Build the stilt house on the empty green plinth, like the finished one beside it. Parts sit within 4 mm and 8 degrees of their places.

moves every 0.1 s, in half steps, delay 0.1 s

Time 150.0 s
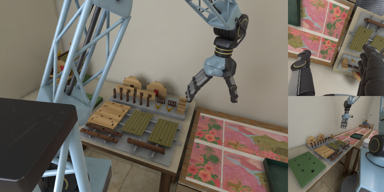C532 R577602412500600500400500509152t500408676i530590678m500590678r470590678e496488341

hold
R500502500
Re502496500
Re506490503
Re508482503
Re510478503
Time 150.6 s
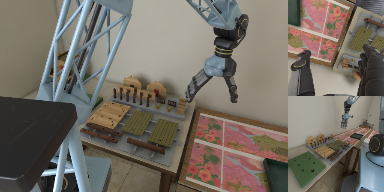C532 R577602412500600500400500509152t500408676i530590678m500590678r470590678e497487342

Re512474503
Re514472505
R500504500e516468506
Re518466506
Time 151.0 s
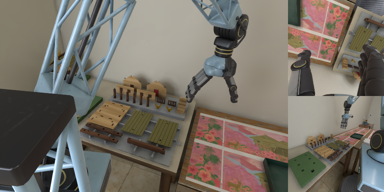C532 R577602412500600500400500509152t500408676i530590678m500590678r470590678e500481343

Re520466506
Re520466506
Re518466506
Re517466508
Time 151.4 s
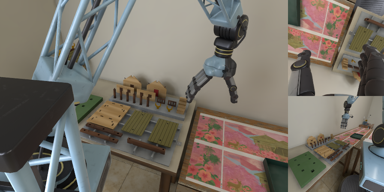C532 R577602412500600500400500509152t500408676i530590678m500590678r470590678e504474344

R500500500e519468508
Re520468506
Re518472506
R498500500e514476505
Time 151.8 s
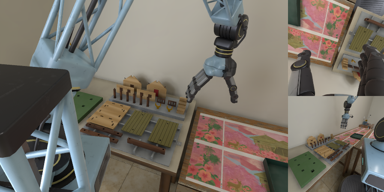C532 R577602412500600500400500509152t500408676i530590678m500590678r470590678e508468345

Re512480505
hold
R500498500e506490503
Re504492502
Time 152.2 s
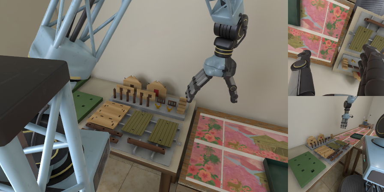C532 R577602412500600500400500509152t500408676i530590678m500590678r470590678e510465346

hold
hold
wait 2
R498500502
R498500504 B500500497
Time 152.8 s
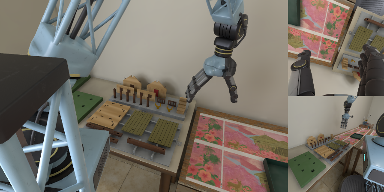C532 R577602412500600500400500509152t500408676i530590678m500590678r470590678e510464347

R495500506500498500500 B500500494
R493500505 B500500490
R491502511500498500500 B500500487
R489502515500496500500 B500500485
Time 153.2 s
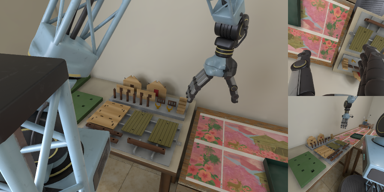C532 R578602410500600500401500510152t500408676i530590678m500590678r470590678e511464346

R484500521500494500500 B500500483
R479500526500494500500 B500500480
R477500530500494500500 B500500478
R475502534500494500500 B500500477
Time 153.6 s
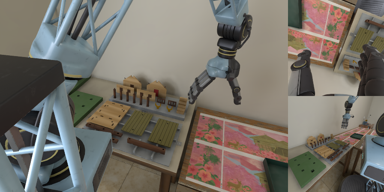C532 R580602408500600500401500511152t500408676i530590678m500590678r470590678e512464344

R472500537500492500500 B500500477
R470500539500492500500 B500500476
R470500541500490500500 B500500476
R468502541500490500500 B500500476
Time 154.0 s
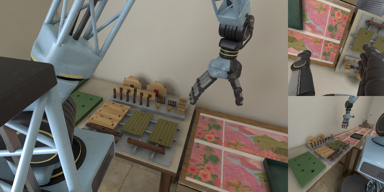C532 R580602407500600499401500513152t500408676i530590678m500590678r470590678e513464343

R468500543500490500500 B500500478
R468500543502492500500 B500500479
R470500541502492500500 B500500481
R472502536500492500500 B500500483
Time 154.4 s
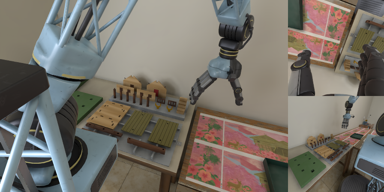C532 R580602408500600500401500512152t500408676i530590678m500590678r470590678e514464342

R475500534500492500500 B500500486
R477500530500494500500 B500500489
R479500526500494500500 B500500491
R482502522500494502500 B500500494
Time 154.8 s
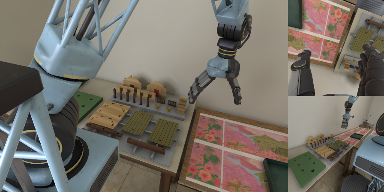C532 R579602409500600500401500511152t500408676i530590678m500590678r470590678e514463343

R491502513
R497502510 B499500500
R499500512 B497500501
R498500516500498500500 B494500501
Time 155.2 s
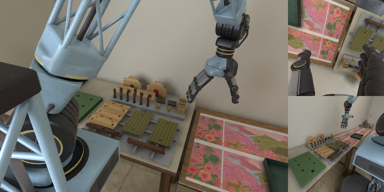C532 R578602411499600500400500510152t500408676i530590678m500590678r470590678e515464343

R502500516 B492500500
R506502517 B490500500
R508502521 B489500500
R508500523 B487500500
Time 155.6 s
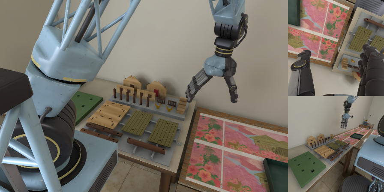C532 R577602412499600499400499509152t500408676i530590678m500590678r470590678e515465341

R510500525 B486500500
R511500527 B485500500
R511502529 B484500500
R511500531 B483500499
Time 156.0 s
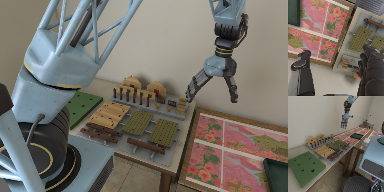C532 R577602412499600499400499509152t500408676i530590678m500590678r470590678e516468339

R511500531 B483500499
R511500531 B483500500
R511502529 B484500500
R509500527 B485500500
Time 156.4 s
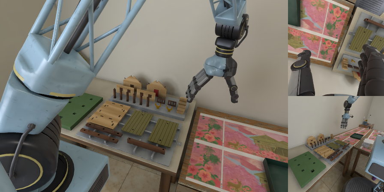C532 R577602411499600499400499509152t500408676i530590678m500590678r470590678e516470335

R509502527 B486500500
R510502525 B486500500
R508502521 B488500500
R506500517 B490500500
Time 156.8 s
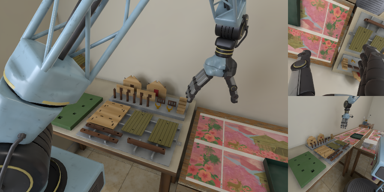C532 R577602411499600499400499509152t500408676i530590678m500590678r470590678e517473333

R505502515 B492500500
R503502510 B494500500
R501500506
hold
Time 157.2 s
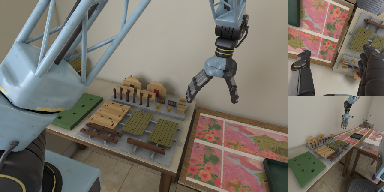C532 R577602411499600500400500509152t500408676i530590678m500590678r470590678e517474332

hold
hold
hold
Ri500503499r500503499
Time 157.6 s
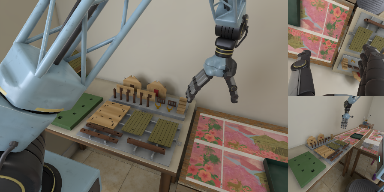C532 R577602411500600500400500509152t500408676i530590678m500590678r470590678e517474332

Ri500513494r500513494
Ri500520490r500520490
Ri500527483r500527483
Ri500521485r500521485
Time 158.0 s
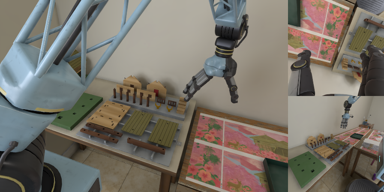C532 R577602411500600500400500509152t500407676i530614665m500590678r470614665e517474332

Ri500514489r500514489
Ri500507494r500507494
hold
hold
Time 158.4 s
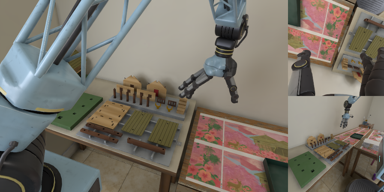C532 R577602411500600500400500509152t500407676i530624657m500590678r470624657e517474332

R500488500t500504500m500496500
R500468500t500507500m500493500
R487456509t500510500m500491500
R466458521t500510499m500490499
R446478537500508500500t500510499m500490499
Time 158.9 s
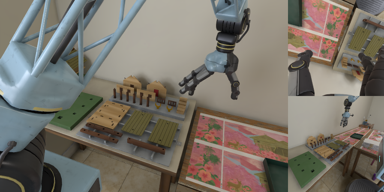C532 R576595412500600500400500509142t500416676i530624657m500581679r470624657e513471331

R433502544500520502500t500508500m500490500
R425520551500528502500t500507500m500490500
R416528558500528502500t500506500m500489500
R410530562500526502500t500507500m500489500
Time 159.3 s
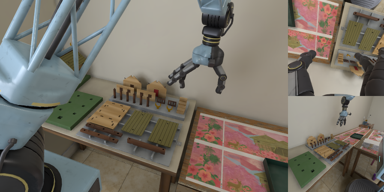C532 R562596422499600500403499523119t500426676i530624657m500568678r470624657e507469338

R410530562500524502500t500507500m500489500
R410530560502524502500t500508499m500489500
R408530559502524500500t500508500m500489500
R410530562502524500500t500509500m500489500
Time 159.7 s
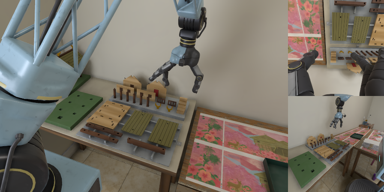C532 R543602434498600500409498541097t500434676i530624657m500554678r470624657e501470347

R410532562502524502500t500509500m500488500
R410532562502524502500t500509500m500489500
R410530560502524502500t500509500m500495500
R410530562502524500500t500509500m500496500
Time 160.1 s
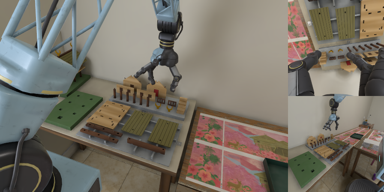C532 R524608446498600501417497556075t500443676i530624657m500541678r470624657e496472357

R410530562502522500500t500510500
R410530560502522502500t500511500
R410530560502524502500t500501500m500498500
R410530560502524502500t500506499i500497503m500488498r500497503
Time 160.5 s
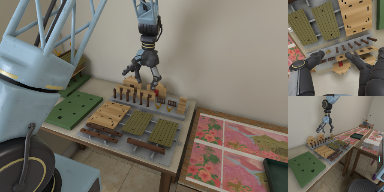C532 R505614459497600502428496569061t500454676i530624657m500539678r470624657e488475368

R410530562502524500500t500502500i500501500m500499500r500501500
R410530562502524500500t500505500
R410530562502524500500i500501499r500501499
R414530558502526500500
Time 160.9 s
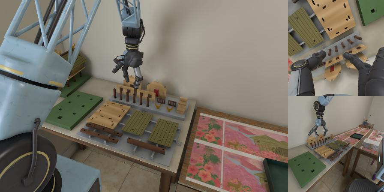C532 R486621471497600503442496581056t500458676i530624657m500536678r470624657e479480380

R421530553502530500500
R427530549502526500500t500501500i500502498m500501500r500502498
R433530544502514500500
R453532532
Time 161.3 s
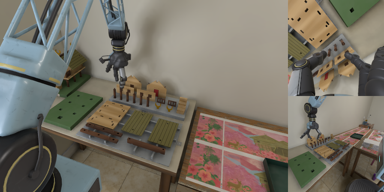C532 R470627482498600504458495591055t500459676i530623659m500538678r470623659e470486389

R479534514i500503497r500503497
R498526502
hold
R500502500
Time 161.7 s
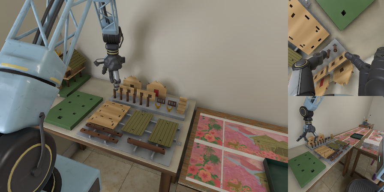C532 R465632485498600505458495591055t500459676i530622659m500538678r470622659e468489392

hold
R500502500
hold
hold
R502502500i500502498r500502498
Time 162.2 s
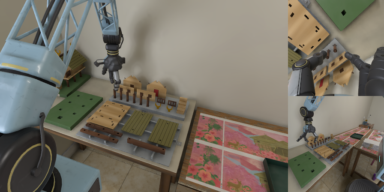C532 R465632485498600505458495591055t500459676i530622659m500538678r470622659e468489392

R502510498t500504500m500496500
R502520498t500508500m500493500
R502532498t500510500i500503497m500490500r500503497
R502538500t500512500m500489500
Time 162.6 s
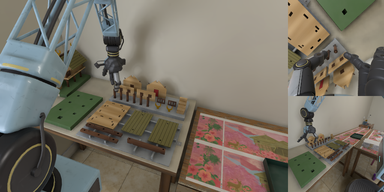C532 R466636485498600505458495591043t500465676i530621660m500532678r470621660e469491394

R500540500t500512500m500488500
R500538500t500512500m500488500
R500530500t500512500m500488500
R500518500t500504499i500503497m500495499r500503497
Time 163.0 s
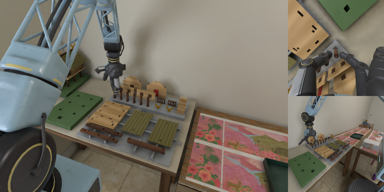C532 R466644485498600505458495591013t500480676i530621660m500516678r470621660e469495397

R500508500t500510497i500501499m500486495r500501499
Rt500503499i500504496m500496499r500504496
Rt500509497i500502498m500488496r500502498
Rt500514494i500499501m500479490r500499501
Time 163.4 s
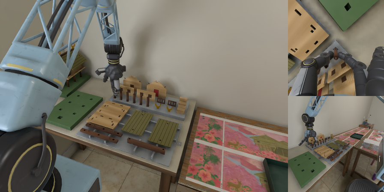C532 R466644485498600505458495591009t500482675i530619662m500515678r470619662e469495397

Rt500517492i500495504m500474487r500495504
Rt500516493i500493505m500475488r500493505
Ri500493505m500476489r500493505
Rt500515494i500493505r500493505
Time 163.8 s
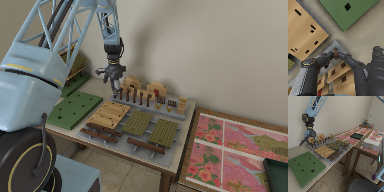C532 R466644485498600505458495591007t500483675i530611668m500514677r470611668e469496398

Ri500493505r500493505
hold
Ri500499501r500499501
hold
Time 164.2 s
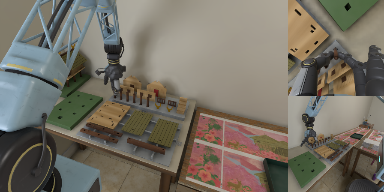C532 R466644485498600505458495591008t500483675i530606671m500514677r470606671e469496397

Rm500477489
hold
R500498500
R500484500
R498466500
R490456499
R478456500500502500500
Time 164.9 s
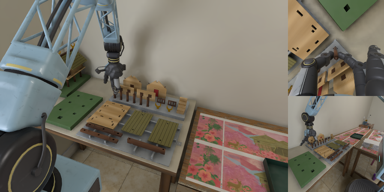C532 R466640485498600505458495591008t500483675i530606672m500514677r470606672e469492395

R464472501500510500500
R454484500500522500500
R452494499500530500500
R452496501500534500500
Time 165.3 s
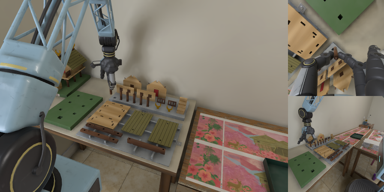C532 R457634485499600506471494595008t500483675i530606672m500514677r470606672e462489394

R450498501500536500500
R442498500500538500500
R436496500500538500500
R434496500500536500500
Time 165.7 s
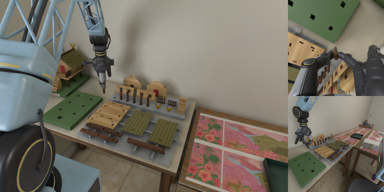C532 R447634485500600506494494600008t500483675i530606672m500514677r470606672e450488394

R434496500500536500500
R432498499500536500500
R434498502500538500500
R434498502500536500500
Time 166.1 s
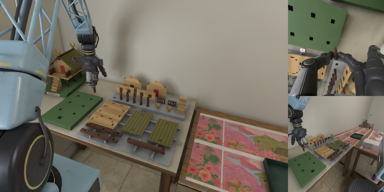C532 R433633485501600505520494598007t500483675i530606672m500514677r470606672e438488394

R440498500500536500500
R448498501500536500500
R456498500500538500500
R460502500500534500500
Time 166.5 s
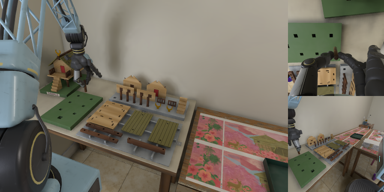C532 R421632485503600505545494589007t500483675i530606672m500514677r470606672e428489393

R456512500500522500500
R452522501500510500500
R468530501
R488530499
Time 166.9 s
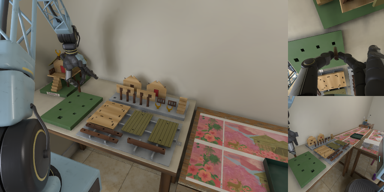C532 R411636485504600504558494582007t500483675i530606672m500514677r470606672e421492394

R502520498
hold
hold
R500500500
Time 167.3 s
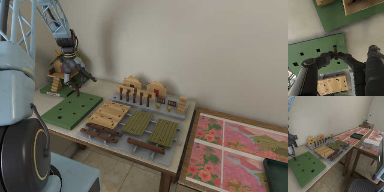C532 R411638485504600504557494582007t500483675i530606672m500514677r470606672e421493395

hold
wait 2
R500506500
R500510500
R500512500
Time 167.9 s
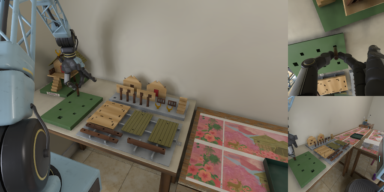C532 R411639485504600504557494582007t500483675i530606672m500514677r470606672e421494396

R500508500
R500506500
R500506500
R500506500
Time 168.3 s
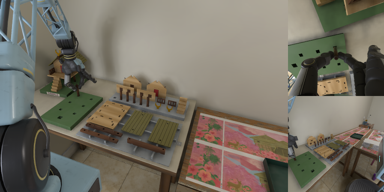C532 R411641485504600504557494582007t500483675i530606672m500514677r470606672e421495396

R500504500
hold
R500502500
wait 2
R500508498t500511496m500482493
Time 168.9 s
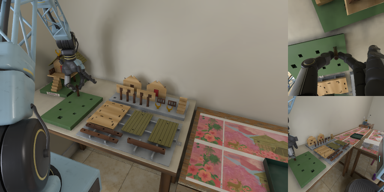C532 R411641485504600504557494582007t500483675i530606672m500514677r470606672e421495397

R500516498t500504499i500501500m500494498r500501500
R500518500t500501500m500499500
R500514500t500501500m500499500
Ri500500501r500500501
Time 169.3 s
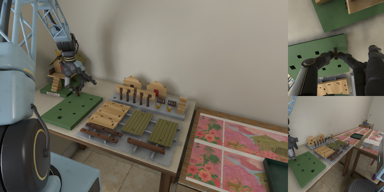C532 R411644485504600504557494582010t500482676i530606671m500515678r470606671e420496398

Ri500498502m500498499r500498502
Ri500499501r500499501
Rt500502499m500497499
Rt500500499m500498499
Rt500496499m500502499
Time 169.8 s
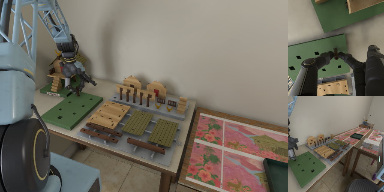C532 R411644485504600504557494582011t500482676i530605672m500516678r470605672e420496398

R502500500t500491499i500508494m500508499r500508494
Rt500486499i500511492m500513499r500511492
R500496500t500486501i500516488m500514501r500516488
R500480500t500487501i500515488m500513501r500515488
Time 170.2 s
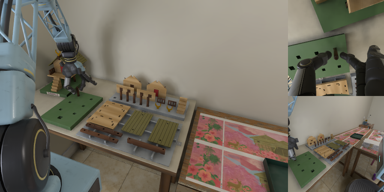C532 R411644485504600504557494582034t500470675i530611668m500527677r470611668e420496398

R500458500t500489501i500510492m500511501r500510492
R506434499t500493500i500505496r500505496
R512424499t500496500i500505496r500505496
R534438497500492500500i500505496r500505496
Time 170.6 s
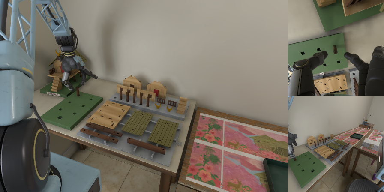C532 R412632485504600505557494582054t500460676i530619662m500537678r470619662e422490393

R555464497500482500500i500505495r500505495
R563486496500472500500i500504496r500504496
R559494496500468500500i500504496r500504496
R561498494498464500500i500503497r500503497
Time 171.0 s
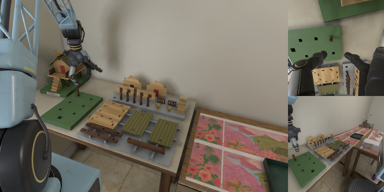C532 R424627484503600505542494590055t500460676i530621661m500538678r470621661e431486391

R571500495498462500500
R579500496500462500500
R579500494500464500500i500503497r500503497
R581502494500464500500i500503497r500503497
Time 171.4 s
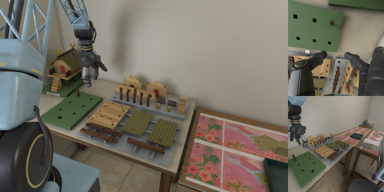C532 R439627483502600506516494598055t500460676i530619662m500538678r470619662e443484390

R581502494500464500500i500503497r500503497
R581502494500464500500i500506494r500506494
R579500494500462500500
R575502495498462500500
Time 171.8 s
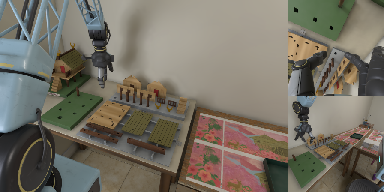C532 R455627482500600506489494599055t500460676i530618663m500538678r470618663e456484389

R571502497498464500500
R559502496500464500500
R551504497500466500500
R553508495500476500500
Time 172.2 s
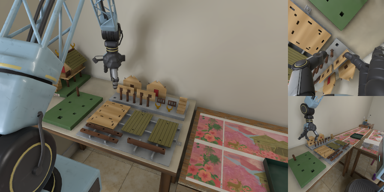C532 R469627482498600505462495592055t500460676i530619662m500538678r470619662e467485388

R555514497500486500500
R538520498
R514526499
R500520500
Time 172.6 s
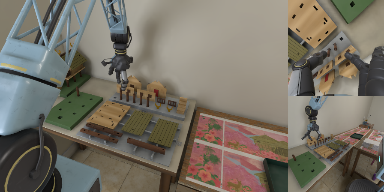C532 R476631481498600505458495591055t500460676i530619662m500538678r470619662e473487389

R498510500
hold
hold
hold
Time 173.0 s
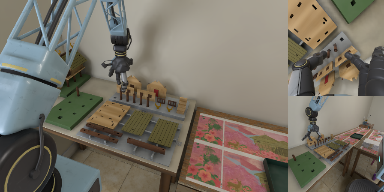C532 R476632481498600505458495591055t500460676i530619662m500538678r470619662e473488390

R500510498t500503500m500497500
R500520498t500506500m500493500
R500532500t500510500m500490500
R500538502t500511500m500489500
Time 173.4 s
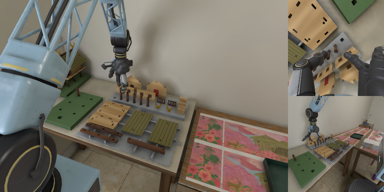C532 R476636481498600505458495591044t500465676i530619662m500532678r470619662e473489391

R500542500t500511500m500489500
R500540498t500511500m500488500
R500528498t500511500m500488500
R500518500t500511500m500495500
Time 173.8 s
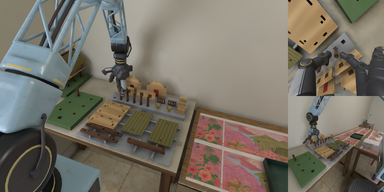C532 R475643481498600505458495591017t500477676i530619662m500518678r470619662e473493395

R500510500t500505500m500495500
Rt500501500m500499500
Rt500505498i500504496m500488495r500504496
Rt500511495i500501499m500479490r500501499
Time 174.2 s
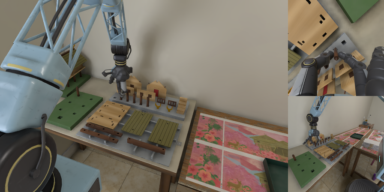C532 R475644481498600505458495591010t500482676i530619662m500515678r470619662e473494395

Rt500514494i500497503m500476489r500497503
Ri500495504m500479490r500495504
Ri500494504m500479491r500494504
Ri500494504r500494504
Ri500495503r500495503
Ri500494504r500494504
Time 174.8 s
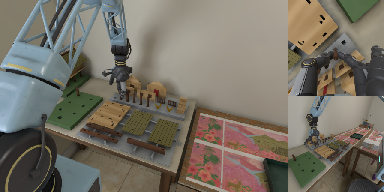C532 R475644481498600505458495591008t500483675i530609669m500513678r470609669e473494395

Ri500494504m500480491r500494504
Rt500512495i500494503r500494503
Ri500498501m500481491r500498501
Ri500498501r500498501
R500498500i500497501m500481492r500497501
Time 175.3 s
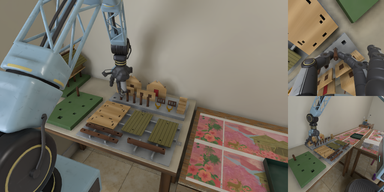C532 R475644481498600505458495591008t500482675i530603673m500513678r470603673e473494395

R500482500
R500464500
R498450500i500496502r500496502
R490450499500502500500
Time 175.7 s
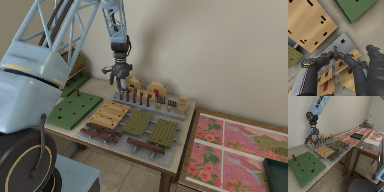C532 R475638481498600505458495591008t500483675i530599675m500514678r470599675e473491392

R472460497500508500500
R456476496500518500500
R454490498500528500500
R458496498500534500500i500499500r500499500
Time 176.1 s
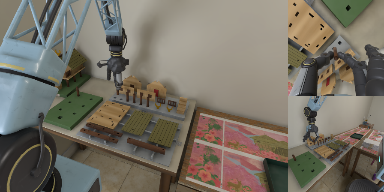C532 R468632481499600506469494595008t500483675i530596676m500514678r470596676e467486390

R460498496500536500500
R458498496500538500500i500499500r500499500
R452500495500538500500
R448500497500536500500
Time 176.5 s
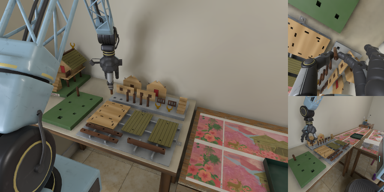C532 R459631480500600506496494600008t500483675i530594676m500514678r470594676e457484390

R446500497500536500500
R446502497500538500500
R448502495500538500500
R450502495500536500500
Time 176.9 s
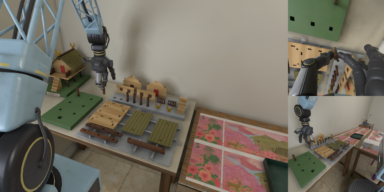C532 R448631479502600505523494597008t500483675i530594676m500514678r470594676e447484390

R454502496500536500500
R458502498500536500500
R464502499500538500500
R466504499500536500500
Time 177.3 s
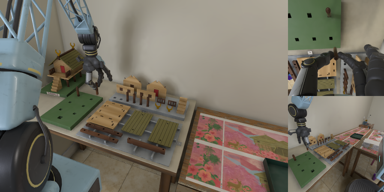C532 R440632478503600505547494588008t500483675i530594676m500514678r470594676e437484390

R460514496500524502500
R458524496500510500500
R470532497500504500500
R488530499
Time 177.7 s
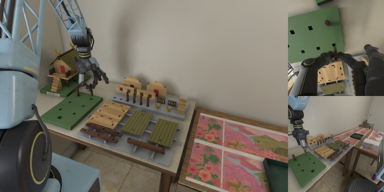C532 R432636478504600504557494582008t500483675i530594676m500514678r470594676e431486391

R500520500
hold
hold
hold
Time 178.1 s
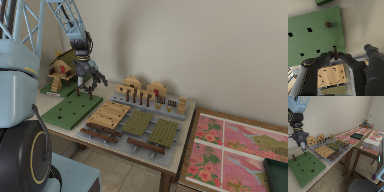C532 R432638478504600504558494582008t500483675i530594676m500514678r470594676e431487392

hold
R500506498
R500512498
R500512498
R500508500
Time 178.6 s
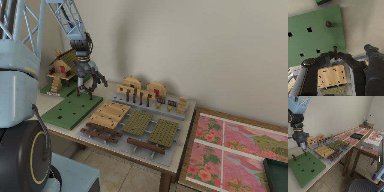C532 R432640477504600504558494582008t500483675i530594676m500514678r470594676e431488393

R500506500
R500506500
R500506500
R500506500
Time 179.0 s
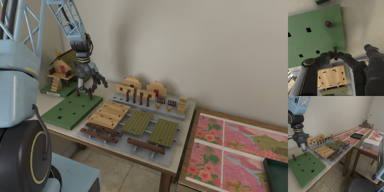C532 R432641477504600504558494582008t500483675i530594676m500514678r470594676e431489394

hold
hold
hold
R500508500t500509496m500486494
R500516500t500503499m500495498
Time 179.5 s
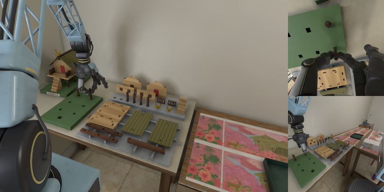C532 R432641477504600504558494582008t500483675i530594676m500514678r470594676e431489394

R500518498t500499500m500501500
R500512498
R500506500m500499500
Rt500501500
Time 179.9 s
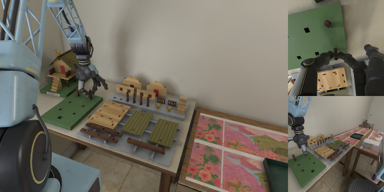C532 R432644477504600504558494582012t500481675i530594676m500516678r470594676e431491395

hold
Rm500498499
Rt500499499m500500499
Rt500495499m500504499
R502500500t500490500i500514492m500510500r500514492
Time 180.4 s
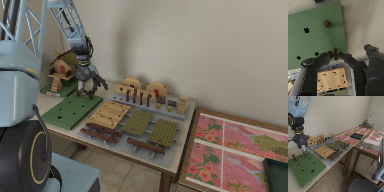C532 R432644477504600504558494582013t500480675i530594676m500516678r470594676e431491395

Rt500487500i500520489m500513500r500520489
R500496500t500487501i500520488m500513501r500520488
R500478498t500488500i500514491m500512500r500514491
R500456498t500490500i500511491m500510500r500511491
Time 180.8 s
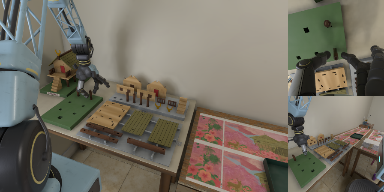C532 R432644477503600504558494582039t500467676i530614665m500530678r470614665e431490394

R508432499t500494500i500508493r500508493
R516422500500502500500
R530440501498510500500i500503498r500503498
R538468500498522500500
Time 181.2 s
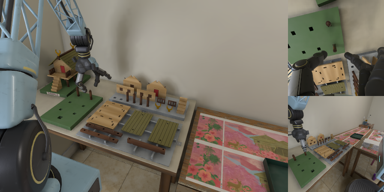C532 R434630477504600505559494581054t500460676i530624657m500538678r470624657e433482388

R534492501500532500500
R524496500500536500500
R520498500500538500500
R522500500500538500500
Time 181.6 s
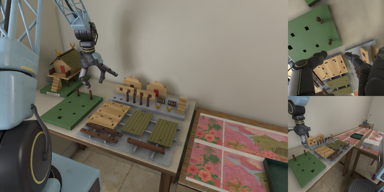C532 R440627477504600503575495566054t500460676i530625657m500538678r470625657e432482388

R524500500500538500500
R524498498500538500500
R528500501500538500500
R530502501500538500500
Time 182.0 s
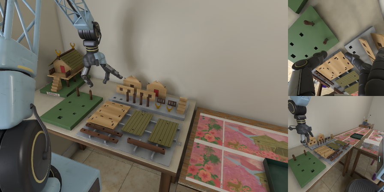C532 R445627477505600502590495542054t500460676i530625657m500538678r470625657e430483388

R534500499500538500500
R534500499500540500500
R534500499500538500500
R534502501500538498500
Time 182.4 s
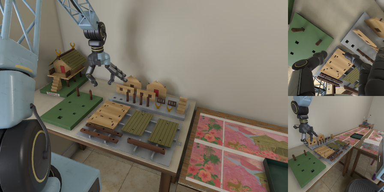C532 R452627477505600501599495515054t500460676i530625657m500538678r470625657e430485389

R534502501500538498500
R534500499500538500500
R534500499500538500500
R536502499500538500500
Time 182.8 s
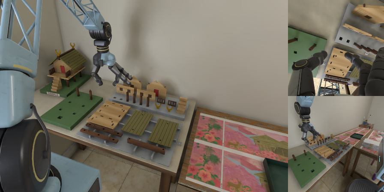C532 R459627478505600499599494488054t500460676i530625657m500538678r470625657e430486391

R534502499500538500500
R534500499500538500500
R534500501500538500500
R532502501500538500500
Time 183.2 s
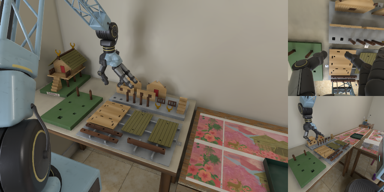C532 R466627478505600498592494461054t500460676i530625657m500538678r470625657e430488393

R532502499500538498500
R530500499500538498500
R528500501500538500500
R526502501500538500500
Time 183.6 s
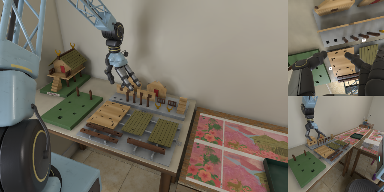C532 R473627478505600496578494437054t500460676i530625657m500538678r470625657e430491395

R526502501500538500500
R520502500500538500500
R520502500500538500500
R522504500500538500500
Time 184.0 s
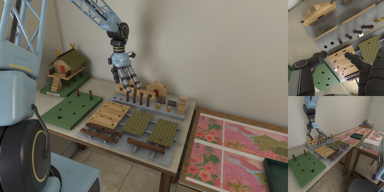C532 R477627478503600495557494418054t500460676i530625657m500538678r470625657e429493397

R534506499500528500500
R544512500500516500500
R534522499500508500500
R512528499
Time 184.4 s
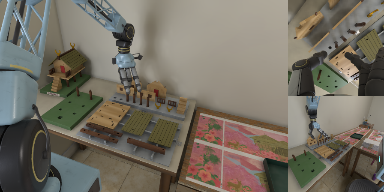C532 R485629478502600495542494409054t500460676i530625657m500538678r470625657e432496400

R500520498
hold
hold
hold
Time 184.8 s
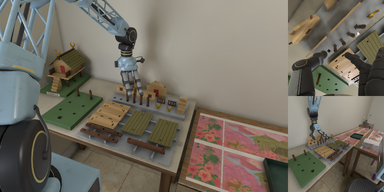C532 R485632478502600494541494409054t500460676i530625657m500538678r470625657e432497401

hold
Re510494497
R500502500e527488493
Re539482490
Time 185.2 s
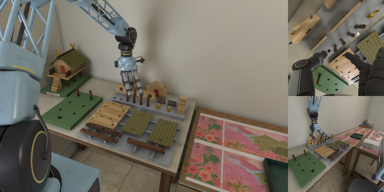C532 R485632478503600495541494409054t500460676i530625657m500538678r470625657e435496400

Re543482490
Re543482490
Re543486490
Re543486488
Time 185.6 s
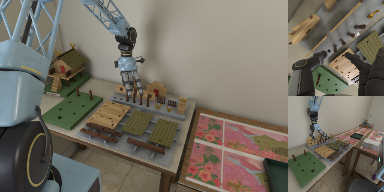C532 R485632478503600495541494409054t500460676i530625657m500538678r470625657e443493398

Re543488488
Re543490490
Re537492492
hold
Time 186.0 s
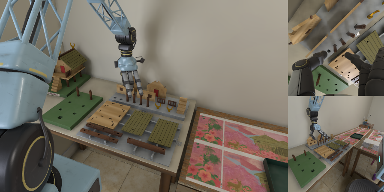C532 R485632478503600495541494409054t500460676i530625657m500538678r470625657e452491396

hold
hold
hold
hold
R498510500t500503500m500497500
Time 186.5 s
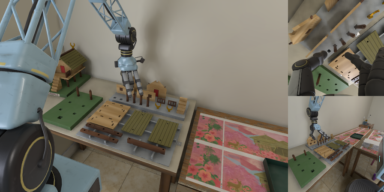C532 R485632478503600495541494409054t500460676i530625657m500538678r470625657e452491396

R496522498500498500500t500506500m500493500
R496534498t500510500m500490500
R498540500t500511500m500489500
R500544500t500511500m500489500
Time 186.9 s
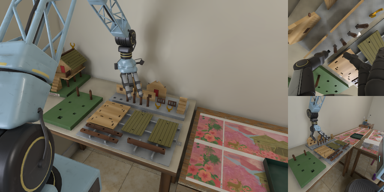C532 R485636477503600495542494409040t500467676i530625657m500530678r470625657e453493399

R500542500t500511500m500488500
R500530500t500511500m500488500
R500518500t500501500m500497499
R500510500t500508498i500498502m500488496r500498502
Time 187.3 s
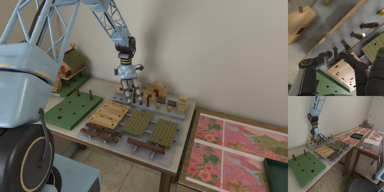C532 R484644478503600495542494409014t500479676i530625657m500516678r470625657e453497401

Rt500502500i500500499m500498500r500500499
Rt500501500m500502501
Rt500505498i500499500m500492497r500499500
Rt500512495i500498502m500480490r500498502
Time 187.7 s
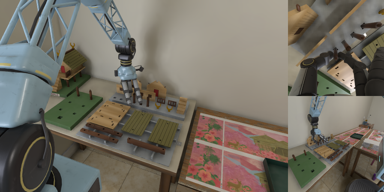C532 R484645478503600495542494409012t500480675i530620661m500516678r470620661e453497401

Rt500518492i500496503m500472485r500496503
Ri500494504m500474487r500494504
Ri500493505r500493505
Ri500492505r500492505
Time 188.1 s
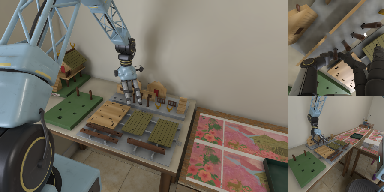C532 R484645478503600495542494409007t500482674i530614666m500513676r470614666e453497401

Ri500492505r500492505
Ri500492505r500492505
Ri500492505r500492505
hold
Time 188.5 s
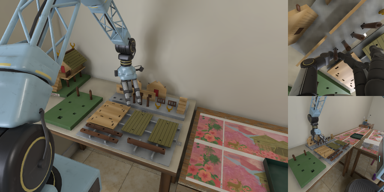C532 R484645478503600495542494409007t500482675i530604672m500513676r470604672e453497401

hold
R500482500
R500464500
R500448498
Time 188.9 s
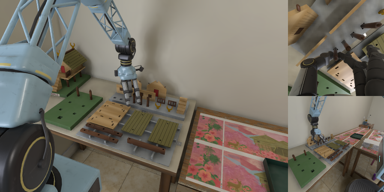C532 R484642478503600495542494409007t500482675i530600675m500513676r470600675e453495400

R498444498
R484432498e495464469
R466426497498498502500
R436440494498490502500
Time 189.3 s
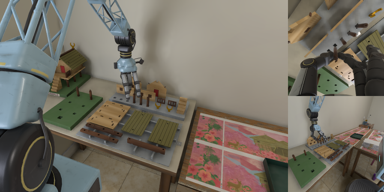C532 R482629477503600495542494409007t500482675i530600675m500513676r470600675e451488394

R413466490500480500500
R395490486500478500500
R393496486500478500500
R393502488498480500500
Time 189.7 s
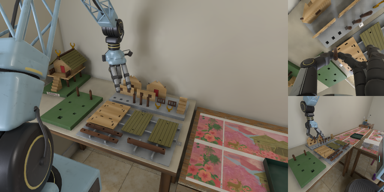C532 R464623475503600495553494416007t500482675i530600675m500513676r470600675e442482388

R391500489498480500500
R391502487498480500500
R393502486500480500500
R393502486500480502500
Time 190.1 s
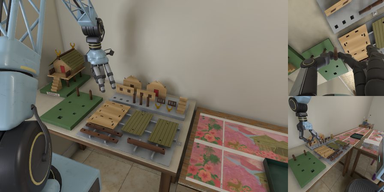C532 R442623472504600495565493424007t500482675i530600675m500513676r470600675e432481386

R391500485500480502500
R391502487500478502500e465496491
R393506488500476500500e465500493
R401518488500480500500
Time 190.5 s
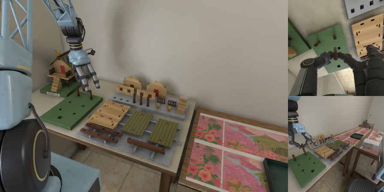C532 R420623469504600496576494435007t500482675i530600675m500513676r470600675e424480383

R411536489500486500500
R442556492500492502500
R476568496
R500558500500500500500
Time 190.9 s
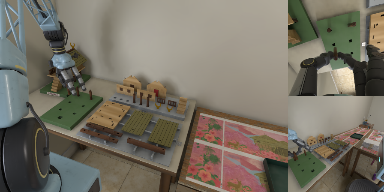C532 R404631467505600496582494443007t500482675i530600675m500513676r470600675e417485387

R502542500
R500520500502500500500
hold
hold
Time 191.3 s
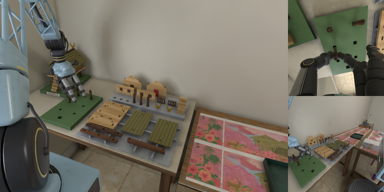C532 R404639467505600496582494442007t500482675i530600675m500513676r470600675e416488389

hold
hold
hold
R498506502
R496512502
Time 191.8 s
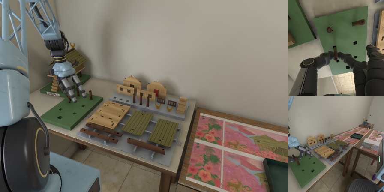C532 R404639467505600496582494442007t500482675i530600675m500513676r470600675e416488389

R496512502
R500508500
R500506500
R500508500
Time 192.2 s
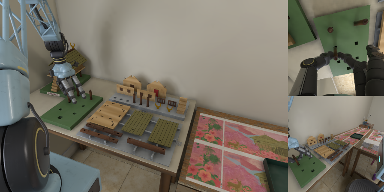C532 R404640467505600496582494442007t500482675i530600675m500513676r470600675e416489390

R500506500
R500506500
hold
R500502500
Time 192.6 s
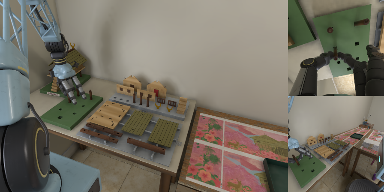C532 R404642468505600496582494442007t500482675i530600675m500513676r470600675e416490391

hold
hold
R500510498t500515494m500476489
R500518498t500512495m500480491
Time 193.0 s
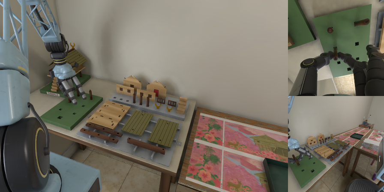C532 R404642468505600496582494442007t500482675i530600675m500513676r470600675e416490391

R500518500t500510497m500483493
R500512500t500509497m500486494
R500506500t500508498m500487495
Rt500507498m500489496
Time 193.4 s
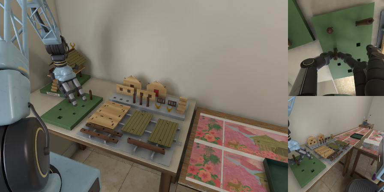C532 R404645467505600496582494442008t500482675i530600675m500513677r470600675e415491392

Rt500506498m500490496
Rt500505498m500491496
Rt500503499m500494498
Rt500501499m500498499
R500500500t500499500m500499500
Rm500501500
R500498500t500499500
R500480500t500499500m500501500
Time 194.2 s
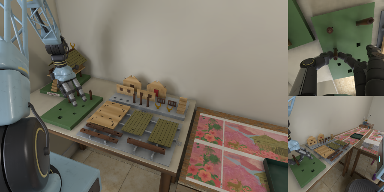C532 R404645467505600496582494442012t500480675i530600675m500515677r470600675e415491392

R502458500t500497500m500503500
R508432499t500493500i500508495m500508500r500508495
R518422500t500490500i500514491m500511500r500514491e525458466
R552436503500508500500t500488501i500515490m500513501r500515490
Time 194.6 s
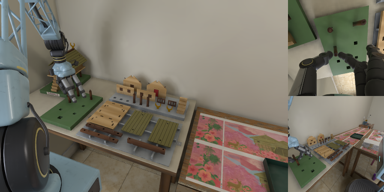C532 R405635468505600497582494442021t500476675i530604672m500520677r470604672e418484386

R588462507500514500500t500487501i500515489m500513501r500515489
R612486507498518500500t500488500i500512491m500512500r500512491
R614496507498520500500t500493500i500508493m500508500r500508493
R614500507500520500500i500504496r500504496
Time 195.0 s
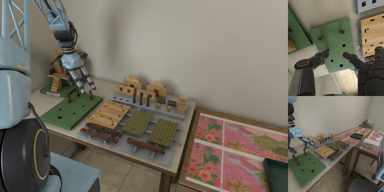C532 R422627469504600496576494435050t500462676i530622660m500535678r470622660e427481385

R614502507500520500500i500502498r500502498
R614500507500520500500t500499500
R614502507500518500500
R612502507500518500500
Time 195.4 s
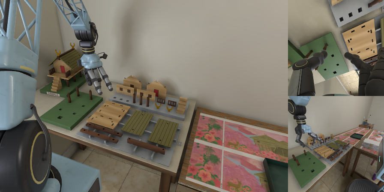C532 R446627470503600495565494424054t500460676i530624657m500537678r470624657e437482388

R612502507500518500500e553508511
R614500507500520498500e553510511
R614500505500520498500
R612500507500522500500
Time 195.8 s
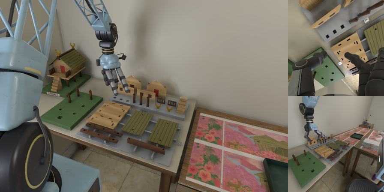C532 R469627472503600494555494416054t500460676i530624657m500537678r470624657e447484390

R610504507500522500500
R600508506500516500500
R580512504500510500500
R548522503
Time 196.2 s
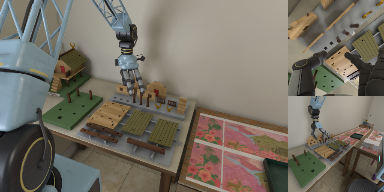C532 R492628474502600494543494410054t500460676i530624657m500537678r470624657e457488393

R518528502
R500520502502500498500
R498508500
hold
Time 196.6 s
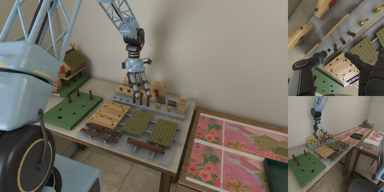C532 R494632474502600494542494409054t500460676i530624657m500537678r470624657e458490395

hold
hold
R500510500t500504500m500497500
R502522500t500507500m500493500
R502534500t500510500m500490500
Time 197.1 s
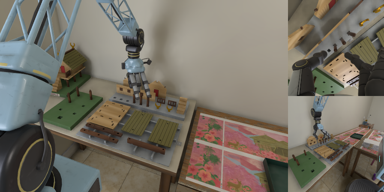C532 R494633474502600495542494409052t500461676i530624657m500536678r470624657e458491396

R502540500t500512500m500489500
R500540498t500512500m500489500
R500540498t500512500m500489500
R500530500t500512500m500488500
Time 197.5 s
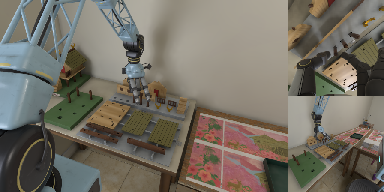C532 R495641474502600494542494409026t500474676i530624657m500523678r470624657e459495399

R500520500t500504499i500499501m500496499r500499501
Rt500510497i500495505m500486495r500495505
Rt500503499i500500501m500496499r500500501
Rt500509497i500496503m500487496r500496503
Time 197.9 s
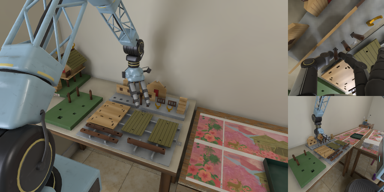C532 R494645474502600495542494409010t500482675i530622659m500515677r470622659e459496400

Rt500516494i500496503m500477490r500496503
Rt500519492i500493506m500473487r500492506
Rt500517493i500495504m500475488r500495504
Rt500516493i500495503m500476489r500497502
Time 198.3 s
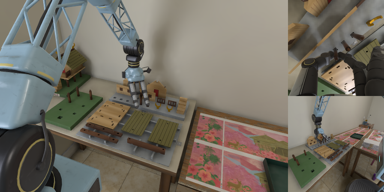C532 R495644474502600495542494409007t500483675i530614666m500514677r470612668e459496400

Rt500515494i500496503m500477490r500498501
Rt500514494i500497502m500479490
Ri500495503m500479491r500496503
Rt500513495i500497502m500480491r500494503
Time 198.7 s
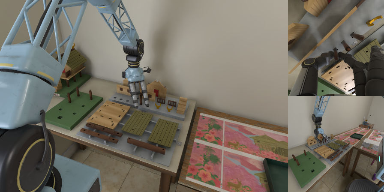C532 R495644474502600495542494409008t500483675i530608670m500514677r470609670e459496400

Ri500497502r500496502
Ri500497502
Rt500512495i500499501m500481492r500496502
R500498500r500495503
R500482500
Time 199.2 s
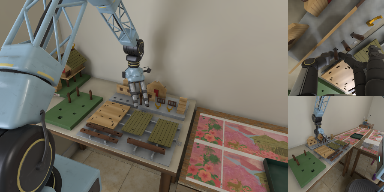C532 R495644474502600495542494409008t500483675i530605672m500514677r470602673e459496400

R498464498i500502499r500497501
R486456497
R467458493
R433472487500494500500r500497501e466468477
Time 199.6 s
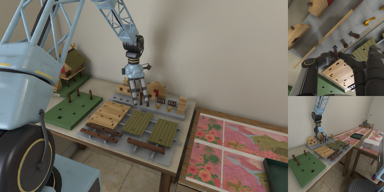C532 R493637473502600495542494409008t500483675i530607671m500514677r470598675e456491396

R405482483500488500500e456468476
R389492479500486500500e448472477
R387494479498488500500e446474479
R386496477498488500500e446478481
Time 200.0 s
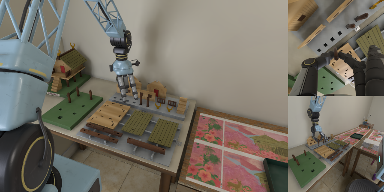C532 R474634470503600495549495413008t500483675i530606671m500514677r470595676e446485391

R386494479500488500500e446480479
R384496477500488500500e448482479
R386496479498486502500
R387496479498486502500
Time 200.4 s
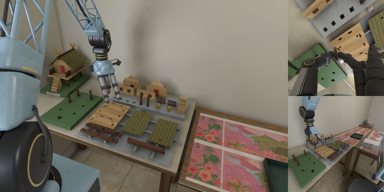C532 R450633465504600495556494417008t500483675i530606671m500514677r470595676e435481387

R389500479498486502500
R401508480500488500500
R423520486
R457530492
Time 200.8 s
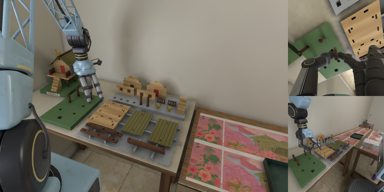C532 R429633461504600495563494423008t500483675i530606671m500514677r470595676e425480384

R484532496
R500522498
R502510500
hold
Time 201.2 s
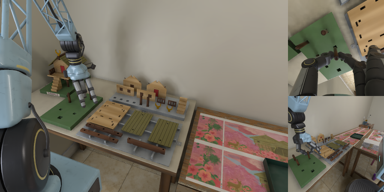C532 R425638460504600495563494423008t500483675i530606671m500514677r470595676e424483386

hold
hold
R500506498
R500510498
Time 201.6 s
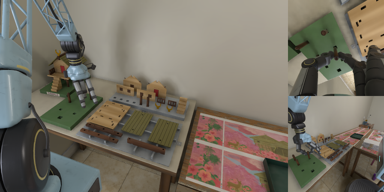C532 R425639460504600495563494423008t500483675i530606671m500514677r470595676e424483387

R502512498
R502510500
R500508500
R500506500
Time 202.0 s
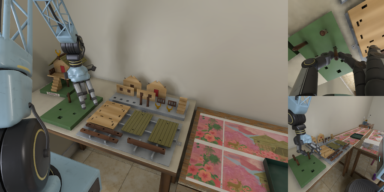C532 R425641460504600495563494423008t500483675i530606671m500514677r470595676e424484388

R500506500
hold
R500504500
hold
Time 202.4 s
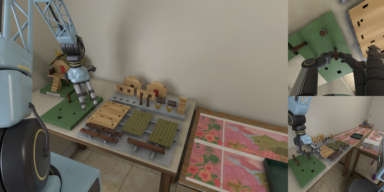C532 R425641460504600495563494423008t500483675i530606671m500514677r470595676e424484388

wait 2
R500508498t500506498m500490497
R500516498t500501500i500501500m500499500
R500520500t500499500m500500499
R502514500m500499500
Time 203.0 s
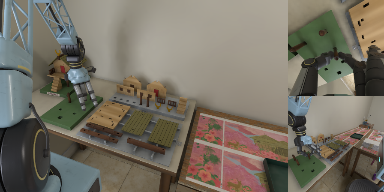C532 R425644460504600495563494423010t500482676i530606672m500516678r470595676e424486389

R502506500i500500501m500499499
Ri500498502
R500502500t500502499i500499501m500498499
hold
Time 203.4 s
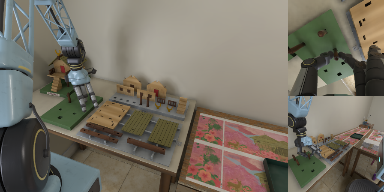C532 R425645460503600495563494423012t500481676i530604673m500516678r470595676e424486390

hold
Rm500497500
R500500500t500497500m500502500
Rt500492500i500508494m500507500r500511494
Rt500487500i500511492m500512499r500519489
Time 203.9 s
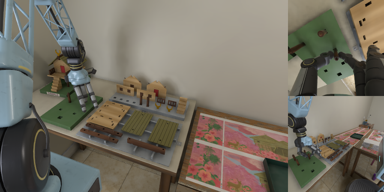C532 R425645460504600495563494423016t500479675i530605672m500518678r470597675e424486390

R500500500t500487500i500516488m500513500r500520488
R500488500t500488500i500515488m500512500r500517488
R500468500t500488500i500509493m500511500r500511492
R504444500i500505496m500508500r500508494
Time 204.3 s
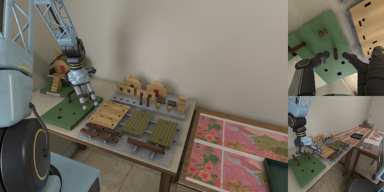C532 R425642460504600495563494423045t500465676i530617664m500533678r470620661e424484388

R510424501i500505496
R536428503500502500500t500498500i500505496
R574450507500506500500i500505496r500500499e544476482
R603478512500510500500
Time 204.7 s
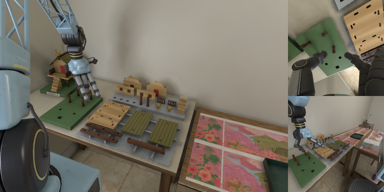C532 R432628461504600495562494422054t500460676i530622659m500537678r470624658e428477382

R613494515500512500500r500501499
R611498513500510500500r500503497
R611500513500510500500r500503497
R613500515500510500500r500505496
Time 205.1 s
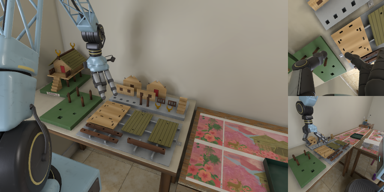C532 R458627464503600495555494417054t500460676i530625657m500538678r470620661e439478384

R613502515500510500500
R613502513500512498500
R613502513500512498500
R611500513500512500500
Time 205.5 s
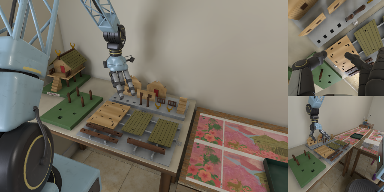C532 R482627467503600494548494413054t500460676i530625657m500538678r470624658e449482388

R611502513502512500500r500502498e559520516
R607504512502510498500e557522514
R593510511500508498500
R565518508
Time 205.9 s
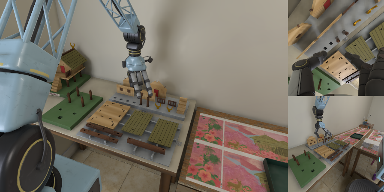C532 R500628470503600495543494410054t500460676i530625657m500538678r470623659e460487391

R532526505
R508524501
R498514500
hold
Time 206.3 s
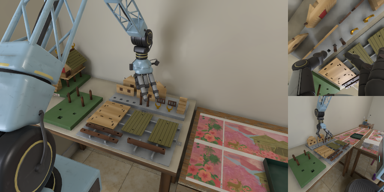C532 R504632470503600494542494409054t500460676i530625657m500538678r470623659e463490394

hold
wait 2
R500512500t500503500m500497500r500502498
R500522500500502502500t500507500m500494500
R500534500t500510500m500491500
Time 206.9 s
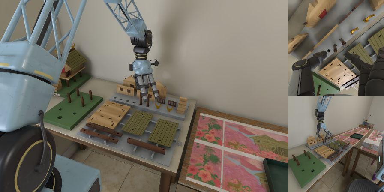C532 R504633470503600495542494409052t500461676i530625657m500536678r470623659e463491395

R500538500t500511500m500489500
R498540500t500512500m500489500
R498540500t500512500m500489500
R500530500t500512500m500489500
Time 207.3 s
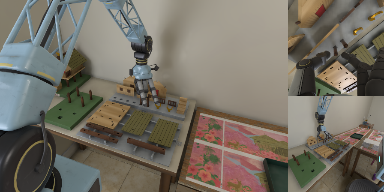C532 R504641470502600494541494409027t500474676i530625657m500524678r470622659e464495398

R500518498t500502499m500497499
R500508498t500508497i500496503m500488496r500500499
Rt500502500i500500499m500499500r500503497
R502502500t500500501i500501499m500502501
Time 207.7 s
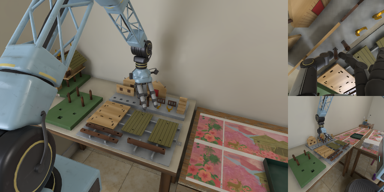C532 R504644470502600494541494409010t500481675i530622659m500515676r470620661e464496399

Rt500504499i500500501m500493498r500503497
R500502500t500512495i500496504m500480491r500499501
Rt500517492i500493506m500473487r500495504
Rt500517492i500492506m500476488r500493505
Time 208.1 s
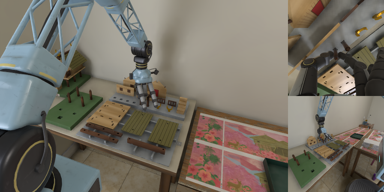C532 R504645470502600494541494409008t500482675i530621660m500514676r470619662e464496399

Rt500518492i500492506m500475488r500492506
Ri500492506r500492505
Ri500492505r500492505
Ri500492505r500494504
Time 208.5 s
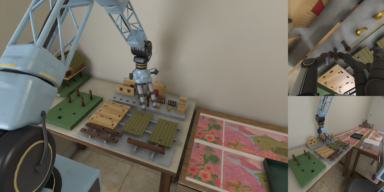C532 R504645470502600494541494409007t500483674i530610668m500514676r470607670e464496399

Ri500492505r500493504
Ri500492505
Ri500492504r500497501
R500498500r500497501
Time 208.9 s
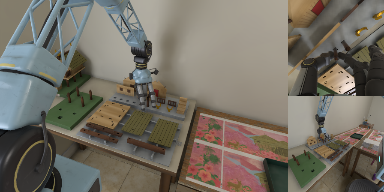C532 R504645470502600494541494409007t500483674i530602673m500514676r470601674e464496399

R500482500i500496502r500497501
R500462500i500496501r500495502
R500446500
R498436500
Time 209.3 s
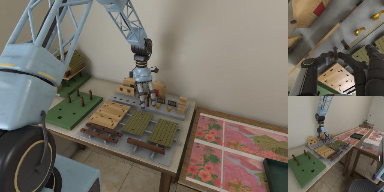C532 R504639470502600494541494409007t500483674i530595676m500514676r470597675e463493396

R486422497
R469414493500498500500
R437430488500492500500
R407460485500484500500e459456462
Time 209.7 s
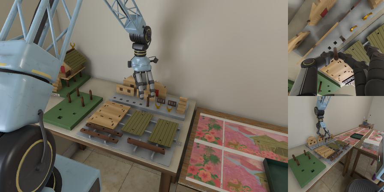C532 R500623469502600495542495409007t500483674i530594676m500514676r470596676e458483388

R389486481498482500500
R387494479500482500500
R386500479500484500500
R386502479500484500500
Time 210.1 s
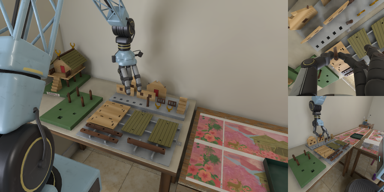C532 R478620465503600496553495416007t500483674i530594676m500514676r470596676e448476382

R386502479498484502500
R386502479498484502500
R387500479500484500500
R385500481500484500500
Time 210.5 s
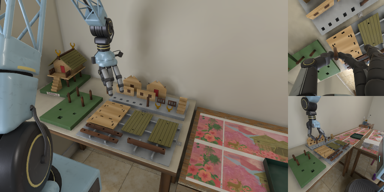C532 R454620461503600496562494422007t500483674i530594676m500514676r470596676e438473378

R386500479498484502500
R387500481498484502500e463492484
R387500479500484500500e463494484
R386502479500484500500
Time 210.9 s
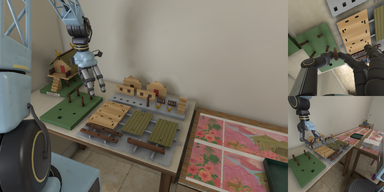C532 R431620456504600496571494430007t500483674i530594676m500514676r470596676e429471374

R386504479500482502500
R387508481500480502500
R395524482500484500500
R407546483500490500500
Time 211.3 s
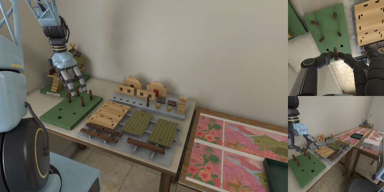C532 R408621452504600496580494440007t500483674i530594676m500514676r470596676e420472372

R443568490500494502500
R478578496500498502500
R500566500
R502546500
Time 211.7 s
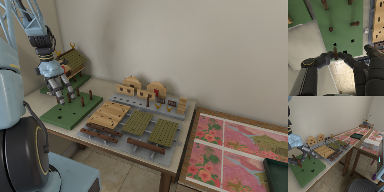C532 R397634450504600496582494443007t500483674i530594676m500514676r470596676e414479379

R502522500
hold
hold
R500500498
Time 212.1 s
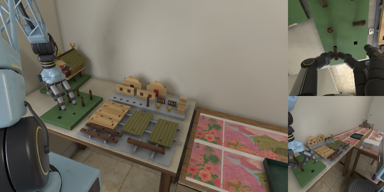C532 R397639450504600496582494442007t500483674i530594676m500514676r470596676e413481381

hold
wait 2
R502506500
R502512500
R502512500
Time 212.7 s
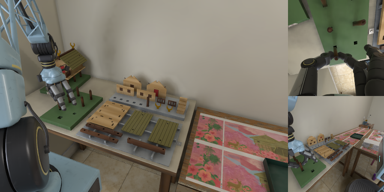C532 R398640450504600496582495442007t500483674i530594676m500514676r470596676e413481381

R500510500
R500506500
R500506500
R500506500
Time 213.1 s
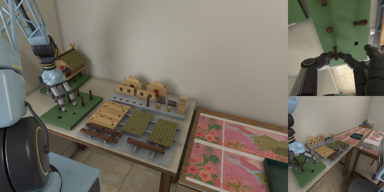C532 R398641450504600496582495442007t500483674i530594676m500514676r470596676e413482382

hold
hold
hold
R502510500t500515494m500477490r500499501
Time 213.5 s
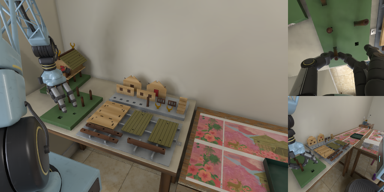C532 R398642450504600496582495442007t500483674i530594676m500514676r470596676e413482382

R502518500t500513495m500481492
R500520500t500510496m500484494
R500514498t500509497m500487495r500499500
R500508498t500507498m500489496
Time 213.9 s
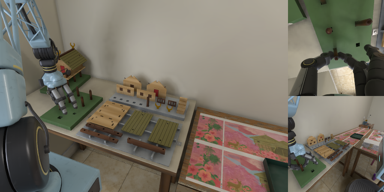C532 R398645450504600496582495442008t500483675i530594676m500514677r470594677e412484384

Rt500506498m500490497
Rt500506498m500492497
Rt500505498m500493497
Rt500504499m500495498
R500502500t500501500m500498500
Rt500499500m500499500
Rm500501500
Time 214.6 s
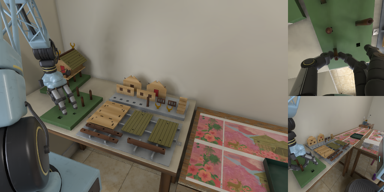C532 R398645450504600496582495442010t500482675i530594676m500515677r470594676e412484384

R502498500t500499500
R502480500t500499500
R502458500t500496500i500504498m500503500r500504498e512476479
R500432498t500492500i500512494m500508500r500513494e517464466
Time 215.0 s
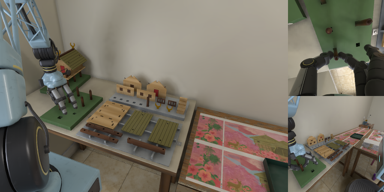C532 R398642450504600496582495442013t500480675i530594676m500516677r470594676e413482382

R506418499t500489500i500516491m500511500r500520489e520458456
R538424504t500488500i500520488m500513500r500519488e532462463
R573444511500504500500t500488501m500512501r500514490e542470478
R599470516500506500500t500489501i500510493m500511501r500511491e549482493
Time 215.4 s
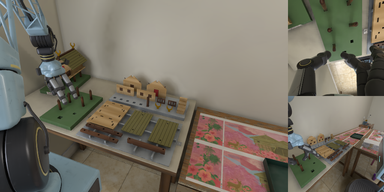C532 R405626451504600497581495442040t500467676i530616664m500530678r470616664e420474374

R605488514498508500500t500492500i500508494e548492503
R607500512498508500500r500505496e547498511
R611502515500508500500i500504497m500502500e547498511
R611502513500508498500e547500511
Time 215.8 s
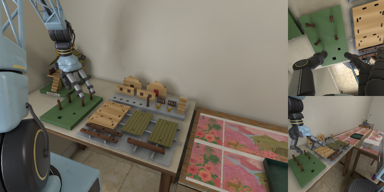C532 R424624454504600496578495438054t500460676i530624658m500537678r470624657e430473376

R609500513500508498500i500501499e545504510
R609500515500506500500
R609502515500506500500
R609502515500508500500
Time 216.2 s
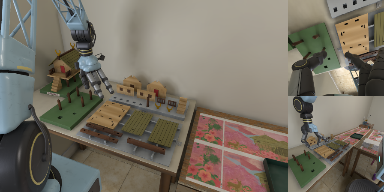C532 R450624457503600496575495434055t500459676i530625657m500538678r470625657e440474378

R607502514500508498500
R609500515500506498500
R611500515500506498500
R611500515500508500500
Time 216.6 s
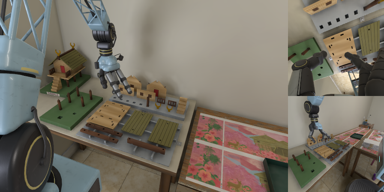C532 R469624460504600495572494430055t500459676i530625657m500538678r470625657e449476381

R609502515502508500500
R607502514502508500500
R607500514500508498500e555520515
R609504513500508498500e555524517
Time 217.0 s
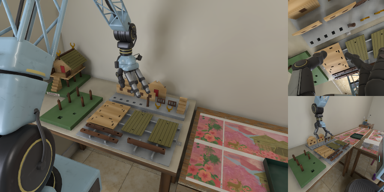C532 R492624463503600495567495426055t500459676i530625657m500538678r470625657e460480385

R605508514500508500500e553526517
R587520510500506500500
R563532510
R534538503
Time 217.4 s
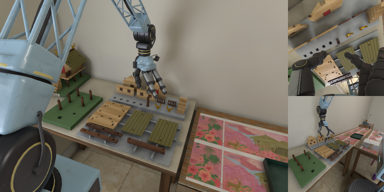C532 R513628466503600495564494423055t500459676i530625657m500538678r470625657e469486389

R512532501
R500520500
hold
hold
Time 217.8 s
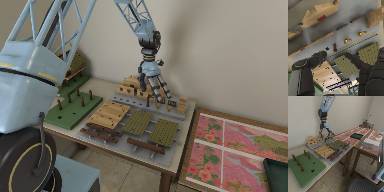C532 R514632467503600495564494423055t500459676i530625657m500538678r470625657e471489391

hold
hold
R500510500t500502500m500498500
R500520498t500505500m500494500
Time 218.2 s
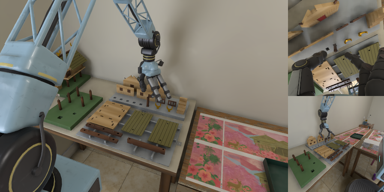C532 R514633467503600495564494423055t500460676i530625657m500538678r470625657e471489392

R500534498t500508500m500491500
R500540500t500511500m500489500
R500540500t500512500m500489500
R500536500t500512500m500489500
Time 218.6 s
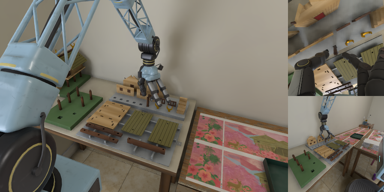C532 R514640466503600495564494423033t500470676i530625657m500526678r470625657e472493395

R500528500t500512500m500489500
R500520500t500511500m500494500
R500510500t500505500m500494500
Rt500505500m500496500
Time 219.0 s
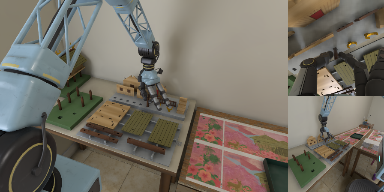C532 R514644466503600495564494423012t500482676i530625657m500517679r470625657e472495396

Rt500506498i500497502m500489496r500499501
Rt500511495i500493506m500481491r500494505
Rt500511495i500493506m500480491r500491508
Rt500511495i500492506m500482492r500492507
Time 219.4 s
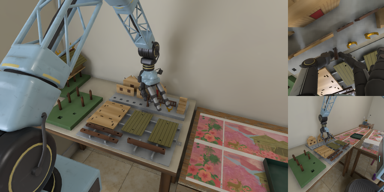C532 R514644466503600495564494423008t500483675i530619661m500514678r470620662e472495396

Rt500511496i500492506r500492506
Ri500492506m500482493r500492506
Ri500492505r500494504
Ri500492505
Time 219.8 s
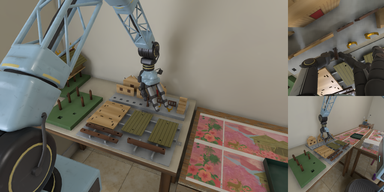C532 R514644466503600495564494423008t500483675i530610668m500514678r470609670e472495396

Ri500492505m500482492
Ri500492505m500483493r500497502
Rt500510496i500492504r500495503
Ri500495502m500484493r500496502
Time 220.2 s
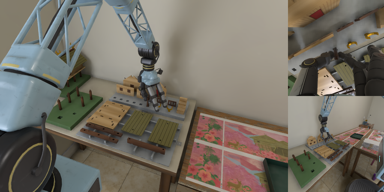C532 R514644466503600495564494423008t500483675i530599675m500514678r470605672e472495396

R500498500t500509496i500497501
R500482500i500497501r500498501
R498466500m500485494r500496502
R490456497
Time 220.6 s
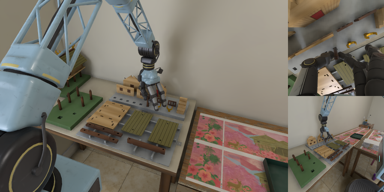C532 R514641466503600495564494423008t500483675i530596676m500514678r470602673e471493395

R476458494t500510496m500484493
R445470487500496500500m500483493r500497501
R416484478500492500500
R398494474500490500500r500497501
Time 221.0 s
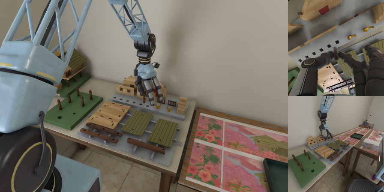C532 R504634464504600496566495425008t500483675i530595676m500514678r470598675e465486390

R394496474500492500500r500497501e452468477
R394496474500492500500e452472477
R394498474498492500500e450474479
R392498475498492500500
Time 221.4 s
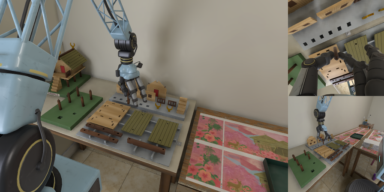C532 R482633458504600496570494429008t500483675i530595676m500514678r470595676e454480386

R392498475498492502500
R394498474500492502500
R394498474500492500500
R394496474500492500500
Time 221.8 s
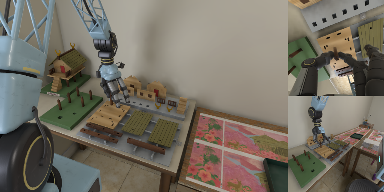C532 R460633453504600496574494433008t500483675i530595676m500514678r470595676e443476381

R392496473500492500500
R394498474500492502500
R394498474498490502500
R394500474498488502500
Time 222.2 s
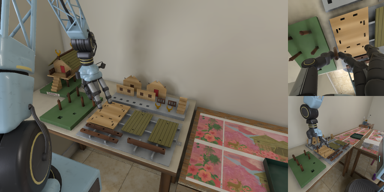C532 R438632447504600496578494438008t500483675i530595676m500514678r470595676e433473377

R398502474500488500500e459494484
R414510478
R435522484
R465532493
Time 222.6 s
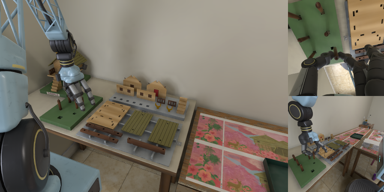C532 R420634442505600497581494442008t500483675i530595676m500514678r470595676e424473375

R488530497
R500520500
hold
hold
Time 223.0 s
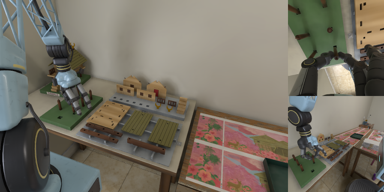C532 R418638442505600497581494442008t500483675i530595676m500514678r470595676e423475377

hold
hold
R500506498
R500512498
R502512498
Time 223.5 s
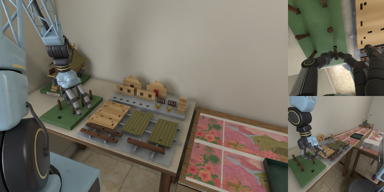C532 R418639442505600497581494442008t500483675i530595676m500514678r470595676e423475378

R502510500
R500508500
R500508500
R500506500
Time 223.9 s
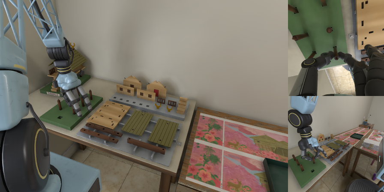C532 R418641442505600497581494442008t500483675i530595676m500514678r470595676e423476379

R500504500
hold
hold
hold
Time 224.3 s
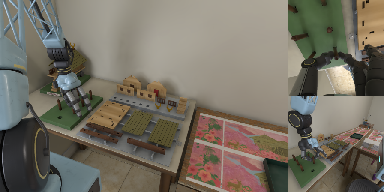C532 R418641442505600497581494442008t500483675i530595676m500514678r470595676e423477379

R500510500t500508497m500487495
R500518500t500503499m500496498
R500520498t500499500m500501500
R500512498
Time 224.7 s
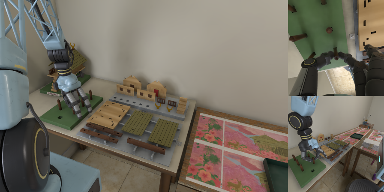C532 R418644442505600497581494442010t500482676i530595676m500516678r470595676e422478381

R500506498
hold
hold
R502502500m500498500
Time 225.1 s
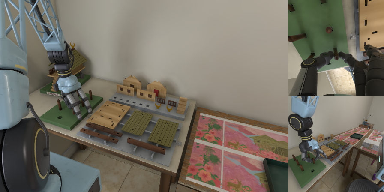C532 R418645442505600497581494442012t500481676i530595676m500516678r470595676e422478381

hold
Rm500498499
R500502500
Rt500501499m500498499
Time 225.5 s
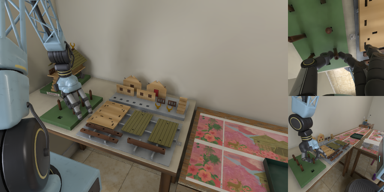C532 R419645442505600497581494442011t500481676i530595676m500516678r470595676e422479381

hold
hold
Rt500497500m500502500
Rt500492500i500511494m500508499r500511494
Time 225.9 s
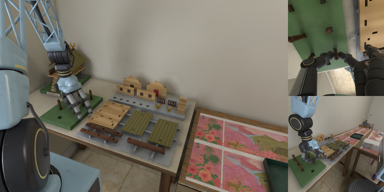C532 R418645442505600497581494442012t500481675i530595676m500516678r470595676e422479381

Rt500487500i500517491m500513499r500517491
R502496500t500487500i500517490m500513500r500517490
R502478500t500488501i500515490m500512501r500515490
R502454498t500489501i500513490m500511501r500513490
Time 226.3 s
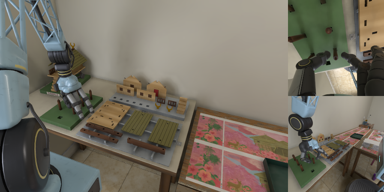C532 R419642442505600497581494442042t500466676i530616664m500531678r470616664e422478380

R504426498t500488500i500510492m500511500r500510492
R516414502t500488500i500506495m500511500r500507495
R552430507500498500500t500488500i500503497m500512500
R591458511498494500500
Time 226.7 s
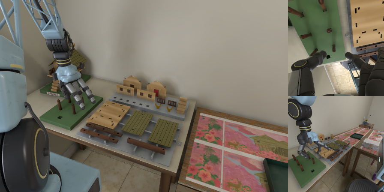C532 R423628442505600497582495442066t500454676i530623658m500543678r470625657e426470371

R613482513498494502500i500501499e566492500
R617494513500494502500t500498500e567498509
R617500511500494500500i500501500e561502512
R617502513500494500500
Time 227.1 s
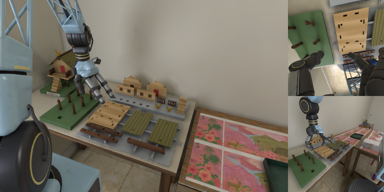C532 R447625445504600497584495446075t500450676i530625656m500548678r470625657e439469372

R617504513500494500500
R619502514500494500500
R617500513502494498500
R615500513502494498500
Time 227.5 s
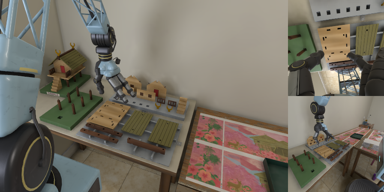C532 R471625448504600497587495450075t500450676i530625657m500548678r470625657e451470374

R615500513500494500500
R617502511500494500500
R619502514500494500500
R617500513502494500500
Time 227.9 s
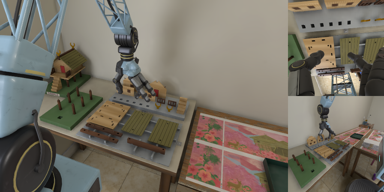C532 R498625452503600497589496455075t500450676i530625657m500548678r470625657e463474377

R615502513502494500500e565522508
R615502513500494498500e566524506
R615500511500494498500e563528510
R617500513502494500500
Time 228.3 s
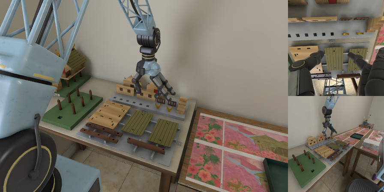C532 R522625455503600498591496459075t500450676i530625657m500548678r470624657e477479379

R617502513502494500500
R617502513500494500500
R615502513500494500500
R613502513502494500500
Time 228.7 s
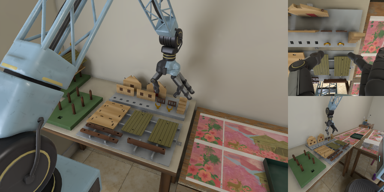C532 R543626457503600498593497463075t500450676i530625657m500548678r470624657e490487382

R606506510502494498500
R587512510
R554522507
R522530502
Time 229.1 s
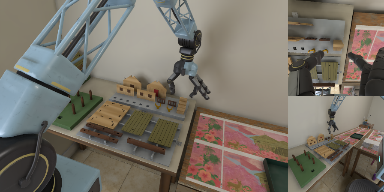C532 R561628459503600498594497465075t500450676i530625657m500548678r470625657e500495384

R502522500
hold
hold
hold
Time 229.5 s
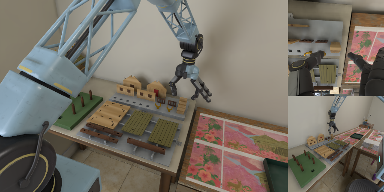C532 R561631460503600499594496465075t500450676i530625657m500548678r470624657e501496385

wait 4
R498500500
hold
hold
hold
R500510500t500502500m500498500
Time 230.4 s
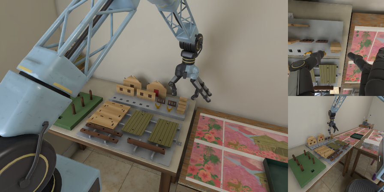C532 R561630460503600499594496465075t500450676i530625657m500548678r470624657e500496384

R498522500t500505500m500495500
R498534500t500509500m500491500
R500540500500498502500t500511500m500489500
R500540500t500512500m500489500
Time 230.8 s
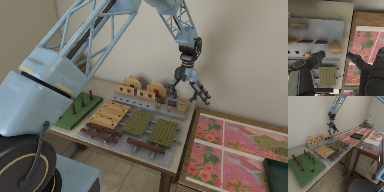C532 R561636460503600498594497466060t500457676i530625657m500540678r470624657e502499386

R502540500500500500500t500512500m500489500
R500530500t500508500m500493500
R500518500t500506499i500499501m500491498r500499501
R500510498t500501500i500499500m500499500r500500499
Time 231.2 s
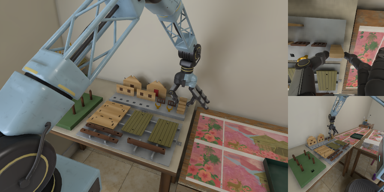C532 R561642460503600498594497466039t500468676i530625657m500530678r470624657e503502388

Rt500504500
Rt500507498i500499500m500491498r500499501
R500500500t500514496i500499501m500479493r500496504
Rt500518494i500496503m500471489r500493506
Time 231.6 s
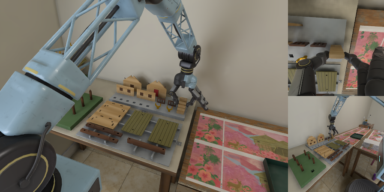C532 R561643459503600498594497466035t500470676i530618663m500528678r470623658e503503388

Rt500516495i500494504m500475491r500493506
Ri500493505m500476492r500492506
Rt500515496i500497502m500478493r500492506
Rt500514496i500500499m500479493r500492506
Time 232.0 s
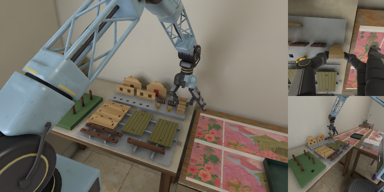C532 R561643459503600498594497466034t500470676i530607671m500528677r470613666e503503388

Rt500513496i500501499m500480493r500492505
Rm500480494r500492505
Rt500512496m500481494
R500498500r500494503
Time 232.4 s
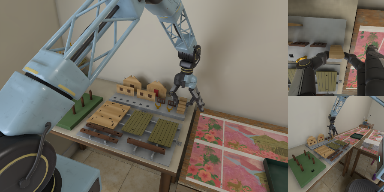C532 R561643460503600498594497466034t500470676i530603674m500528678r470604672e503503388

R500482500
R500462500
R498444500t500511497r500496502e494470479
R494432499
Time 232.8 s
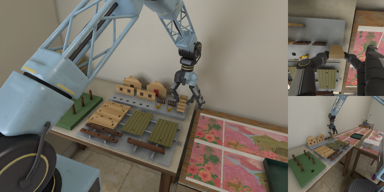C532 R561636460503600499594497466034t500470676i530603674m500528678r470599674e502499386

R474426495
R447428491r500497501
R417452488
R399476484m500482494
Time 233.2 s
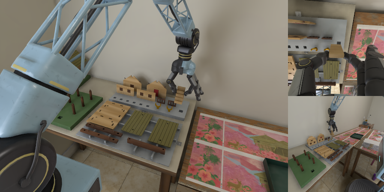C532 R548622457503600499594497466034t500470676i530603674m500528678r470595676e494488380

R389494483r500499500
R387498483
R387500483
R387502483
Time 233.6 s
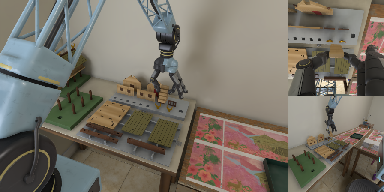C532 R528622454503600499594496466035t500470676i530603674m500528678r470594676e481479377

R387500483
R387500483e450472481
R387500483e452474481
R387500483
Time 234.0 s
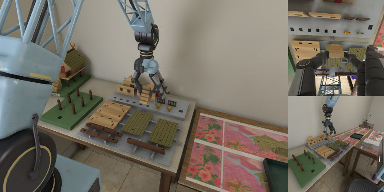C532 R505622450503600499594496466035t500470676i530603674m500528678r470594676e470473374

R387500483
R389500483
R389502483
R387500483
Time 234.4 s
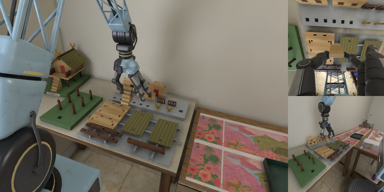C532 R482622447503600499594496466035t500470676i530603674m500528678r470594676e458468371

R387502483
R387500483
R387500483
R387500483
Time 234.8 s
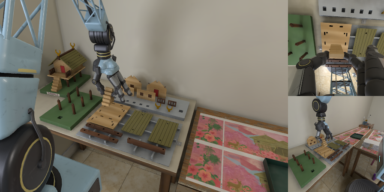C532 R458622443504600499594496466034t500470676i530603674m500528678r470594676e447466368

R389500483
R389500483e459494488
R387500483e459496490
R387502483500502500500e455498490
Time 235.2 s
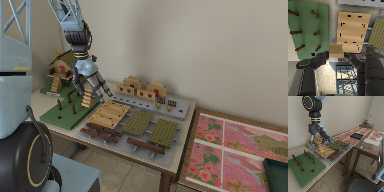C532 R435621439504600499594496466034t500470676i530603674m500528678r470594676e438464365

R387502483
R389504483
R391516483
R401532484
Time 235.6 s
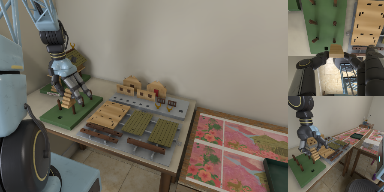C532 R412623436504600499593496465034t500470676i530603674m500528678r470594676e427465364

R433554489
R470568495
R494562499
R502544500
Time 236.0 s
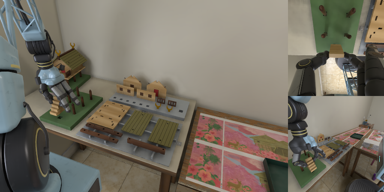C532 R403635434504600498593496465034t500470676i530603674m500528678r470594676e420471371

R502520500
hold
hold
hold
hold
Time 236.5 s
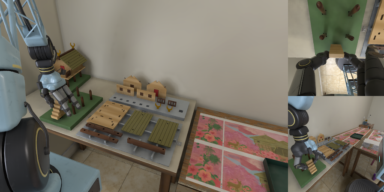C532 R403637434504600499594496465034t500470676i530603674m500528678r470594676e420472373

R504500504498496502500
R507500509496494504500
R507502509496496504500
R504504504498498502500
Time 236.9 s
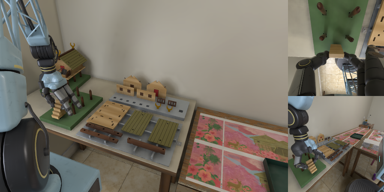C532 R404637435502600496595497467034t500470676i530603674m500528678r470594676e422473374

R498506500
R500508500
hold
R500504500
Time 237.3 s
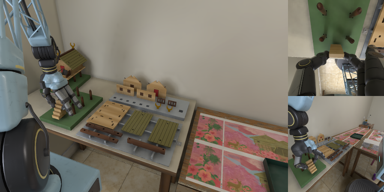C532 R404639436502600496595497468034t500470676i530603674m500528678r470594676e422474375

hold
hold
hold
R500506498t500508498i500504497m500486496
R500512498t500503499i500502499m500495499
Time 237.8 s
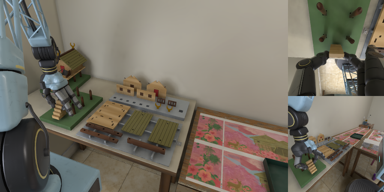C532 R404639435502600496595497468035t500470676i530602674m500528678r470594676e422474376

R500512500t500499500i500501500m500501500
R502508500
R502504500
Rt500501500i500499500
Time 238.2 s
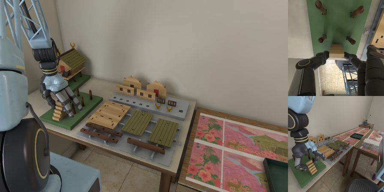C532 R404641435502600496595497468038t500469676i530602674m500530678r470594676e422475377

Ri500504498r500506497
Ri500505497m500498500
Rt500499500m500501500
Rt500494500i500504498m500505500r500505498
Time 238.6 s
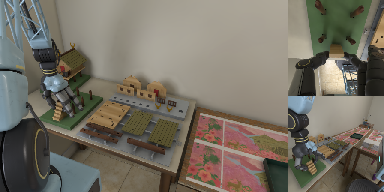C532 R404641436502600496595497468038t500468676i530606672m500530678r470599674e422475377

Rt500492500i500510493m500507500r500512493
Ri500510493r500515491
Rt500497500i500506495m500502500r500515490
Ri500506495r500512491
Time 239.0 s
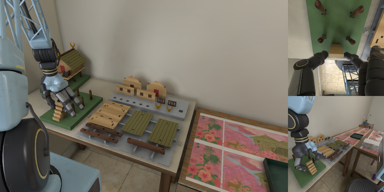C532 R404641436502600496595497468051t500462676i530615665m500536678r470612667e422475377

R500498500i500508493r500509493
R500486500i500508493r500506495
R500472500r500504497
R500464498
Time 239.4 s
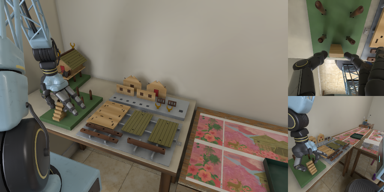C532 R404639436502600496595497468052t500461676i530623659m500536678r470623658e422474375

R500468500
R500480500i500501499
hold
hold
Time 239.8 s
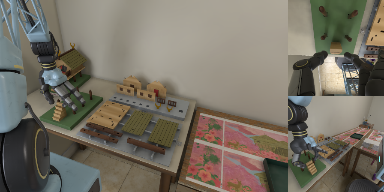C532 R404633436502600496595497468052t500461676i530624657m500536678r470625657e423471372

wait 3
Rt500492503i500495504m500508502r500495504
Rt500475506i500485512m500525505r500486511
Rt500458503i500476517m500537503r500475517
Rt500455497i500473516m500544497r500472516
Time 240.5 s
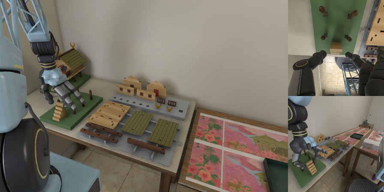C532 R404633436502600496595497468082t500447681i530616664m500552682r470616664e423471372

Rt500470495i500479511
Rm500517496
Rt500490496
Rt500494498
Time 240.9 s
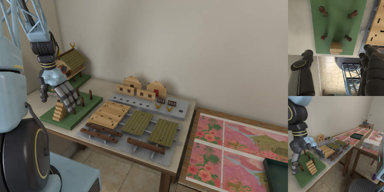C532 R404633436502600496595497468152t500412678i530592678m500589678r470592677e423471372

R500498500t500498499i500497501m500499500r500497501
R500480498t500504500i500494501m500495500r500494501
R504462496t500509500i500491500m500492500r500491500
R521460486500504500500t500510500i500490500m500490500r500490500e523474470
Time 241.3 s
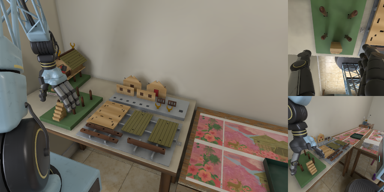C532 R404631435502600496595497468152t500411676i530586679m500586679r470587679e424469369

R538474478500508500500t500510499i500490499m500490499r500490499
R536488479500516500500t500509499i500490499m500490499r500490499
R526496484500522500500t500507500i500490500m500490500r500490500
R517500490498526498500t500506500i500490500m500490500r500490500
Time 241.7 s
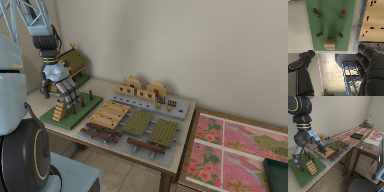C532 R410626432502600496592497460126t500423676i530573678m500572678r470573678e427465365

R519500490498526498500t500507500i500490500m500489500r500489500
R521498488500528498500t500508500i500489500m500489500r500488500
R523498486500528500500t500508500i500489500m500489500r500489500
R526500484500528500500t500508499i500488500m500489500r500489500
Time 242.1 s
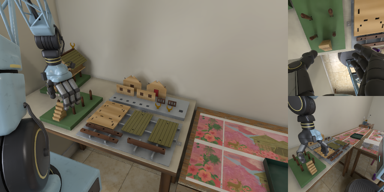C532 R414625429502600496582496443106t500431676i530560678m500559678r470560678e427464363

R528502485500526500500t500509500i500488500m500488500r500489500
R530502481500526498500t500510500i500489500m500488500r500488500
R532500481500526498500t500510500i500489500m500488500r500488500
R530500481500528500500t500511500i500489500m500489500r500488500
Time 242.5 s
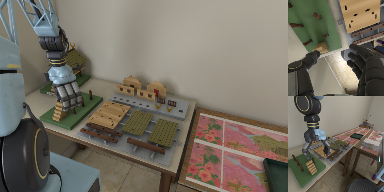C532 R420625426501600496570496429082t500440676i530546678m500545678r470546678e428463360

R532500479500528500500t500510500i500488500m500489500r500488500
R532502479500526498500t500510500i500488500m500488500r500489500
R532502479498526498500t500511500i500488500m500488500r500489500
R532500481498526500500t500511500i500489500m500489500r500489500
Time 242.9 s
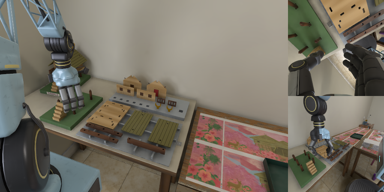C532 R427626422501600496555496416057t500452676i530532678m500532678r470532678e429461358

R534500481500528500500t500512500i500495500m500495500r500495500
R534500479500528500500t500512500i500496500m500497500r500496500
R532502481500526498500t500513500
R532502481498526498500t500505500i500499500r500499500
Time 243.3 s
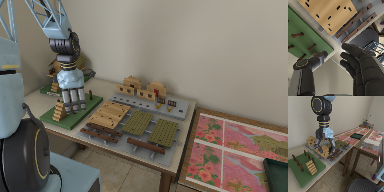C532 R434625418500600495537496407036t500465676i530524678m500524678r470524678e431460356

R532502481498526500500t500505498i500496499m500496499r500496499
R532500481500528500500t500502500i500499500m500499500r500499500
R532500481500528498500t500505500
R532500479500528498500t500505499i500498500m500498500r500499500e493498491
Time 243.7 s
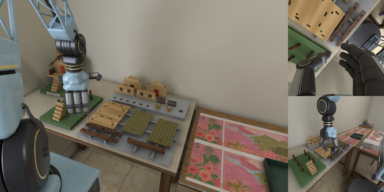C532 R440625414499600495518495402028t500471676i530522678m500522678r470522678e433459354

R532502481500526500500t500501500i500501500m500501500r500501500e484500494
R530502483498526500500t500501500i500501500m500501500e482502496
R526502482498526500500e480502500
R526504484498528498500e478504500
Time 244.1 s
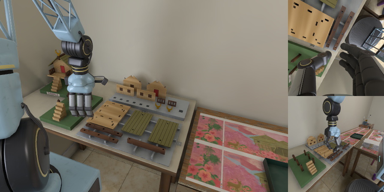C532 R446625410499600495499495400026t500474676i530522678m500523678r470523678e430459353

R523504486500528498500e476504504
R521506488500526498500e476506504
R519506488500526500500e473506507
R517508488498526500500e471510509
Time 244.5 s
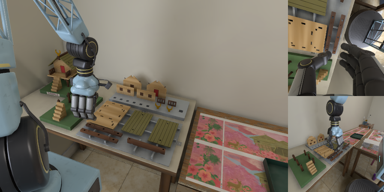C532 R451626407498600495480495402025t500474676i530523678m500523678r470523678e425460354

R519510490498526500500e471512513
R528526485500516498500e481518526
R536544479e502522542
R528562483500502500500
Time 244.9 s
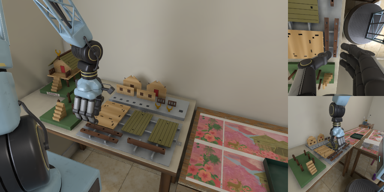C532 R456630405498600495466494406025t500474676i530523678m500523678r470523678e422464360

R513568491
R502558498
R500542500
R500522500
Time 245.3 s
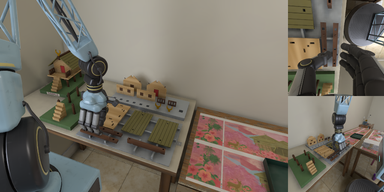C532 R458642403497600494465494407025t500474676i530523678m500523678r470523678e425470371

hold
R500500500
hold
hold
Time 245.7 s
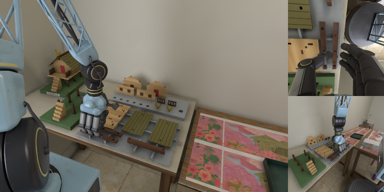C532 R458644403497600495465494407025t500474676i530523678m500523678r470523678e425470372

hold
hold
R500516498500498500500
R498530496
R498534496
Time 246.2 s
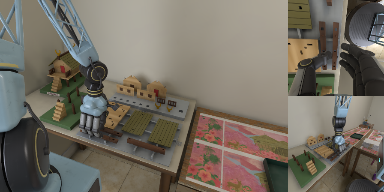C532 R458647403498600495466494406025t500474676i530523678m500523678r470523678e426472374

R498526498
R499514494
R497506492
R495500487
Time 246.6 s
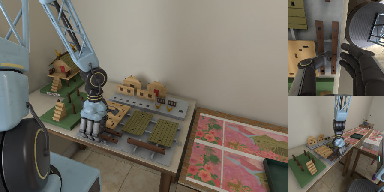C532 R458650402498600495466494406025t500474676i530523678m500523678r470523678e428474377

R495500487
hold
R500502498
R502506504
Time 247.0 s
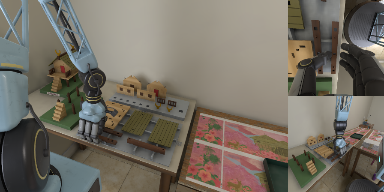C532 R457650400497600495466494406025t500474676i530523678m500523678r470523678e429473376

R503510506
R502514504
R500514502
R500510500
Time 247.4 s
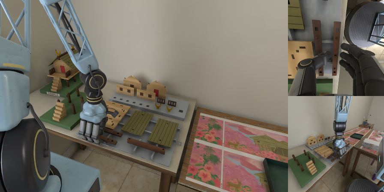C532 R458653401497600495466494406025t500474676i530523678m500523678r470523678e429475379

hold
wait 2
Rt500501500i500498500m500498500r500499500
Rt500504500i500495500m500495500r500496500
Ri500495500
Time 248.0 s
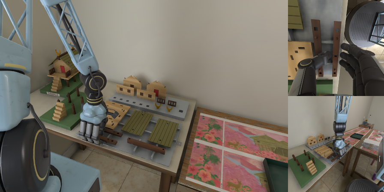C532 R458653401497600495466494406024t500475676i530522678m500522678r470523678e430475379

Rt500504500i500495500m500495500r500496500
Rt500504500i500495500m500495500r500495500
Rt500504500i500495500m500495500
Rt500499500i500499500m500500499r500495500
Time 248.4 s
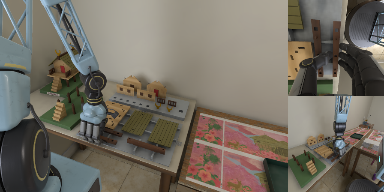C532 R458653401497600495466494406015t500478676i530516678m500517678r470518678e430475379

Rt500507497i500496498m500496498r500497498
Rt500515494i500493497m500493497r500494497
Rt500521491i500490495m500490496r500492496
Ri500490496
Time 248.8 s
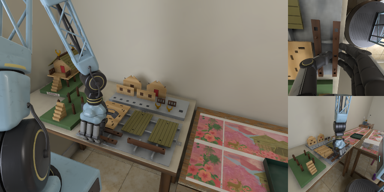C532 R458653401497600495466494406013t500480675i530515678m500516678r470516677e430475379

Rr500491497
Rm500490497
hold
hold
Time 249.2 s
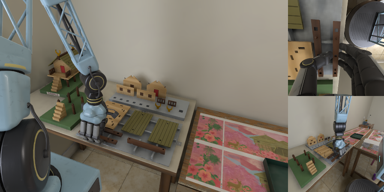C532 R458653401497600495466494406013t500480675i530515678m500516678r470517678e430475379

R500482500
R500460500
R498434498
R496420502
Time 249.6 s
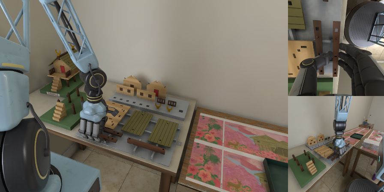C532 R458647401497600495466494406013t500480675i530515678m500516678r470517678e426470372

R484412519e472454415
R472416536500498498500e473462425
R470442539500484498500e478480454
R472472537500470500500
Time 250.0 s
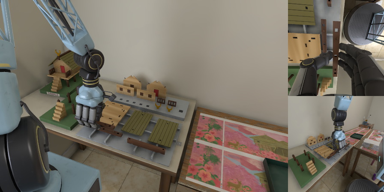C532 R453629406498600496470495405013t500480675i530515678m500516678r470517678e421462357

R472492537500462500500
R470494543500462500500
R461496548500460500500
R457500554500462500500
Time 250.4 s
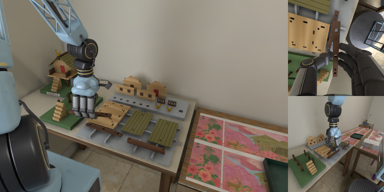C532 R448627413499600495493495400013t500480675i530515678m500516678r470517678e419464358

R454502558500462500500
R454500560500462500500
R454500560502460500500
R454502560502460502500
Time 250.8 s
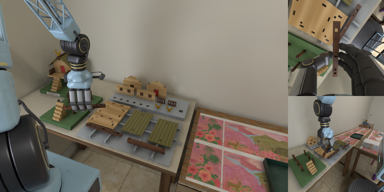C532 R438627425501600494521494402013t500480675i530515678m500516678r470517678e415467363

R452502558502462502500
R454500558500462500500
R454500560500460500500
R454500560502460500500
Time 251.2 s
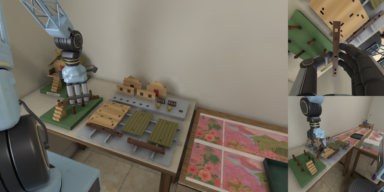C532 R429627437502600495547494412013t500480675i530515678m500516678r470517678e412471367

R456502560502462500500
R454500558502462500500
R452502558500462502500
R454500558500462502500
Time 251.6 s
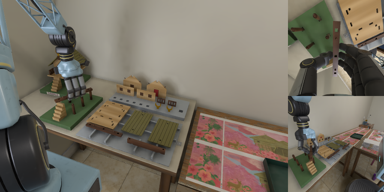C532 R419627449504600496570494429013t500480675i530515678m500516678r470517678e409476373

R461502550502460500500
R466500545502460500500
R470502535502462500500
R475504534500466502500
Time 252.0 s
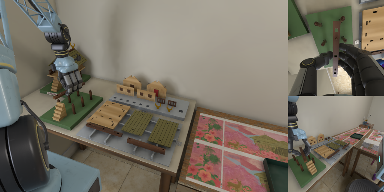C532 R411627459505600497587494451013t500480675i530515678m500516678r470517678e408480377

R470514537500476502500
R468524541502490500500
R477532528502498500500
R491530511
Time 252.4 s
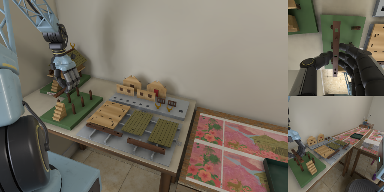C532 R404631467505600498593495464013t500480675i530515678m500516678r470517678e406486383

R502518502
hold
R500502498
hold
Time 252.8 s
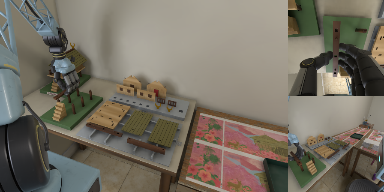C532 R404634468504600498593495464013t500480675i530515678m500516678r470517678e406487384

Rt500518493r500490496
hold
hold
R502506500498500500500
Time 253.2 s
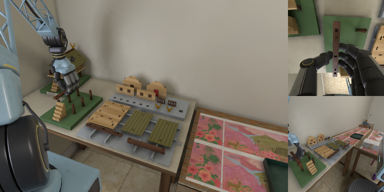C532 R404634468504600498593495464013t500480675i530515678m500516678r470516677e406487384

R502512500496500502500
R502514500
R502510500
R500508498
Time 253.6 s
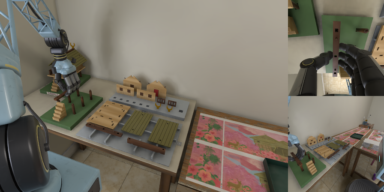C532 R405636468504600496593495464013t500480675i530515678m500516678r470516677e407488386

R500508498
R500510500
R500508500
R500508500
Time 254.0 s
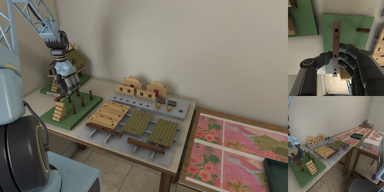C532 R404638468504600496593495464013t500480675i530515678m500516678r470516677e406489387

R500508498
hold
hold
hold
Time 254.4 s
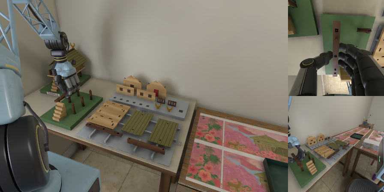C532 R404639468504600496593495464012t500480675i530515678m500516678r470516677e406489387

Rt500513495i500493498m500492497r500492497
Rt500505498i500497499m500497499r500497499
Rt500499500i500501500m500501500r500501500
hold
Ri500501500m500501500r500501500
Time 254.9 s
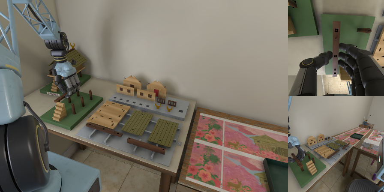C532 R404639468504600496593495464016t500478675i530517678m500517678r470518678e406489387

Rt500499500i500501500m500501500r500501500
Rt500497500i500503500m500503500r500503500
Rt500495500i500504500m500505500r500505500
Rm500504500r500504500
Rt500498500i500504500m500504500r500503500
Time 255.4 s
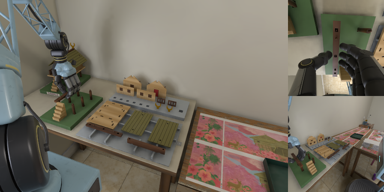C532 R404639468504600496593495464024t500474675i530520678m500522678r470522678e406489387

Ri500503500
Ri500503500
hold
hold
R500480500i500499500m500499500
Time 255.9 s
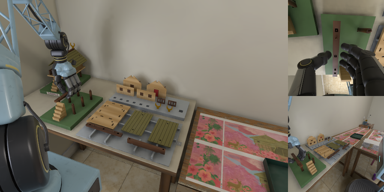C532 R404639468504600496593495464027t500474675i530524678m500524678r470523678e406489387

R502458498t500503499i500497499m500498499r500498499
R513438489t500500501i500499500m500499500r500500501
R526438478500502500500t500503500i500499500m500498500r500499500
R537460471500512500500t500505498i500498499m500497499r500497499
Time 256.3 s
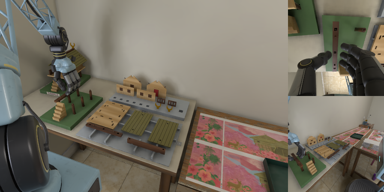C532 R406630466504600496593495464025t500475676i530522678m500523678r470523678e409483381

R539488468500526500500t500500501i500501500m500501500r500500499
R541506466500534500500t500498500i500501500r500501500
R544508462498538498500t500497501m500502501
R550508457498540498500r500501501
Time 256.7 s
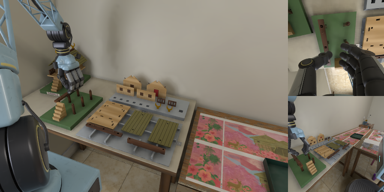C532 R415627458503600496583495444025t500475676i530523678m500523678r470523677e410479377

R557512453500540500500
R561516450500540500500
R563514448500538500500
R561514448500538500500
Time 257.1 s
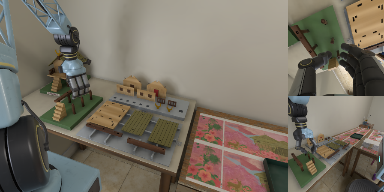C532 R426629450502600495566495425025t500475676i530523678m500523678r470523678e413475374

R563514448500538498500
R564514446498540498500
R561514448498540500500
R561514448500538500500
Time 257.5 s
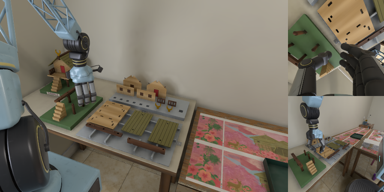C532 R439632439501600495543495410025t500475676i530523678m500523678r470523678e417473373

R563514448500538500500
R562514446500538500500
R561514448498540498500
R563514448498540498500
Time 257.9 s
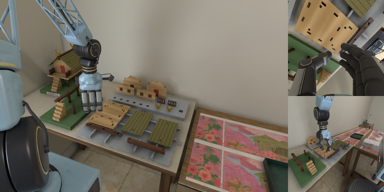C532 R452635428499600495517496401025t500475676i530523678m500523678r470523678e422471372

R561514450500538498500
R557514451500538500500
R553512455500538500500
R544510464498540500500
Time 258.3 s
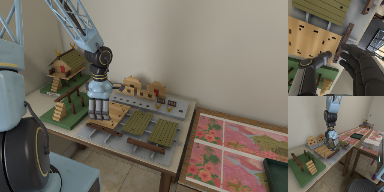C532 R464637418498600496488495401025t500475676i530523678m500523678r470523678e427471373

R537510467498536500500
R540516466500526498500
R544522462500514498500
R533528473
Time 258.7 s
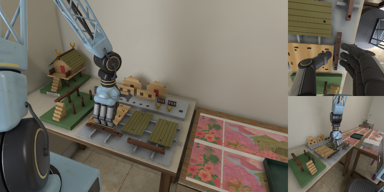C532 R472640411498600496467495406025t500475676i530523678m500523678r470523678e432471375

R513530489
R500522498
hold
hold
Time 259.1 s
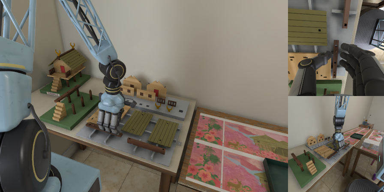C532 R475645409498600495466495406025t500475676i530523678m500523678r470523678e435474378

hold
hold
R500510500
R500522500
R500532500498500500500
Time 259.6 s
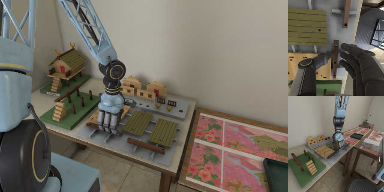C532 R475647409498600496466495406025t500475676i530523678m500523678r470523678e435475379

R500534500
R500528498
R500520500
hold
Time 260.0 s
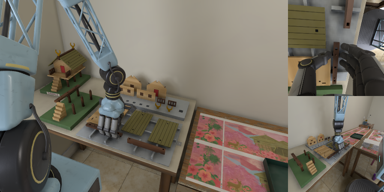C532 R475652409498600495466494406025t500475676i530523678m500523678r470523678e437478384

hold
hold
hold
Rt500501500i500499500m500498500r500498500
Rt500505500i500496500m500494500r500495500
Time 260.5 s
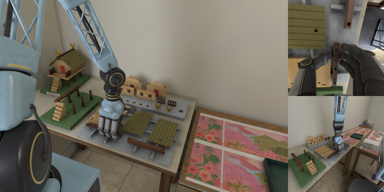C532 R475653409498600495466494406025t500475676i530523678m500523678r470523678e437478384

Rr500495500
Ri500496500m500494500r500495500
Rt500505500i500496500m500494500r500495500
Rt500499500i500496501m500499500r500495500
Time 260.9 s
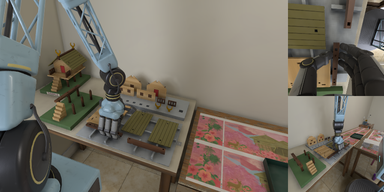C532 R475653409498600495466494406015t500479676i530518678m500517679r470518678e437478384

Rt500499500i500496500r500499500
Rt500505498i500499499m500496498r500498499
Rt500514495i500496498m500492497r500495498
Rt500521492i500493497m500489496r500490496
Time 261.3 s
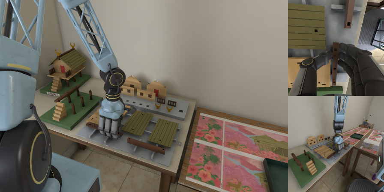C532 R475653409498600495466494406014t500479676i530517678m500516678r470516678e437478384

Rt500521492i500491497m500488496r500490496
Rr500489496
Rt500519492
Ri500490496m500487495
hold
R500498498
R500482498e502486482
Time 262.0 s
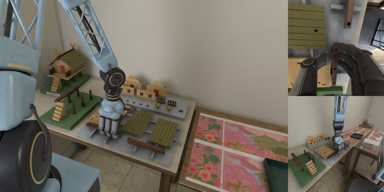C532 R475653409498600495466494406012t500481675i530517678m500516678r470516678e437478384

R498466504e491476471
R486460523500498500500e472480473
R472466541500492500500e459492484
R470480543500480500500e467498493
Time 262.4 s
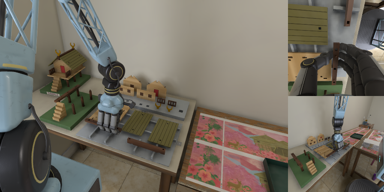C532 R472645413498600495468495405012t500481675i530517678m500516678r470516678e433475379

R474488536500468500500e480500496
R477490534500462500500e488500497
R472488539500460500500e486500497
R467486547500460500500e484502496
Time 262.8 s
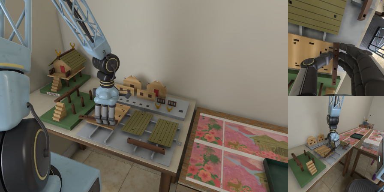C532 R467643420500600494492494400012t500481675i530517678m500516678r470516678e429474378

R465486551500462502500e482504498
R463486555502462502500e484504500
R463486555502462500500e484504502
R463484555500462500500e486504503
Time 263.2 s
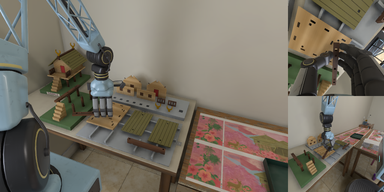C532 R459639431501600495520495402012t500481675i530517678m500516678r470516678e425475378

R463486555500462500500
R462486557502462500500
R461484554502460500500
R461484554502460500500
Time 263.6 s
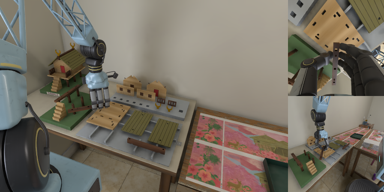C532 R451636443502600495547495412012t500481675i530517678m500516678r470516678e422477379

R463484555500462500500
R463486555500462500500
R463486555500462500500
R463486555502462502500
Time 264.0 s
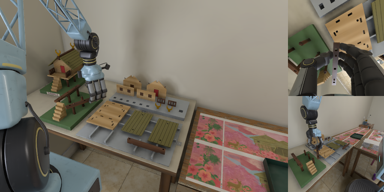C532 R443633454504600496569494428012t500481675i530517678m500516678r470516678e420479381

R463486553502462502500
R469486547500462500500
R470488539500460500500
R477492534502460500500
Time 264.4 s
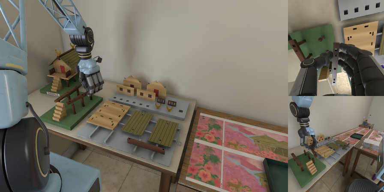C532 R436630464505600497586494450012t500481675i530517678m500516678r470516678e420481383

R479496530502464500500
R476504536500476500500
R470512541
R479524530
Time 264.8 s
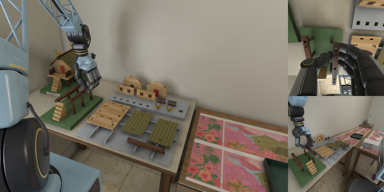C532 R431630471505600498594494466012t500481675i530517678m500516678r470516678e420484387

R493528511
R502520500
hold
hold
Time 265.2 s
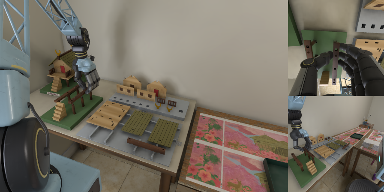C532 R430634473505600498594495466012t500481675i530517678m500516678r470516678e419487389

hold
hold
R500506498500498500500
R500512498
R500512498
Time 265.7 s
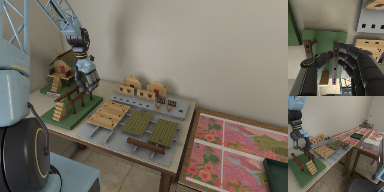C532 R430635472505600498594495467012t500481675i530517678m500516678r470516678e419487389

R500510500
R500508500
R500508500
R500508500
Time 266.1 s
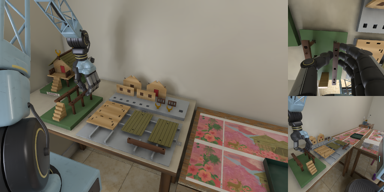C532 R430637472505600498594495467012t500481675i530517678m500516678r470516678e419488390

R500508500
R500508500
R500508500
hold
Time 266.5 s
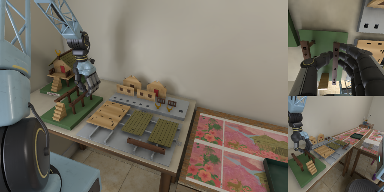C532 R430638472505600498594495467012t500481675i530517678m500516678r470516678e419489391

hold
R500502500t500514495i500492497m500491497r500492497
Rt500505498i500497499m500497499r500497499
Rt500499500i500501500m500501500r500501500
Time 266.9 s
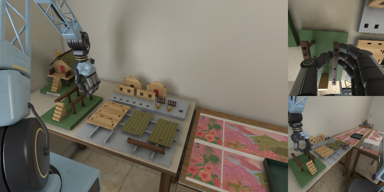C532 R430638472505600498594495467013t500480676i530517678m500516678r470516678e419489391

hold
Ri500501500m500501500r500501500
Rt500499500i500501500m500501500r500501500
Rt500497500i500503500m500503500r500503500
R500496500t500493500i500507500m500508500r500508500
R500478500t500490500i500510500m500510500r500510500
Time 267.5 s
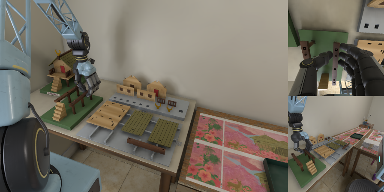C532 R430638472505600498594495467019t500477676i530520678m500520679r470519678e419489391

R502458498t500489500i500511500m500511500r500511500
R515448487500498500500t500488500i500511500m500511500r500511500
R528452477500492500500t500488500i500511500m500511500r500512500
R526470478500480500500t500488500i500512500m500512500r500512500
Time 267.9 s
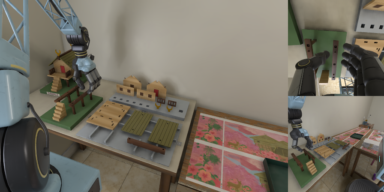C532 R432630471505600498595495468045t500465676i530533678m500533679r470533679e421483385

R515488485500468500500t500488500i500512500m500512500r500512500
R507500491498462500500t500488500i500512500m500512500r500511500
R507502491498460500500t500487500i500512500m500511500r500511500
R511500493500460500500t500487500i500512500m500511500r500512500
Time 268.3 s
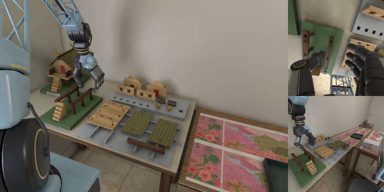C532 R435627468505600499599495490073t500451676i530547678m500547679r470547679e425480383

R509500493500460502500t500487500i500511500m500511500r500512500
R509500491500460502500t500488500i500511500m500512500r500512500
R511502491500460500500t500488499i500511499m500512499r500511499
R511500491500460500500t500487499i500512499m500512499r500511499
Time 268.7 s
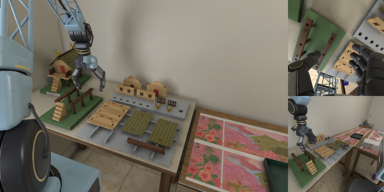C532 R437627466504600501598496519101t500437676i530561678m500561679r470561679e431478382

R511500491500460500500t500488500i500512500m500511500r500511500
R513500489500460500500t500489500i500512500m500511500r500512500
R513500487500462500500t500490501i500511501m500511500r500511500
R511500489500462502500t500488500i500510500m500511499r500511499
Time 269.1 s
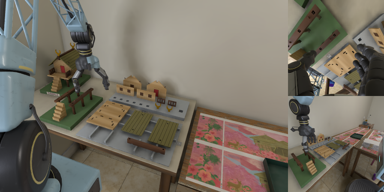C532 R439627464504600502588495547129t500423676i530576678m500575679r470575678e436476381

R511502489500460502500t500488500i500507501m500511500r500511500
R515502487500460500500t500489500i500506501m500510500r500509500
R515500487500460500500i500506500m500506500r500506500
R513500489500462500500t500497500
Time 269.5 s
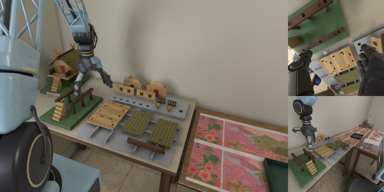C532 R442627462503600503571496570152t500408676i530587679m500590678r470589678e442474379

R515500487498462500500
R515502485498460500500
R515502485500460502500
R515502487500460502500
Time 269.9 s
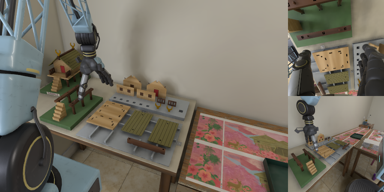C532 R445627460502600503548496587152t500407676i530590678m500591678r470591678e448473378

R515500487500460500500
R515500487498460500500
R515500487498462500500
R515502487500462500500
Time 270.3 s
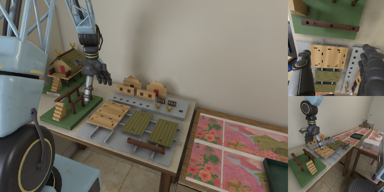C532 R448627457501600503521497598152t500407676i530590678m500591678r470591678e454472377

R515502487500460500500
R513500487500460500500
R515500487498460500500
R515502487498462500500
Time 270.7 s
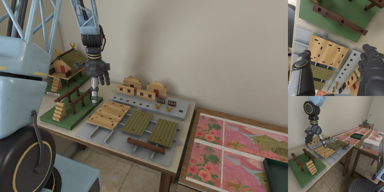C532 R451627455500600503493497600152t500407676i530590678m500591678r470591678e459472375

R513502489500462500500
R513502489500460500500
R513502489500460500500
R511504489498460500500
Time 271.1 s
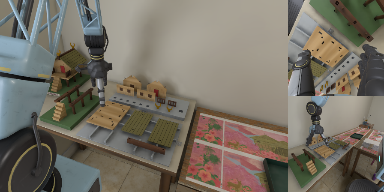C532 R454627452499600503465497594152t500407676i530590678m500591678r470591678e465472374

R511504489498462500500e535504495
R511504491500462500500e535504495
R511502491500460500500e531504495
R509504491500460500500e524504496
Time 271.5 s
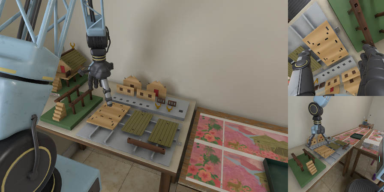C532 R456628450499600502440498580152t500407676i530590678m500591678r470591678e471472373

R509504493498460500500e524504496
R511504493498462500500
R509504493500460500500
R507506493500460500500
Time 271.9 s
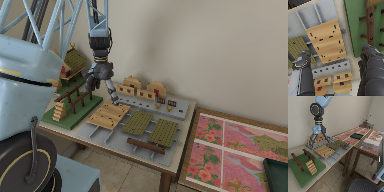C532 R458628449499600501420498559152t500407676i530590678m500591678r470591678e476473372

R511508491500462500500
R520522484500470500500
R528538477500478500500
R522560478500488500500
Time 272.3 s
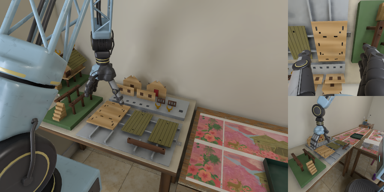C532 R461631446499600501407498537152t500407676i530590678m500591678r470591678e481475372

R511576491
R502568498
R500546500
R500522498
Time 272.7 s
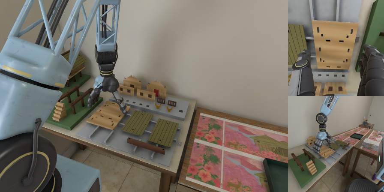C532 R463645444498600501406498534152t500407676i530590678m500591678r470591678e483481379

hold
hold
hold
hold
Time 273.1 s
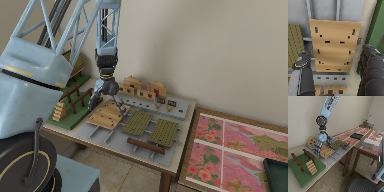C532 R463646444498600501406498534152t500407676i530590678m500591678r470591678e482482380

hold
R502508500
R504518502500500498500
R504528502
R502528500
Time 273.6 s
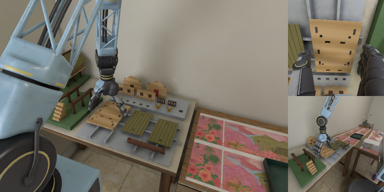C532 R464649444499600501406499535152t500407676i530590678m500591678r470591678e482484382

R502524498
R500516500
R500508502
R500504500
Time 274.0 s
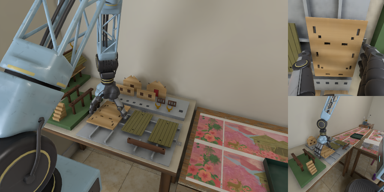C532 R464653444499600501406499534152t500407676i530590678m500591678r470591678e482486384

hold
hold
Rt500502500i500499500m500498500r500498500
Rt500506500i500495500m500495500r500494500
Rt500508500i500492500m500492500r500492500
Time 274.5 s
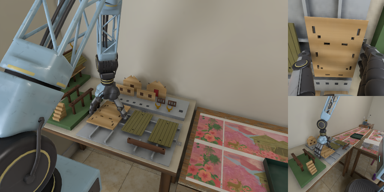C532 R464653444499600501406499534152t500409676i530589678m500589678r470589678e482486384

Rt500502500i500490500m500490500r500490500
Rt500495499i500494500m500490500r500498500
Rt500507503i500500501m500500501r500499501
Rt500520506i500499502m500500502r500495503
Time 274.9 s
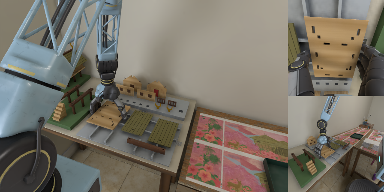C532 R464653444499600501406499534148t500408675i530580678m500579678r470582678e481486384

Rt500529507i500492503m500495503r500490503
Rt500523505i500489503m500491503r500489503
Ri500487503m500488503r500486503
Rt500520504
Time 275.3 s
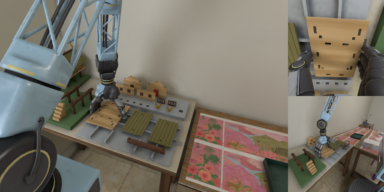C532 R464653444499600501406499534145t500415677i530583679m500583679r470583679e481486384

hold
R500502500
R500498500
R500484500
R500464500
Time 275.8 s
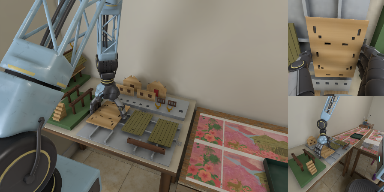C532 R464651444499600501406499534145t500414677i530583679m500583679r470582679e482485384

R500438500
R500422500
R490410503
R477406508
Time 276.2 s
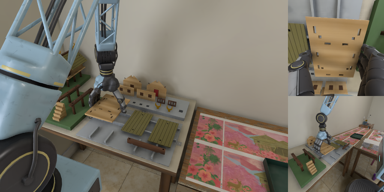C532 R463637445499600501406499534145t500414677i530583679m500583679r470582679e481477374

R448422521
R422448533
R406476539
R400490540
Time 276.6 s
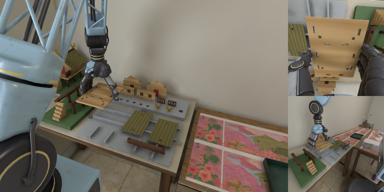C532 R449625450500600501406499534145t500414677i530583679m500583679r470582679e474473372

R398498540
R398502540500500502500
R398502540
R404504537
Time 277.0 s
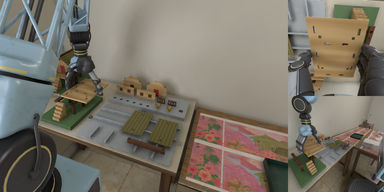C532 R428625458499600500406499535145t500414677i530583679m500583679r470582679e464477380

R419514532
R439524524
R469530513
R490530503
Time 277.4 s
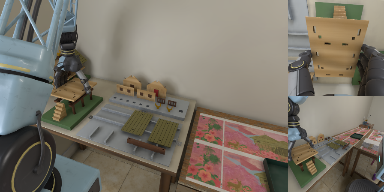C532 R415629463499600500406499535145t500414677i530583679m500583679r470582679e457482388

R500518500
hold
hold
hold
hold
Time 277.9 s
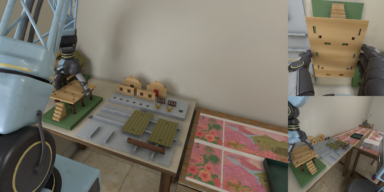C532 R415631463499600501406499535145t500414677i530583679m500583679r470582679e457483389

R500508498
R498516498
R498516498
R500510500
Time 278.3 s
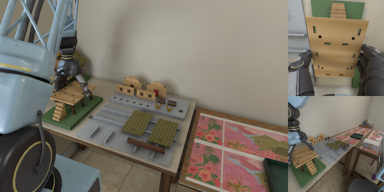C532 R415634463499600501406499535145t500414677i530583679m500583679r470582679e457484390

R500504500500502500500
R500506500
R500508500
R500510500m500490502
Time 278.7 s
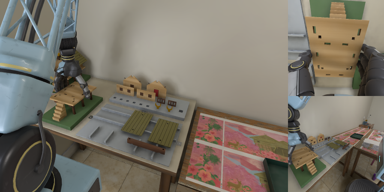C532 R415634463499600501406499535145t500414677i530582679m500583679r470582679e456485390

R500512500
R500514500
hold
hold
hold
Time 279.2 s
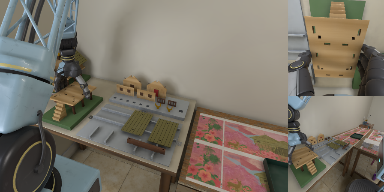C532 R414635463498600501406498535145t500414677i530582679m500582678r470582679e456485390

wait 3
R500498498
R500490498
R500488500
hold
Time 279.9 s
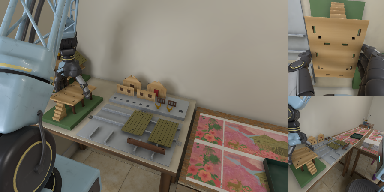C532 R414634463499600501406499535145t500414677i530582679m500582679r470582679e456484390

hold
hold
hold
R502504500
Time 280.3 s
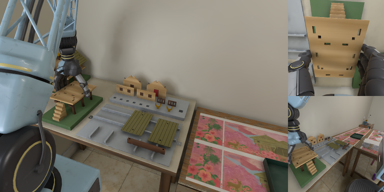C532 R414633463499600501406499535145t500414677i530582679m500582679r470582679e456484389

R502508502500498500500
R502510502
R500508502
R500506500
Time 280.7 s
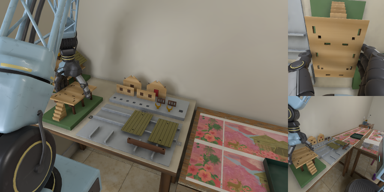C532 R415635464499600501406499534145t500414677i530582679m500582679r470582679e457485391

R500506500
R502508500
R500510500
R500512500
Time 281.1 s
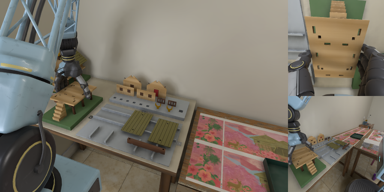C532 R415635464498600501406498534145t500414677i530582679m500582678r470582679e457485391

R500514498
R502514498
hold
hold
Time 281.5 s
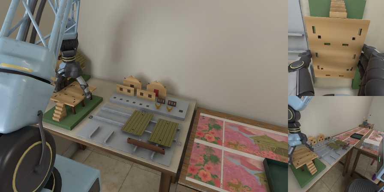C532 R415636464497600501406497534145t500414677i530582679m500582678r470582679e457485391

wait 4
R500498498
R500488498
R498488500
R498492500
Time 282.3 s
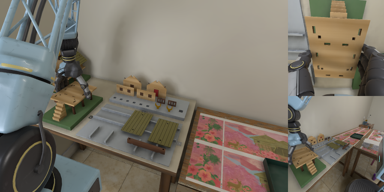C532 R415634464498600501406498535145t500414677i530582679m500582678r470582679e457485390

hold
hold
hold
R502502504498500498500
R501506506496502496500
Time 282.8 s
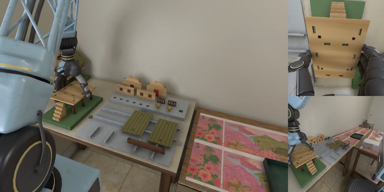C532 R415634464499600500406499535145t500414677i530582679m500582678r470582679e456485390

R500508504
R500508500498500498500
R500506498
R500506500
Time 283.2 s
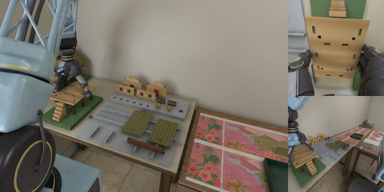C532 R415635464501600499406502535145t500414677i530582679m500582678r470582679e455486392

R500506500
R502506500
R500508500
R500506500
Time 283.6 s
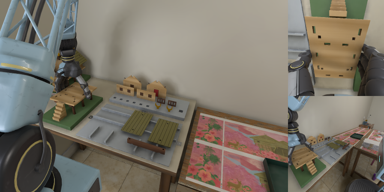C532 R415636465501600499406502535145t500414677i530582679m500582678r470582679e455487393

R500504498
hold
hold
R500504500t500516504i500492502m500493502r500491502
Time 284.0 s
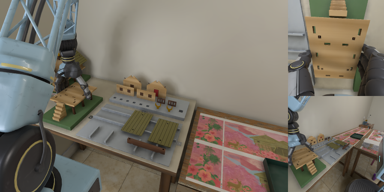C532 R415637464501600499406501535145t500414677i530582679m500582678r470582679e455487393

Rt500505502i500497501m500498501r500497501
Rt500499500i500501500m500501500r500501500
hold
Ri500501500m500501500
Rt500500501r500501500
Rt500498500i500503500m500503500r500503500
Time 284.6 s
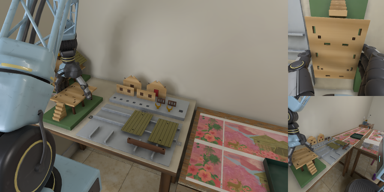C532 R415637464501600499406502535151t500411676i530585679m500585678r470585678e455487393

Rt500496500i500504500m500505500r500506500
Ri500504500
Ri500503500m500503500
R500498500
R500486500
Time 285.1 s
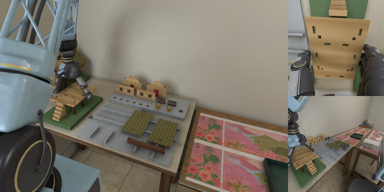C532 R415637464501600499406502535152t500407676i530590678m500591678r470591678e455487393

R500470500
R500464498
R500468498
R500482500
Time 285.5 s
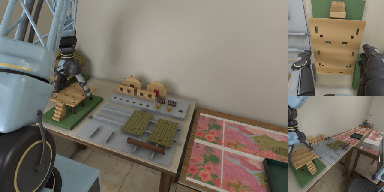C532 R415631464501600499406502535152t500407676i530590678m500591678r470591678e455484390

hold
hold
hold
R506484503t500502500i500498500m500498500r500498500e515496493
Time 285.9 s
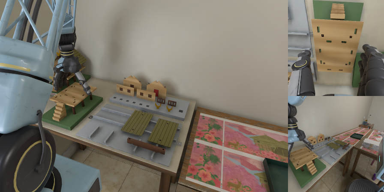C532 R415630464501600499406502535152t500407676i530590678m500591678r470591678e455484389

R515468508t500506500i500495500m500494500r500495500e519490488
R532468517500506502500t500508500i500492500m500492500r500492500
R542482524500514502500t500510500i500491500m500491500r500490500
R546492527500526502500t500510499i500490499m500490499r500490499
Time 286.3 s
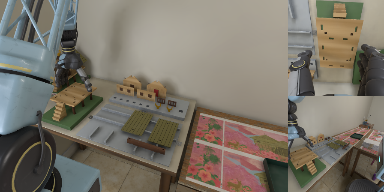C532 R420624468500600499408501539143t500416677i530582679m500582678r470581678e460482387

R542494522502534502500t500508499i500490499m500490499r500490499
R544494524502538502500t500507500i500490500m500490500r500490500
R550496527502538502500t500506500i500490500m500490500r500490500
R557496532502538500500t500507499i500489500m500489500r500489500
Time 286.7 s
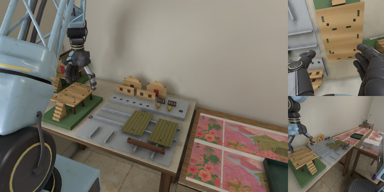C532 R428623472499600499419499558123t500424676i530570678m500570678r470570678e462483387

R561494534502536500500t500507499i500489500m500488500r500489500
R563494534502536500500t500508499i500489500m500489500r500489500
R563494536502538502500t500508500i500489500m500489500r500489500
R563494534502538500500t500509500i500489500m500489500r500488500
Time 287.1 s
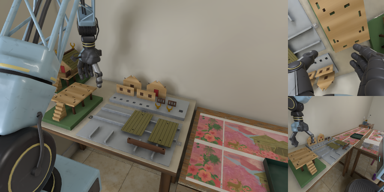C532 R442622480498600501440498580098t500434676i530555678m500555678r470555678e465484388

R563492536504536500500t500510500i500489500m500488500r500488500
R563494536504536500500t500511500i500488500m500488500r500488500
R563494534502538500500t500511500i500488500m500488500r500489500
R563494534502538500500t500510500i500488500m500489500r500489500
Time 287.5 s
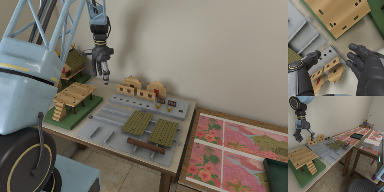C532 R453620487498600503460496592076t500443676i530543678m500542678r470542678e467486390

R561494536502536500500t500510500i500494500m500495500r500495500
R565494536504536500500t500511500i500495500m500495500r500495500
R563494536504538498500t500512500i500496500m500496500r500496500
R563494534502538498500t500512500r500496500
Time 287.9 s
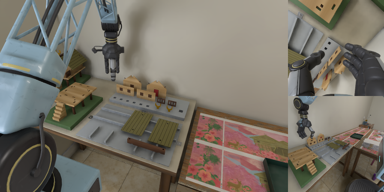C532 R466619495499600505486495599056t500455676i530534678m500534678r470534678e469490392

R559494534502536498500t500502500m500499500r500499500
R555496531504538500500t500507498i500495499m500495499r500495499
R550496527504538498500t500502500i500499500m500499500r500499500
R540498522502536498500t500501500
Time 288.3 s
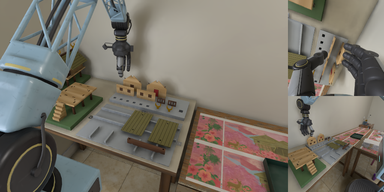C532 R478618501500600507514493599044t500463675i530530678m500530677r470530678e470493396

R534500521502534498500t500507499i500498499m500498500r500497500
R542502524502524498500t500501500i500501500m500501500r500501500
R548506527502512500500i500501500m500500501r500501500
R534518519500504500500t500500501m500502501
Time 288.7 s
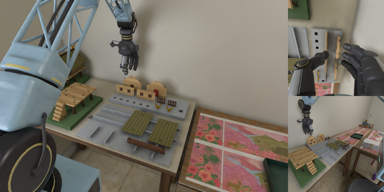C532 R486617506503600507533492594040t500467675i530529678m500530678r470530678e471498399

R515526508m500501500
R500520500
hold
hold
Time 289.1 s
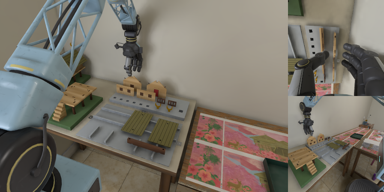C532 R490621508503600507534492594041t500467676i530530678m500531678r470531678e472501401

hold
hold
hold
R500508498t500502500i500499500m500499500r500499500
R502516498t500505500i500495500m500495500r500495500
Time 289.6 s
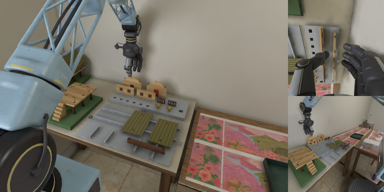C532 R490622508503600507534492594041t500467676i530530678m500531678r470531678e472501401

R502526498t500509500i500492500m500492500r500492500
R502532498498500500500t500505500i500491500m500490500r500490500
R500538498t500505500i500496500m500495500r500496500
R500540500t500505500i500496500m500496500r500496500
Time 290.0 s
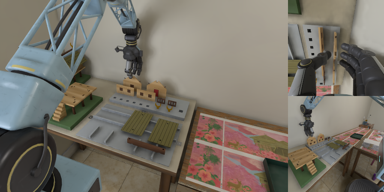C532 R490629508503600506534493594024t500474676i530522678m500522678r470522678e473504403

R500536500t500506499i500499500r500499500
R500530500t500501500m500499500
R500524500t500501500
R500516500t500506498i500497499m500497499r500497499
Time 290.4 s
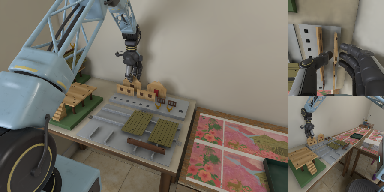C532 R490634508503600506534493594020t500478676i530521678m500520678r470521678e473507405

Rt500501500i500499500m500499500r500499500
Rt500502500i500499500m500499500r500499500
Rt500498501m500501501
hold
Rt500500501m500499500
Rt500504501i500496501m500495500r500496501
Rt500505500m500494500
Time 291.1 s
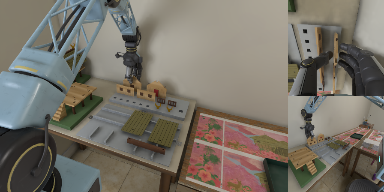C532 R490635508503600506534493594016t500480676i530519678m500518678r470519678e473507405

Rt500506500i500495500m500495500r500495500
Rt500506500i500494500m500494500r500494500
Rt500505500i500494500m500494500r500494500
Rt500506500i500495500m500494500r500494500
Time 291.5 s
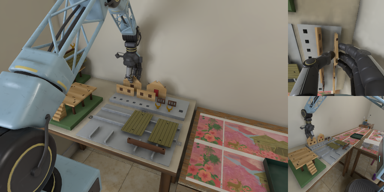C532 R490635508503600506534493594003t500486676i530513679m500512679r470513679e473507405

Rt500502499i500499499m500498499r500499499
Rt500509496i500496498m500496498r500496498
Rt500516492i500492496m500492496r500492496
Rt500521489i500489495m500489495r500489495
Rt500520490m500489495
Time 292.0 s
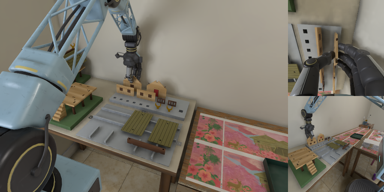C532 R490635508503600506534493594001t500487676i530511678m500511678r470511678e473507405

Rm500489495
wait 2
R500484500
R500464500
R500442500
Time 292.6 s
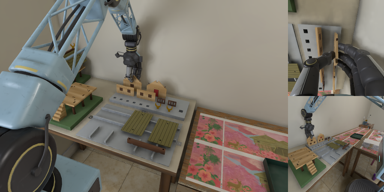C532 R490630508503600506534493594000t500487676i530511678m500511678r470511678e473505404

R498432498
R494416497
R484406494
R459416486
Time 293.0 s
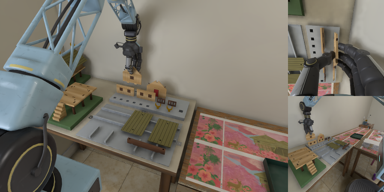C532 R489615507503600507534493594000t500487676i530511678m500511678r470511678e471497398

R432438477
R410466471
R401484468
R399496466
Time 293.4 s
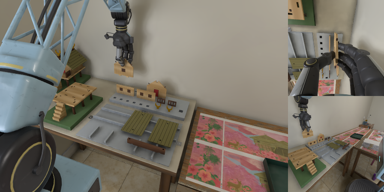C532 R472606502503600507534493594000t500487676i530511678m500511678r470511678e462488392

R399500466e462472480
R399500466
R399500466498500502500
R397500466
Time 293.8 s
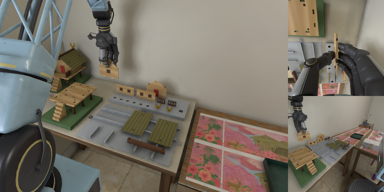C532 R451606494503600506534493594000t500487676i530511678m500511678r470511678e454482388

R399500468
R399502468
R403506468
R418516472
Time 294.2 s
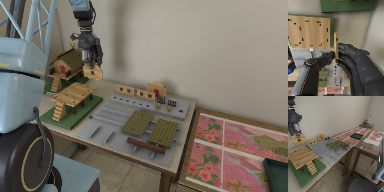C532 R430606488503600506534493594000t500487676i530511678m500511678r470511678e444479385

R442526478
R469532489
R488530497
R500518500
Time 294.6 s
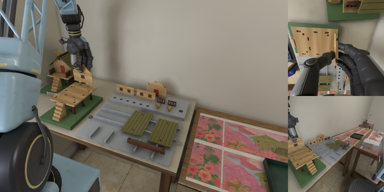C532 R422612485503600506534494594000t500487676i530511678m500511678r470511678e440480386

R502506500
hold
hold
hold
R502504498502500500500
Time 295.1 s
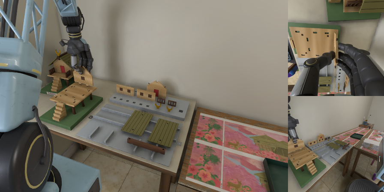C532 R422613485503600506534494594000t500487676i530511678m500511678r470511678e440480386

R502508496504500498500
R502508496
R500508496
R500508498
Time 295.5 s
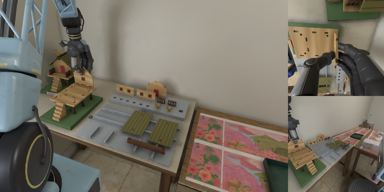C532 R422614484503600508534492594000t500487676i530511678m500511678r470511678e440479385

R500508500
hold
R500504500
hold
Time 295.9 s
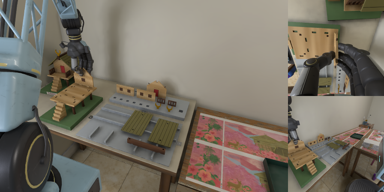C532 R422615484503600507534492594000t500487676i530511678m500511678r470511678e440480386

hold
hold
R502504500t500515493i500492497m500491496r500492497
R502508500t500505498i500497499m500497499r500497499
Rt500499500i500501500m500501500r500501500
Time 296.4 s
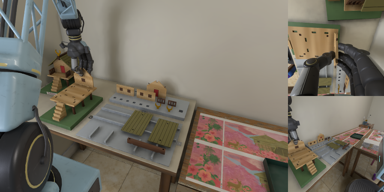C532 R423616484503600508534492594001t500487676i530511678m500511678r470511678e440480386

hold
Ri500501500m500501500r500501500
Rt500499500i500501500m500501500r500501500
Rt500497500i500503500m500503500r500503500
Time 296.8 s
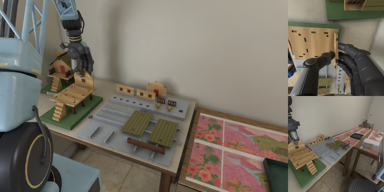C532 R423616484503600508534492594005t500485676i530513678m500513678r470513678e440480386

R500498500t500493500i500507500m500507500r500507500
R500482500t500490500i500509500m500509500r500509500
R500460500t500489500i500511500m500511500r500511500
R506436501t500490500i500510500m500510500r500510500
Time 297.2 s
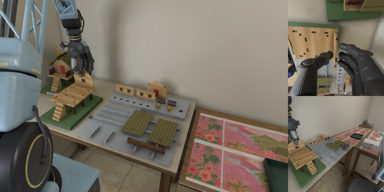C532 R423612484503600508534492594022t500477676i530522678m500522678r470522678e440479385

R518428502i500506500
R549462509
R583506514i500501500r500501500
R601542520
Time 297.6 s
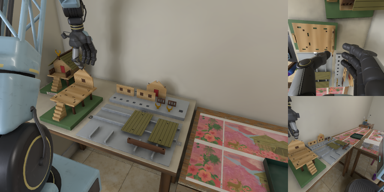C532 R432604486503600508534492594035t500470676i530528678m500528678r470528678e444476382

R601550518
R597550517
R597550517500500500500
R597550517
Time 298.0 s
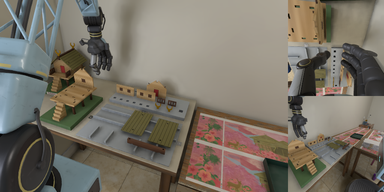C532 R452614490503600507534492594035t500470676i530528678m500529678r470528678e454482388

R595552517
R595552517500500500500
R593552517
R581550514
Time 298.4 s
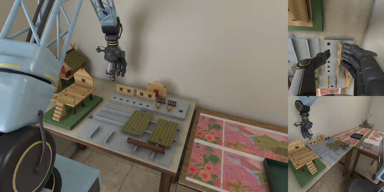C532 R472625494503600506534493594035t500470676i530528678m500529678r470528678e464490394

R563546510
R536540505
R514534503
R500518500
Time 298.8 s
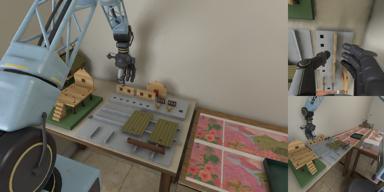C532 R480633496503600507534493594035t500470676i530528678m500529678r470528678e469496398

R498508500500502500500
hold
R500500500500500500500
hold
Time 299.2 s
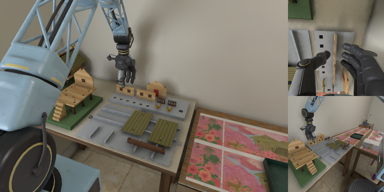C532 R480634496503600506535493594035t500470676i530528678m500529678r470528678e469496398

hold
hold
R500512500t500503500i500498500m500497500r500498500
R500522500t500506500i500495500m500494500r500495500
R500532500i500495500r500495500
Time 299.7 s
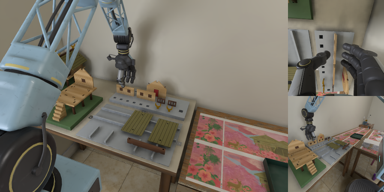C532 R480635495503600506535493594033t500471676i530527678m500527678r470527678e469497399

R500532500t500506500i500495500m500494500r500495500
R500526498t500506500i500495500m500494500r500495500
R500518498t500506500i500495500m500494500r500495500
R502510500t500506500i500495500m500494500r500495500
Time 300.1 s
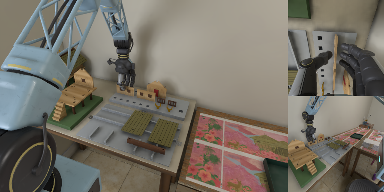C532 R480641495503600506535493594018t500478676i530521678m500520678r470521678e469500401

Rt500506500i500495500m500494500r500495500
Rt500506500i500495500m500494500r500495500
Rt500506500i500495500m500494500r500495500
Rt500506500i500495500m500494500r500495500
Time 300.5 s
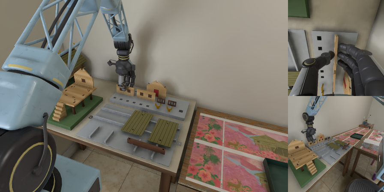C532 R480642496503600506535493594005t500485676i530515678m500513679r470515678e469500401

Rt500501500i500495500m500499500r500495500
Rt500500499i500494500m500499499r500494500
Rt500507497i500498499m500495498r500498499
Rt500515493i500496497m500491496r500496497
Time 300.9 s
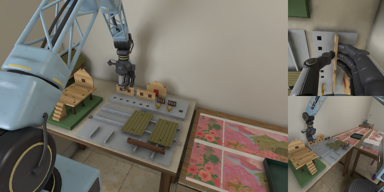C532 R480642496503600507535493594004t500485677i530511679m500512679r470511679e469500401

Rt500522490i500493496m500488496r500493496
Rt500522490i500490496m500487495r500490496
hold
R500498500i500490496r500490496
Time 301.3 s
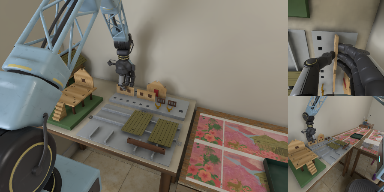C532 R480642496503600507535493594000t500488676i530511678m500511679r470511678e469500401

R500482500
R500462500
R500438498
R498424498
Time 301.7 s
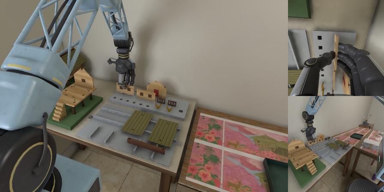C532 R480635495503600507534493594000t500488676i530511678m500511679r470511678e469496398

R498406500
R500394500
R500388500498500500500e500458462
R500388500
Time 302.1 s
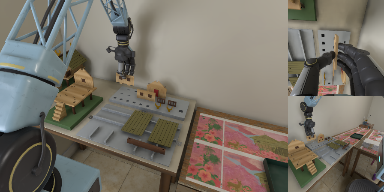C532 R480616495503600507535493594000t500488676i530511678m500511679r470511678e467487391

R492390497
R482394496500498500500
R467420491500488500500
R457450488498478500500
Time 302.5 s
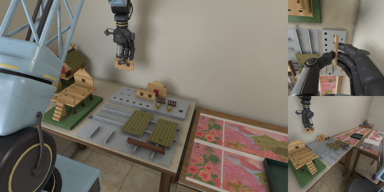C532 R478594495503600507533492594000t500488676i530511678m500511679r470511678e465479383

R451474487498468500500
R449486487500464500500
R447492485500462502500
R443496484500460502500
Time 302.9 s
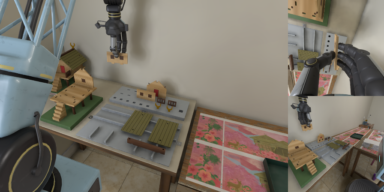C532 R468588492502600507511493599000t500488676i530511678m500511679r470511678e464476379

R437500484500460500500
R433500481500460500500
R432500479498462502500
R433500481498462502500
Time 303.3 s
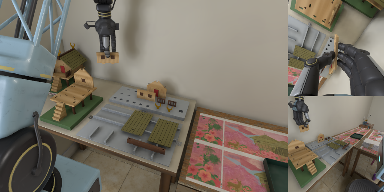C532 R455588488499600507483493598000t500488676i530511678m500511679r470511678e462473377

R433502481500462500500
R433502481500460500500
R433500481500460502500
R435500484500462502500
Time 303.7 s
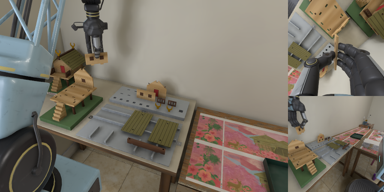C532 R441588484497600506456493590000t500488676i530511678m500511679r470511678e460472375

R435500484500462500500
R433500481500462500500
R433502481498462502500
R435502482498460502500
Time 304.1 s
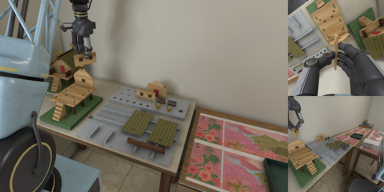C532 R427588481496600505433493574000t500488676i530511678m500511679r470511678e458471375

R439502484500460502500
R443504484500462500500
R451506487500462500500
R457514490500462500500
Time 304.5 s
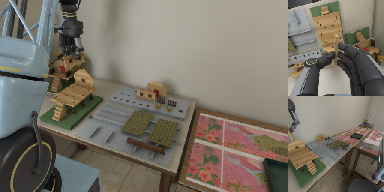C532 R415588477494600503415493553000t500488676i530511678m500511679r470511678e456472376

R455528488500470502500
R451548485500480502500
R461576488500490500500t500519491m500486494
R478598494
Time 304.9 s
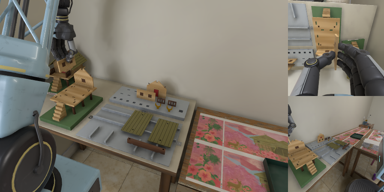C532 R405596474493600502407493535000t500488676i530511678m500511679r470511678e454475381

R494602499
R500588500
R502564500
R500542498
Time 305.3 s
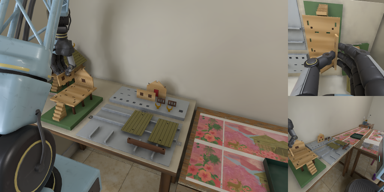C532 R404615474494600501407493535000t500488676i530511678m500511679r470511678e453482388

R500520498
hold
hold
hold
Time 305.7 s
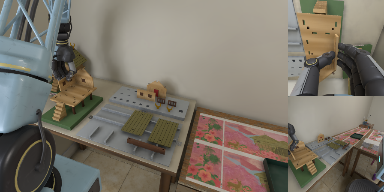C532 R404619474493600502407493535000t500488676i530511678m500511679r470511678e453483389

hold
R504506504502500504500
R505512509503500506500
R507514509
R500510504
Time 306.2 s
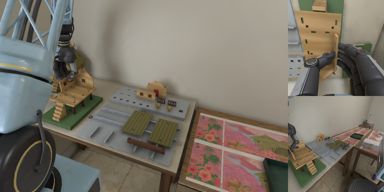C532 R404621475490599503407490535000t500488676i530511678m500511679r470511678e455484390

R498506500
R500506498
hold
R500504500
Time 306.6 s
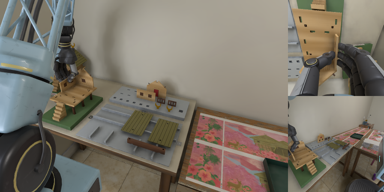C532 R404622475490599503407490535000t500488676i530511678m500511679r470511678e455485390

hold
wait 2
R500504500t500510496i500495498m500493497r500495498
R500508500t500501500i500499500m500499500r500499500
R500508500t500499500i500501500m500501500r500501500
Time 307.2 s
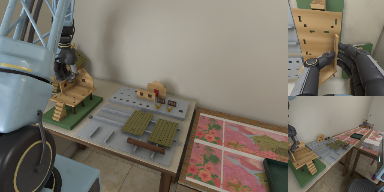C532 R404623475490599503407490535002t500487676i530512678m500512679r470512678e455485391

hold
Rt500499500i500501500m500501500r500501500
Ri500501500r500501500
Rt500495499i500505499m500505499r500505499
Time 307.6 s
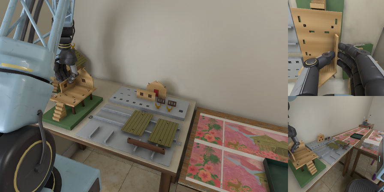C532 R404623475491599503407490535005t500485677i530513678m500513679r470513678e455485391

R500498500t500491499i500508500m500508499r500508500
R500480500t500489499i500510500m500510499r500510500
R500456500t500489500i500511500m500511500r500511500
R500428498t500491500i500508500m500509500r500508500
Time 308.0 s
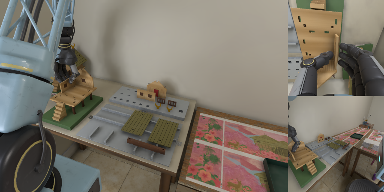C532 R404620476491599503407490535021t500477676i530522678m500521678r470522678e455483389

R506414499
R530418503
R556434505498506502500e533478469
R560460506498518502500e528484477
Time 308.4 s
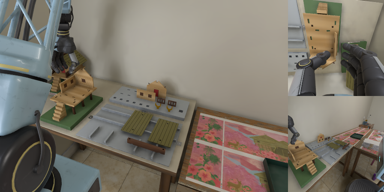C532 R408604476491599504407490535036t500470676i530528678m500528678r470528678e459477382

R554482505498532500500e512486481
R554494503500538498500e504488484
R566498506500540498500
R582500508500538500500
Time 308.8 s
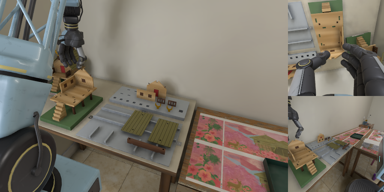C532 R420600477492600505417490555036t500470676i530528678m500529678r470528678e461474378

R586500508500538500500
R588502507498538498500
R586500506498538498500
R588502508500538498500
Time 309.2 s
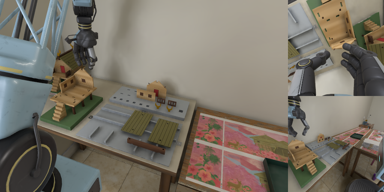C532 R439600479494600507438491578036t500469676i530528678m500529678r470528678e464473376

R590502509500540500500
R588500507500540500500
R588500508498538498500
R588500508498538498500
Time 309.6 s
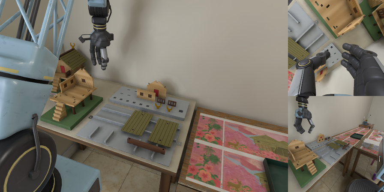C532 R458600481496600508462491592036t500469676i530528678m500529678r470528678e467473375

R588502508500538498500
R590502509500538498500
R588500508500538500500
R586502508500538500500
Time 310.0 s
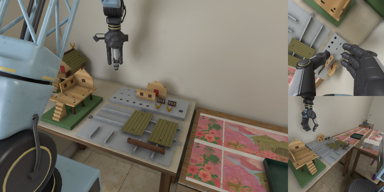C532 R474600483499600508485492599036t500469676i530528678m500529678r470528678e471475376

R586502508500538500500
R582502506498540498500
R576504507498540498500
R562510506500538498500
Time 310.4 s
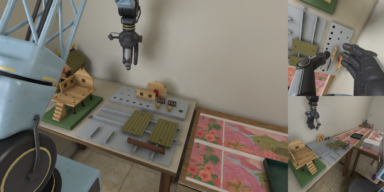C532 R491600484501600507513493599036t500469676i530528678m500529678r470528678e474478379

R554516505500536500500
R554542503500524500500
R554570505500512500500
R538596504
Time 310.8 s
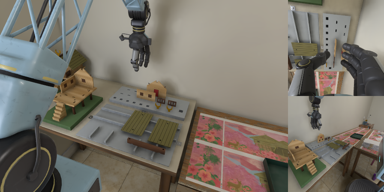C532 R503606485502600506534493594036t500469676i530528678m500529678r470528678e478483383

R514606501
R500600500
R498586500
R500564500
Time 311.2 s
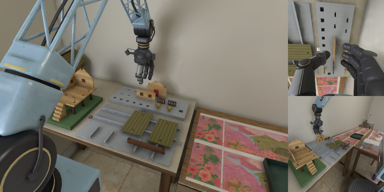C532 R506626486502600506535494594036t500469676i530528678m500529678r470528678e481492391

R500544500
R500522500
hold
hold
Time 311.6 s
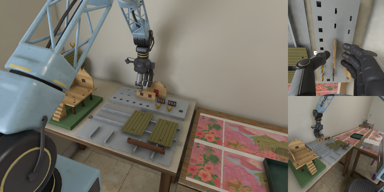C532 R506634486502600506534493594036t500469676i530528678m500529678r470528678e481494393

hold
hold
R498510498t500502500i500498500m500498500r500498500
R498520498t500505500i500495500m500495500r500495500
R498532498i500495500r500495500
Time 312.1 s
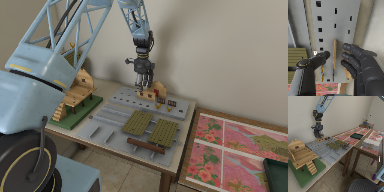C532 R506636486502600506534493594033t500471676i530526678m500527678r470526678e481495393

R500534500t500505500i500495500m500495500r500495500
R500528498t500505500i500495500m500495500r500495500
R500518500500500498500t500505500i500495500m500495500r500495500
R500508500t500505500i500495500m500495500r500495500
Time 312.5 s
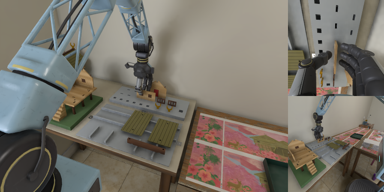C532 R506641486503600506534493594021t500477676i530520678m500521678r470520678e482498395

R500504500t500505500i500495500m500495500r500495500
Rt500505500i500495500m500495500r500495500
Rt500505500i500495500m500495500r500495500
Rt500505500i500495500m500495500r500495500
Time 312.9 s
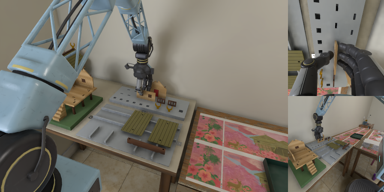C532 R506642486503600506534493594009t500482676i530514678m500515678r470514678e482498395

Rt500505500i500495500m500495500r500495500
Rt500505500i500495500m500495500r500495500
Rt500499500i500499500m500495500r500499500
Rt500504498i500497499m500498499r500497499
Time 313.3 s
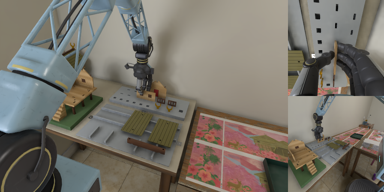C532 R506641486503600507534493594003t500485677i530511679m500511679r470511679e481498395

Rt500512494i500494497m500495497r500494497
Rt500520491i500490496m500492496r500490496
Rt500520490i500490495m500491495r500490495
R500498500m500491496
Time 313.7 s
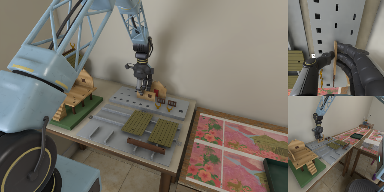C532 R506642486503600507534493594000t500486675i530510678m500510678r470510678e482498395

R500482500t500519491i500490495r500490495
R498462500
R498438498
R500422498
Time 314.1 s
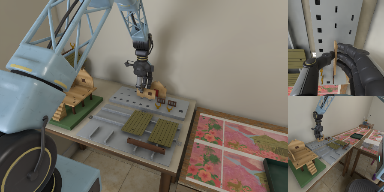C532 R506635486503600507534493594000t500487675i530510678m500510678r470510678e480494393

R502404500
R498392500
R490388497
R480394494498498502500
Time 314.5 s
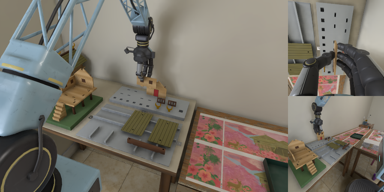C532 R505613485503600507534492594000t500487675i530510678m500510678r470510678e478484385

R467420489498490502500
R455450486500478500500
R449476483500468500500
R449486483500462500500e500482478
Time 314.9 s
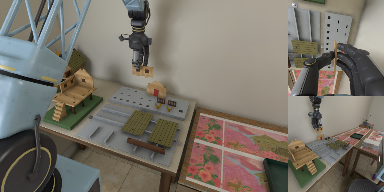C532 R497601483502600507521492597000t500487675i530510678m500510678r470510678e474477378

R447494483498460500500e502484478
R440498478498460500500
R434500478500462500500
R432500477500462502500
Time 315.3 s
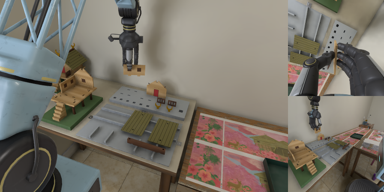C532 R485600478501600507493493599000t500487675i530510678m500510678r470510678e473473373

R432502477500460502500
R432502475498460500500
R432500475500460500500
R430500477500460500500
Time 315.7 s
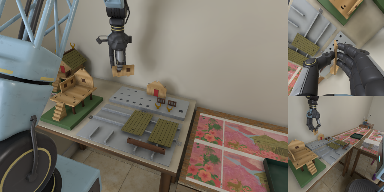C532 R471600473499600507465493593000t500487675i530510678m500510678r470510678e471470370

R432502477500462502500
R432500477498462502500
R432500475498460500500
R432500477500460500500
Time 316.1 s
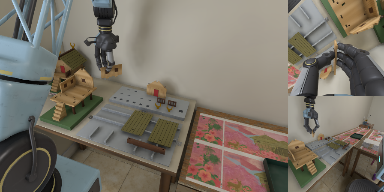C532 R457600468497600506440493580000t500487675i530510678m500510678r470510678e469468367

R430502477500460500500
R432500477500462502500
R438502478500462502500
R446502481500460500500
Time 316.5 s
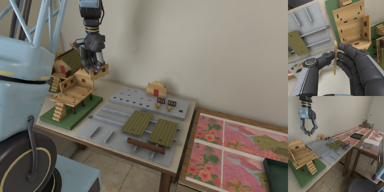C532 R443600464495600505421493560000t500487675i530510678m500510678r470510678e467467366

R453506485498460500500
R455510486498462502500
R451526483500472502500
R446542481500482500500
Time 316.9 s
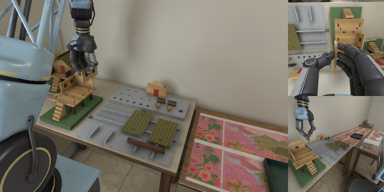C532 R433602460494600503408493538000t500487675i530510678m500510678r470510678e466468367

R461564488500492500500
R482578494
R500568500
R500546500
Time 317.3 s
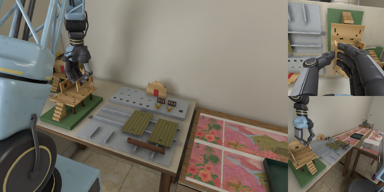C532 R428616459493600502406493535000t500487675i530510678m500510678r470510678e465472374

R500522500
R502508498
hold
hold
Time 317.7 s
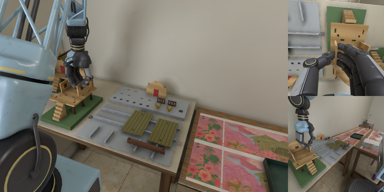C532 R428619458493600503406493535000t500487675i530510678m500510678r470510678e465473376

hold
R504506504
R505510507502500502500
R505510507
R504508502
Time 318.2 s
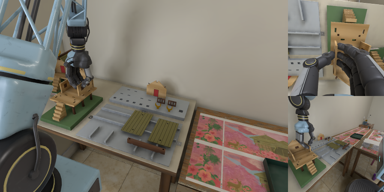C532 R428620459493600503407492535000t500487675i530510678m500510678r470510678e466474377

R500506500
R500508500
R500506500
hold
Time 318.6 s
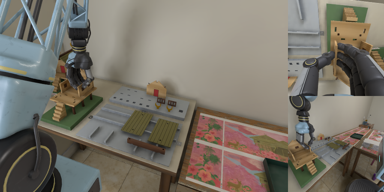C532 R428621460492600503407492535000t500487675i530510678m500510678r470510678e466475377

R500502498
R500502498
hold
hold
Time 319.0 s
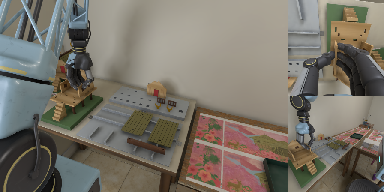C532 R428621459492600503407492535000t500487675i530510678m500510678r470510678e466475377

R500506500t500509496i500495498m500495498r500495498
R500510500t500500501i500499500m500499500r500499500
Rt500499500i500501500m500501500r500501500
hold
Rt500500499i500501500m500501500r500501500
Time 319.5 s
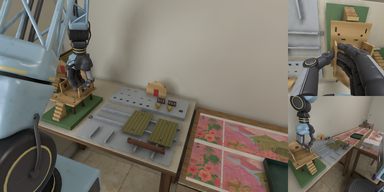C532 R428622460492600503407492535004t500485676i530512678m500512678r470511678e466475378

Rt500499500i500501500m500501500r500501500
Rt500495500i500505500m500506500r500505500
R500498500t500490500i500509500m500509500r500509500
R500480500t500488500i500512500m500512500r500512500
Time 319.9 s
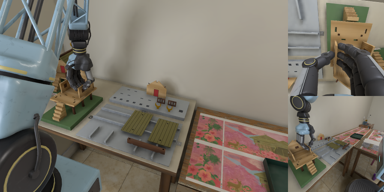C532 R428623459492600503407492535010t500482676i530515678m500515678r470514678e466475378

R504458500t500488500i500513500m500512500r500513500
R525446506t500490500i500511500m500511500r500511500
R549450517500504500500
R554472519498516500500
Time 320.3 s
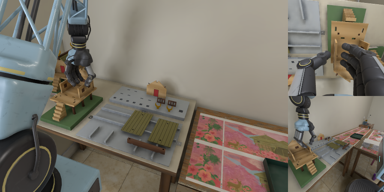C532 R432614460493600504407492535037t500469676i530529678m500529678r470529678e468472373

R551488517498530500500
R553500517500538500500
R566500522500540500500
R578500526500540500500
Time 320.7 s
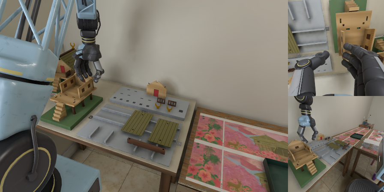C532 R443611464493600504416492554041t500467676i530531678m500531678r470531678e470472372

R586500528500540498500
R588502529500540498500
R588502529500540500500
R588502529500540500500
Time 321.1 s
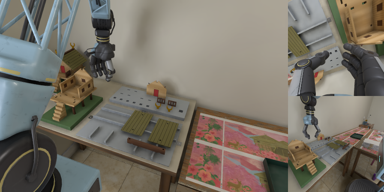C532 R460611471495600506435492575041t500467676i530531678m500531678r470531678e473474374

R588500529500540500500
R587500531500540498500
R589502531500540498500
R588502529500540498500
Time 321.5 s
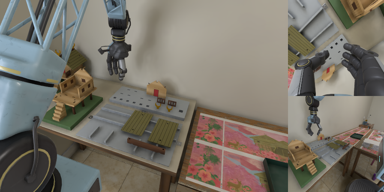C532 R478611477497600506459493591041t500467676i530531678m500531678r470531678e477478377

R590500529500540500500
R588500529500540500500
R588502529500540498500
R588502529502540498500
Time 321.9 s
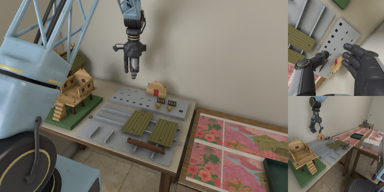C532 R497611483499600506487493599041t500467676i530531678m500531678r470531678e481483382

R586500528502540498500
R580502526500538500500
R568502525500538500500
R558506520500538498500
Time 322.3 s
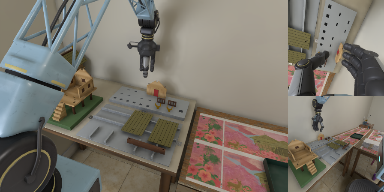C532 R514611489501600506515494599041t500467676i530531678m500531678r470531678e485489387

R552508519500534498500
R551526517500522498500
R549544517
R531550509
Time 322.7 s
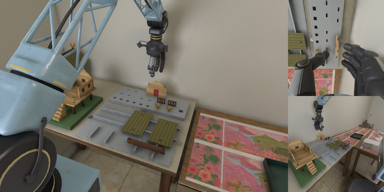C532 R525615493503600506535494593041t500467676i530531678m500531678r470531678e488496392

R510538503
R498520500
R498508500
hold
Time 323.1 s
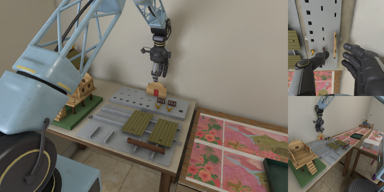C532 R527621494503600506535493593041t500467676i530531678m500531678r470531678e489499393

R500500500
hold
hold
R500512500t500502500i500498500m500498500r500498500
R500524500t500505500i500495500m500495500r500495500
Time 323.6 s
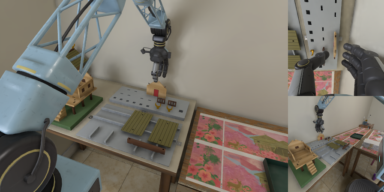C532 R527622494503600506535493594041t500467676i530531678m500531678r470531678e489499393

R502536500i500495500r500495500
R502542500t500505500i500495500m500495500r500495500
R500544500t500505500i500495500m500495500r500495500
R500542500t500505500i500495500m500495500r500495500
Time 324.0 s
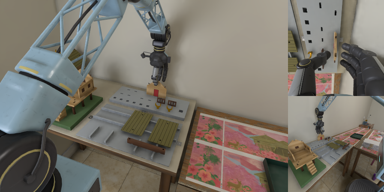C532 R528630494503600506535493594029t500473676i530524678m500525678r470524678e490503396

R500532500t500505500i500495500m500495500r500495500
R500520498t500505500i500495500m500495500r500495500
Rt500505500i500495500m500495500r500495500
R500504500t500505500i500495500m500495500r500495500
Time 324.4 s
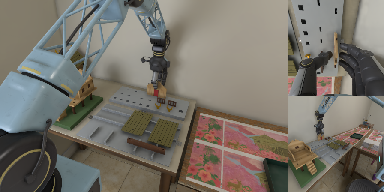C532 R528635494503600506535493594017t500478676i530519678m500519678r470518678e490505397

R500502500t500505500i500495500m500495500r500495500
Rt500505500i500495500m500495500r500495500
Rt500505500i500495500m500495500r500495500
Rt500505500i500495500m500495500r500495500
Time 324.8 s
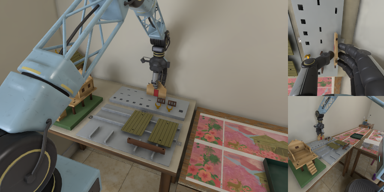C532 R528635494503600506535493594005t500484676i530512678m500512678r470512678e490505397

Rt500505500i500494500m500495500r500494500
Rt500499500i500499500m500498500r500499500
Rt500507497i500496498m500497498r500496498
Rt500515493i500493496m500493497r500493496
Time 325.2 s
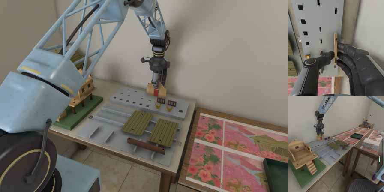C532 R528635494503600506535493594003t500484676i530510679m500510678r470510679e490505397

Rt500521490i500490495m500491496r500490495
Rm500491496
R500498500i500490496m500490496r500490496
R500482500
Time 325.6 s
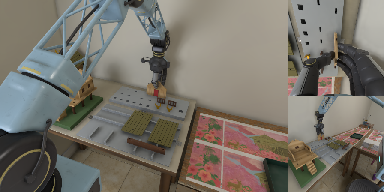C532 R528635494503600506535493594000t500486675i530510678m500510678r470510678e490505397

R500462500
R500440500
R500426500
R500410500
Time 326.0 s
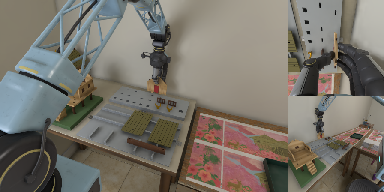C532 R528624494503600507535493594000t500486675i530510678m500510678r470510678e489500394

R498398500
R494390497
R486394495
R459412486e479452464
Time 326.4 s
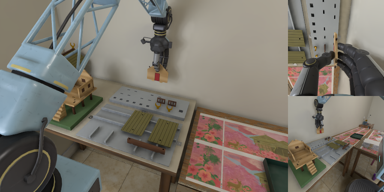C532 R526600493503600507535493593000t500486675i530510678m500510678r470510678e486491388

R430434477e467446463
R406462471e453446463
R397482468e447450467
R395498466
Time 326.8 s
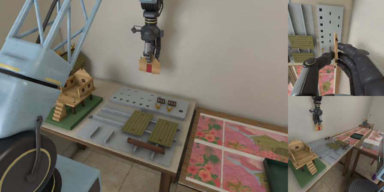C532 R506593487503600507535492593000t500486675i530510678m500510678r470510678e477480380

R397500466
R393502463
R393502465
R395500466
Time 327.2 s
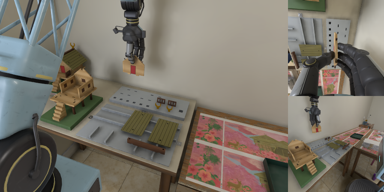C532 R487593480504600507535492593000t500486675i530510678m500510678r470510678e467472374

R395500466
R395500466500500502500
R395500466
R395500466
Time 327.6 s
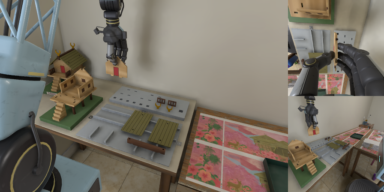C532 R466593473503600507535492593000t500486675i530510678m500510678r470510678e458466368

R395500466
R395500466
R395500464
R395500466
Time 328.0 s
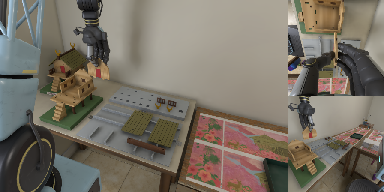C532 R444593466503600507535492593000t500486675i530510678m500510678r470510678e449463362

R395502466
R395504466
R395510466
R405528469
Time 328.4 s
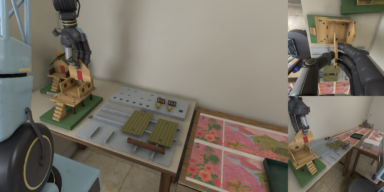C532 R422593458503600507535492593000t500486675i530510678m500510678r470510678e441461359

R420552474
R453570485
R482574494
R500562498
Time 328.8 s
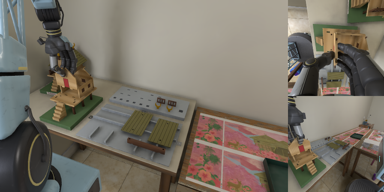C532 R411606455503600507535493593000t500486675i530510678m500510678r470510678e436464364

R502542500
R500520500
hold
hold
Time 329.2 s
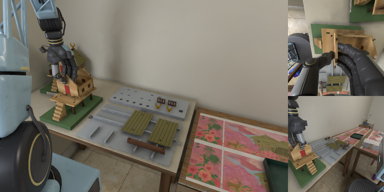C532 R411612455503600507535493593000t500486675i530510678m500510678r470510678e436466367

hold
hold
R504506502
R506512505502500498500
R504514504
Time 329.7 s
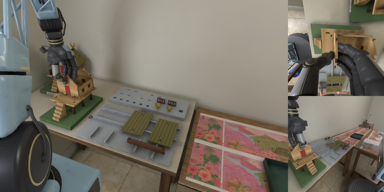C532 R412613455503600507535492593000t500486675i530510678m500510678r470510678e436466368

R500510500
R502506498
R502506500
R502506500
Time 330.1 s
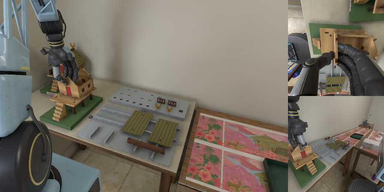C532 R412614455504600508535492593000t500486675i530510678m500510678r470510678e435467369

R500506500
hold
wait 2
R500504500t500510496i500495498m500495498r500495498
R500508500t500501500i500499500m500499500r500499500
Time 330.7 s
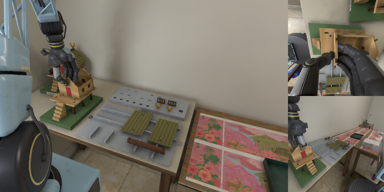C532 R412615455504600508535492593000t500486675i530510678m500510678r470510678e435467369

Rt500499500i500501500m500501500r500501500
hold
Rt500499499i500501499m500501499r500501499
Ri500501500m500501500r500501500
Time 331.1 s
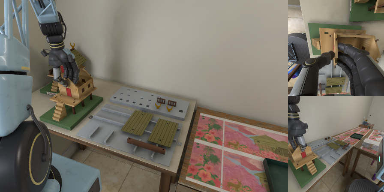C532 R412616455504600508535492593005t500484676i530512678m500512678r470512678e435468369

Rt500495500i500505500m500505500r500505500
Rt500492500i500508500m500507500r500508500
Rt500494500
R502498500t500498500i500504500m500504500r500504500
R502480500
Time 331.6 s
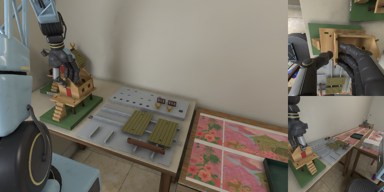C532 R412616455504600508535492593017t500478676i530519678m500518678r470519678e435467369

R500462500
R500452498
R500458498
R500474502
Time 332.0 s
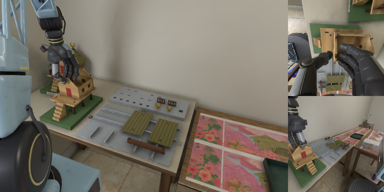C532 R412608455504600508535491593018t500478676i530519678m500519678r470519678e436464364

hold
R500500500
hold
hold
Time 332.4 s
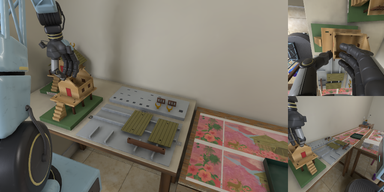C532 R412606455504600508535492593018t500478676i530519678m500519678r470519678e436464364

hold
hold
Rt500496502i500506502m500504502r500506502
Rt500480507i500522505m500521506r500522505
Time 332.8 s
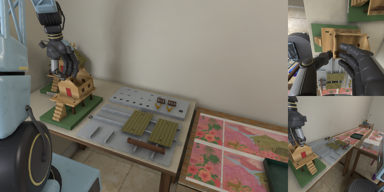C532 R412606455504600508535492593018t500478676i530520678m500519678r470520678e436464364

Rt500459507i500570499m500546506r500570499
Rt500442501i500582488m500554500r500582488
Rt500449495i500568480m500550494r500568480
Ri500535483r500535483
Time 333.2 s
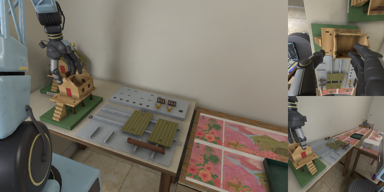C532 R412606455504600508535492593112t500433683i530593677m500569684r470593677e436464364

Rt500482495i500517489r500517489
Rt500489496i500511492r500512491
Rt500495498i500509493r500509493
Ri500507495r500507495
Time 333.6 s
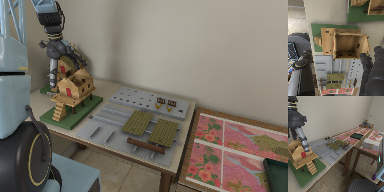C532 R412606455504600508535492593152t500408677i530619661m500590679r470620661e436464364

R504492500t500503499m500497499
R510478503t500506500m500493500
R530472505t500509500m500491500
R557480510t500510500m500490500
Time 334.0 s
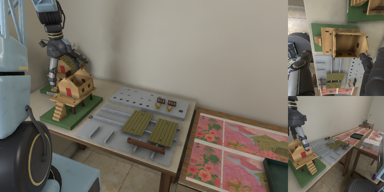C532 R413603456504600508535491593149t500413677i530625657m500585678r470625657e437463362

R579492512498500498500t500509499m500490499
R585498514498500496500t500508499m500490499
R585500514498500496500t500507499m500490499
R585500514498502496500t500506500m500490500
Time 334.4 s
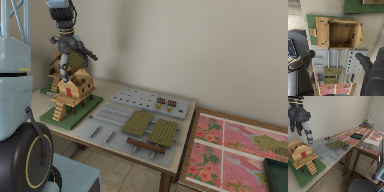C532 R429601458505600507534492594125t500424676i530625657m500571678r470625657e443463362

R585502514498502496500t500507500m500489501
R583502514498500496500t500508500m500489501
R583500514498500496500t500508500m500488500
R585500514498500496500t500509500m500489500
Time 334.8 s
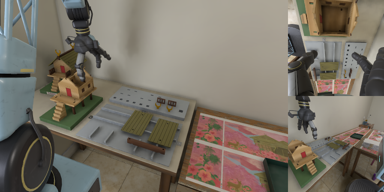C532 R446601462508600506535492594104t500431676i530625657m500558678r470625657e448464364

R585500514498500496500t500509500m500489500
R583502514500500496500t500509500m500489500
R585502514500500496500t500509500m500489500
R585500514498500496500t500509500m500488500
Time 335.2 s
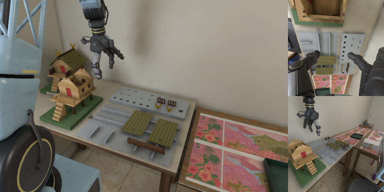C532 R464601465510599505534492594081t500441676i530625657m500545678r470625657e454466367

R585500514498500496500t500509500m500488500
R583502514498500496500t500509500m500489500
R583502514500500496500t500510500m500495500
R583500514500500496500t500511500m500496500
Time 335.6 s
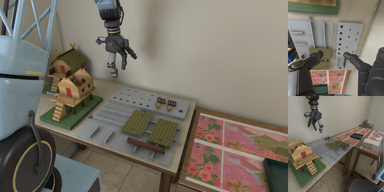C532 R481601468512599504534492594057t500451676i530625657m500531678r470625657e460468370

R585500512500500496500t500512500
R583502512498500496500t500512500
R585502514498500496500t500502499m500496499
R583500516498500496500t500507498i500498502m500487496r500497503e537520516
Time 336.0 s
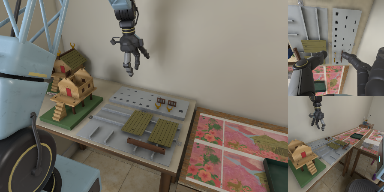C532 R498601471515599503534492594042t500463676i530625657m500529678r470625657e466472374

R585502514500500496500t500503500i500500499m500501500r500499500
R585502514500500496500t500504500m500504501r500500499
R581510514499500494500t500500501i500501499m500505501r500502498
R579518514t500503500m500503500
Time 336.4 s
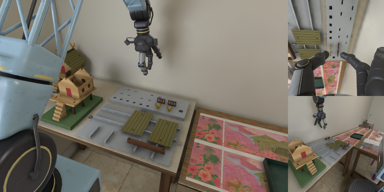C532 R516601474517599502534492594037t500467676i530621660m500527678r470623658e474477377

R569536511500500496500i500503497m500501500
R557554510i500504496
R536572505i500504496
R516582504
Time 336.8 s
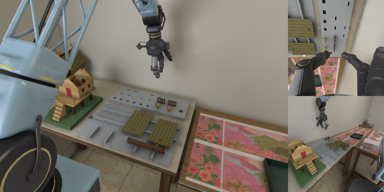C532 R529609476519598502534492594036t500469676i530621660m500528678r470625656e480484383

R504584500
R500586500
R500586500
R500582498
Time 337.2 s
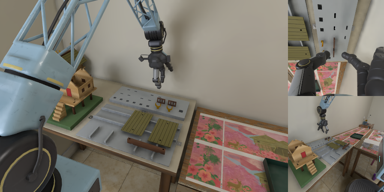C532 R530627477519598502534492594036t500469676i530621660m500528678r470625656e482492390

R498568498
R498552500
R500530502
R500514500
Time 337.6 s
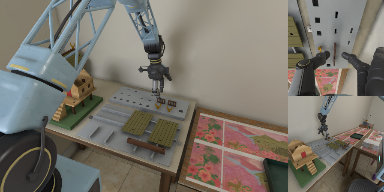C532 R530640477519598502533492594036t500469676i530621660m500528678r470625656e483497394

hold
hold
hold
hold
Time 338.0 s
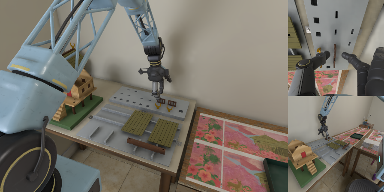C532 R530641477519598502533491594036t500469676i530621660m500528678r470625656e483497394

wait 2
R500512500t500503500i500503497m500497500
R500522502500498498500t500505500m500496500
R500534502
R498534502t500505500i500504496m500496500
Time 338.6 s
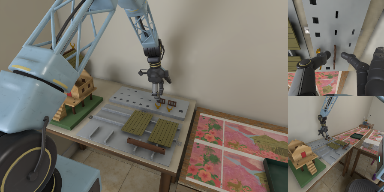C532 R530644477520598502532491594029t500473676i530620661m500525678r470625656e483499396

R500530498t500505500m500496500
R500522498t500505500m500496500
Rt500505500m500496500
Rt500505500m500496500
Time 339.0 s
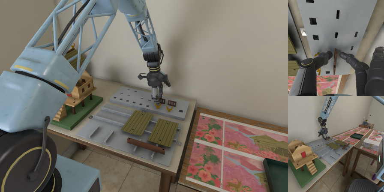C532 R530649477520598502533491594019t500478676i530620661m500520678r470625656e483502398

Rt500505500m500496500
Rt500505500m500496500
Rt500505500m500496500
Rt500505500m500496500
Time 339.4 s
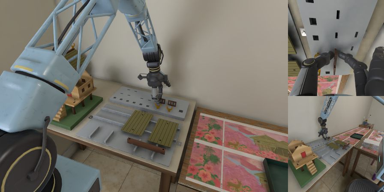C532 R530649477520598502533491594009t500484676i530620661m500516678r470625656e483502398

Rt500505500m500496500
Rt500505500m500496500
Rt500499500m500499500
Rt500504498i500504497m500493497r500498502
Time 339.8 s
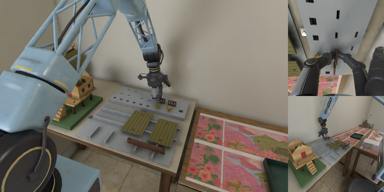C532 R530649477520598502533491594003t500487676i530620661m500513678r470625656e483502398

Rt500508496i500500499m500486494r500493506
Rt500513494i500496504m500480491r500493506
R500498500t500513494i500492506m500481491r500492506
R500482500t500514494i500492506m500481491r500492506
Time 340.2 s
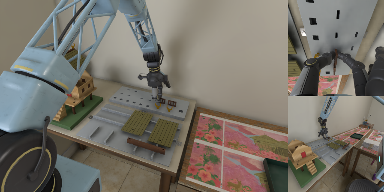C532 R530649477520598502533491594000t500488675i530617663m500511677r470618663e483502397

R500462500i500492505r500492506
R500438500i500492505m500480491r500492505
R500422500i500492505m500480490r500492505
R500404500i500492505r500492505
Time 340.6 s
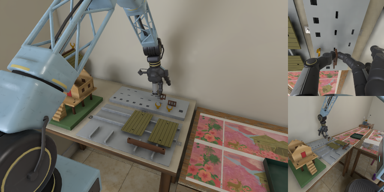C532 R530637477520598503532491594000t500489675i530607670m500511677r470608669e482495393

R500392500i500492505r500492505
R500386500i500492504r500492505
R494388499
R477398492498498502500e484450454
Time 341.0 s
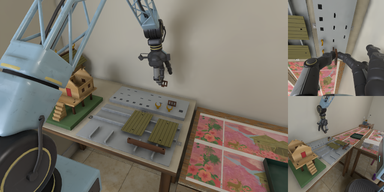C532 R530612477520598503532491594000t500489675i530597675m500511677r470598675e479484384

R455412484498494502500i500497501r500499500e478450454
R446442479498482500500e476454455
R440470480500468500500
R430492475500462500500r500498500
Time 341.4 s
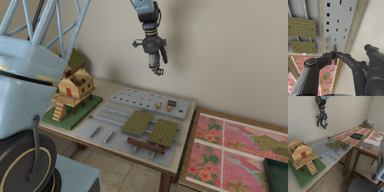C532 R520601473520598505520491597000t500489675i530595676m500511677r470598675e475475375

R419498470500460502500
R407500467498460500500
R405500467498462500500
R403500466498462502500
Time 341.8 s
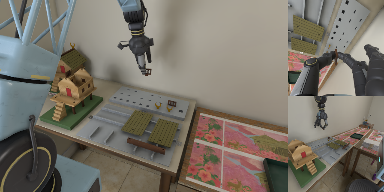C532 R502601467518598510492491599000t500489675i530594676m500511677r470595676e469467366

R405500467500460502500
R405502467500460502500
R405502467498460502500
R405500467498462502500
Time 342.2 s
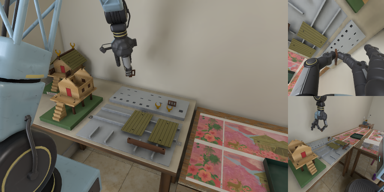C532 R482601460514598514464492593000t500489675i530594676m500511677r470595676e464462358

R405500467500462502500
R403500466500460500500
R405502467500460500500
R405502467498460502500
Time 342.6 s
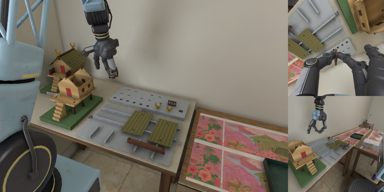C532 R462600453510598518439492579000t500489675i530594676m500511677r470595676e460458352

R407502467498460502500
R405500467498460502500
R405502467500462502500
R413502469500462502500
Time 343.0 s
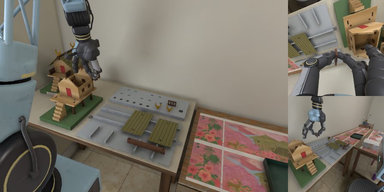C532 R442601445504598519420492559000t500489675i530594676m500511677r470595676e456456347

R424504473500460500500
R436510478498462500500
R444522480498468502500
R449550483500480502500
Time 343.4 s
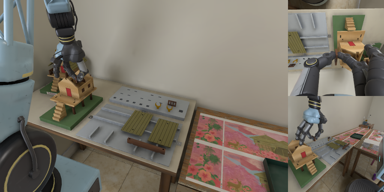C532 R428603440499598519407493536000t500489675i530594676m500511677r470595676e455456347

R455578486
R469592489
R488588497
R500566498
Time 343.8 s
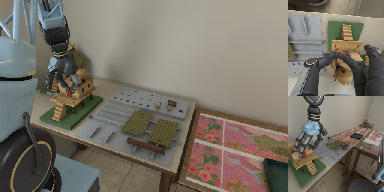C532 R421619438498598519406492533000t500489675i530594676m500511677r470595676e452461359

R502544498
R500522498500500500500
R500508500
hold
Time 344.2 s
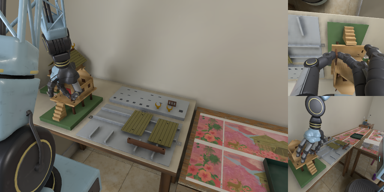C532 R421625438498598518406492533000t500489675i530594676m500511677r470595676e451463364

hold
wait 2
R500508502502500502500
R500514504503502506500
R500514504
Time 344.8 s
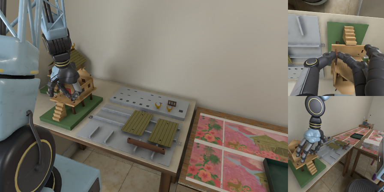C532 R421626438497598519406491533000t500489675i530594676m500511677r470595676e451464364

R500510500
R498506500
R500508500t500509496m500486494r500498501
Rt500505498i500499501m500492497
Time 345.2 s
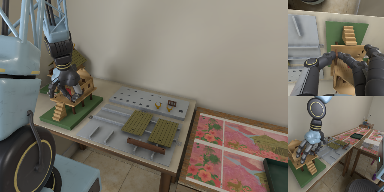C532 R421628439496598520406489533000t500489675i530594676m500511677r470595676e451465366

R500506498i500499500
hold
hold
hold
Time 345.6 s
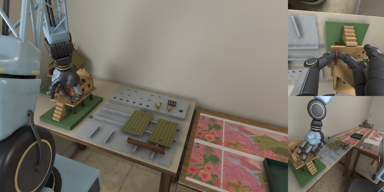C532 R421629439496598520406489533000t500488675i530593676m500512678r470594676e451465366

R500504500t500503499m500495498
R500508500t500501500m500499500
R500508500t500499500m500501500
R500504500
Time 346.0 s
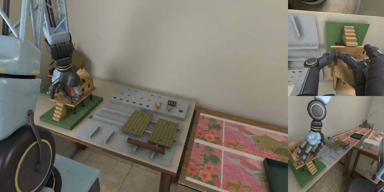C532 R421630439496598520406489533002t500488676i530593676m500513678r470594676e451465367

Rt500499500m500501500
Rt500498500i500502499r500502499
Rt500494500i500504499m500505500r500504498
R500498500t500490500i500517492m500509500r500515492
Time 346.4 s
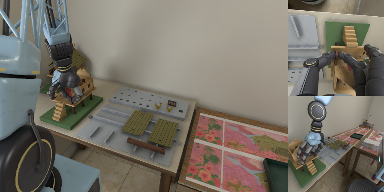C532 R421630439496598520406489533005t500486676i530594676m500514678r470594676e451465367

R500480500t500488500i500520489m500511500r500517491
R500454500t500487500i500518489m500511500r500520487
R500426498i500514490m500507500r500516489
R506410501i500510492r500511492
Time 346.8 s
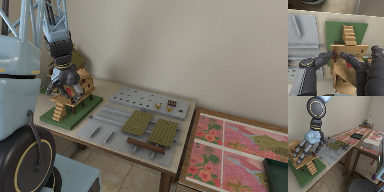C532 R421624439496598520406489533030t500473676i530616664m500526678r470614665e453462360

R527408507r500507495
R551418513498502500500i500504497r500503497
R561448514498516500500
R561476516498530500500r500502498
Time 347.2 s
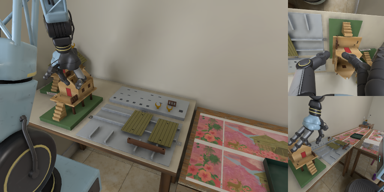C532 R428605440496598520407489535036t500470676i530623658m500528678r470622659e458456348

R571494519500538500500
R588498523500540500500
R604498526500540500500
R608500527500540498500
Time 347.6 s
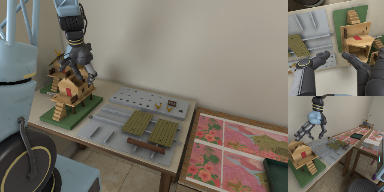C532 R444604444501598520419489558036t500470676i530624657m500528678r470623659e460457348

R610502527500540498500
R610502527500540498500
R610502529498540498500
R610500529498540498500
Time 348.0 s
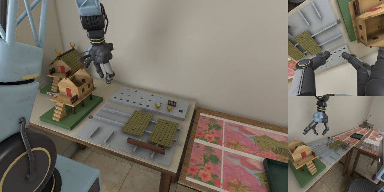C532 R467604450507598518439490579036t500469676i530624657m500528678r470623658e464459352

R610500529500540498500
R610500527500540498500
R610502529500540498500
R610502529500538498500
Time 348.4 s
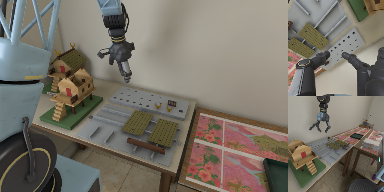C532 R489603456512598514464491593036t500469676i530624657m500528678r470623658e469463358

R610502529500538498500
R610500527500540498500e535530536
R610500529500540498500
R610502529500540498500
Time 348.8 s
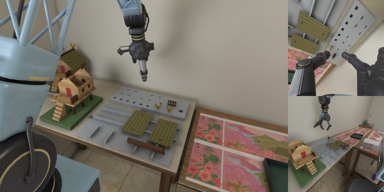C532 R512604462516598510492491599036t500469676i530624657m500528678r470623658e476469366

R606502528500540498500
R598504526500538498500
R584510522500538498500
R569522519500534498500
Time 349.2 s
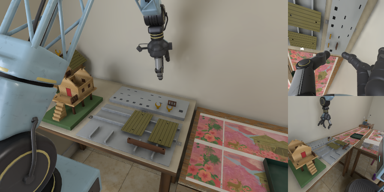C532 R533604468519598504520492598036t500469676i530624657m500528678r470623658e482477375

R559550516500522498500
R551580513
R533604507
R512612503
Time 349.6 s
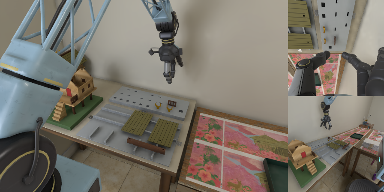C532 R545616471519598501534492594036t500469676i530624657m500528678r470623658e489488383

R498606500
R496594500
R498568500
R500546500
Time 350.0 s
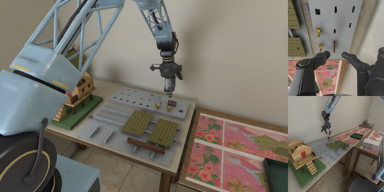C532 R546636471520598501533492594036t500469676i530624657m500528678r470623658e491497390

R500522498
hold
hold
hold
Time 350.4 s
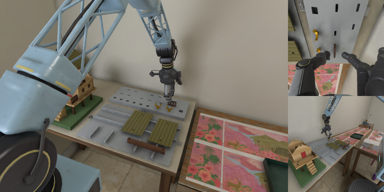C532 R546641471520598502533492594036t500469676i530624657m500528678r470623658e491498391

hold
R498512500t500501500m500498500r500502498
R498522498t500505500m500495500
R498534498502500500500m500495500
R500536500t500505500m500495500r500502498
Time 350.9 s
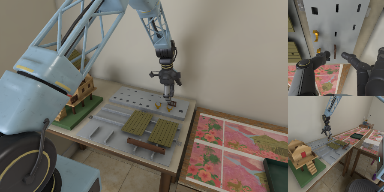C532 R545643471520598502533492594031t500472676i530624657m500525678r470623659e492500392

R500530500t500505500m500495500
R500520502t500505500m500495500
Rt500505500m500495500
R500504498t500504500m500495500
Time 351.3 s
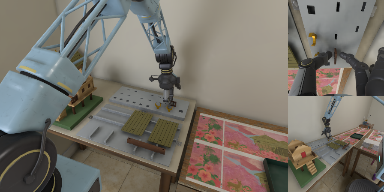C532 R545649471520598503533491594019t500477676i530624657m500520678r470622660e492502394

Rt500504500m500495500
Rt500504500m500495500
Rt500504500m500495500
Rt500504500m500495500
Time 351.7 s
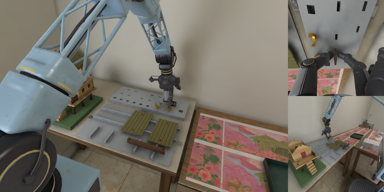C532 R545649471520598503533491594009t500482676i530624657m500514678r470622660e492502394

Rt500504500m500495500
Rt500504500m500495500
Rt500501499m500496498
Rt500505498i500496504m500490495r500500499
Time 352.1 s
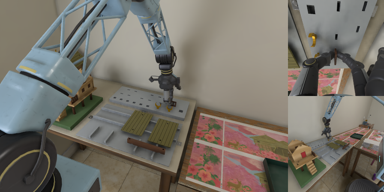C532 R545649471520598503533491594002t500485676i530624657m500510679r470622660e492502394

Rt500509496i500493506m500485492r500496503
Rt500511495i500493506m500484492r500493506
R500498500t500511495i500492506m500483492r500494505
R500482500i500492506r500495503
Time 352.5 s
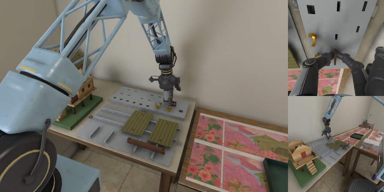C532 R545649471520598503533491594000t500486675i530618663m500509677r470614666e492502394

R500462500t500511496i500492506m500482492r500496503
R498440500i500492505r500498501
R500424500t500512495i500492505m500482491r500501499
R500408500i500494504m500481491
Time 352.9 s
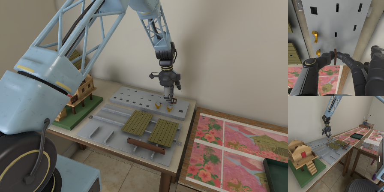C532 R545640471520598503533491594000t500486675i530608670m500509678r470608670e491496390

R500396500i500493504r500496502
R500388500t500513494i500496502m500480490r500495503
R500388500t500514494i500498501m500478489r500494503
R494390499i500498501r500495503
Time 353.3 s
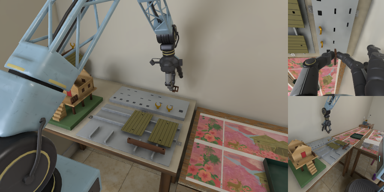C532 R545618471520598503533490594000t500486675i530601674m500508678r470604672e487485381

R484396498r500496502
R460414496498494500500r500496502
R438438492498484500500
R417466490500474500500e472460459
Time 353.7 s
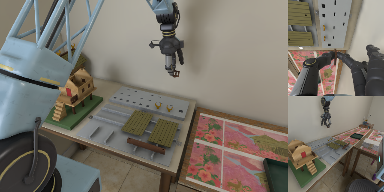C532 R540598470520598503530491595000t500486675i530599675m500508678r470599675e481476374

R407484487500468502500i500499500r500498501
R399496484498466502500
R391500483498466500500i500498500
R387500483500466500500i500497501r500499500
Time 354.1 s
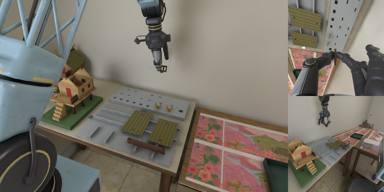C532 R520595467518598507508491599000t500486675i530598675m500508678r470597676e474469366

R387500483500466502500
R391500483498468502500
R389502487498468502500i500498501r500498500
R387502485500468502500
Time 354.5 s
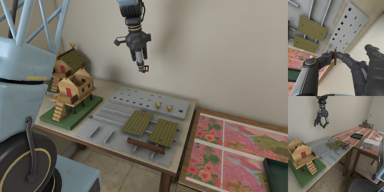C532 R497595464516598511484491598000t500486675i530596676m500508678r470596676e467463360

R389502483500468502500
R389502483500466500500
R389500485500466500500
R387500485498468502500
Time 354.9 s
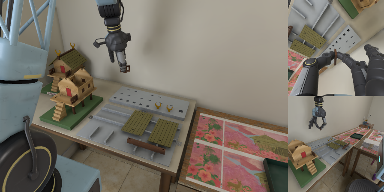C532 R471595460513598516458491590000t500486675i530594676m500508678r470594676e461460355

R391500485498468502500
R389502485500468502500
R389502483500468500500
R389500483500466500500t500511495m500482491
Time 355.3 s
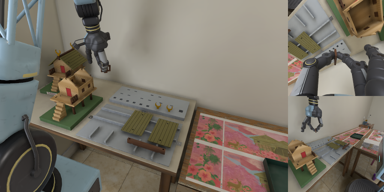C532 R451595457509598517441491580000t500487675i530594676m500508678r470594676e455458352

R389500485500466502500t500513494m500480490
R391502485498468502500m500479489
R391502485498468502500
R389502485500466500500
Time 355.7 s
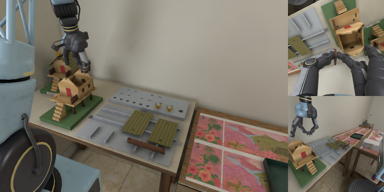C532 R428595454505598518424492564000t500487675i530594676m500508678r470594676e451458352

R391502485500466500500
R403504487500466502500t500511495m500482491
R417512490500464502500t500513494m500480490
R427530489500472502500m500479489
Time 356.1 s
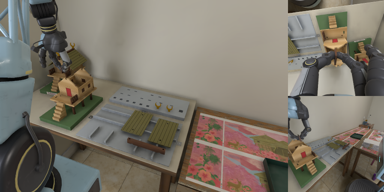C532 R407595451501598519410492544000t500487675i530594676m500508678r470594676e447459354

R429552489500484502500
R450580495t500511495m500482491
R476600498500498500500t500507497i500499500m500489495r500499501
R496600498t500508497m500486494r500500501
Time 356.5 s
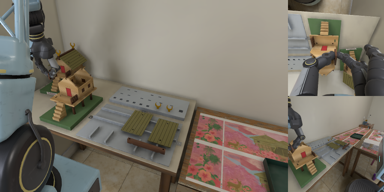C532 R394608449498598519406492534000t500487675i530594676m500509678r470594676e442464365

R500588498t500510496m500484493
R502564498t500511495i500501500m500481491
R502542500t500513494m500479490
R500520500m500479489
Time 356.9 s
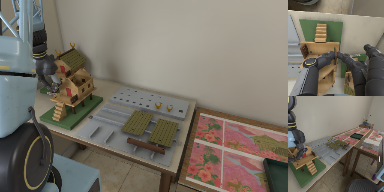C532 R394624449498598518406492534000t500486675i530594676m500509678r470594677e439470373

R500506500t500509496m500485493
Rt500505498i500499500m500491496r500499500
hold
hold
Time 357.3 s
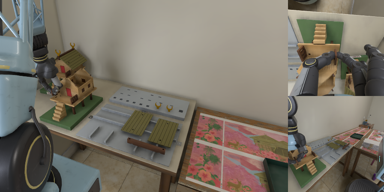C532 R394625449498598519406492534000t500486675i530594677m500509678r470593677e439470373

R500508496510500499500i500501500r500501499e481494490
R499512494518500498500e464488480
Rt500506497m500489495
R498502498506500499500t500508497m500487495
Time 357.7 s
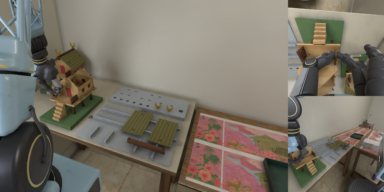C532 R393627448499596527406490533000t500486675i530595676m500509678r470594676e434469371

R504502500t500507498m500489496
Rt500506498m500491496
hold
hold
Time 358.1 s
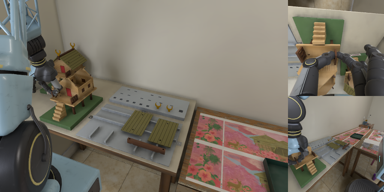C532 R394627448499596527406490533000t500486675i530595677m500509678r470594676e433468371

hold
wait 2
R498504500
R498506500
R498508502500498500500
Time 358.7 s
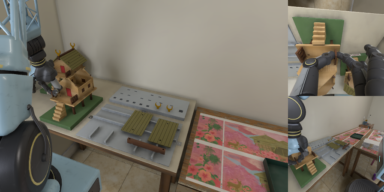C532 R393628448499596527406490533000t500486675i530595677m500509678r470594676e433469371

R500506500
R500506500
R500506500
R500506500
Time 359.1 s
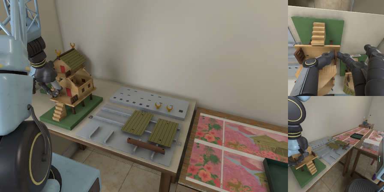C532 R393629449499596527406490532000t500486675i530595677m500509678r470594676e432469372

R502506500
hold
hold
hold
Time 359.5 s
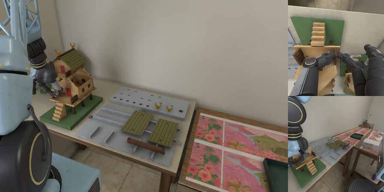C532 R394629449499596527406490532000t500486675i530595677m500509678r470594676e432470372

R500504498t500505498m500493497
R500506500t500502499m500498499
R500506500t500499500m500501500
hold
Rt500499500
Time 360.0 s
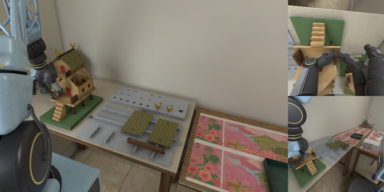C532 R394630449499596527406490532003t500485676i530595677m500511678r470594676e432470373

Rt500499500m500500499
Rt500496500i500502499m500503500r500502499
Rt500493500i500511494m500509500r500511495
Ri500517491m500508500r500517491
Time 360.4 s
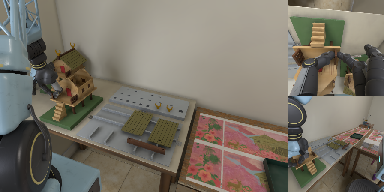C532 R394630448499596527406490532007t500483676i530595676m500512678r470595676e432470372

R500498500t500497500i500517490m500505500r500521488
R500486500t500500501i500516489m500501500r500518488
R500472500t500501500i500513490r500512490
R502464500i500510492r500506494
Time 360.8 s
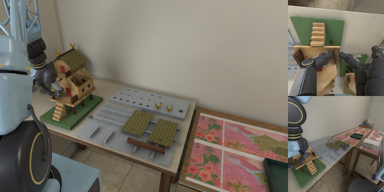C532 R393628449499596527406490532017t500478676i530616664m500519678r470620662e433469371

R502468500i500506495r500505496
R500480500r500503497
hold
Rr500505496
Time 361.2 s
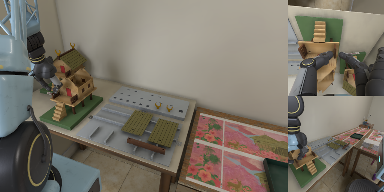C532 R393622448499596527406490532016t500479676i530624658m500519678r470620662e435467368

Rr500505496
Rm500501500
Rt500490504i500496503m500510503r500504496
Rt500468508i500485511m500529506r500502498
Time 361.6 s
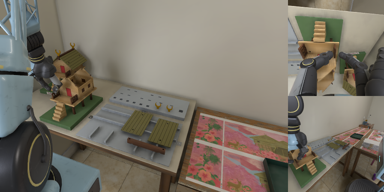C532 R393623449499596527406490532020t500478677i530623658m500521679r470623658e435467368

Rt500443504i500474517m500553504
Rt500439496i500472516m500554498
Rt500455493m500539495
Rt500477494m500524494
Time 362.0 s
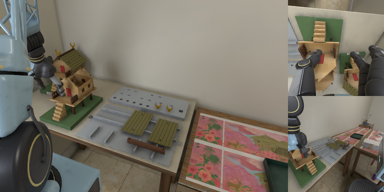C532 R393623449499596527406490532127t500423681i530597675m500574683r470624657e435467368

Rt500489496
Rt500496498
R500498500t500499499i500497501m500499500
R500480500t500504499i500493501m500495500
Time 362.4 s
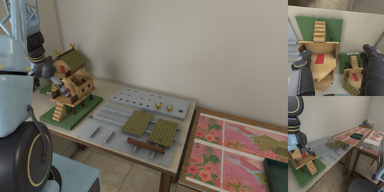C532 R393623448499596527406490532152t500408677i530591678m500590678r470624657e435467368

R502458500t500508500i500491501m500491500
R506432499t500510499i500490499m500490499
R516420498t500510499i500490499m500490499
R547428492498500502500t500508499i500490499m500490499
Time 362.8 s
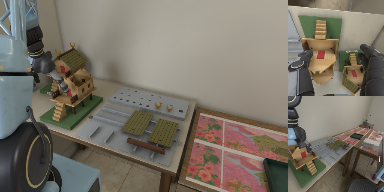C532 R394612449499596528406490532138t500418676i530579678m500579678r470624657e440462360

R580448488494500501500t500507500i500495500m500495500
R602472484492502501500t500506500i500495500m500495500
R608490484490502499500t500505500i500499500m500499500
R610500483490500499500t500499501i500495501m500494501r500499501
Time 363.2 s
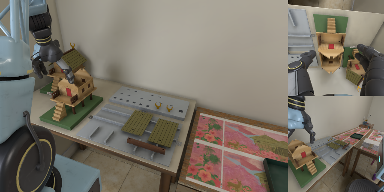C532 R410603446499597524406490533121t500426676i530571678m500571678r470624657e451457352

R610502485490500499500t500497499i500498500m500498500r500500499
R612500485492500501500t500501499i500497500m500498500
R610502485492502501500t500505499r500501499
R610502483490502499500t500507501i500495501m500495501r500499501
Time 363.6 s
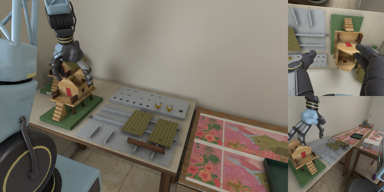C532 R433602443498598518406492533118t500426676i530568678m500568678r470624657e460457347

R610502483490500499500t500501500i500499500m500499500r500501500
R608500484492500499500t500501500i500499500m500499500
R610502485492502499500i500502500m500502500
R610502485492502499500i500502500
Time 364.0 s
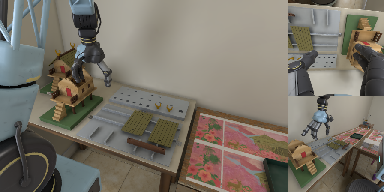C532 R459602439498599512406494534113t500430676i530566678m500566678r470626656e469457345

R610502485492500499500
R610500483492500499500
R608500482490500499500
R608506484490500499500
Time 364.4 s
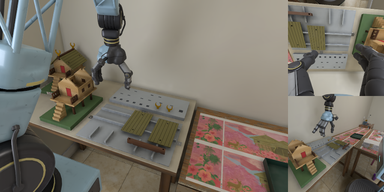C532 R479602436498600507406496534114t500430676i530567678m500567679r470625656e477458344

R606516484490500499500
R596538485492502499500
R578564487
R545590494498500498500e552540541
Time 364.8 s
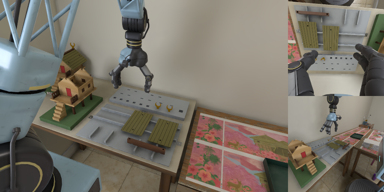C532 R499608433498600500406498535114t500430676i530567678m500567679r470625657e488463347

R518604498
R500610500
R498610500
R498600500
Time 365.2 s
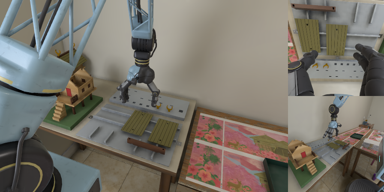C532 R504629432498600499406498534114t500430676i530567678m500567679r470625657e496473359

R498584500
R498560500
R500540500
R500520500
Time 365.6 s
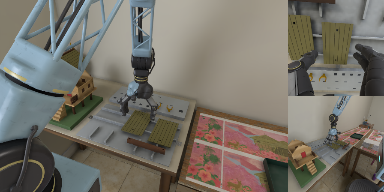C532 R503644433498600500406499534114t500430676i530567678m500567679r470625657e499480367

hold
hold
hold
hold
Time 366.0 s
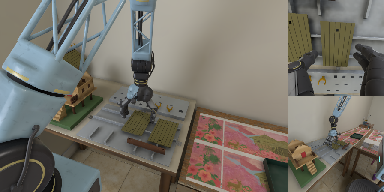C532 R503646433499600500406499534114t500430676i530567678m500567679r470625657e499481368

R498512500
R498520502
R498530502502500500500
R500530502
R500526500
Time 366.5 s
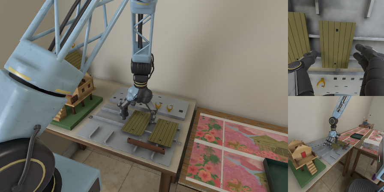C532 R503650433498600501406498534114t500430676i530567678m500567679r470625657e500484371

R500518500
R500510500
hold
hold
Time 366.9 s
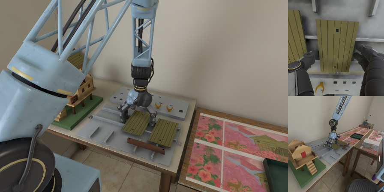C532 R503653433499600501406498534114t500430676i530567678m500567679r470625657e501485372

R500500500
Rt500502500i500499500
Rt500506500i500496500m500496500
Rt500509500i500492500m500493500
Rt500511500i500490500m500490500
Ri500489500m500489500
Rt500498500i500499500m500499500r500499501
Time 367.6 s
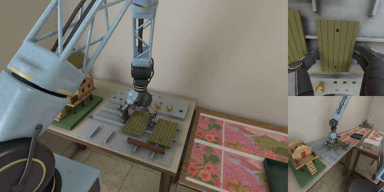C532 R503653433499600501406498534102t500437676i530561678m500562678r470625657e501485372

Rt500504501i500495500m500496500r500496503
Rt500512501i500492500m500492500r500493506
Rt500515500i500490500m500491500r500493506
Rt500517500i500487500m500487500r500492506
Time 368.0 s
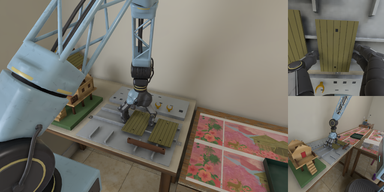C532 R503653433499600501406498534101t500436676i530560678m500560678r470620661e500485372

Rr500492506
Ri500486500r500492506
Rr500492505
R500498500i500487500r500492505
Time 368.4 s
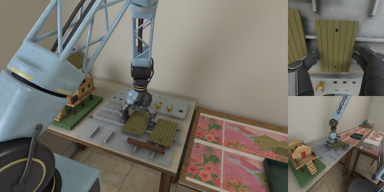C532 R503653433499600501406498534100t500437676i530559678m500560678r470611668e500485372

R500482500
R500460500r500494503
R500436500
R500418498r500495503
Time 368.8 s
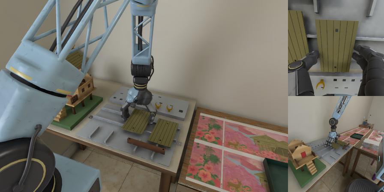C532 R503648433499600501406498534100t500437676i530559678m500560678r470602673e499480368

R500400500r500495502
R500390500
R500386500
R500386500r500498501
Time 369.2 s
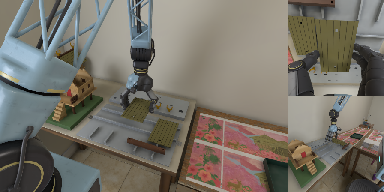C532 R503627433499600501406499534100t500437676i530559678m500560678r470596675e493469354

R498384502
R491388505498500500500
R468402517496502496500
R439424530495500491500
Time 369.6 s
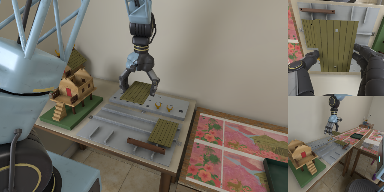C532 R502603433500600501406499534100t500437676i530559678m500560678r470595676e484461343

R418454540493500485500e454490516
R410480541494500483500
R405496545494500481500
R399500548492500481500
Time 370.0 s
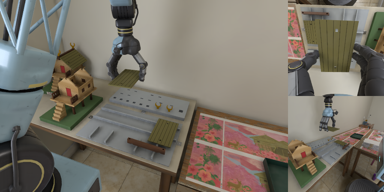C532 R486595441510599497407510535100t500437676i530559678m500560678r470595676e475460349

R395502548492500481500
R395504548494500483500
R393504548494500483500
R391502550494500481500
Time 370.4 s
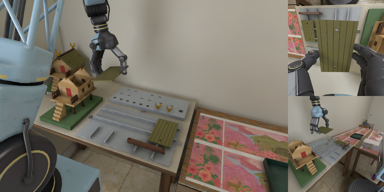C532 R464595450523597492409524534100t500437676i530559678m500560678r470595676e466465363

R392504552492500481500
R393504550492500481500
R393504550494500481500
R393504550494500481500e434556576
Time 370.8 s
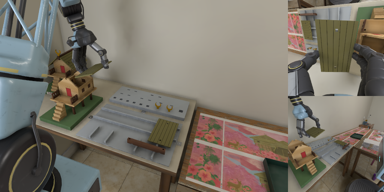C532 R442595461536592487413538533100t500437676i530559678m500560678r470595676e453474379

R393502548494500481500e430564576
R395504550492500481500
R393504550492498479500
R393508550492498477500
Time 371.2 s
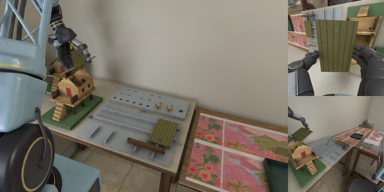C532 R420595471548586482420551531100t500437676i530559678m500560678r470595676e437488394

R399520546494500479500
R409536543496500483500
R441556530497500490500
R479576512
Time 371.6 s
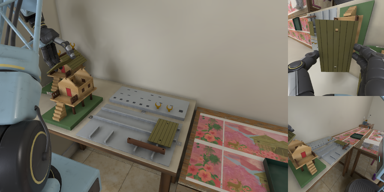C532 R400600480559578478427563528100t500437676i530559678m500560678r470595676e419507405

R508572499
R519550492
R515526493
hold
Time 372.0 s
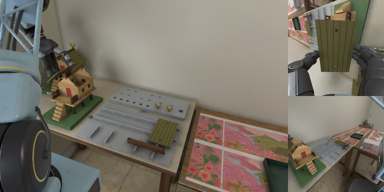C532 R401612480560577478428564528100t500437676i530559678m500560678r470595676e419511407

hold
hold
hold
hold
hold
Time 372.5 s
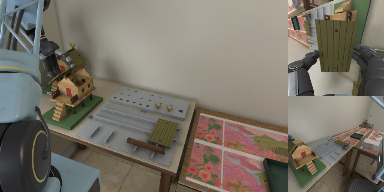C532 R401613479559577478428563528100t500437676i530559678m500560678r470595676e419511407

R508506497e510500503
R515512493e514498503
R517512496e512500503
R510508497
R504506498
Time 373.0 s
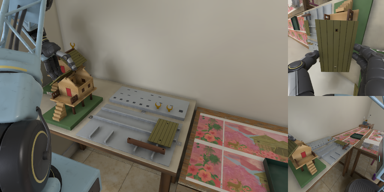C532 R404615479559577478428563528100t500437676i530559678m500560678r470595676e421511407

R504506498
R506506499
R506506497
R504506496
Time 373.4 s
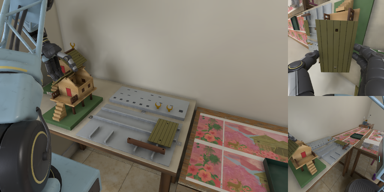C532 R405616478559577478428563528100t500437676i530559678m500560678r470595676e422510407

R504506498
hold
hold
hold
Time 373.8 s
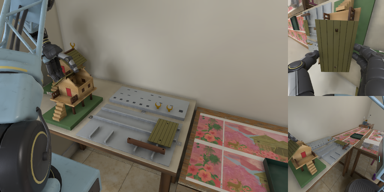C532 R405617478559577478428563528100t500437676i530559678m500560678r470595676e422510408

Rt500512500i500490500m500490500
Rt500504500i500497500m500497500
Rt500499500i500501500m500501500
hold
Rt500499500i500501500m500501500
Rm500501500
Rt500497500i500503500m500503500
R498496500
R487484505
R475466508t500498500i500504500m500504500r500513493
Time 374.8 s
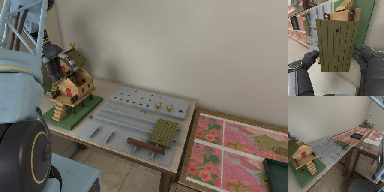C532 R405616478559577478428563528108t500433676i530564678m500564678r470595676e421510407

R473440509t500498500r500519489
R481418506r500519488
R500404500r500516489
R523408488r500512491
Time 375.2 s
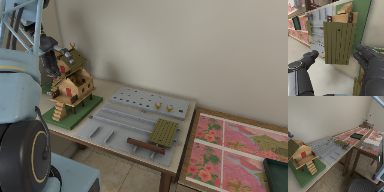C532 R400603480559578478428563528113t500432676i530567678m500567678r470613666e420506404

R557430473501500506500r500508494
R586458462505500513500r500504496e583412450
R605482456506500517500
R605494454506502517500t500499500r500501499
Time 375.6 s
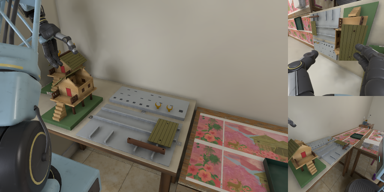C532 R413590474555581481424558529113t500431676i530567678m500567678r470623659e434489394

R603498452505502515500r500503497
R603498454505500515500r500503497
R605498454505500515500r500504496
R605498454505500515500r500503497
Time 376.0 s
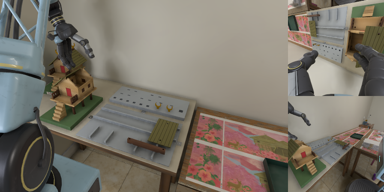C532 R434590465546587484418549531114t500430676i530567678m500567678r470620661e449475381

R603498454505500515500r500503497
R603498454505500515500
R605498454505500515500r500503497e557462431
R605498454505500515500r500503497
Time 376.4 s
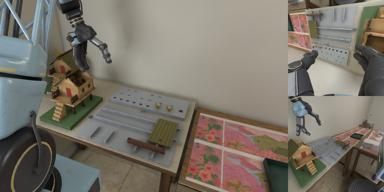C532 R456589456537592487414539532114t500430676i530567678m500567678r470619662e460466367

R605498454507500515500r500506494
R603498454507500515500
R603498454505500515500
R605500454505502515500
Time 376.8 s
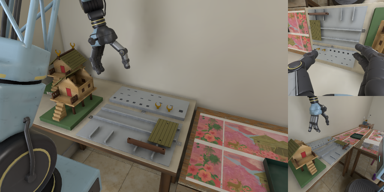C532 R477589446527596491410528533114t500430676i530567678m500567678r470619662e469460353

R605500454505502515500
R605500452505500513500
R605500454505500513500
R605500454505500513500
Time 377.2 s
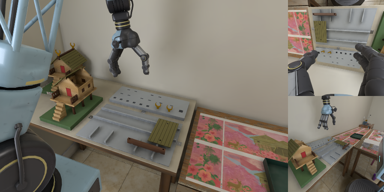C532 R498589437517598494408518534114t500430676i530567678m500567678r470619662e475458343

R605498454505500515500
R605500454507500515500
R605508454506500517500
R601520456506500517500
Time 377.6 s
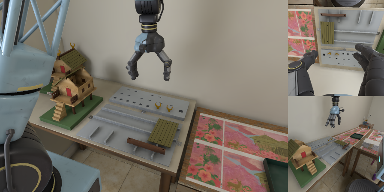C532 R520589428506600499406506535114t500430676i530567678m500567678r470619662e484458336

R584548462505500513500e565522490
R563576472e564528506
R534598485e556534524
R511608495
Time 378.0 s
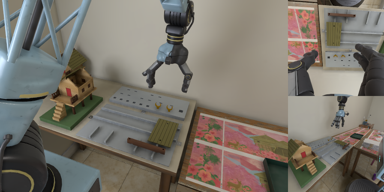C532 R536600421498600501406498535114t500430676i530567678m500567678r470619662e497464337

R498612500
R498612502
R498612500
R500610500
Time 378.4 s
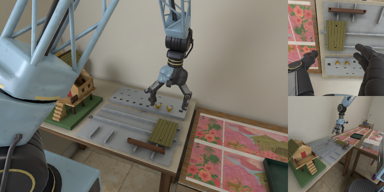C532 R536623421498600501406498535114t500430676i530567678m500567678r470619662e507473347

R500600500
R500586500
R500562500
R498542500
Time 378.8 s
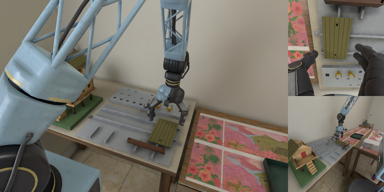C532 R536643421498600501406498535114t500430676i530567678m500567678r470619662e513482355

R498520500
hold
R500500500
hold
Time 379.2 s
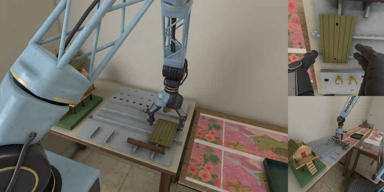C532 R536646421499600501406498535114t500430676i530567678m500567678r470619662e514483357

hold
R500510498
R500520498
R500528500
R500528502
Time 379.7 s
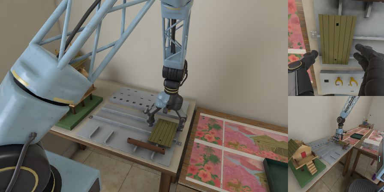C532 R536649421499600501406498535114t500430676i530567678m500567678r470619662e515485358

R500524500
R500518500
hold
R500504500
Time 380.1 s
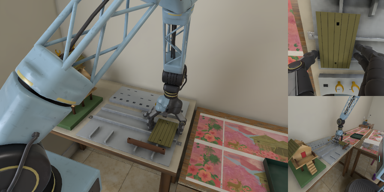C532 R536653421499600501406498535114t500430676i530567678m500567678r470619662e516487360

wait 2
Rt500503500i500497500m500497500
Rt500507500i500493500m500494500
Rt500510500i500490500m500490500
Rt500510500i500489500m500489500
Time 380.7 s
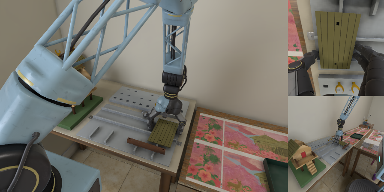C532 R536653421499600501406498535106t500434676i530563678m500564678r470619662e516487360

Rt500498500i500501500m500497500
Rt500501500i500497500m500497500r500505496
Rt500508500i500492500m500493500r500501499
Rt500515500i500488500m500490500r500496503
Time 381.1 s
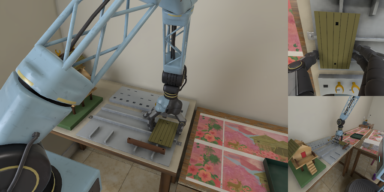C532 R536653421499600501406498535102t500434676i530560678m500560678r470620661e516487360

Rr500492506
Rt500517500i500486500m500487500r500494505
Rm500486500r500497502
Rr500499501
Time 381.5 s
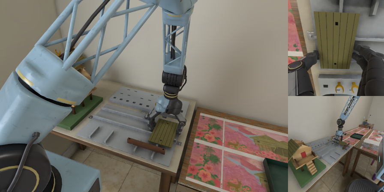C532 R536653421499600501406498535100t500436676i530559678m500559678r470610669e516487360

hold
R500490500m500487500r500497502
R500472500
R487458507
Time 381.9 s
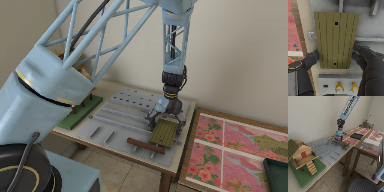C532 R536652421499600501406498535100t500436676i530558678m500559678r470608670e515486359

R462456518
R436458534501500508500
R420460540506500519500
R418462542508500523500
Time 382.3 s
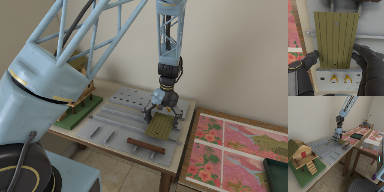C532 R527643426496600502406495535100t500436676i530558678m500559678r470607671e511481356

R413464546508500523500
R409464549506500521500
R409464547506500521500
R411464546508500521500
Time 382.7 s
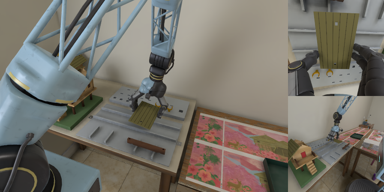C532 R509635435481598507408480534100t500436676i530558678m500559678r470607671e512480354

R411464548508502521500
R409464547508502519500
R409464547506500519500
R409464545506500521500
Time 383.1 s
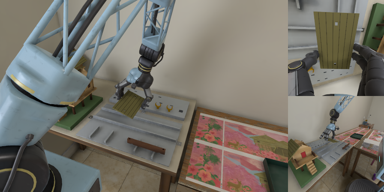C532 R490627444469594512412467534100t500436676i530558678m500559678r470607671e512480354

R409466545508500521500
R411464548508500521500
R409464547508500519500
R411464548508500519500
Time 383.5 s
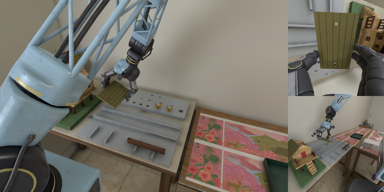C532 R471619454457589516417454532100t500436676i530558678m500559678r470607671e513482356

R409466547508500519500
R411466548508500523500
R413468546510502525500
R422478541508502521500
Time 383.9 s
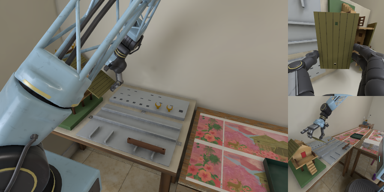C532 R451612463445581520424441529100t500436676i530558678m500559678r470607671e516487361

R428490535
R441506528502500504500
R462518518
R483520506
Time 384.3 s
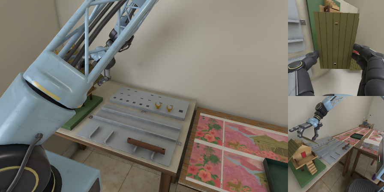C532 R437610470440577522429436528100t500436676i530558678m500559678r470607671e515491367

hold
hold
hold
hold
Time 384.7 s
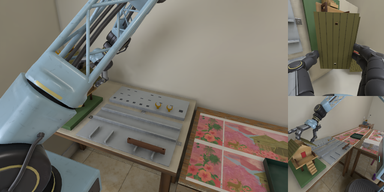C532 R436612471439576523429435528100t500436676i530558678m500559678r470607671e515492368

hold
R494506501500500502500
R488512503
R487512505
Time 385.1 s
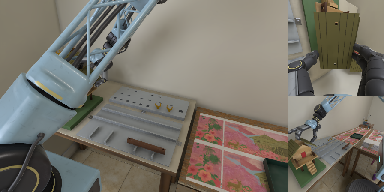C532 R435614471439576523430435528100t500436676i530558678m500559678r470607671e515493369

R490508503e495502510
R494506501e497502506
R496508502e500502504
R496508502e500504504
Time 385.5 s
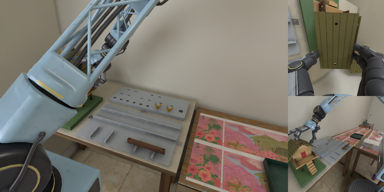C532 R433615471439576523430435528100t500436676i530558678m500559678r470607671e515494371

R496506502e498502504
R496506502e500502504
R496506502e500502504
Re500502502
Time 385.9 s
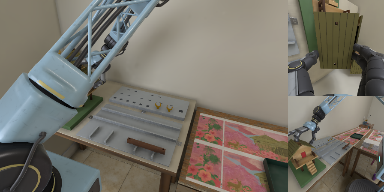C532 R432616472439576523430435528100t500436676i530558678m500559678r470607671e515495372

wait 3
Rt500509500i500493500m500494500
Rt500499500i500500501m500500501
Ri500501500m500501500
hold
Rt500499500i500501500m500501500
Ri500501500m500501500
Rt500495500i500505500m500505500r500501499
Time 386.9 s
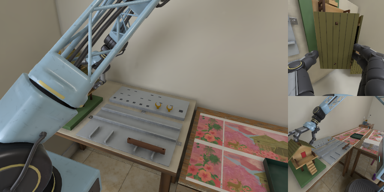C532 R432616472439576523430435528104t500433676i530560678m500561678r470607671e514495372

Rt500495500i500506500m500506500r500509493
Rt500497500m500507500r500511492
Rt500500499r500513490
Rt500501500m500502500r500510492
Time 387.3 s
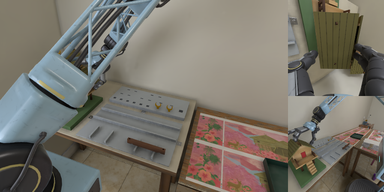C532 R432616472439576523430435528114t500430676i530566678m500567678r470617664e515495372

Rt500501500m500499500r500507494
R504496498
R511490495r500502498
R515484493
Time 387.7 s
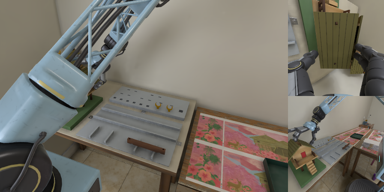C532 R433615471439576523430435528113t500431676i530566678m500567678r470624658e515494371

R515482493r500501499
R510486497
hold
hold
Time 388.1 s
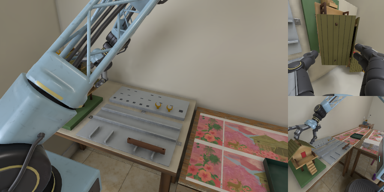C532 R435612471439576523430435528113t500431676i530566678m500567678r470624657e515493368

hold
Rt500499501i500504500m500501500
Rt500493502i500519498m500507501
Rt500484502i500535493m500515501
Rt500481500i500549482m500518500
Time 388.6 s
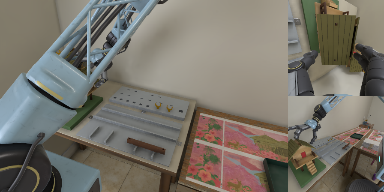C532 R435613471439576523430435528122t500427677i530578678m500572679r470624657e515493368

Rt500487500i500534485m500516499
Ri500519488m500509499
Rt500495498i500509492
hold
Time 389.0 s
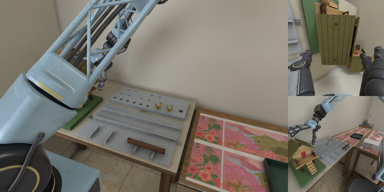C532 R435613471439576523430435528152t500411677i530619661m500591678r470624657e515493368

hold
Rt500492496m500509496
hold
Rt500493497i500501500m500509496
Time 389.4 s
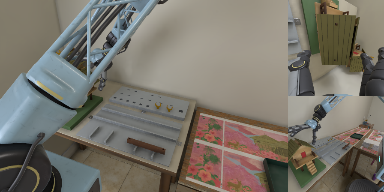C532 R435613471439576523430435528152t500405674i530624657m500595676r470624657e515493368

Rm500506497
Rt500496498
Rt500496498m500502498
Rt500496498
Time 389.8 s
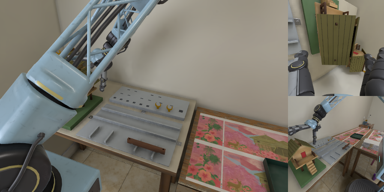C532 R435613471439576523430435528152t500400672i530625657m500602673r470624657e515493368

hold
hold
R515486493
R530476483
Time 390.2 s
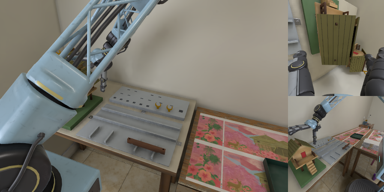C532 R436612470439576522430435528152t500396670i530625657m500603672r470624657e515492367

R550484461500500496500e506470456
R560506442497500492500
R565522428494500483500
R570528420492498479500
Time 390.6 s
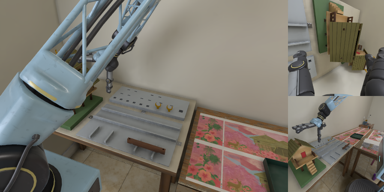C532 R448612460443580522426439529152t500396670i530625657m500603672r470624657e516485358

R570530418490498477500
R574532417490498479500
R572532419492500479500
R572532417492500479500
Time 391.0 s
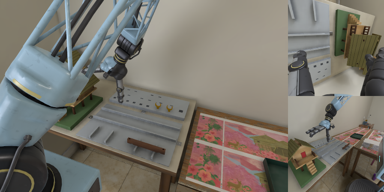C532 R465619441457589517417454532152t500396670i530625657m500603672r470624657e512477349

R570530418490500479500
R572532419490498479500
R574532419492498479500
R574532419492500479500
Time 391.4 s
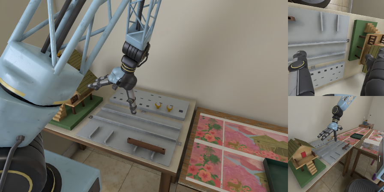C532 R479624426468594512412466533152t500396670i530625657m500603672r470624657e507471343

R572532419492500479500
R570532418492500477500
R570532416492498477500
R572532419490498477500
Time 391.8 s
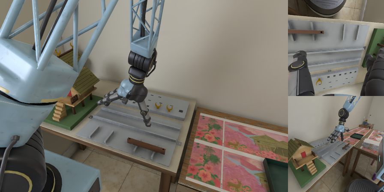C532 R494631409482598508408480534152t500396670i530625657m500603672r470624657e502467339

R572532421490500475500
R568532422491500473500
R559532431492500479500
R552534445495500487500
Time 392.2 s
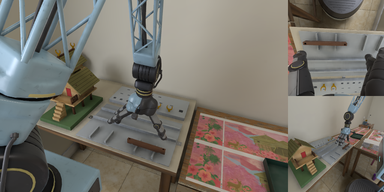C532 R508638393497600502406497534152t500396670i530625657m500603672r470624657e497465341

R534536465
R513534485
R502522500498500498500
hold
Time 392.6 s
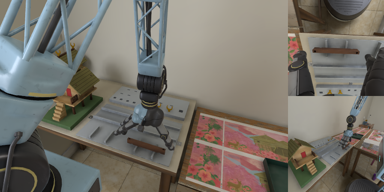C532 R512644389499600501406499535152t500396670i530625657m500603672r470624657e500468345

R500500500
hold
hold
hold
R500510502
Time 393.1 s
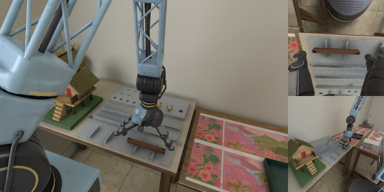C532 R512644389500600501406499534152t500396670i530625657m500603672r470624657e499468346

R498520502
R498528502
R498528500
R500524500
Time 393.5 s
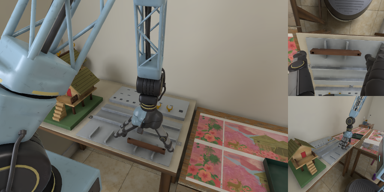C532 R512648389500600501406499535152t500396670i530625657m500603672r470624657e501471350

R500518500
hold
R500502500
hold
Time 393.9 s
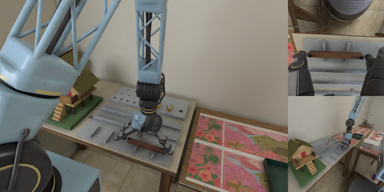C532 R512651389500600501406499534152t500396670i530625657m500603672r470624657e501472352

hold
Rt500513506m500486506
Rt500516506m500483506
Rm500485505
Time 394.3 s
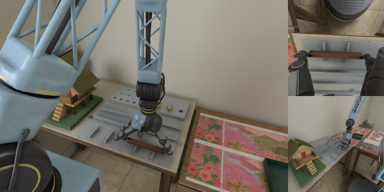C532 R512651389500600501406499534152t500403673i530625657m500596675r470624657e501472352

Rt500507504m500488506
Rt500511506i500496503m500478509r500495505
Rt500517507i500492506m500469510r500493506
R500502500t500519508i500493506m500468510r500493506
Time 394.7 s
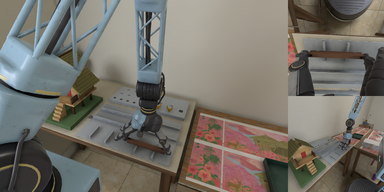C532 R512651389500600501406499534152t500403674i530620660m500595675r470622660e501472352

Ri500492506m500469509r500490508
Ri500492506r500494505
Ri500492506r500495503
Ri500492505r500497502
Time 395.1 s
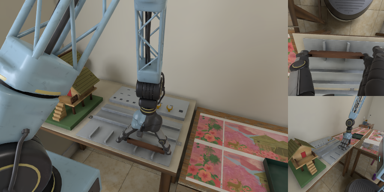C532 R512650389500600501406500534152t500403674i530611667m500595676r470610669e501472352

R500500500i500492505r500496502
R500484500i500492505r500495503
R500464500i500492504
R500440500r500495503
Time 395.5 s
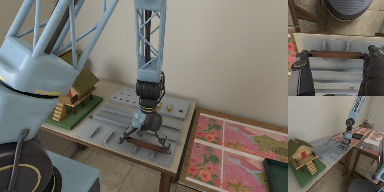C532 R512647389500600501406500535152t500404674i530602673m500595676r470605672e500470349

R500422500
R500406500t500518507i500496502
R498394500
R500390500
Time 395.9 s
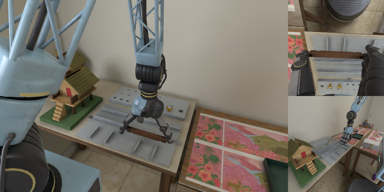C532 R512628389500600501406500534152t500404674i530596676m500595676r470601674e491460333

R500388500
R498390502
R489394509498502502500
R476412524498506502500
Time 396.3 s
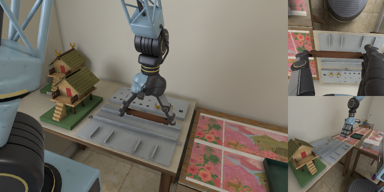C532 R511605390500600501406500535152t500404674i530595676m500595676r470601674e474451319

R460436536500514502500
R449462547500524502500
R441480551500534502500
R434494558500538502500
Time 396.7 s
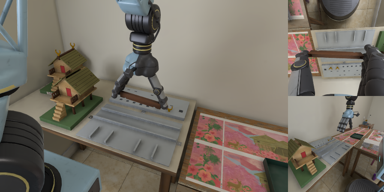C532 R501595398500600501413499549152t500404674i530595676m500595676r470601674e466450319

R425500565500538500500
R421502569500538500500
R419502570500538502500
R419500570502538502500
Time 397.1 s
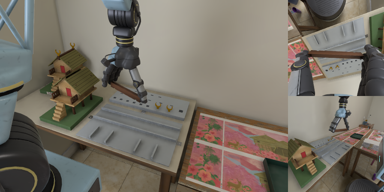C532 R485595412500600500430500571152t500404674i530595676m500595676r470601674e467451326

R419502570502538502500
R419500568502538500500
R421502569500538500500
R421502569500538502500
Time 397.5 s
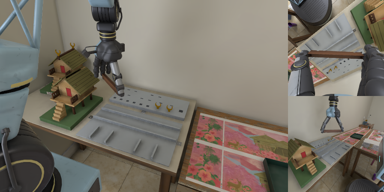C532 R469595426501600500452500588152t500404674i530595676m500595676r470601674e467453336

R421502571502538502500
R421500569502538502500
R419500568502538500500
R419500570502538500500
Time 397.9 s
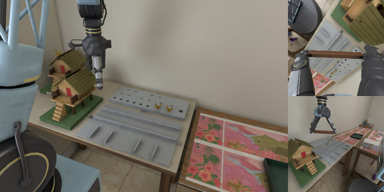C532 R452595440500600500478500598152t500404674i530595676m500595676r470601674e464457348

R419502570502538500500
R421500569502538502500
R421502569502538502500
R426502563500538500500
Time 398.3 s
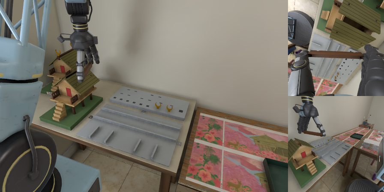C532 R435595455500600500506500600152t500404674i530595676m500595676r470601674e459462360

R432502558500536500500
R443502549502536500500
R454504540502534500500
R456512538502522500500
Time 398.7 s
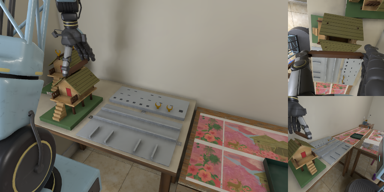C532 R423596465501600500532500595152t500404674i530595676m500595676r470601674e452467370

R458524538
R473532526
R489532509i500499500m500468509r500499500
R500520498
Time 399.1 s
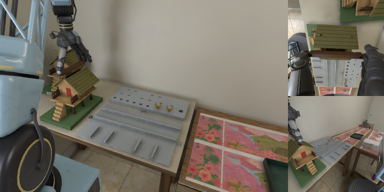C532 R417601470501600500535500594152t500404674i530595677m500595676r470601674e449472376

hold
R500500500r500497501
hold
Rr500496502
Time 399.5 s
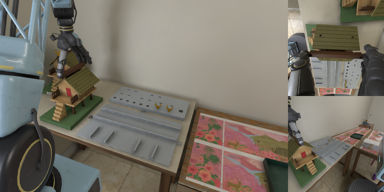C532 R417602470500600501535499594152t500404674i530594677m500595676r470597675e449472377

hold
hold
R502506498
R502512496500498498500
R502512496
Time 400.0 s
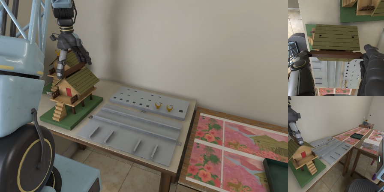C532 R417603470501600501535499594152t500404674i530594676m500595676r470595676e449472377

R500508498
R500506500
R500508500
R500506500
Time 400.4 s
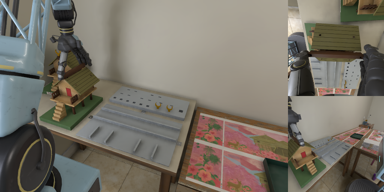C532 R417605470501600501534499594152t500403674i530594676m500595676r470595676e449473377

R500504500
hold
R500502500
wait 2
R502506500
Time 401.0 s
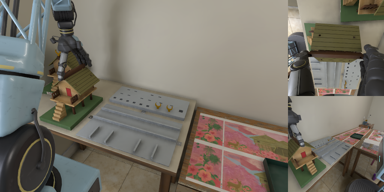C532 R417605470501600501534499594152t500403674i530594676m500595676r470595676e449473378

R500510498e508504505
R500510498
R500508500
hold
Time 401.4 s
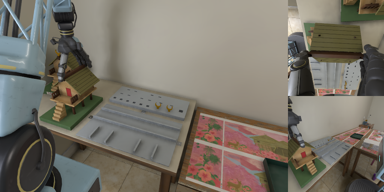C532 R417607470501600501534499594152t500403674i530594676m500595676r470595676e450473378

R502506500
R502506500
R500506500
R500504500
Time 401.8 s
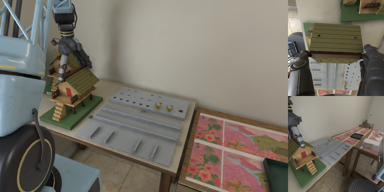C532 R417608470501600501534499594152t500403674i530594676m500595676r470595676e450474379

hold
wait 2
Rt500495497m500509496r500499500
Rt500493496
Rt500493496
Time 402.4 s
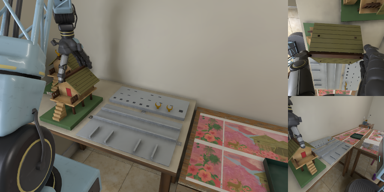C532 R417608470501600501534499594152t500400672i530594676m500600674r470594677e450474379

Rt500496498m500508496
Rt500499499m500503498
Rm500500501
Rm500498501
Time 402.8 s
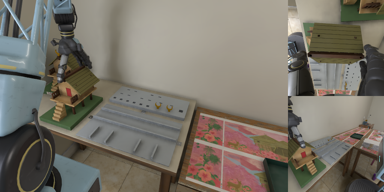C532 R417608470501600501534499594152t500397670i530594676m500605671r470594676e450474379

Rt500499500m500498501
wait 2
R500488500
R500476500
R500468500
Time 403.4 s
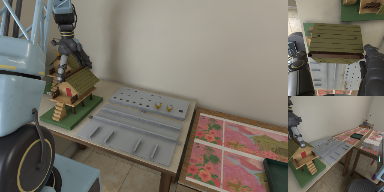C532 R417607470501600501534499594152t500396670i530594676m500603672r470594676e450473378

R500474498
R500484500
hold
hold
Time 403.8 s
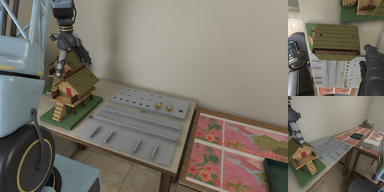C532 R417602470501600501534499594152t500396670i530594676m500603672r470594676e450472376

hold
Ri500502499m500499500r500502499
Rt500503502i500510495m500496502r500510495
Rt500507504i500520489m500492504r500517491
Rt500510505i500521487m500490505r500525484
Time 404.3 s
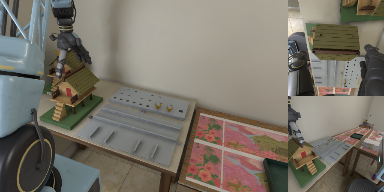C532 R417602470501600501534499594152t500397671i530600674m500601673r470600674e450472376

Ri500516489m500491504r500521485
Ri500513490
Ri500509493
Rm500499501
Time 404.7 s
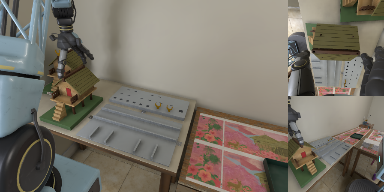C532 R417602470501600501534499594152t500406675i530623658m500591677r470624658e450472376

hold
R506494499t500504500m500495500
R514482497t500507500m500492500
R534482497t500510500m500490500
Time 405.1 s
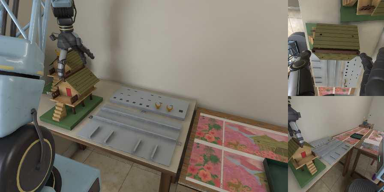C532 R418600470501600501534499594152t500411676i530625657m500586678r470624657e450471375

R557500495t500511500m500490500
R573520493502502500500t500510500m500490500
R579528494t500508500m500490500
R579528492t500507500m500490500
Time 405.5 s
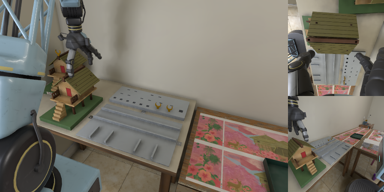C532 R432602469501600502535498594127t500423676i530625657m500573678r470624657e456470373

R579530494t500506500m500489500
R577530493t500507500m500489500
R575528493502498498500t500507500m500489500
R577528493t500508500m500489500
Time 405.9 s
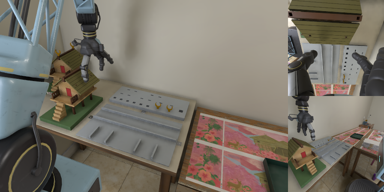C532 R448608467501600502534497594106t500430676i530625657m500559678r470624657e462471373

R577528493t500508500m500489500
R579530492t500509500m500489497e540510502
R579530494t500509500m500488492e540510500
R577528493502502498500t500509499m500489487e538510502
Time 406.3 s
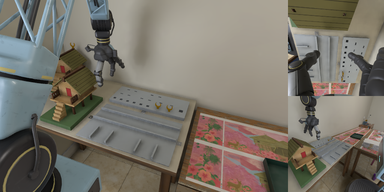C532 R466615466502600503534497594078t500441676i530625657m500542673r470624657e470473374

R575528493t500509499m500490485e534510501
R575530493t500509500m500490490
R579530494502500500500t500510496m500490495
R579528494t500511491m500490499
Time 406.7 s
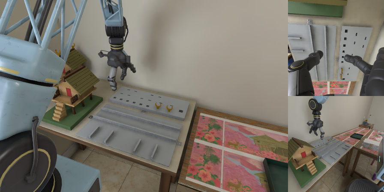C532 R482621465502600504535495594054t500452674i530625657m500530661r470624657e477475374

R577528493t500511486m500490499
R577530493502500498500t500510486m500495500
R577530493t500510490m500495500
R577528491t500508495
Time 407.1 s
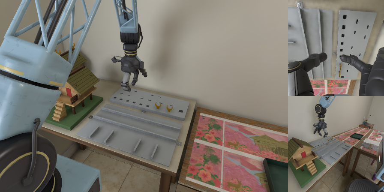C532 R495626464502600505534494594035t500465659i530625657m500522660r470624657e485479375

R577530491t500507499
R577528493t500506501
R577528493502500498500t500506501
R577530493t500506500
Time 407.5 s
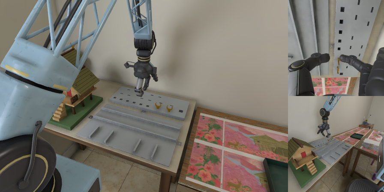C532 R512632463503600505535494594025t500472658i530625657m500520660r470624657e494483376

R575530493t500505500
R575532493502500498500t500500499m500499499
R571534493t500501498i500498501m500495498r500498502
R555536495t500501500i500499500m500499500r500501500e540530502
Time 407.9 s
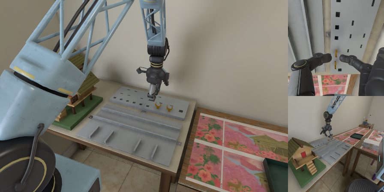C532 R527638461503600507534493594020t500475658i530624657m500519659r470624657e502489376

R528538499t500501500m500499500e527526507
R508530499t500503499i500498502m500497499r500498501e513518509
Rt500502500i500501499m500502500r500500499e501506506
Rm500502501r500503498
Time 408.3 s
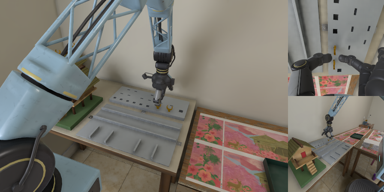C532 R531644461503600507534493594017t500478657i530623658m500518659r470620661e506493377

Rr500505496
hold
Ri500501500
hold
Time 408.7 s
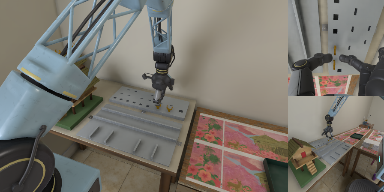C532 R531644461503600507534492594018t500478658i530625656m500519660r470625657e506493377

hold
hold
hold
R502510498
R504520498500500502500
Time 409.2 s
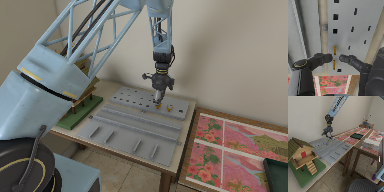C532 R531644461504600507534492594018t500478658i530625657m500519660r470625657e506493377

R504530498
R504534500
R500536500
R500534500
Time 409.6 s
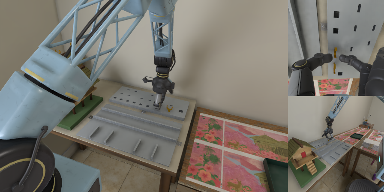C532 R531651461502600507535493594018t500478658i530625657m500519660r470625657e508497380

R500526498
R500518498
hold
hold
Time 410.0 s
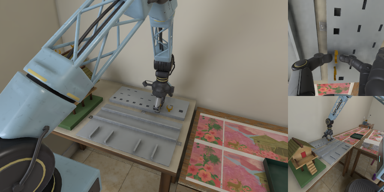C532 R531655461503600507534493594018t500478658i530625657m500519660r470625657e509499381

hold
Rt500502500m500498500
Rt500505500m500495500
hold
Rt500504500m500495500
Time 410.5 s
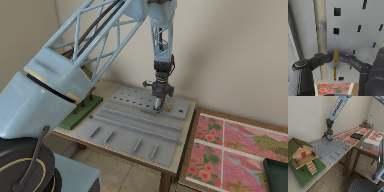C532 R531654461503600507534493594012t500481658i530625657m500516660r470625657e509499381

Rt500504500m500495500
Rm500495500
Rt500504500m500495500
Rt500500499m500498499
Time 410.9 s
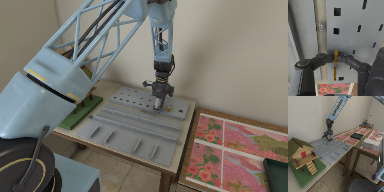C532 R531654461503600507534493594004t500484658i530625657m500511661r470625657e509499381

Rt500503498i500497502m500494496r500497502
Rt500506496i500493506m500489493r500493506
Rt500507496i500493506m500488493r500493506
Rt500508496i500492506m500488493r500492506
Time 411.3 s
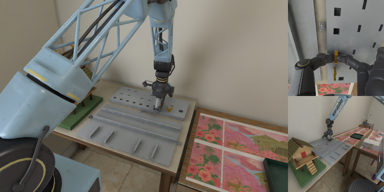C532 R531654461503600507534493594001t500485657i530619662m500509659r470619662e509499381

Ri500492506r500492506
Ri500492506r500492506
Ri500492505r500492505
Ri500492505r500492505
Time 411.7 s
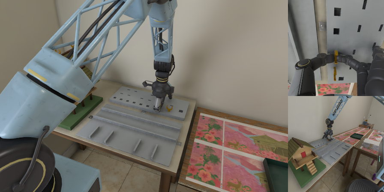C532 R531654461503600507534493594000t500486657i530611668m500509659r470611668e509499381

R500500500i500493504r500493504
Ri500493504r500492504
R500498500
Ri500495502r500494503
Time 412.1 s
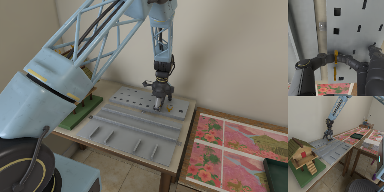C532 R531654461503600507534493594000t500486657i530602673m500509659r470601673e509499381

R500498500i500496502r500494503
hold
Ri500496502r500497501
R500500500
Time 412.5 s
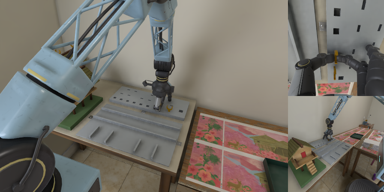C532 R531654461503600507534493594000t500486657i530596676m500509659r470595676e509499381

hold
R498500498
R500500498
R500498500
hold
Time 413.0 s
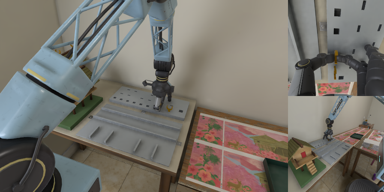C532 R531653461503600507535493594000t500486657i530595676m500509659r470595676e508499381

R500498500
R500498500
R500498500
hold
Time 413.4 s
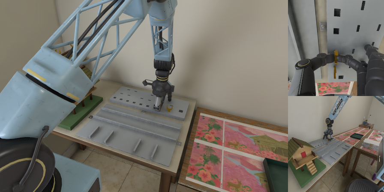C532 R531653461503600507534493594000t500486657i530595676m500509659r470595676e508498381

hold
R500482500
R496464500
R482448504
R461448510
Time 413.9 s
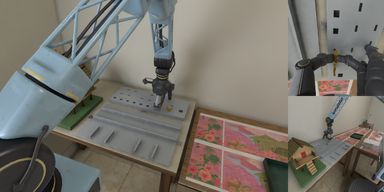C532 R531648461503600507534493594000t500486657i530595677m500509659r470595676e506494378

R434448520
R413450522
R401452525
R399454526
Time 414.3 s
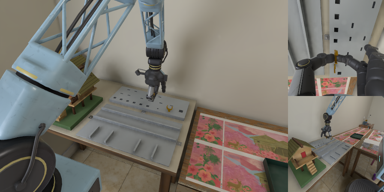C532 R516637464503600507535493594000t500486657i530595677m500509659r470595676e496487378

R399452526
R399452524
R399452526
R401454529e452480499
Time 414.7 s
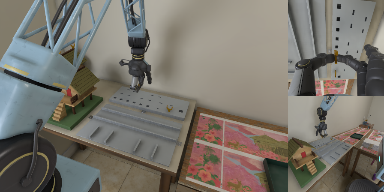C532 R496627470503600507535492594000t500486657i530595677m500509659r470595676e483481378

R401454527e456482500
R401454527e454484500
R399452526500498500500
R399454526
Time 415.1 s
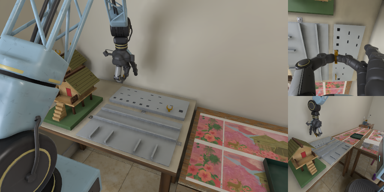C532 R475617475503600507534492594000t500486657i530595676m500509659r470595676e473477378

R401452527
R401452525
R399454526
R399454526
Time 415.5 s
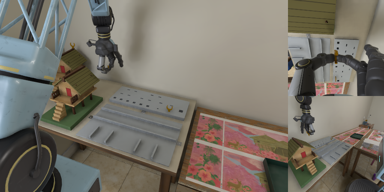C532 R454607480503600507534492594000t500486657i530595677m500509659r470595676e463475379

R399454526
R401458525
R413472522
R432492518e476510516
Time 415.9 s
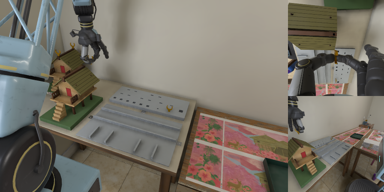C532 R434598485503600507534492594000t500486657i530595676m500509659r470595676e453475381

R463514510e490512515
R487526505e497512514
R502522500e501506506
R502508500502500500500e502502500
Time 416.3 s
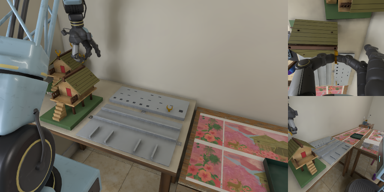C532 R426600487503600507534493594000t500486657i530595677m500509659r470595676e452478383

Re502498498
hold
hold
hold
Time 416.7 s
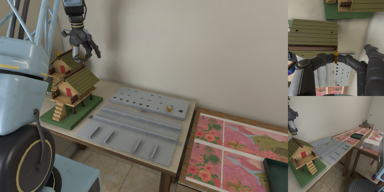C532 R427601487503600508534492594000t500486657i530595677m500509659r470595676e452478383

hold
R500508500
R502514500
R502516500
R502510500
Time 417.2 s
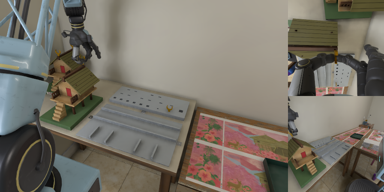C532 R427602487503600507534492594000t500486657i530595677m500509659r470595676e452478384

R500508500
R500508500
hold
R500504498
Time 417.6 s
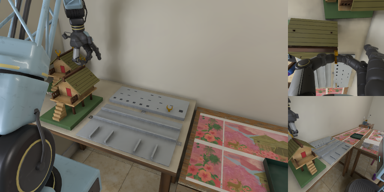C532 R427604487503600507534492594000t500486657i530595677m500509659r470595676e452479385

hold
R500502500
hold
hold
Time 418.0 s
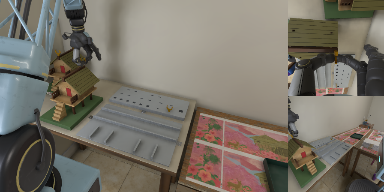C532 R427604487503600508534492594000t500486657i530595677m500509659r470595676e452479385

R500506500
R500510500
R500512498
R500508498
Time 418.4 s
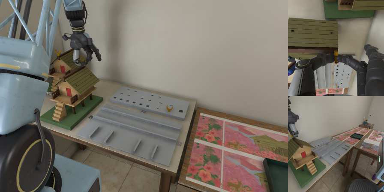C532 R427606487503600507534492594000t500486657i530595677m500509659r470595676e452479385

hold
hold
Rt500506497m500491496
R500500500t500502499m500497499
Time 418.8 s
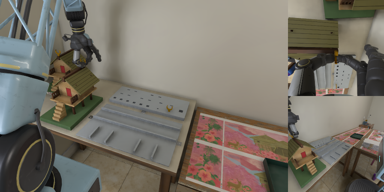C532 R427606487503600508534492594000t500486657i530595677m500509659r470595676e452479385

Rt500499500m500500499
Rm500500499
Rt500499500m500500499
Rt500499500m500501500
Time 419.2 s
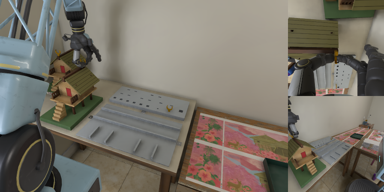C532 R427606487503600508534492594004t500484657i530595676m500511660r470595676e452479385

Rt500497500m500503500
R500498500t500492501i500510495m500509500r500510495
R500480500t500492500i500517491r500519489
R504460498t500496500i500522486m500505500r500520488
R525456492t500499500i500518487r500518488
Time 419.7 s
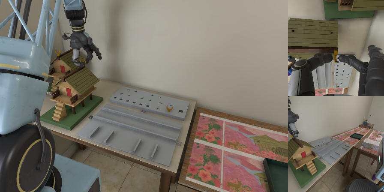C532 R427602487503600508534492594019t500477658i530611668m500519660r470611667e452478384

R550468487t500501500r500512491
R576496481i500507494r500508494
R593520475i500504496
R603536472i500503497r500502498
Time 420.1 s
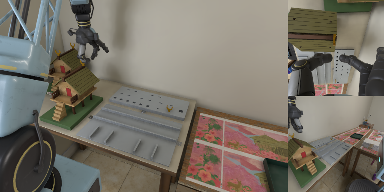C532 R441600484503600508534492594018t500478658i530623659m500519660r470624658e458475379

R605538470
R603538470r500501499
R601538472r500504496e551504491
R603538472498502500500
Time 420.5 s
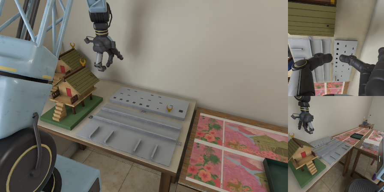C532 R465609477503600508534492594018t500478658i530624657m500519660r470622659e467474377

R603538470
R603538470r500504496
R601538472
R603540472
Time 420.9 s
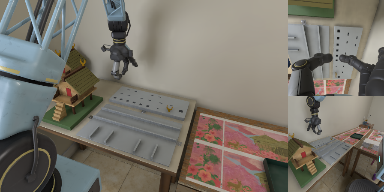C532 R483615472503600507534493594018t500478658i530624657m500519660r470622660e478476375

R603540472
R603538470
R603538470
R603538470e561522492
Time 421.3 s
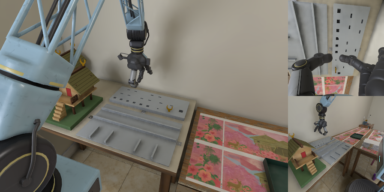C532 R505623466503600507534493594018t500478658i530624657m500519660r470622660e488480374

R603538472
R603538472
R603538472
R603538472
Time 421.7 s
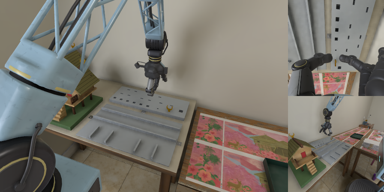C532 R529632460503600507534493594018t500478658i530624657m500519660r470622660e501485373

R601540472500500500500
R589542474
R572538481
R541536488
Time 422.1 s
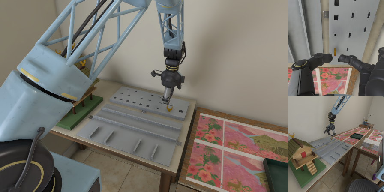C532 R545639456502600506534493594018t500478658i530624657m500519660r470622660e512492372

R517532496
R500522500
hold
hold
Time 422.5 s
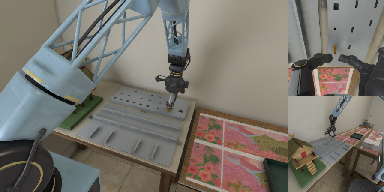C532 R547644455502600507534493594018t500478658i530624657m500519660r470622660e514495373

hold
hold
R498510500
R498520498
R498530498
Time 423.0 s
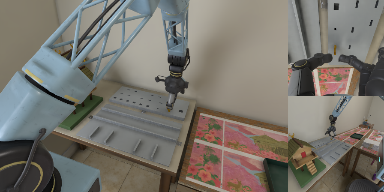C532 R546646455503600507534493594018t500478658i530624657m500519660r470622660e514496373

R500534500
R500536500
R500534500
R500526500
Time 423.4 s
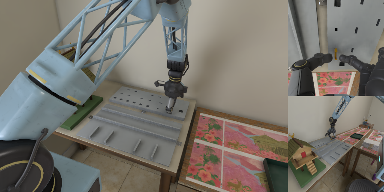C532 R546652455502600506534493594018t500478658i530624657m500519660r470622660e515499376

R500518500
hold
hold
hold
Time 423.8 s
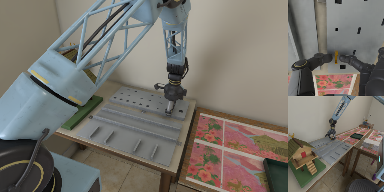C532 R546654455503600507534493594018t500478658i530624657m500519660r470622660e515501377

Rt500503500m500497500r500503497
Rt500505500m500495500
hold
Rt500504500m500495500
Rt500503500m500495500
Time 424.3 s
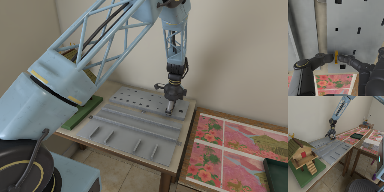C532 R546654455503600507534493594008t500483658i530624657m500514660r470621660e515501377

Rt500503500m500495500
Rt500504500m500495500
Rt500499500m500499500
Rt500502498i500498502m500496497r500502498
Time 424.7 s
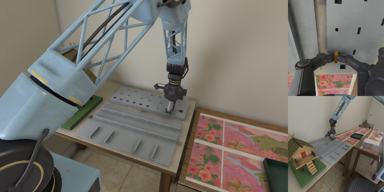C532 R546654455503600507534493594003t500484658i530624657m500511661r470621660e515501377

Rt500505496i500495504m500491494r500498501
Rt500507495i500492506m500488492r500495504
Ri500492506m500489494r500493505
Rt500507497i500492506r500495504
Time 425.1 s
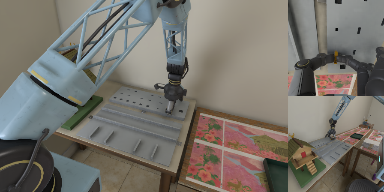C532 R546654455503600507534493594001t500485656i530617663m500509658r470612667e515501377

Ri500492505r500497502
Ri500492505m500489494
Ri500492505r500500499
hold
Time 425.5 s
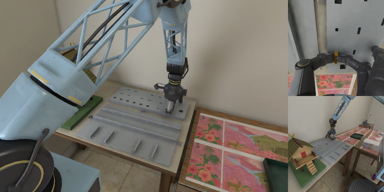C532 R546654455503600507534493594000t500486657i530608669m500509659r470606672e515501377

Ri500494504r500502498
R500500500i500494504
Ri500493504
R500498500i500493504
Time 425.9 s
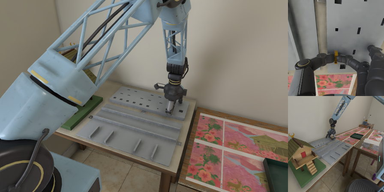C532 R546654455503600507534493594000t500486657i530600673m500509659r470602674e515501377

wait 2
R500500500
hold
R500498500
hold
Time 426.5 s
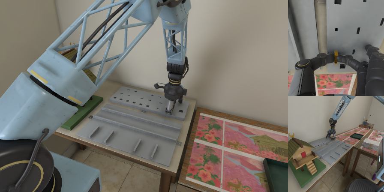C532 R546654455503600507534493594000t500486657i530597676m500509659r470602674e515500377

hold
R500500500
R500498500
hold
R500498498
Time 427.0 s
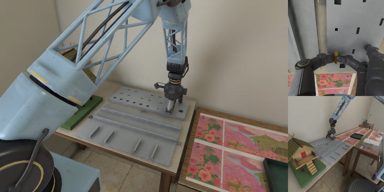C532 R546653455503600507534493594000t500486657i530596676m500509659r470602674e515500376

hold
R500498500
hold
hold
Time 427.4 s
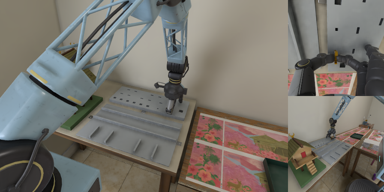C532 R546653455503600507534493594000t500486657i530596676m500509659r470602674e515500376

hold
R500482500
R500462500e496478482
R498442500e490468475
R500432498e487462473
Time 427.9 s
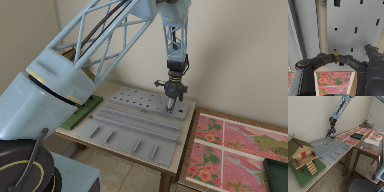C532 R546647455503600507534493594000t500486657i530596676m500509659r470602674e514496373

R500412500e479454466
R500396500e476448461
R498388502e474448459
R500386502e474450459
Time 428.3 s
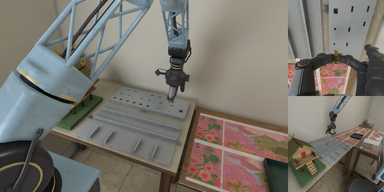C532 R546628455503600507534492594000t500486657i530596676m500509659r470602674e509485366

R500386500e472454461
R494388499e469456463
R472398499e463456466
R446414501
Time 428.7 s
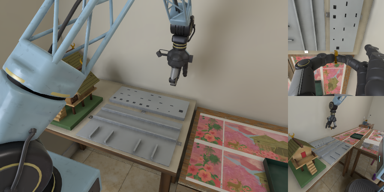C532 R545605455503600507534492594000t500486657i530596676m500509659r470602674e502476358

R416442500
R398470500
R388492497
R386498497
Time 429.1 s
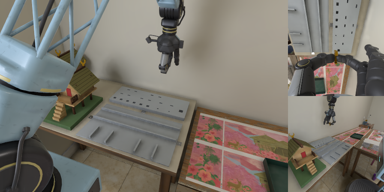C532 R528594455503600507535493594000t500486657i530596676m500509659r470602674e491468354

R384500497
R384502499
R384502499
R386502499
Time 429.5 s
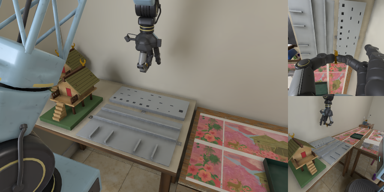C532 R504594454503600507534492594000t500486657i530596676m500509659r470602674e480463353

R386500499e462488496
R384500499
R386502497
R384500499500498500500
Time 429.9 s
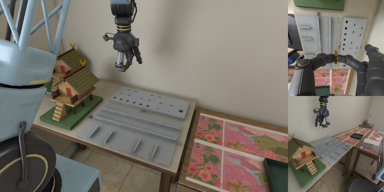C532 R480594453503600507535493594000t500486657i530596676m500509659r470602674e471461352

R384502499
R386502499
R386502497498500502500
R386500497
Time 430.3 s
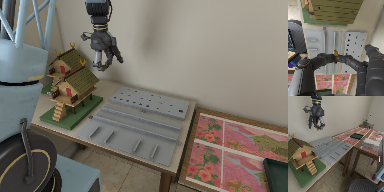C532 R456594453504600507534493594000t500486657i530596676m500509659r470602674e463460354

R386500499
R386500499
R386502499e470504517
R388506497
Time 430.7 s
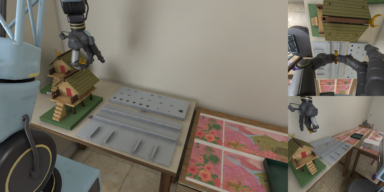C532 R432594452503600506534493594000t500486657i530596676m500509659r470602674e455460356

R404514497
R426524499
R458532500
R486532501
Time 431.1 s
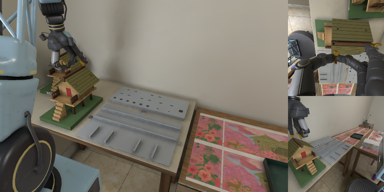C532 R414597452504600506534493594000t500486657i530596676m500509659r470602674e450462361

R500522498
hold
hold
hold
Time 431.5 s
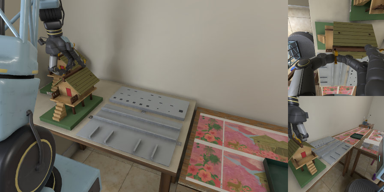C532 R413601452503600506534493594000t500486657i530596676m500509659r470602674e450463363

hold
R500506502
R500510502500498500500
R500512502
R500508500
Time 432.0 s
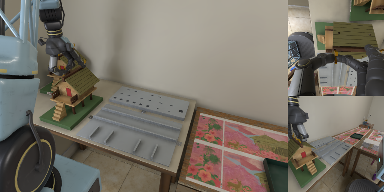C532 R413602452503600506533494594000t500486657i530596676m500509659r470602674e450463364

R500506498
R500506500
R500508500
hold
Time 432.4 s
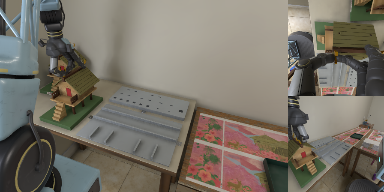C532 R413604452503600506533493594000t500486657i530596676m500509659r470602674e450464364

hold
hold
R500508500
R500512500
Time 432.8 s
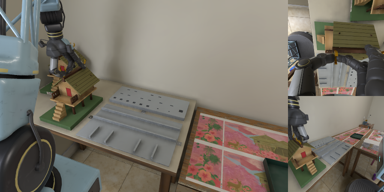C532 R413604452503600506533493594000t500486657i530596676m500509659r470602674e450464365

R500514500
R500510500
hold
hold
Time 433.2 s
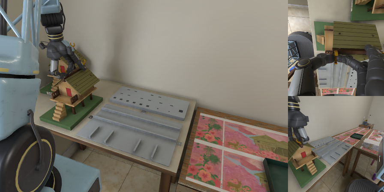C532 R413606452503600506533494594000t500486657i530596676m500509659r470602674e449465366

hold
hold
Rt500503498m500494497r500503498
R500498500t500500501m500499500r500501500
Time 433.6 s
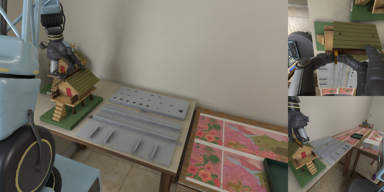C532 R413606452503600506533493594000t500486657i530596676m500509659r470602674e449465366

Rt500499500m500501500
hold
Rt500499499m500500499
Rt500499499i500502499m500501499
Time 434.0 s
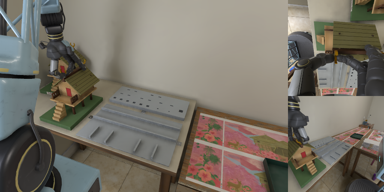C532 R413606452503600506533493594004t500484657i530596676m500511659r470602674e449464366

Rt500494500i500507497m500506499r500505497
R500498500t500490500i500517490m500512500r500513491
R500484500t500488502i500520488m500513501r500515489
R500466498t500488502i500518487m500512501r500509493
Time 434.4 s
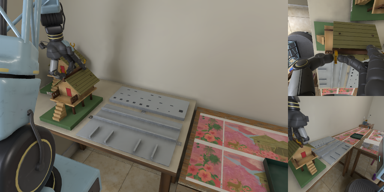C532 R413605452503600506533493594018t500478657i530607670m500519659r470609669e449464365

R500446496t500488502i500512490m500511501r500507495
R501436494t500489503i500505496m500511502r500513489
R498432484t500488508m500511507r500512490
R497436472498500502500t500489512m500511512
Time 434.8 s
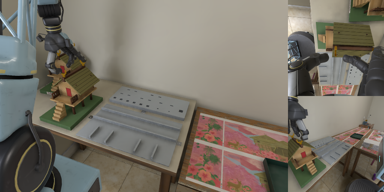C532 R413594451503600506533493594045t500464660i530619662m500533661r470618663e449460357

R495442449494500501500t500488515i500505496m500507513
R492448435492500503500t500488511i500504496m500510511r500504496
R492458433494500503500t500488505m500511506
R494466441494500503500t500489501m500512503r500504496
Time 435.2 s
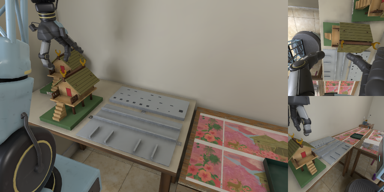C532 R412582440501600503533497594075t500449676i530623658m500547677r470622660e448454344

R494478455t500489500m500512501
R495486469t500489499m500512500
R500494484496500500500t500490499m500511500
Rt500489500m500511500
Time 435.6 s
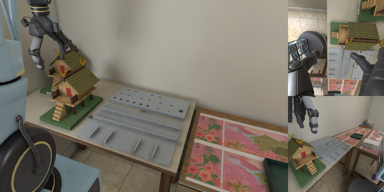C532 R411577432500600501533499594103t500435676i530625657m500561678r470622660e447452337

Rt500488500m500511500
Rt500490500m500511500
Rt500490500m500511500
Rt500489500m500511500
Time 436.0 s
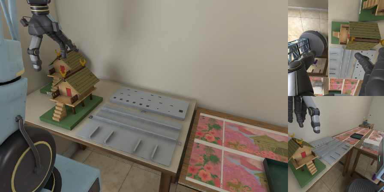C532 R411577432500600500533500594129t500423676i530625657m500575678r470622660e448452337

Rt500490501m500511500
Rt500490500m500510500
hold
Rt500496499m500502500
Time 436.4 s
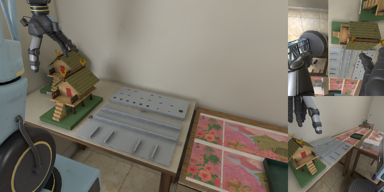C532 R411577432500600500533500594152t500410677i530625657m500590678r470622660e448452337

hold
hold
hold
hold
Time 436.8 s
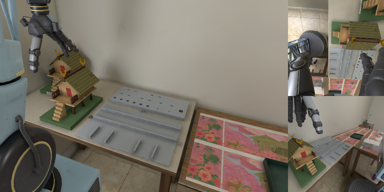C532 R411577432500600500533500594152t500408676i530625657m500590678r470622660e448452337

hold
hold
hold
hold
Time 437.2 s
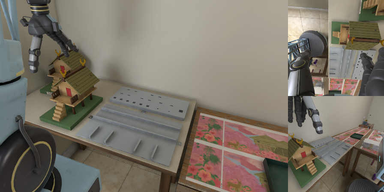C532 R411577432500600500533500594152t500408676i530625657m500590678r470622660e448452337

hold
hold
hold
hold
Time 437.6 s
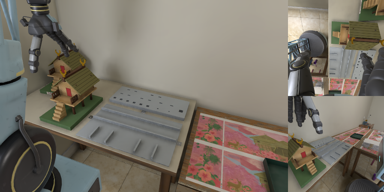C532 R411577432500600500533500594152t500408676i530625657m500590678r470622660e448452337

done
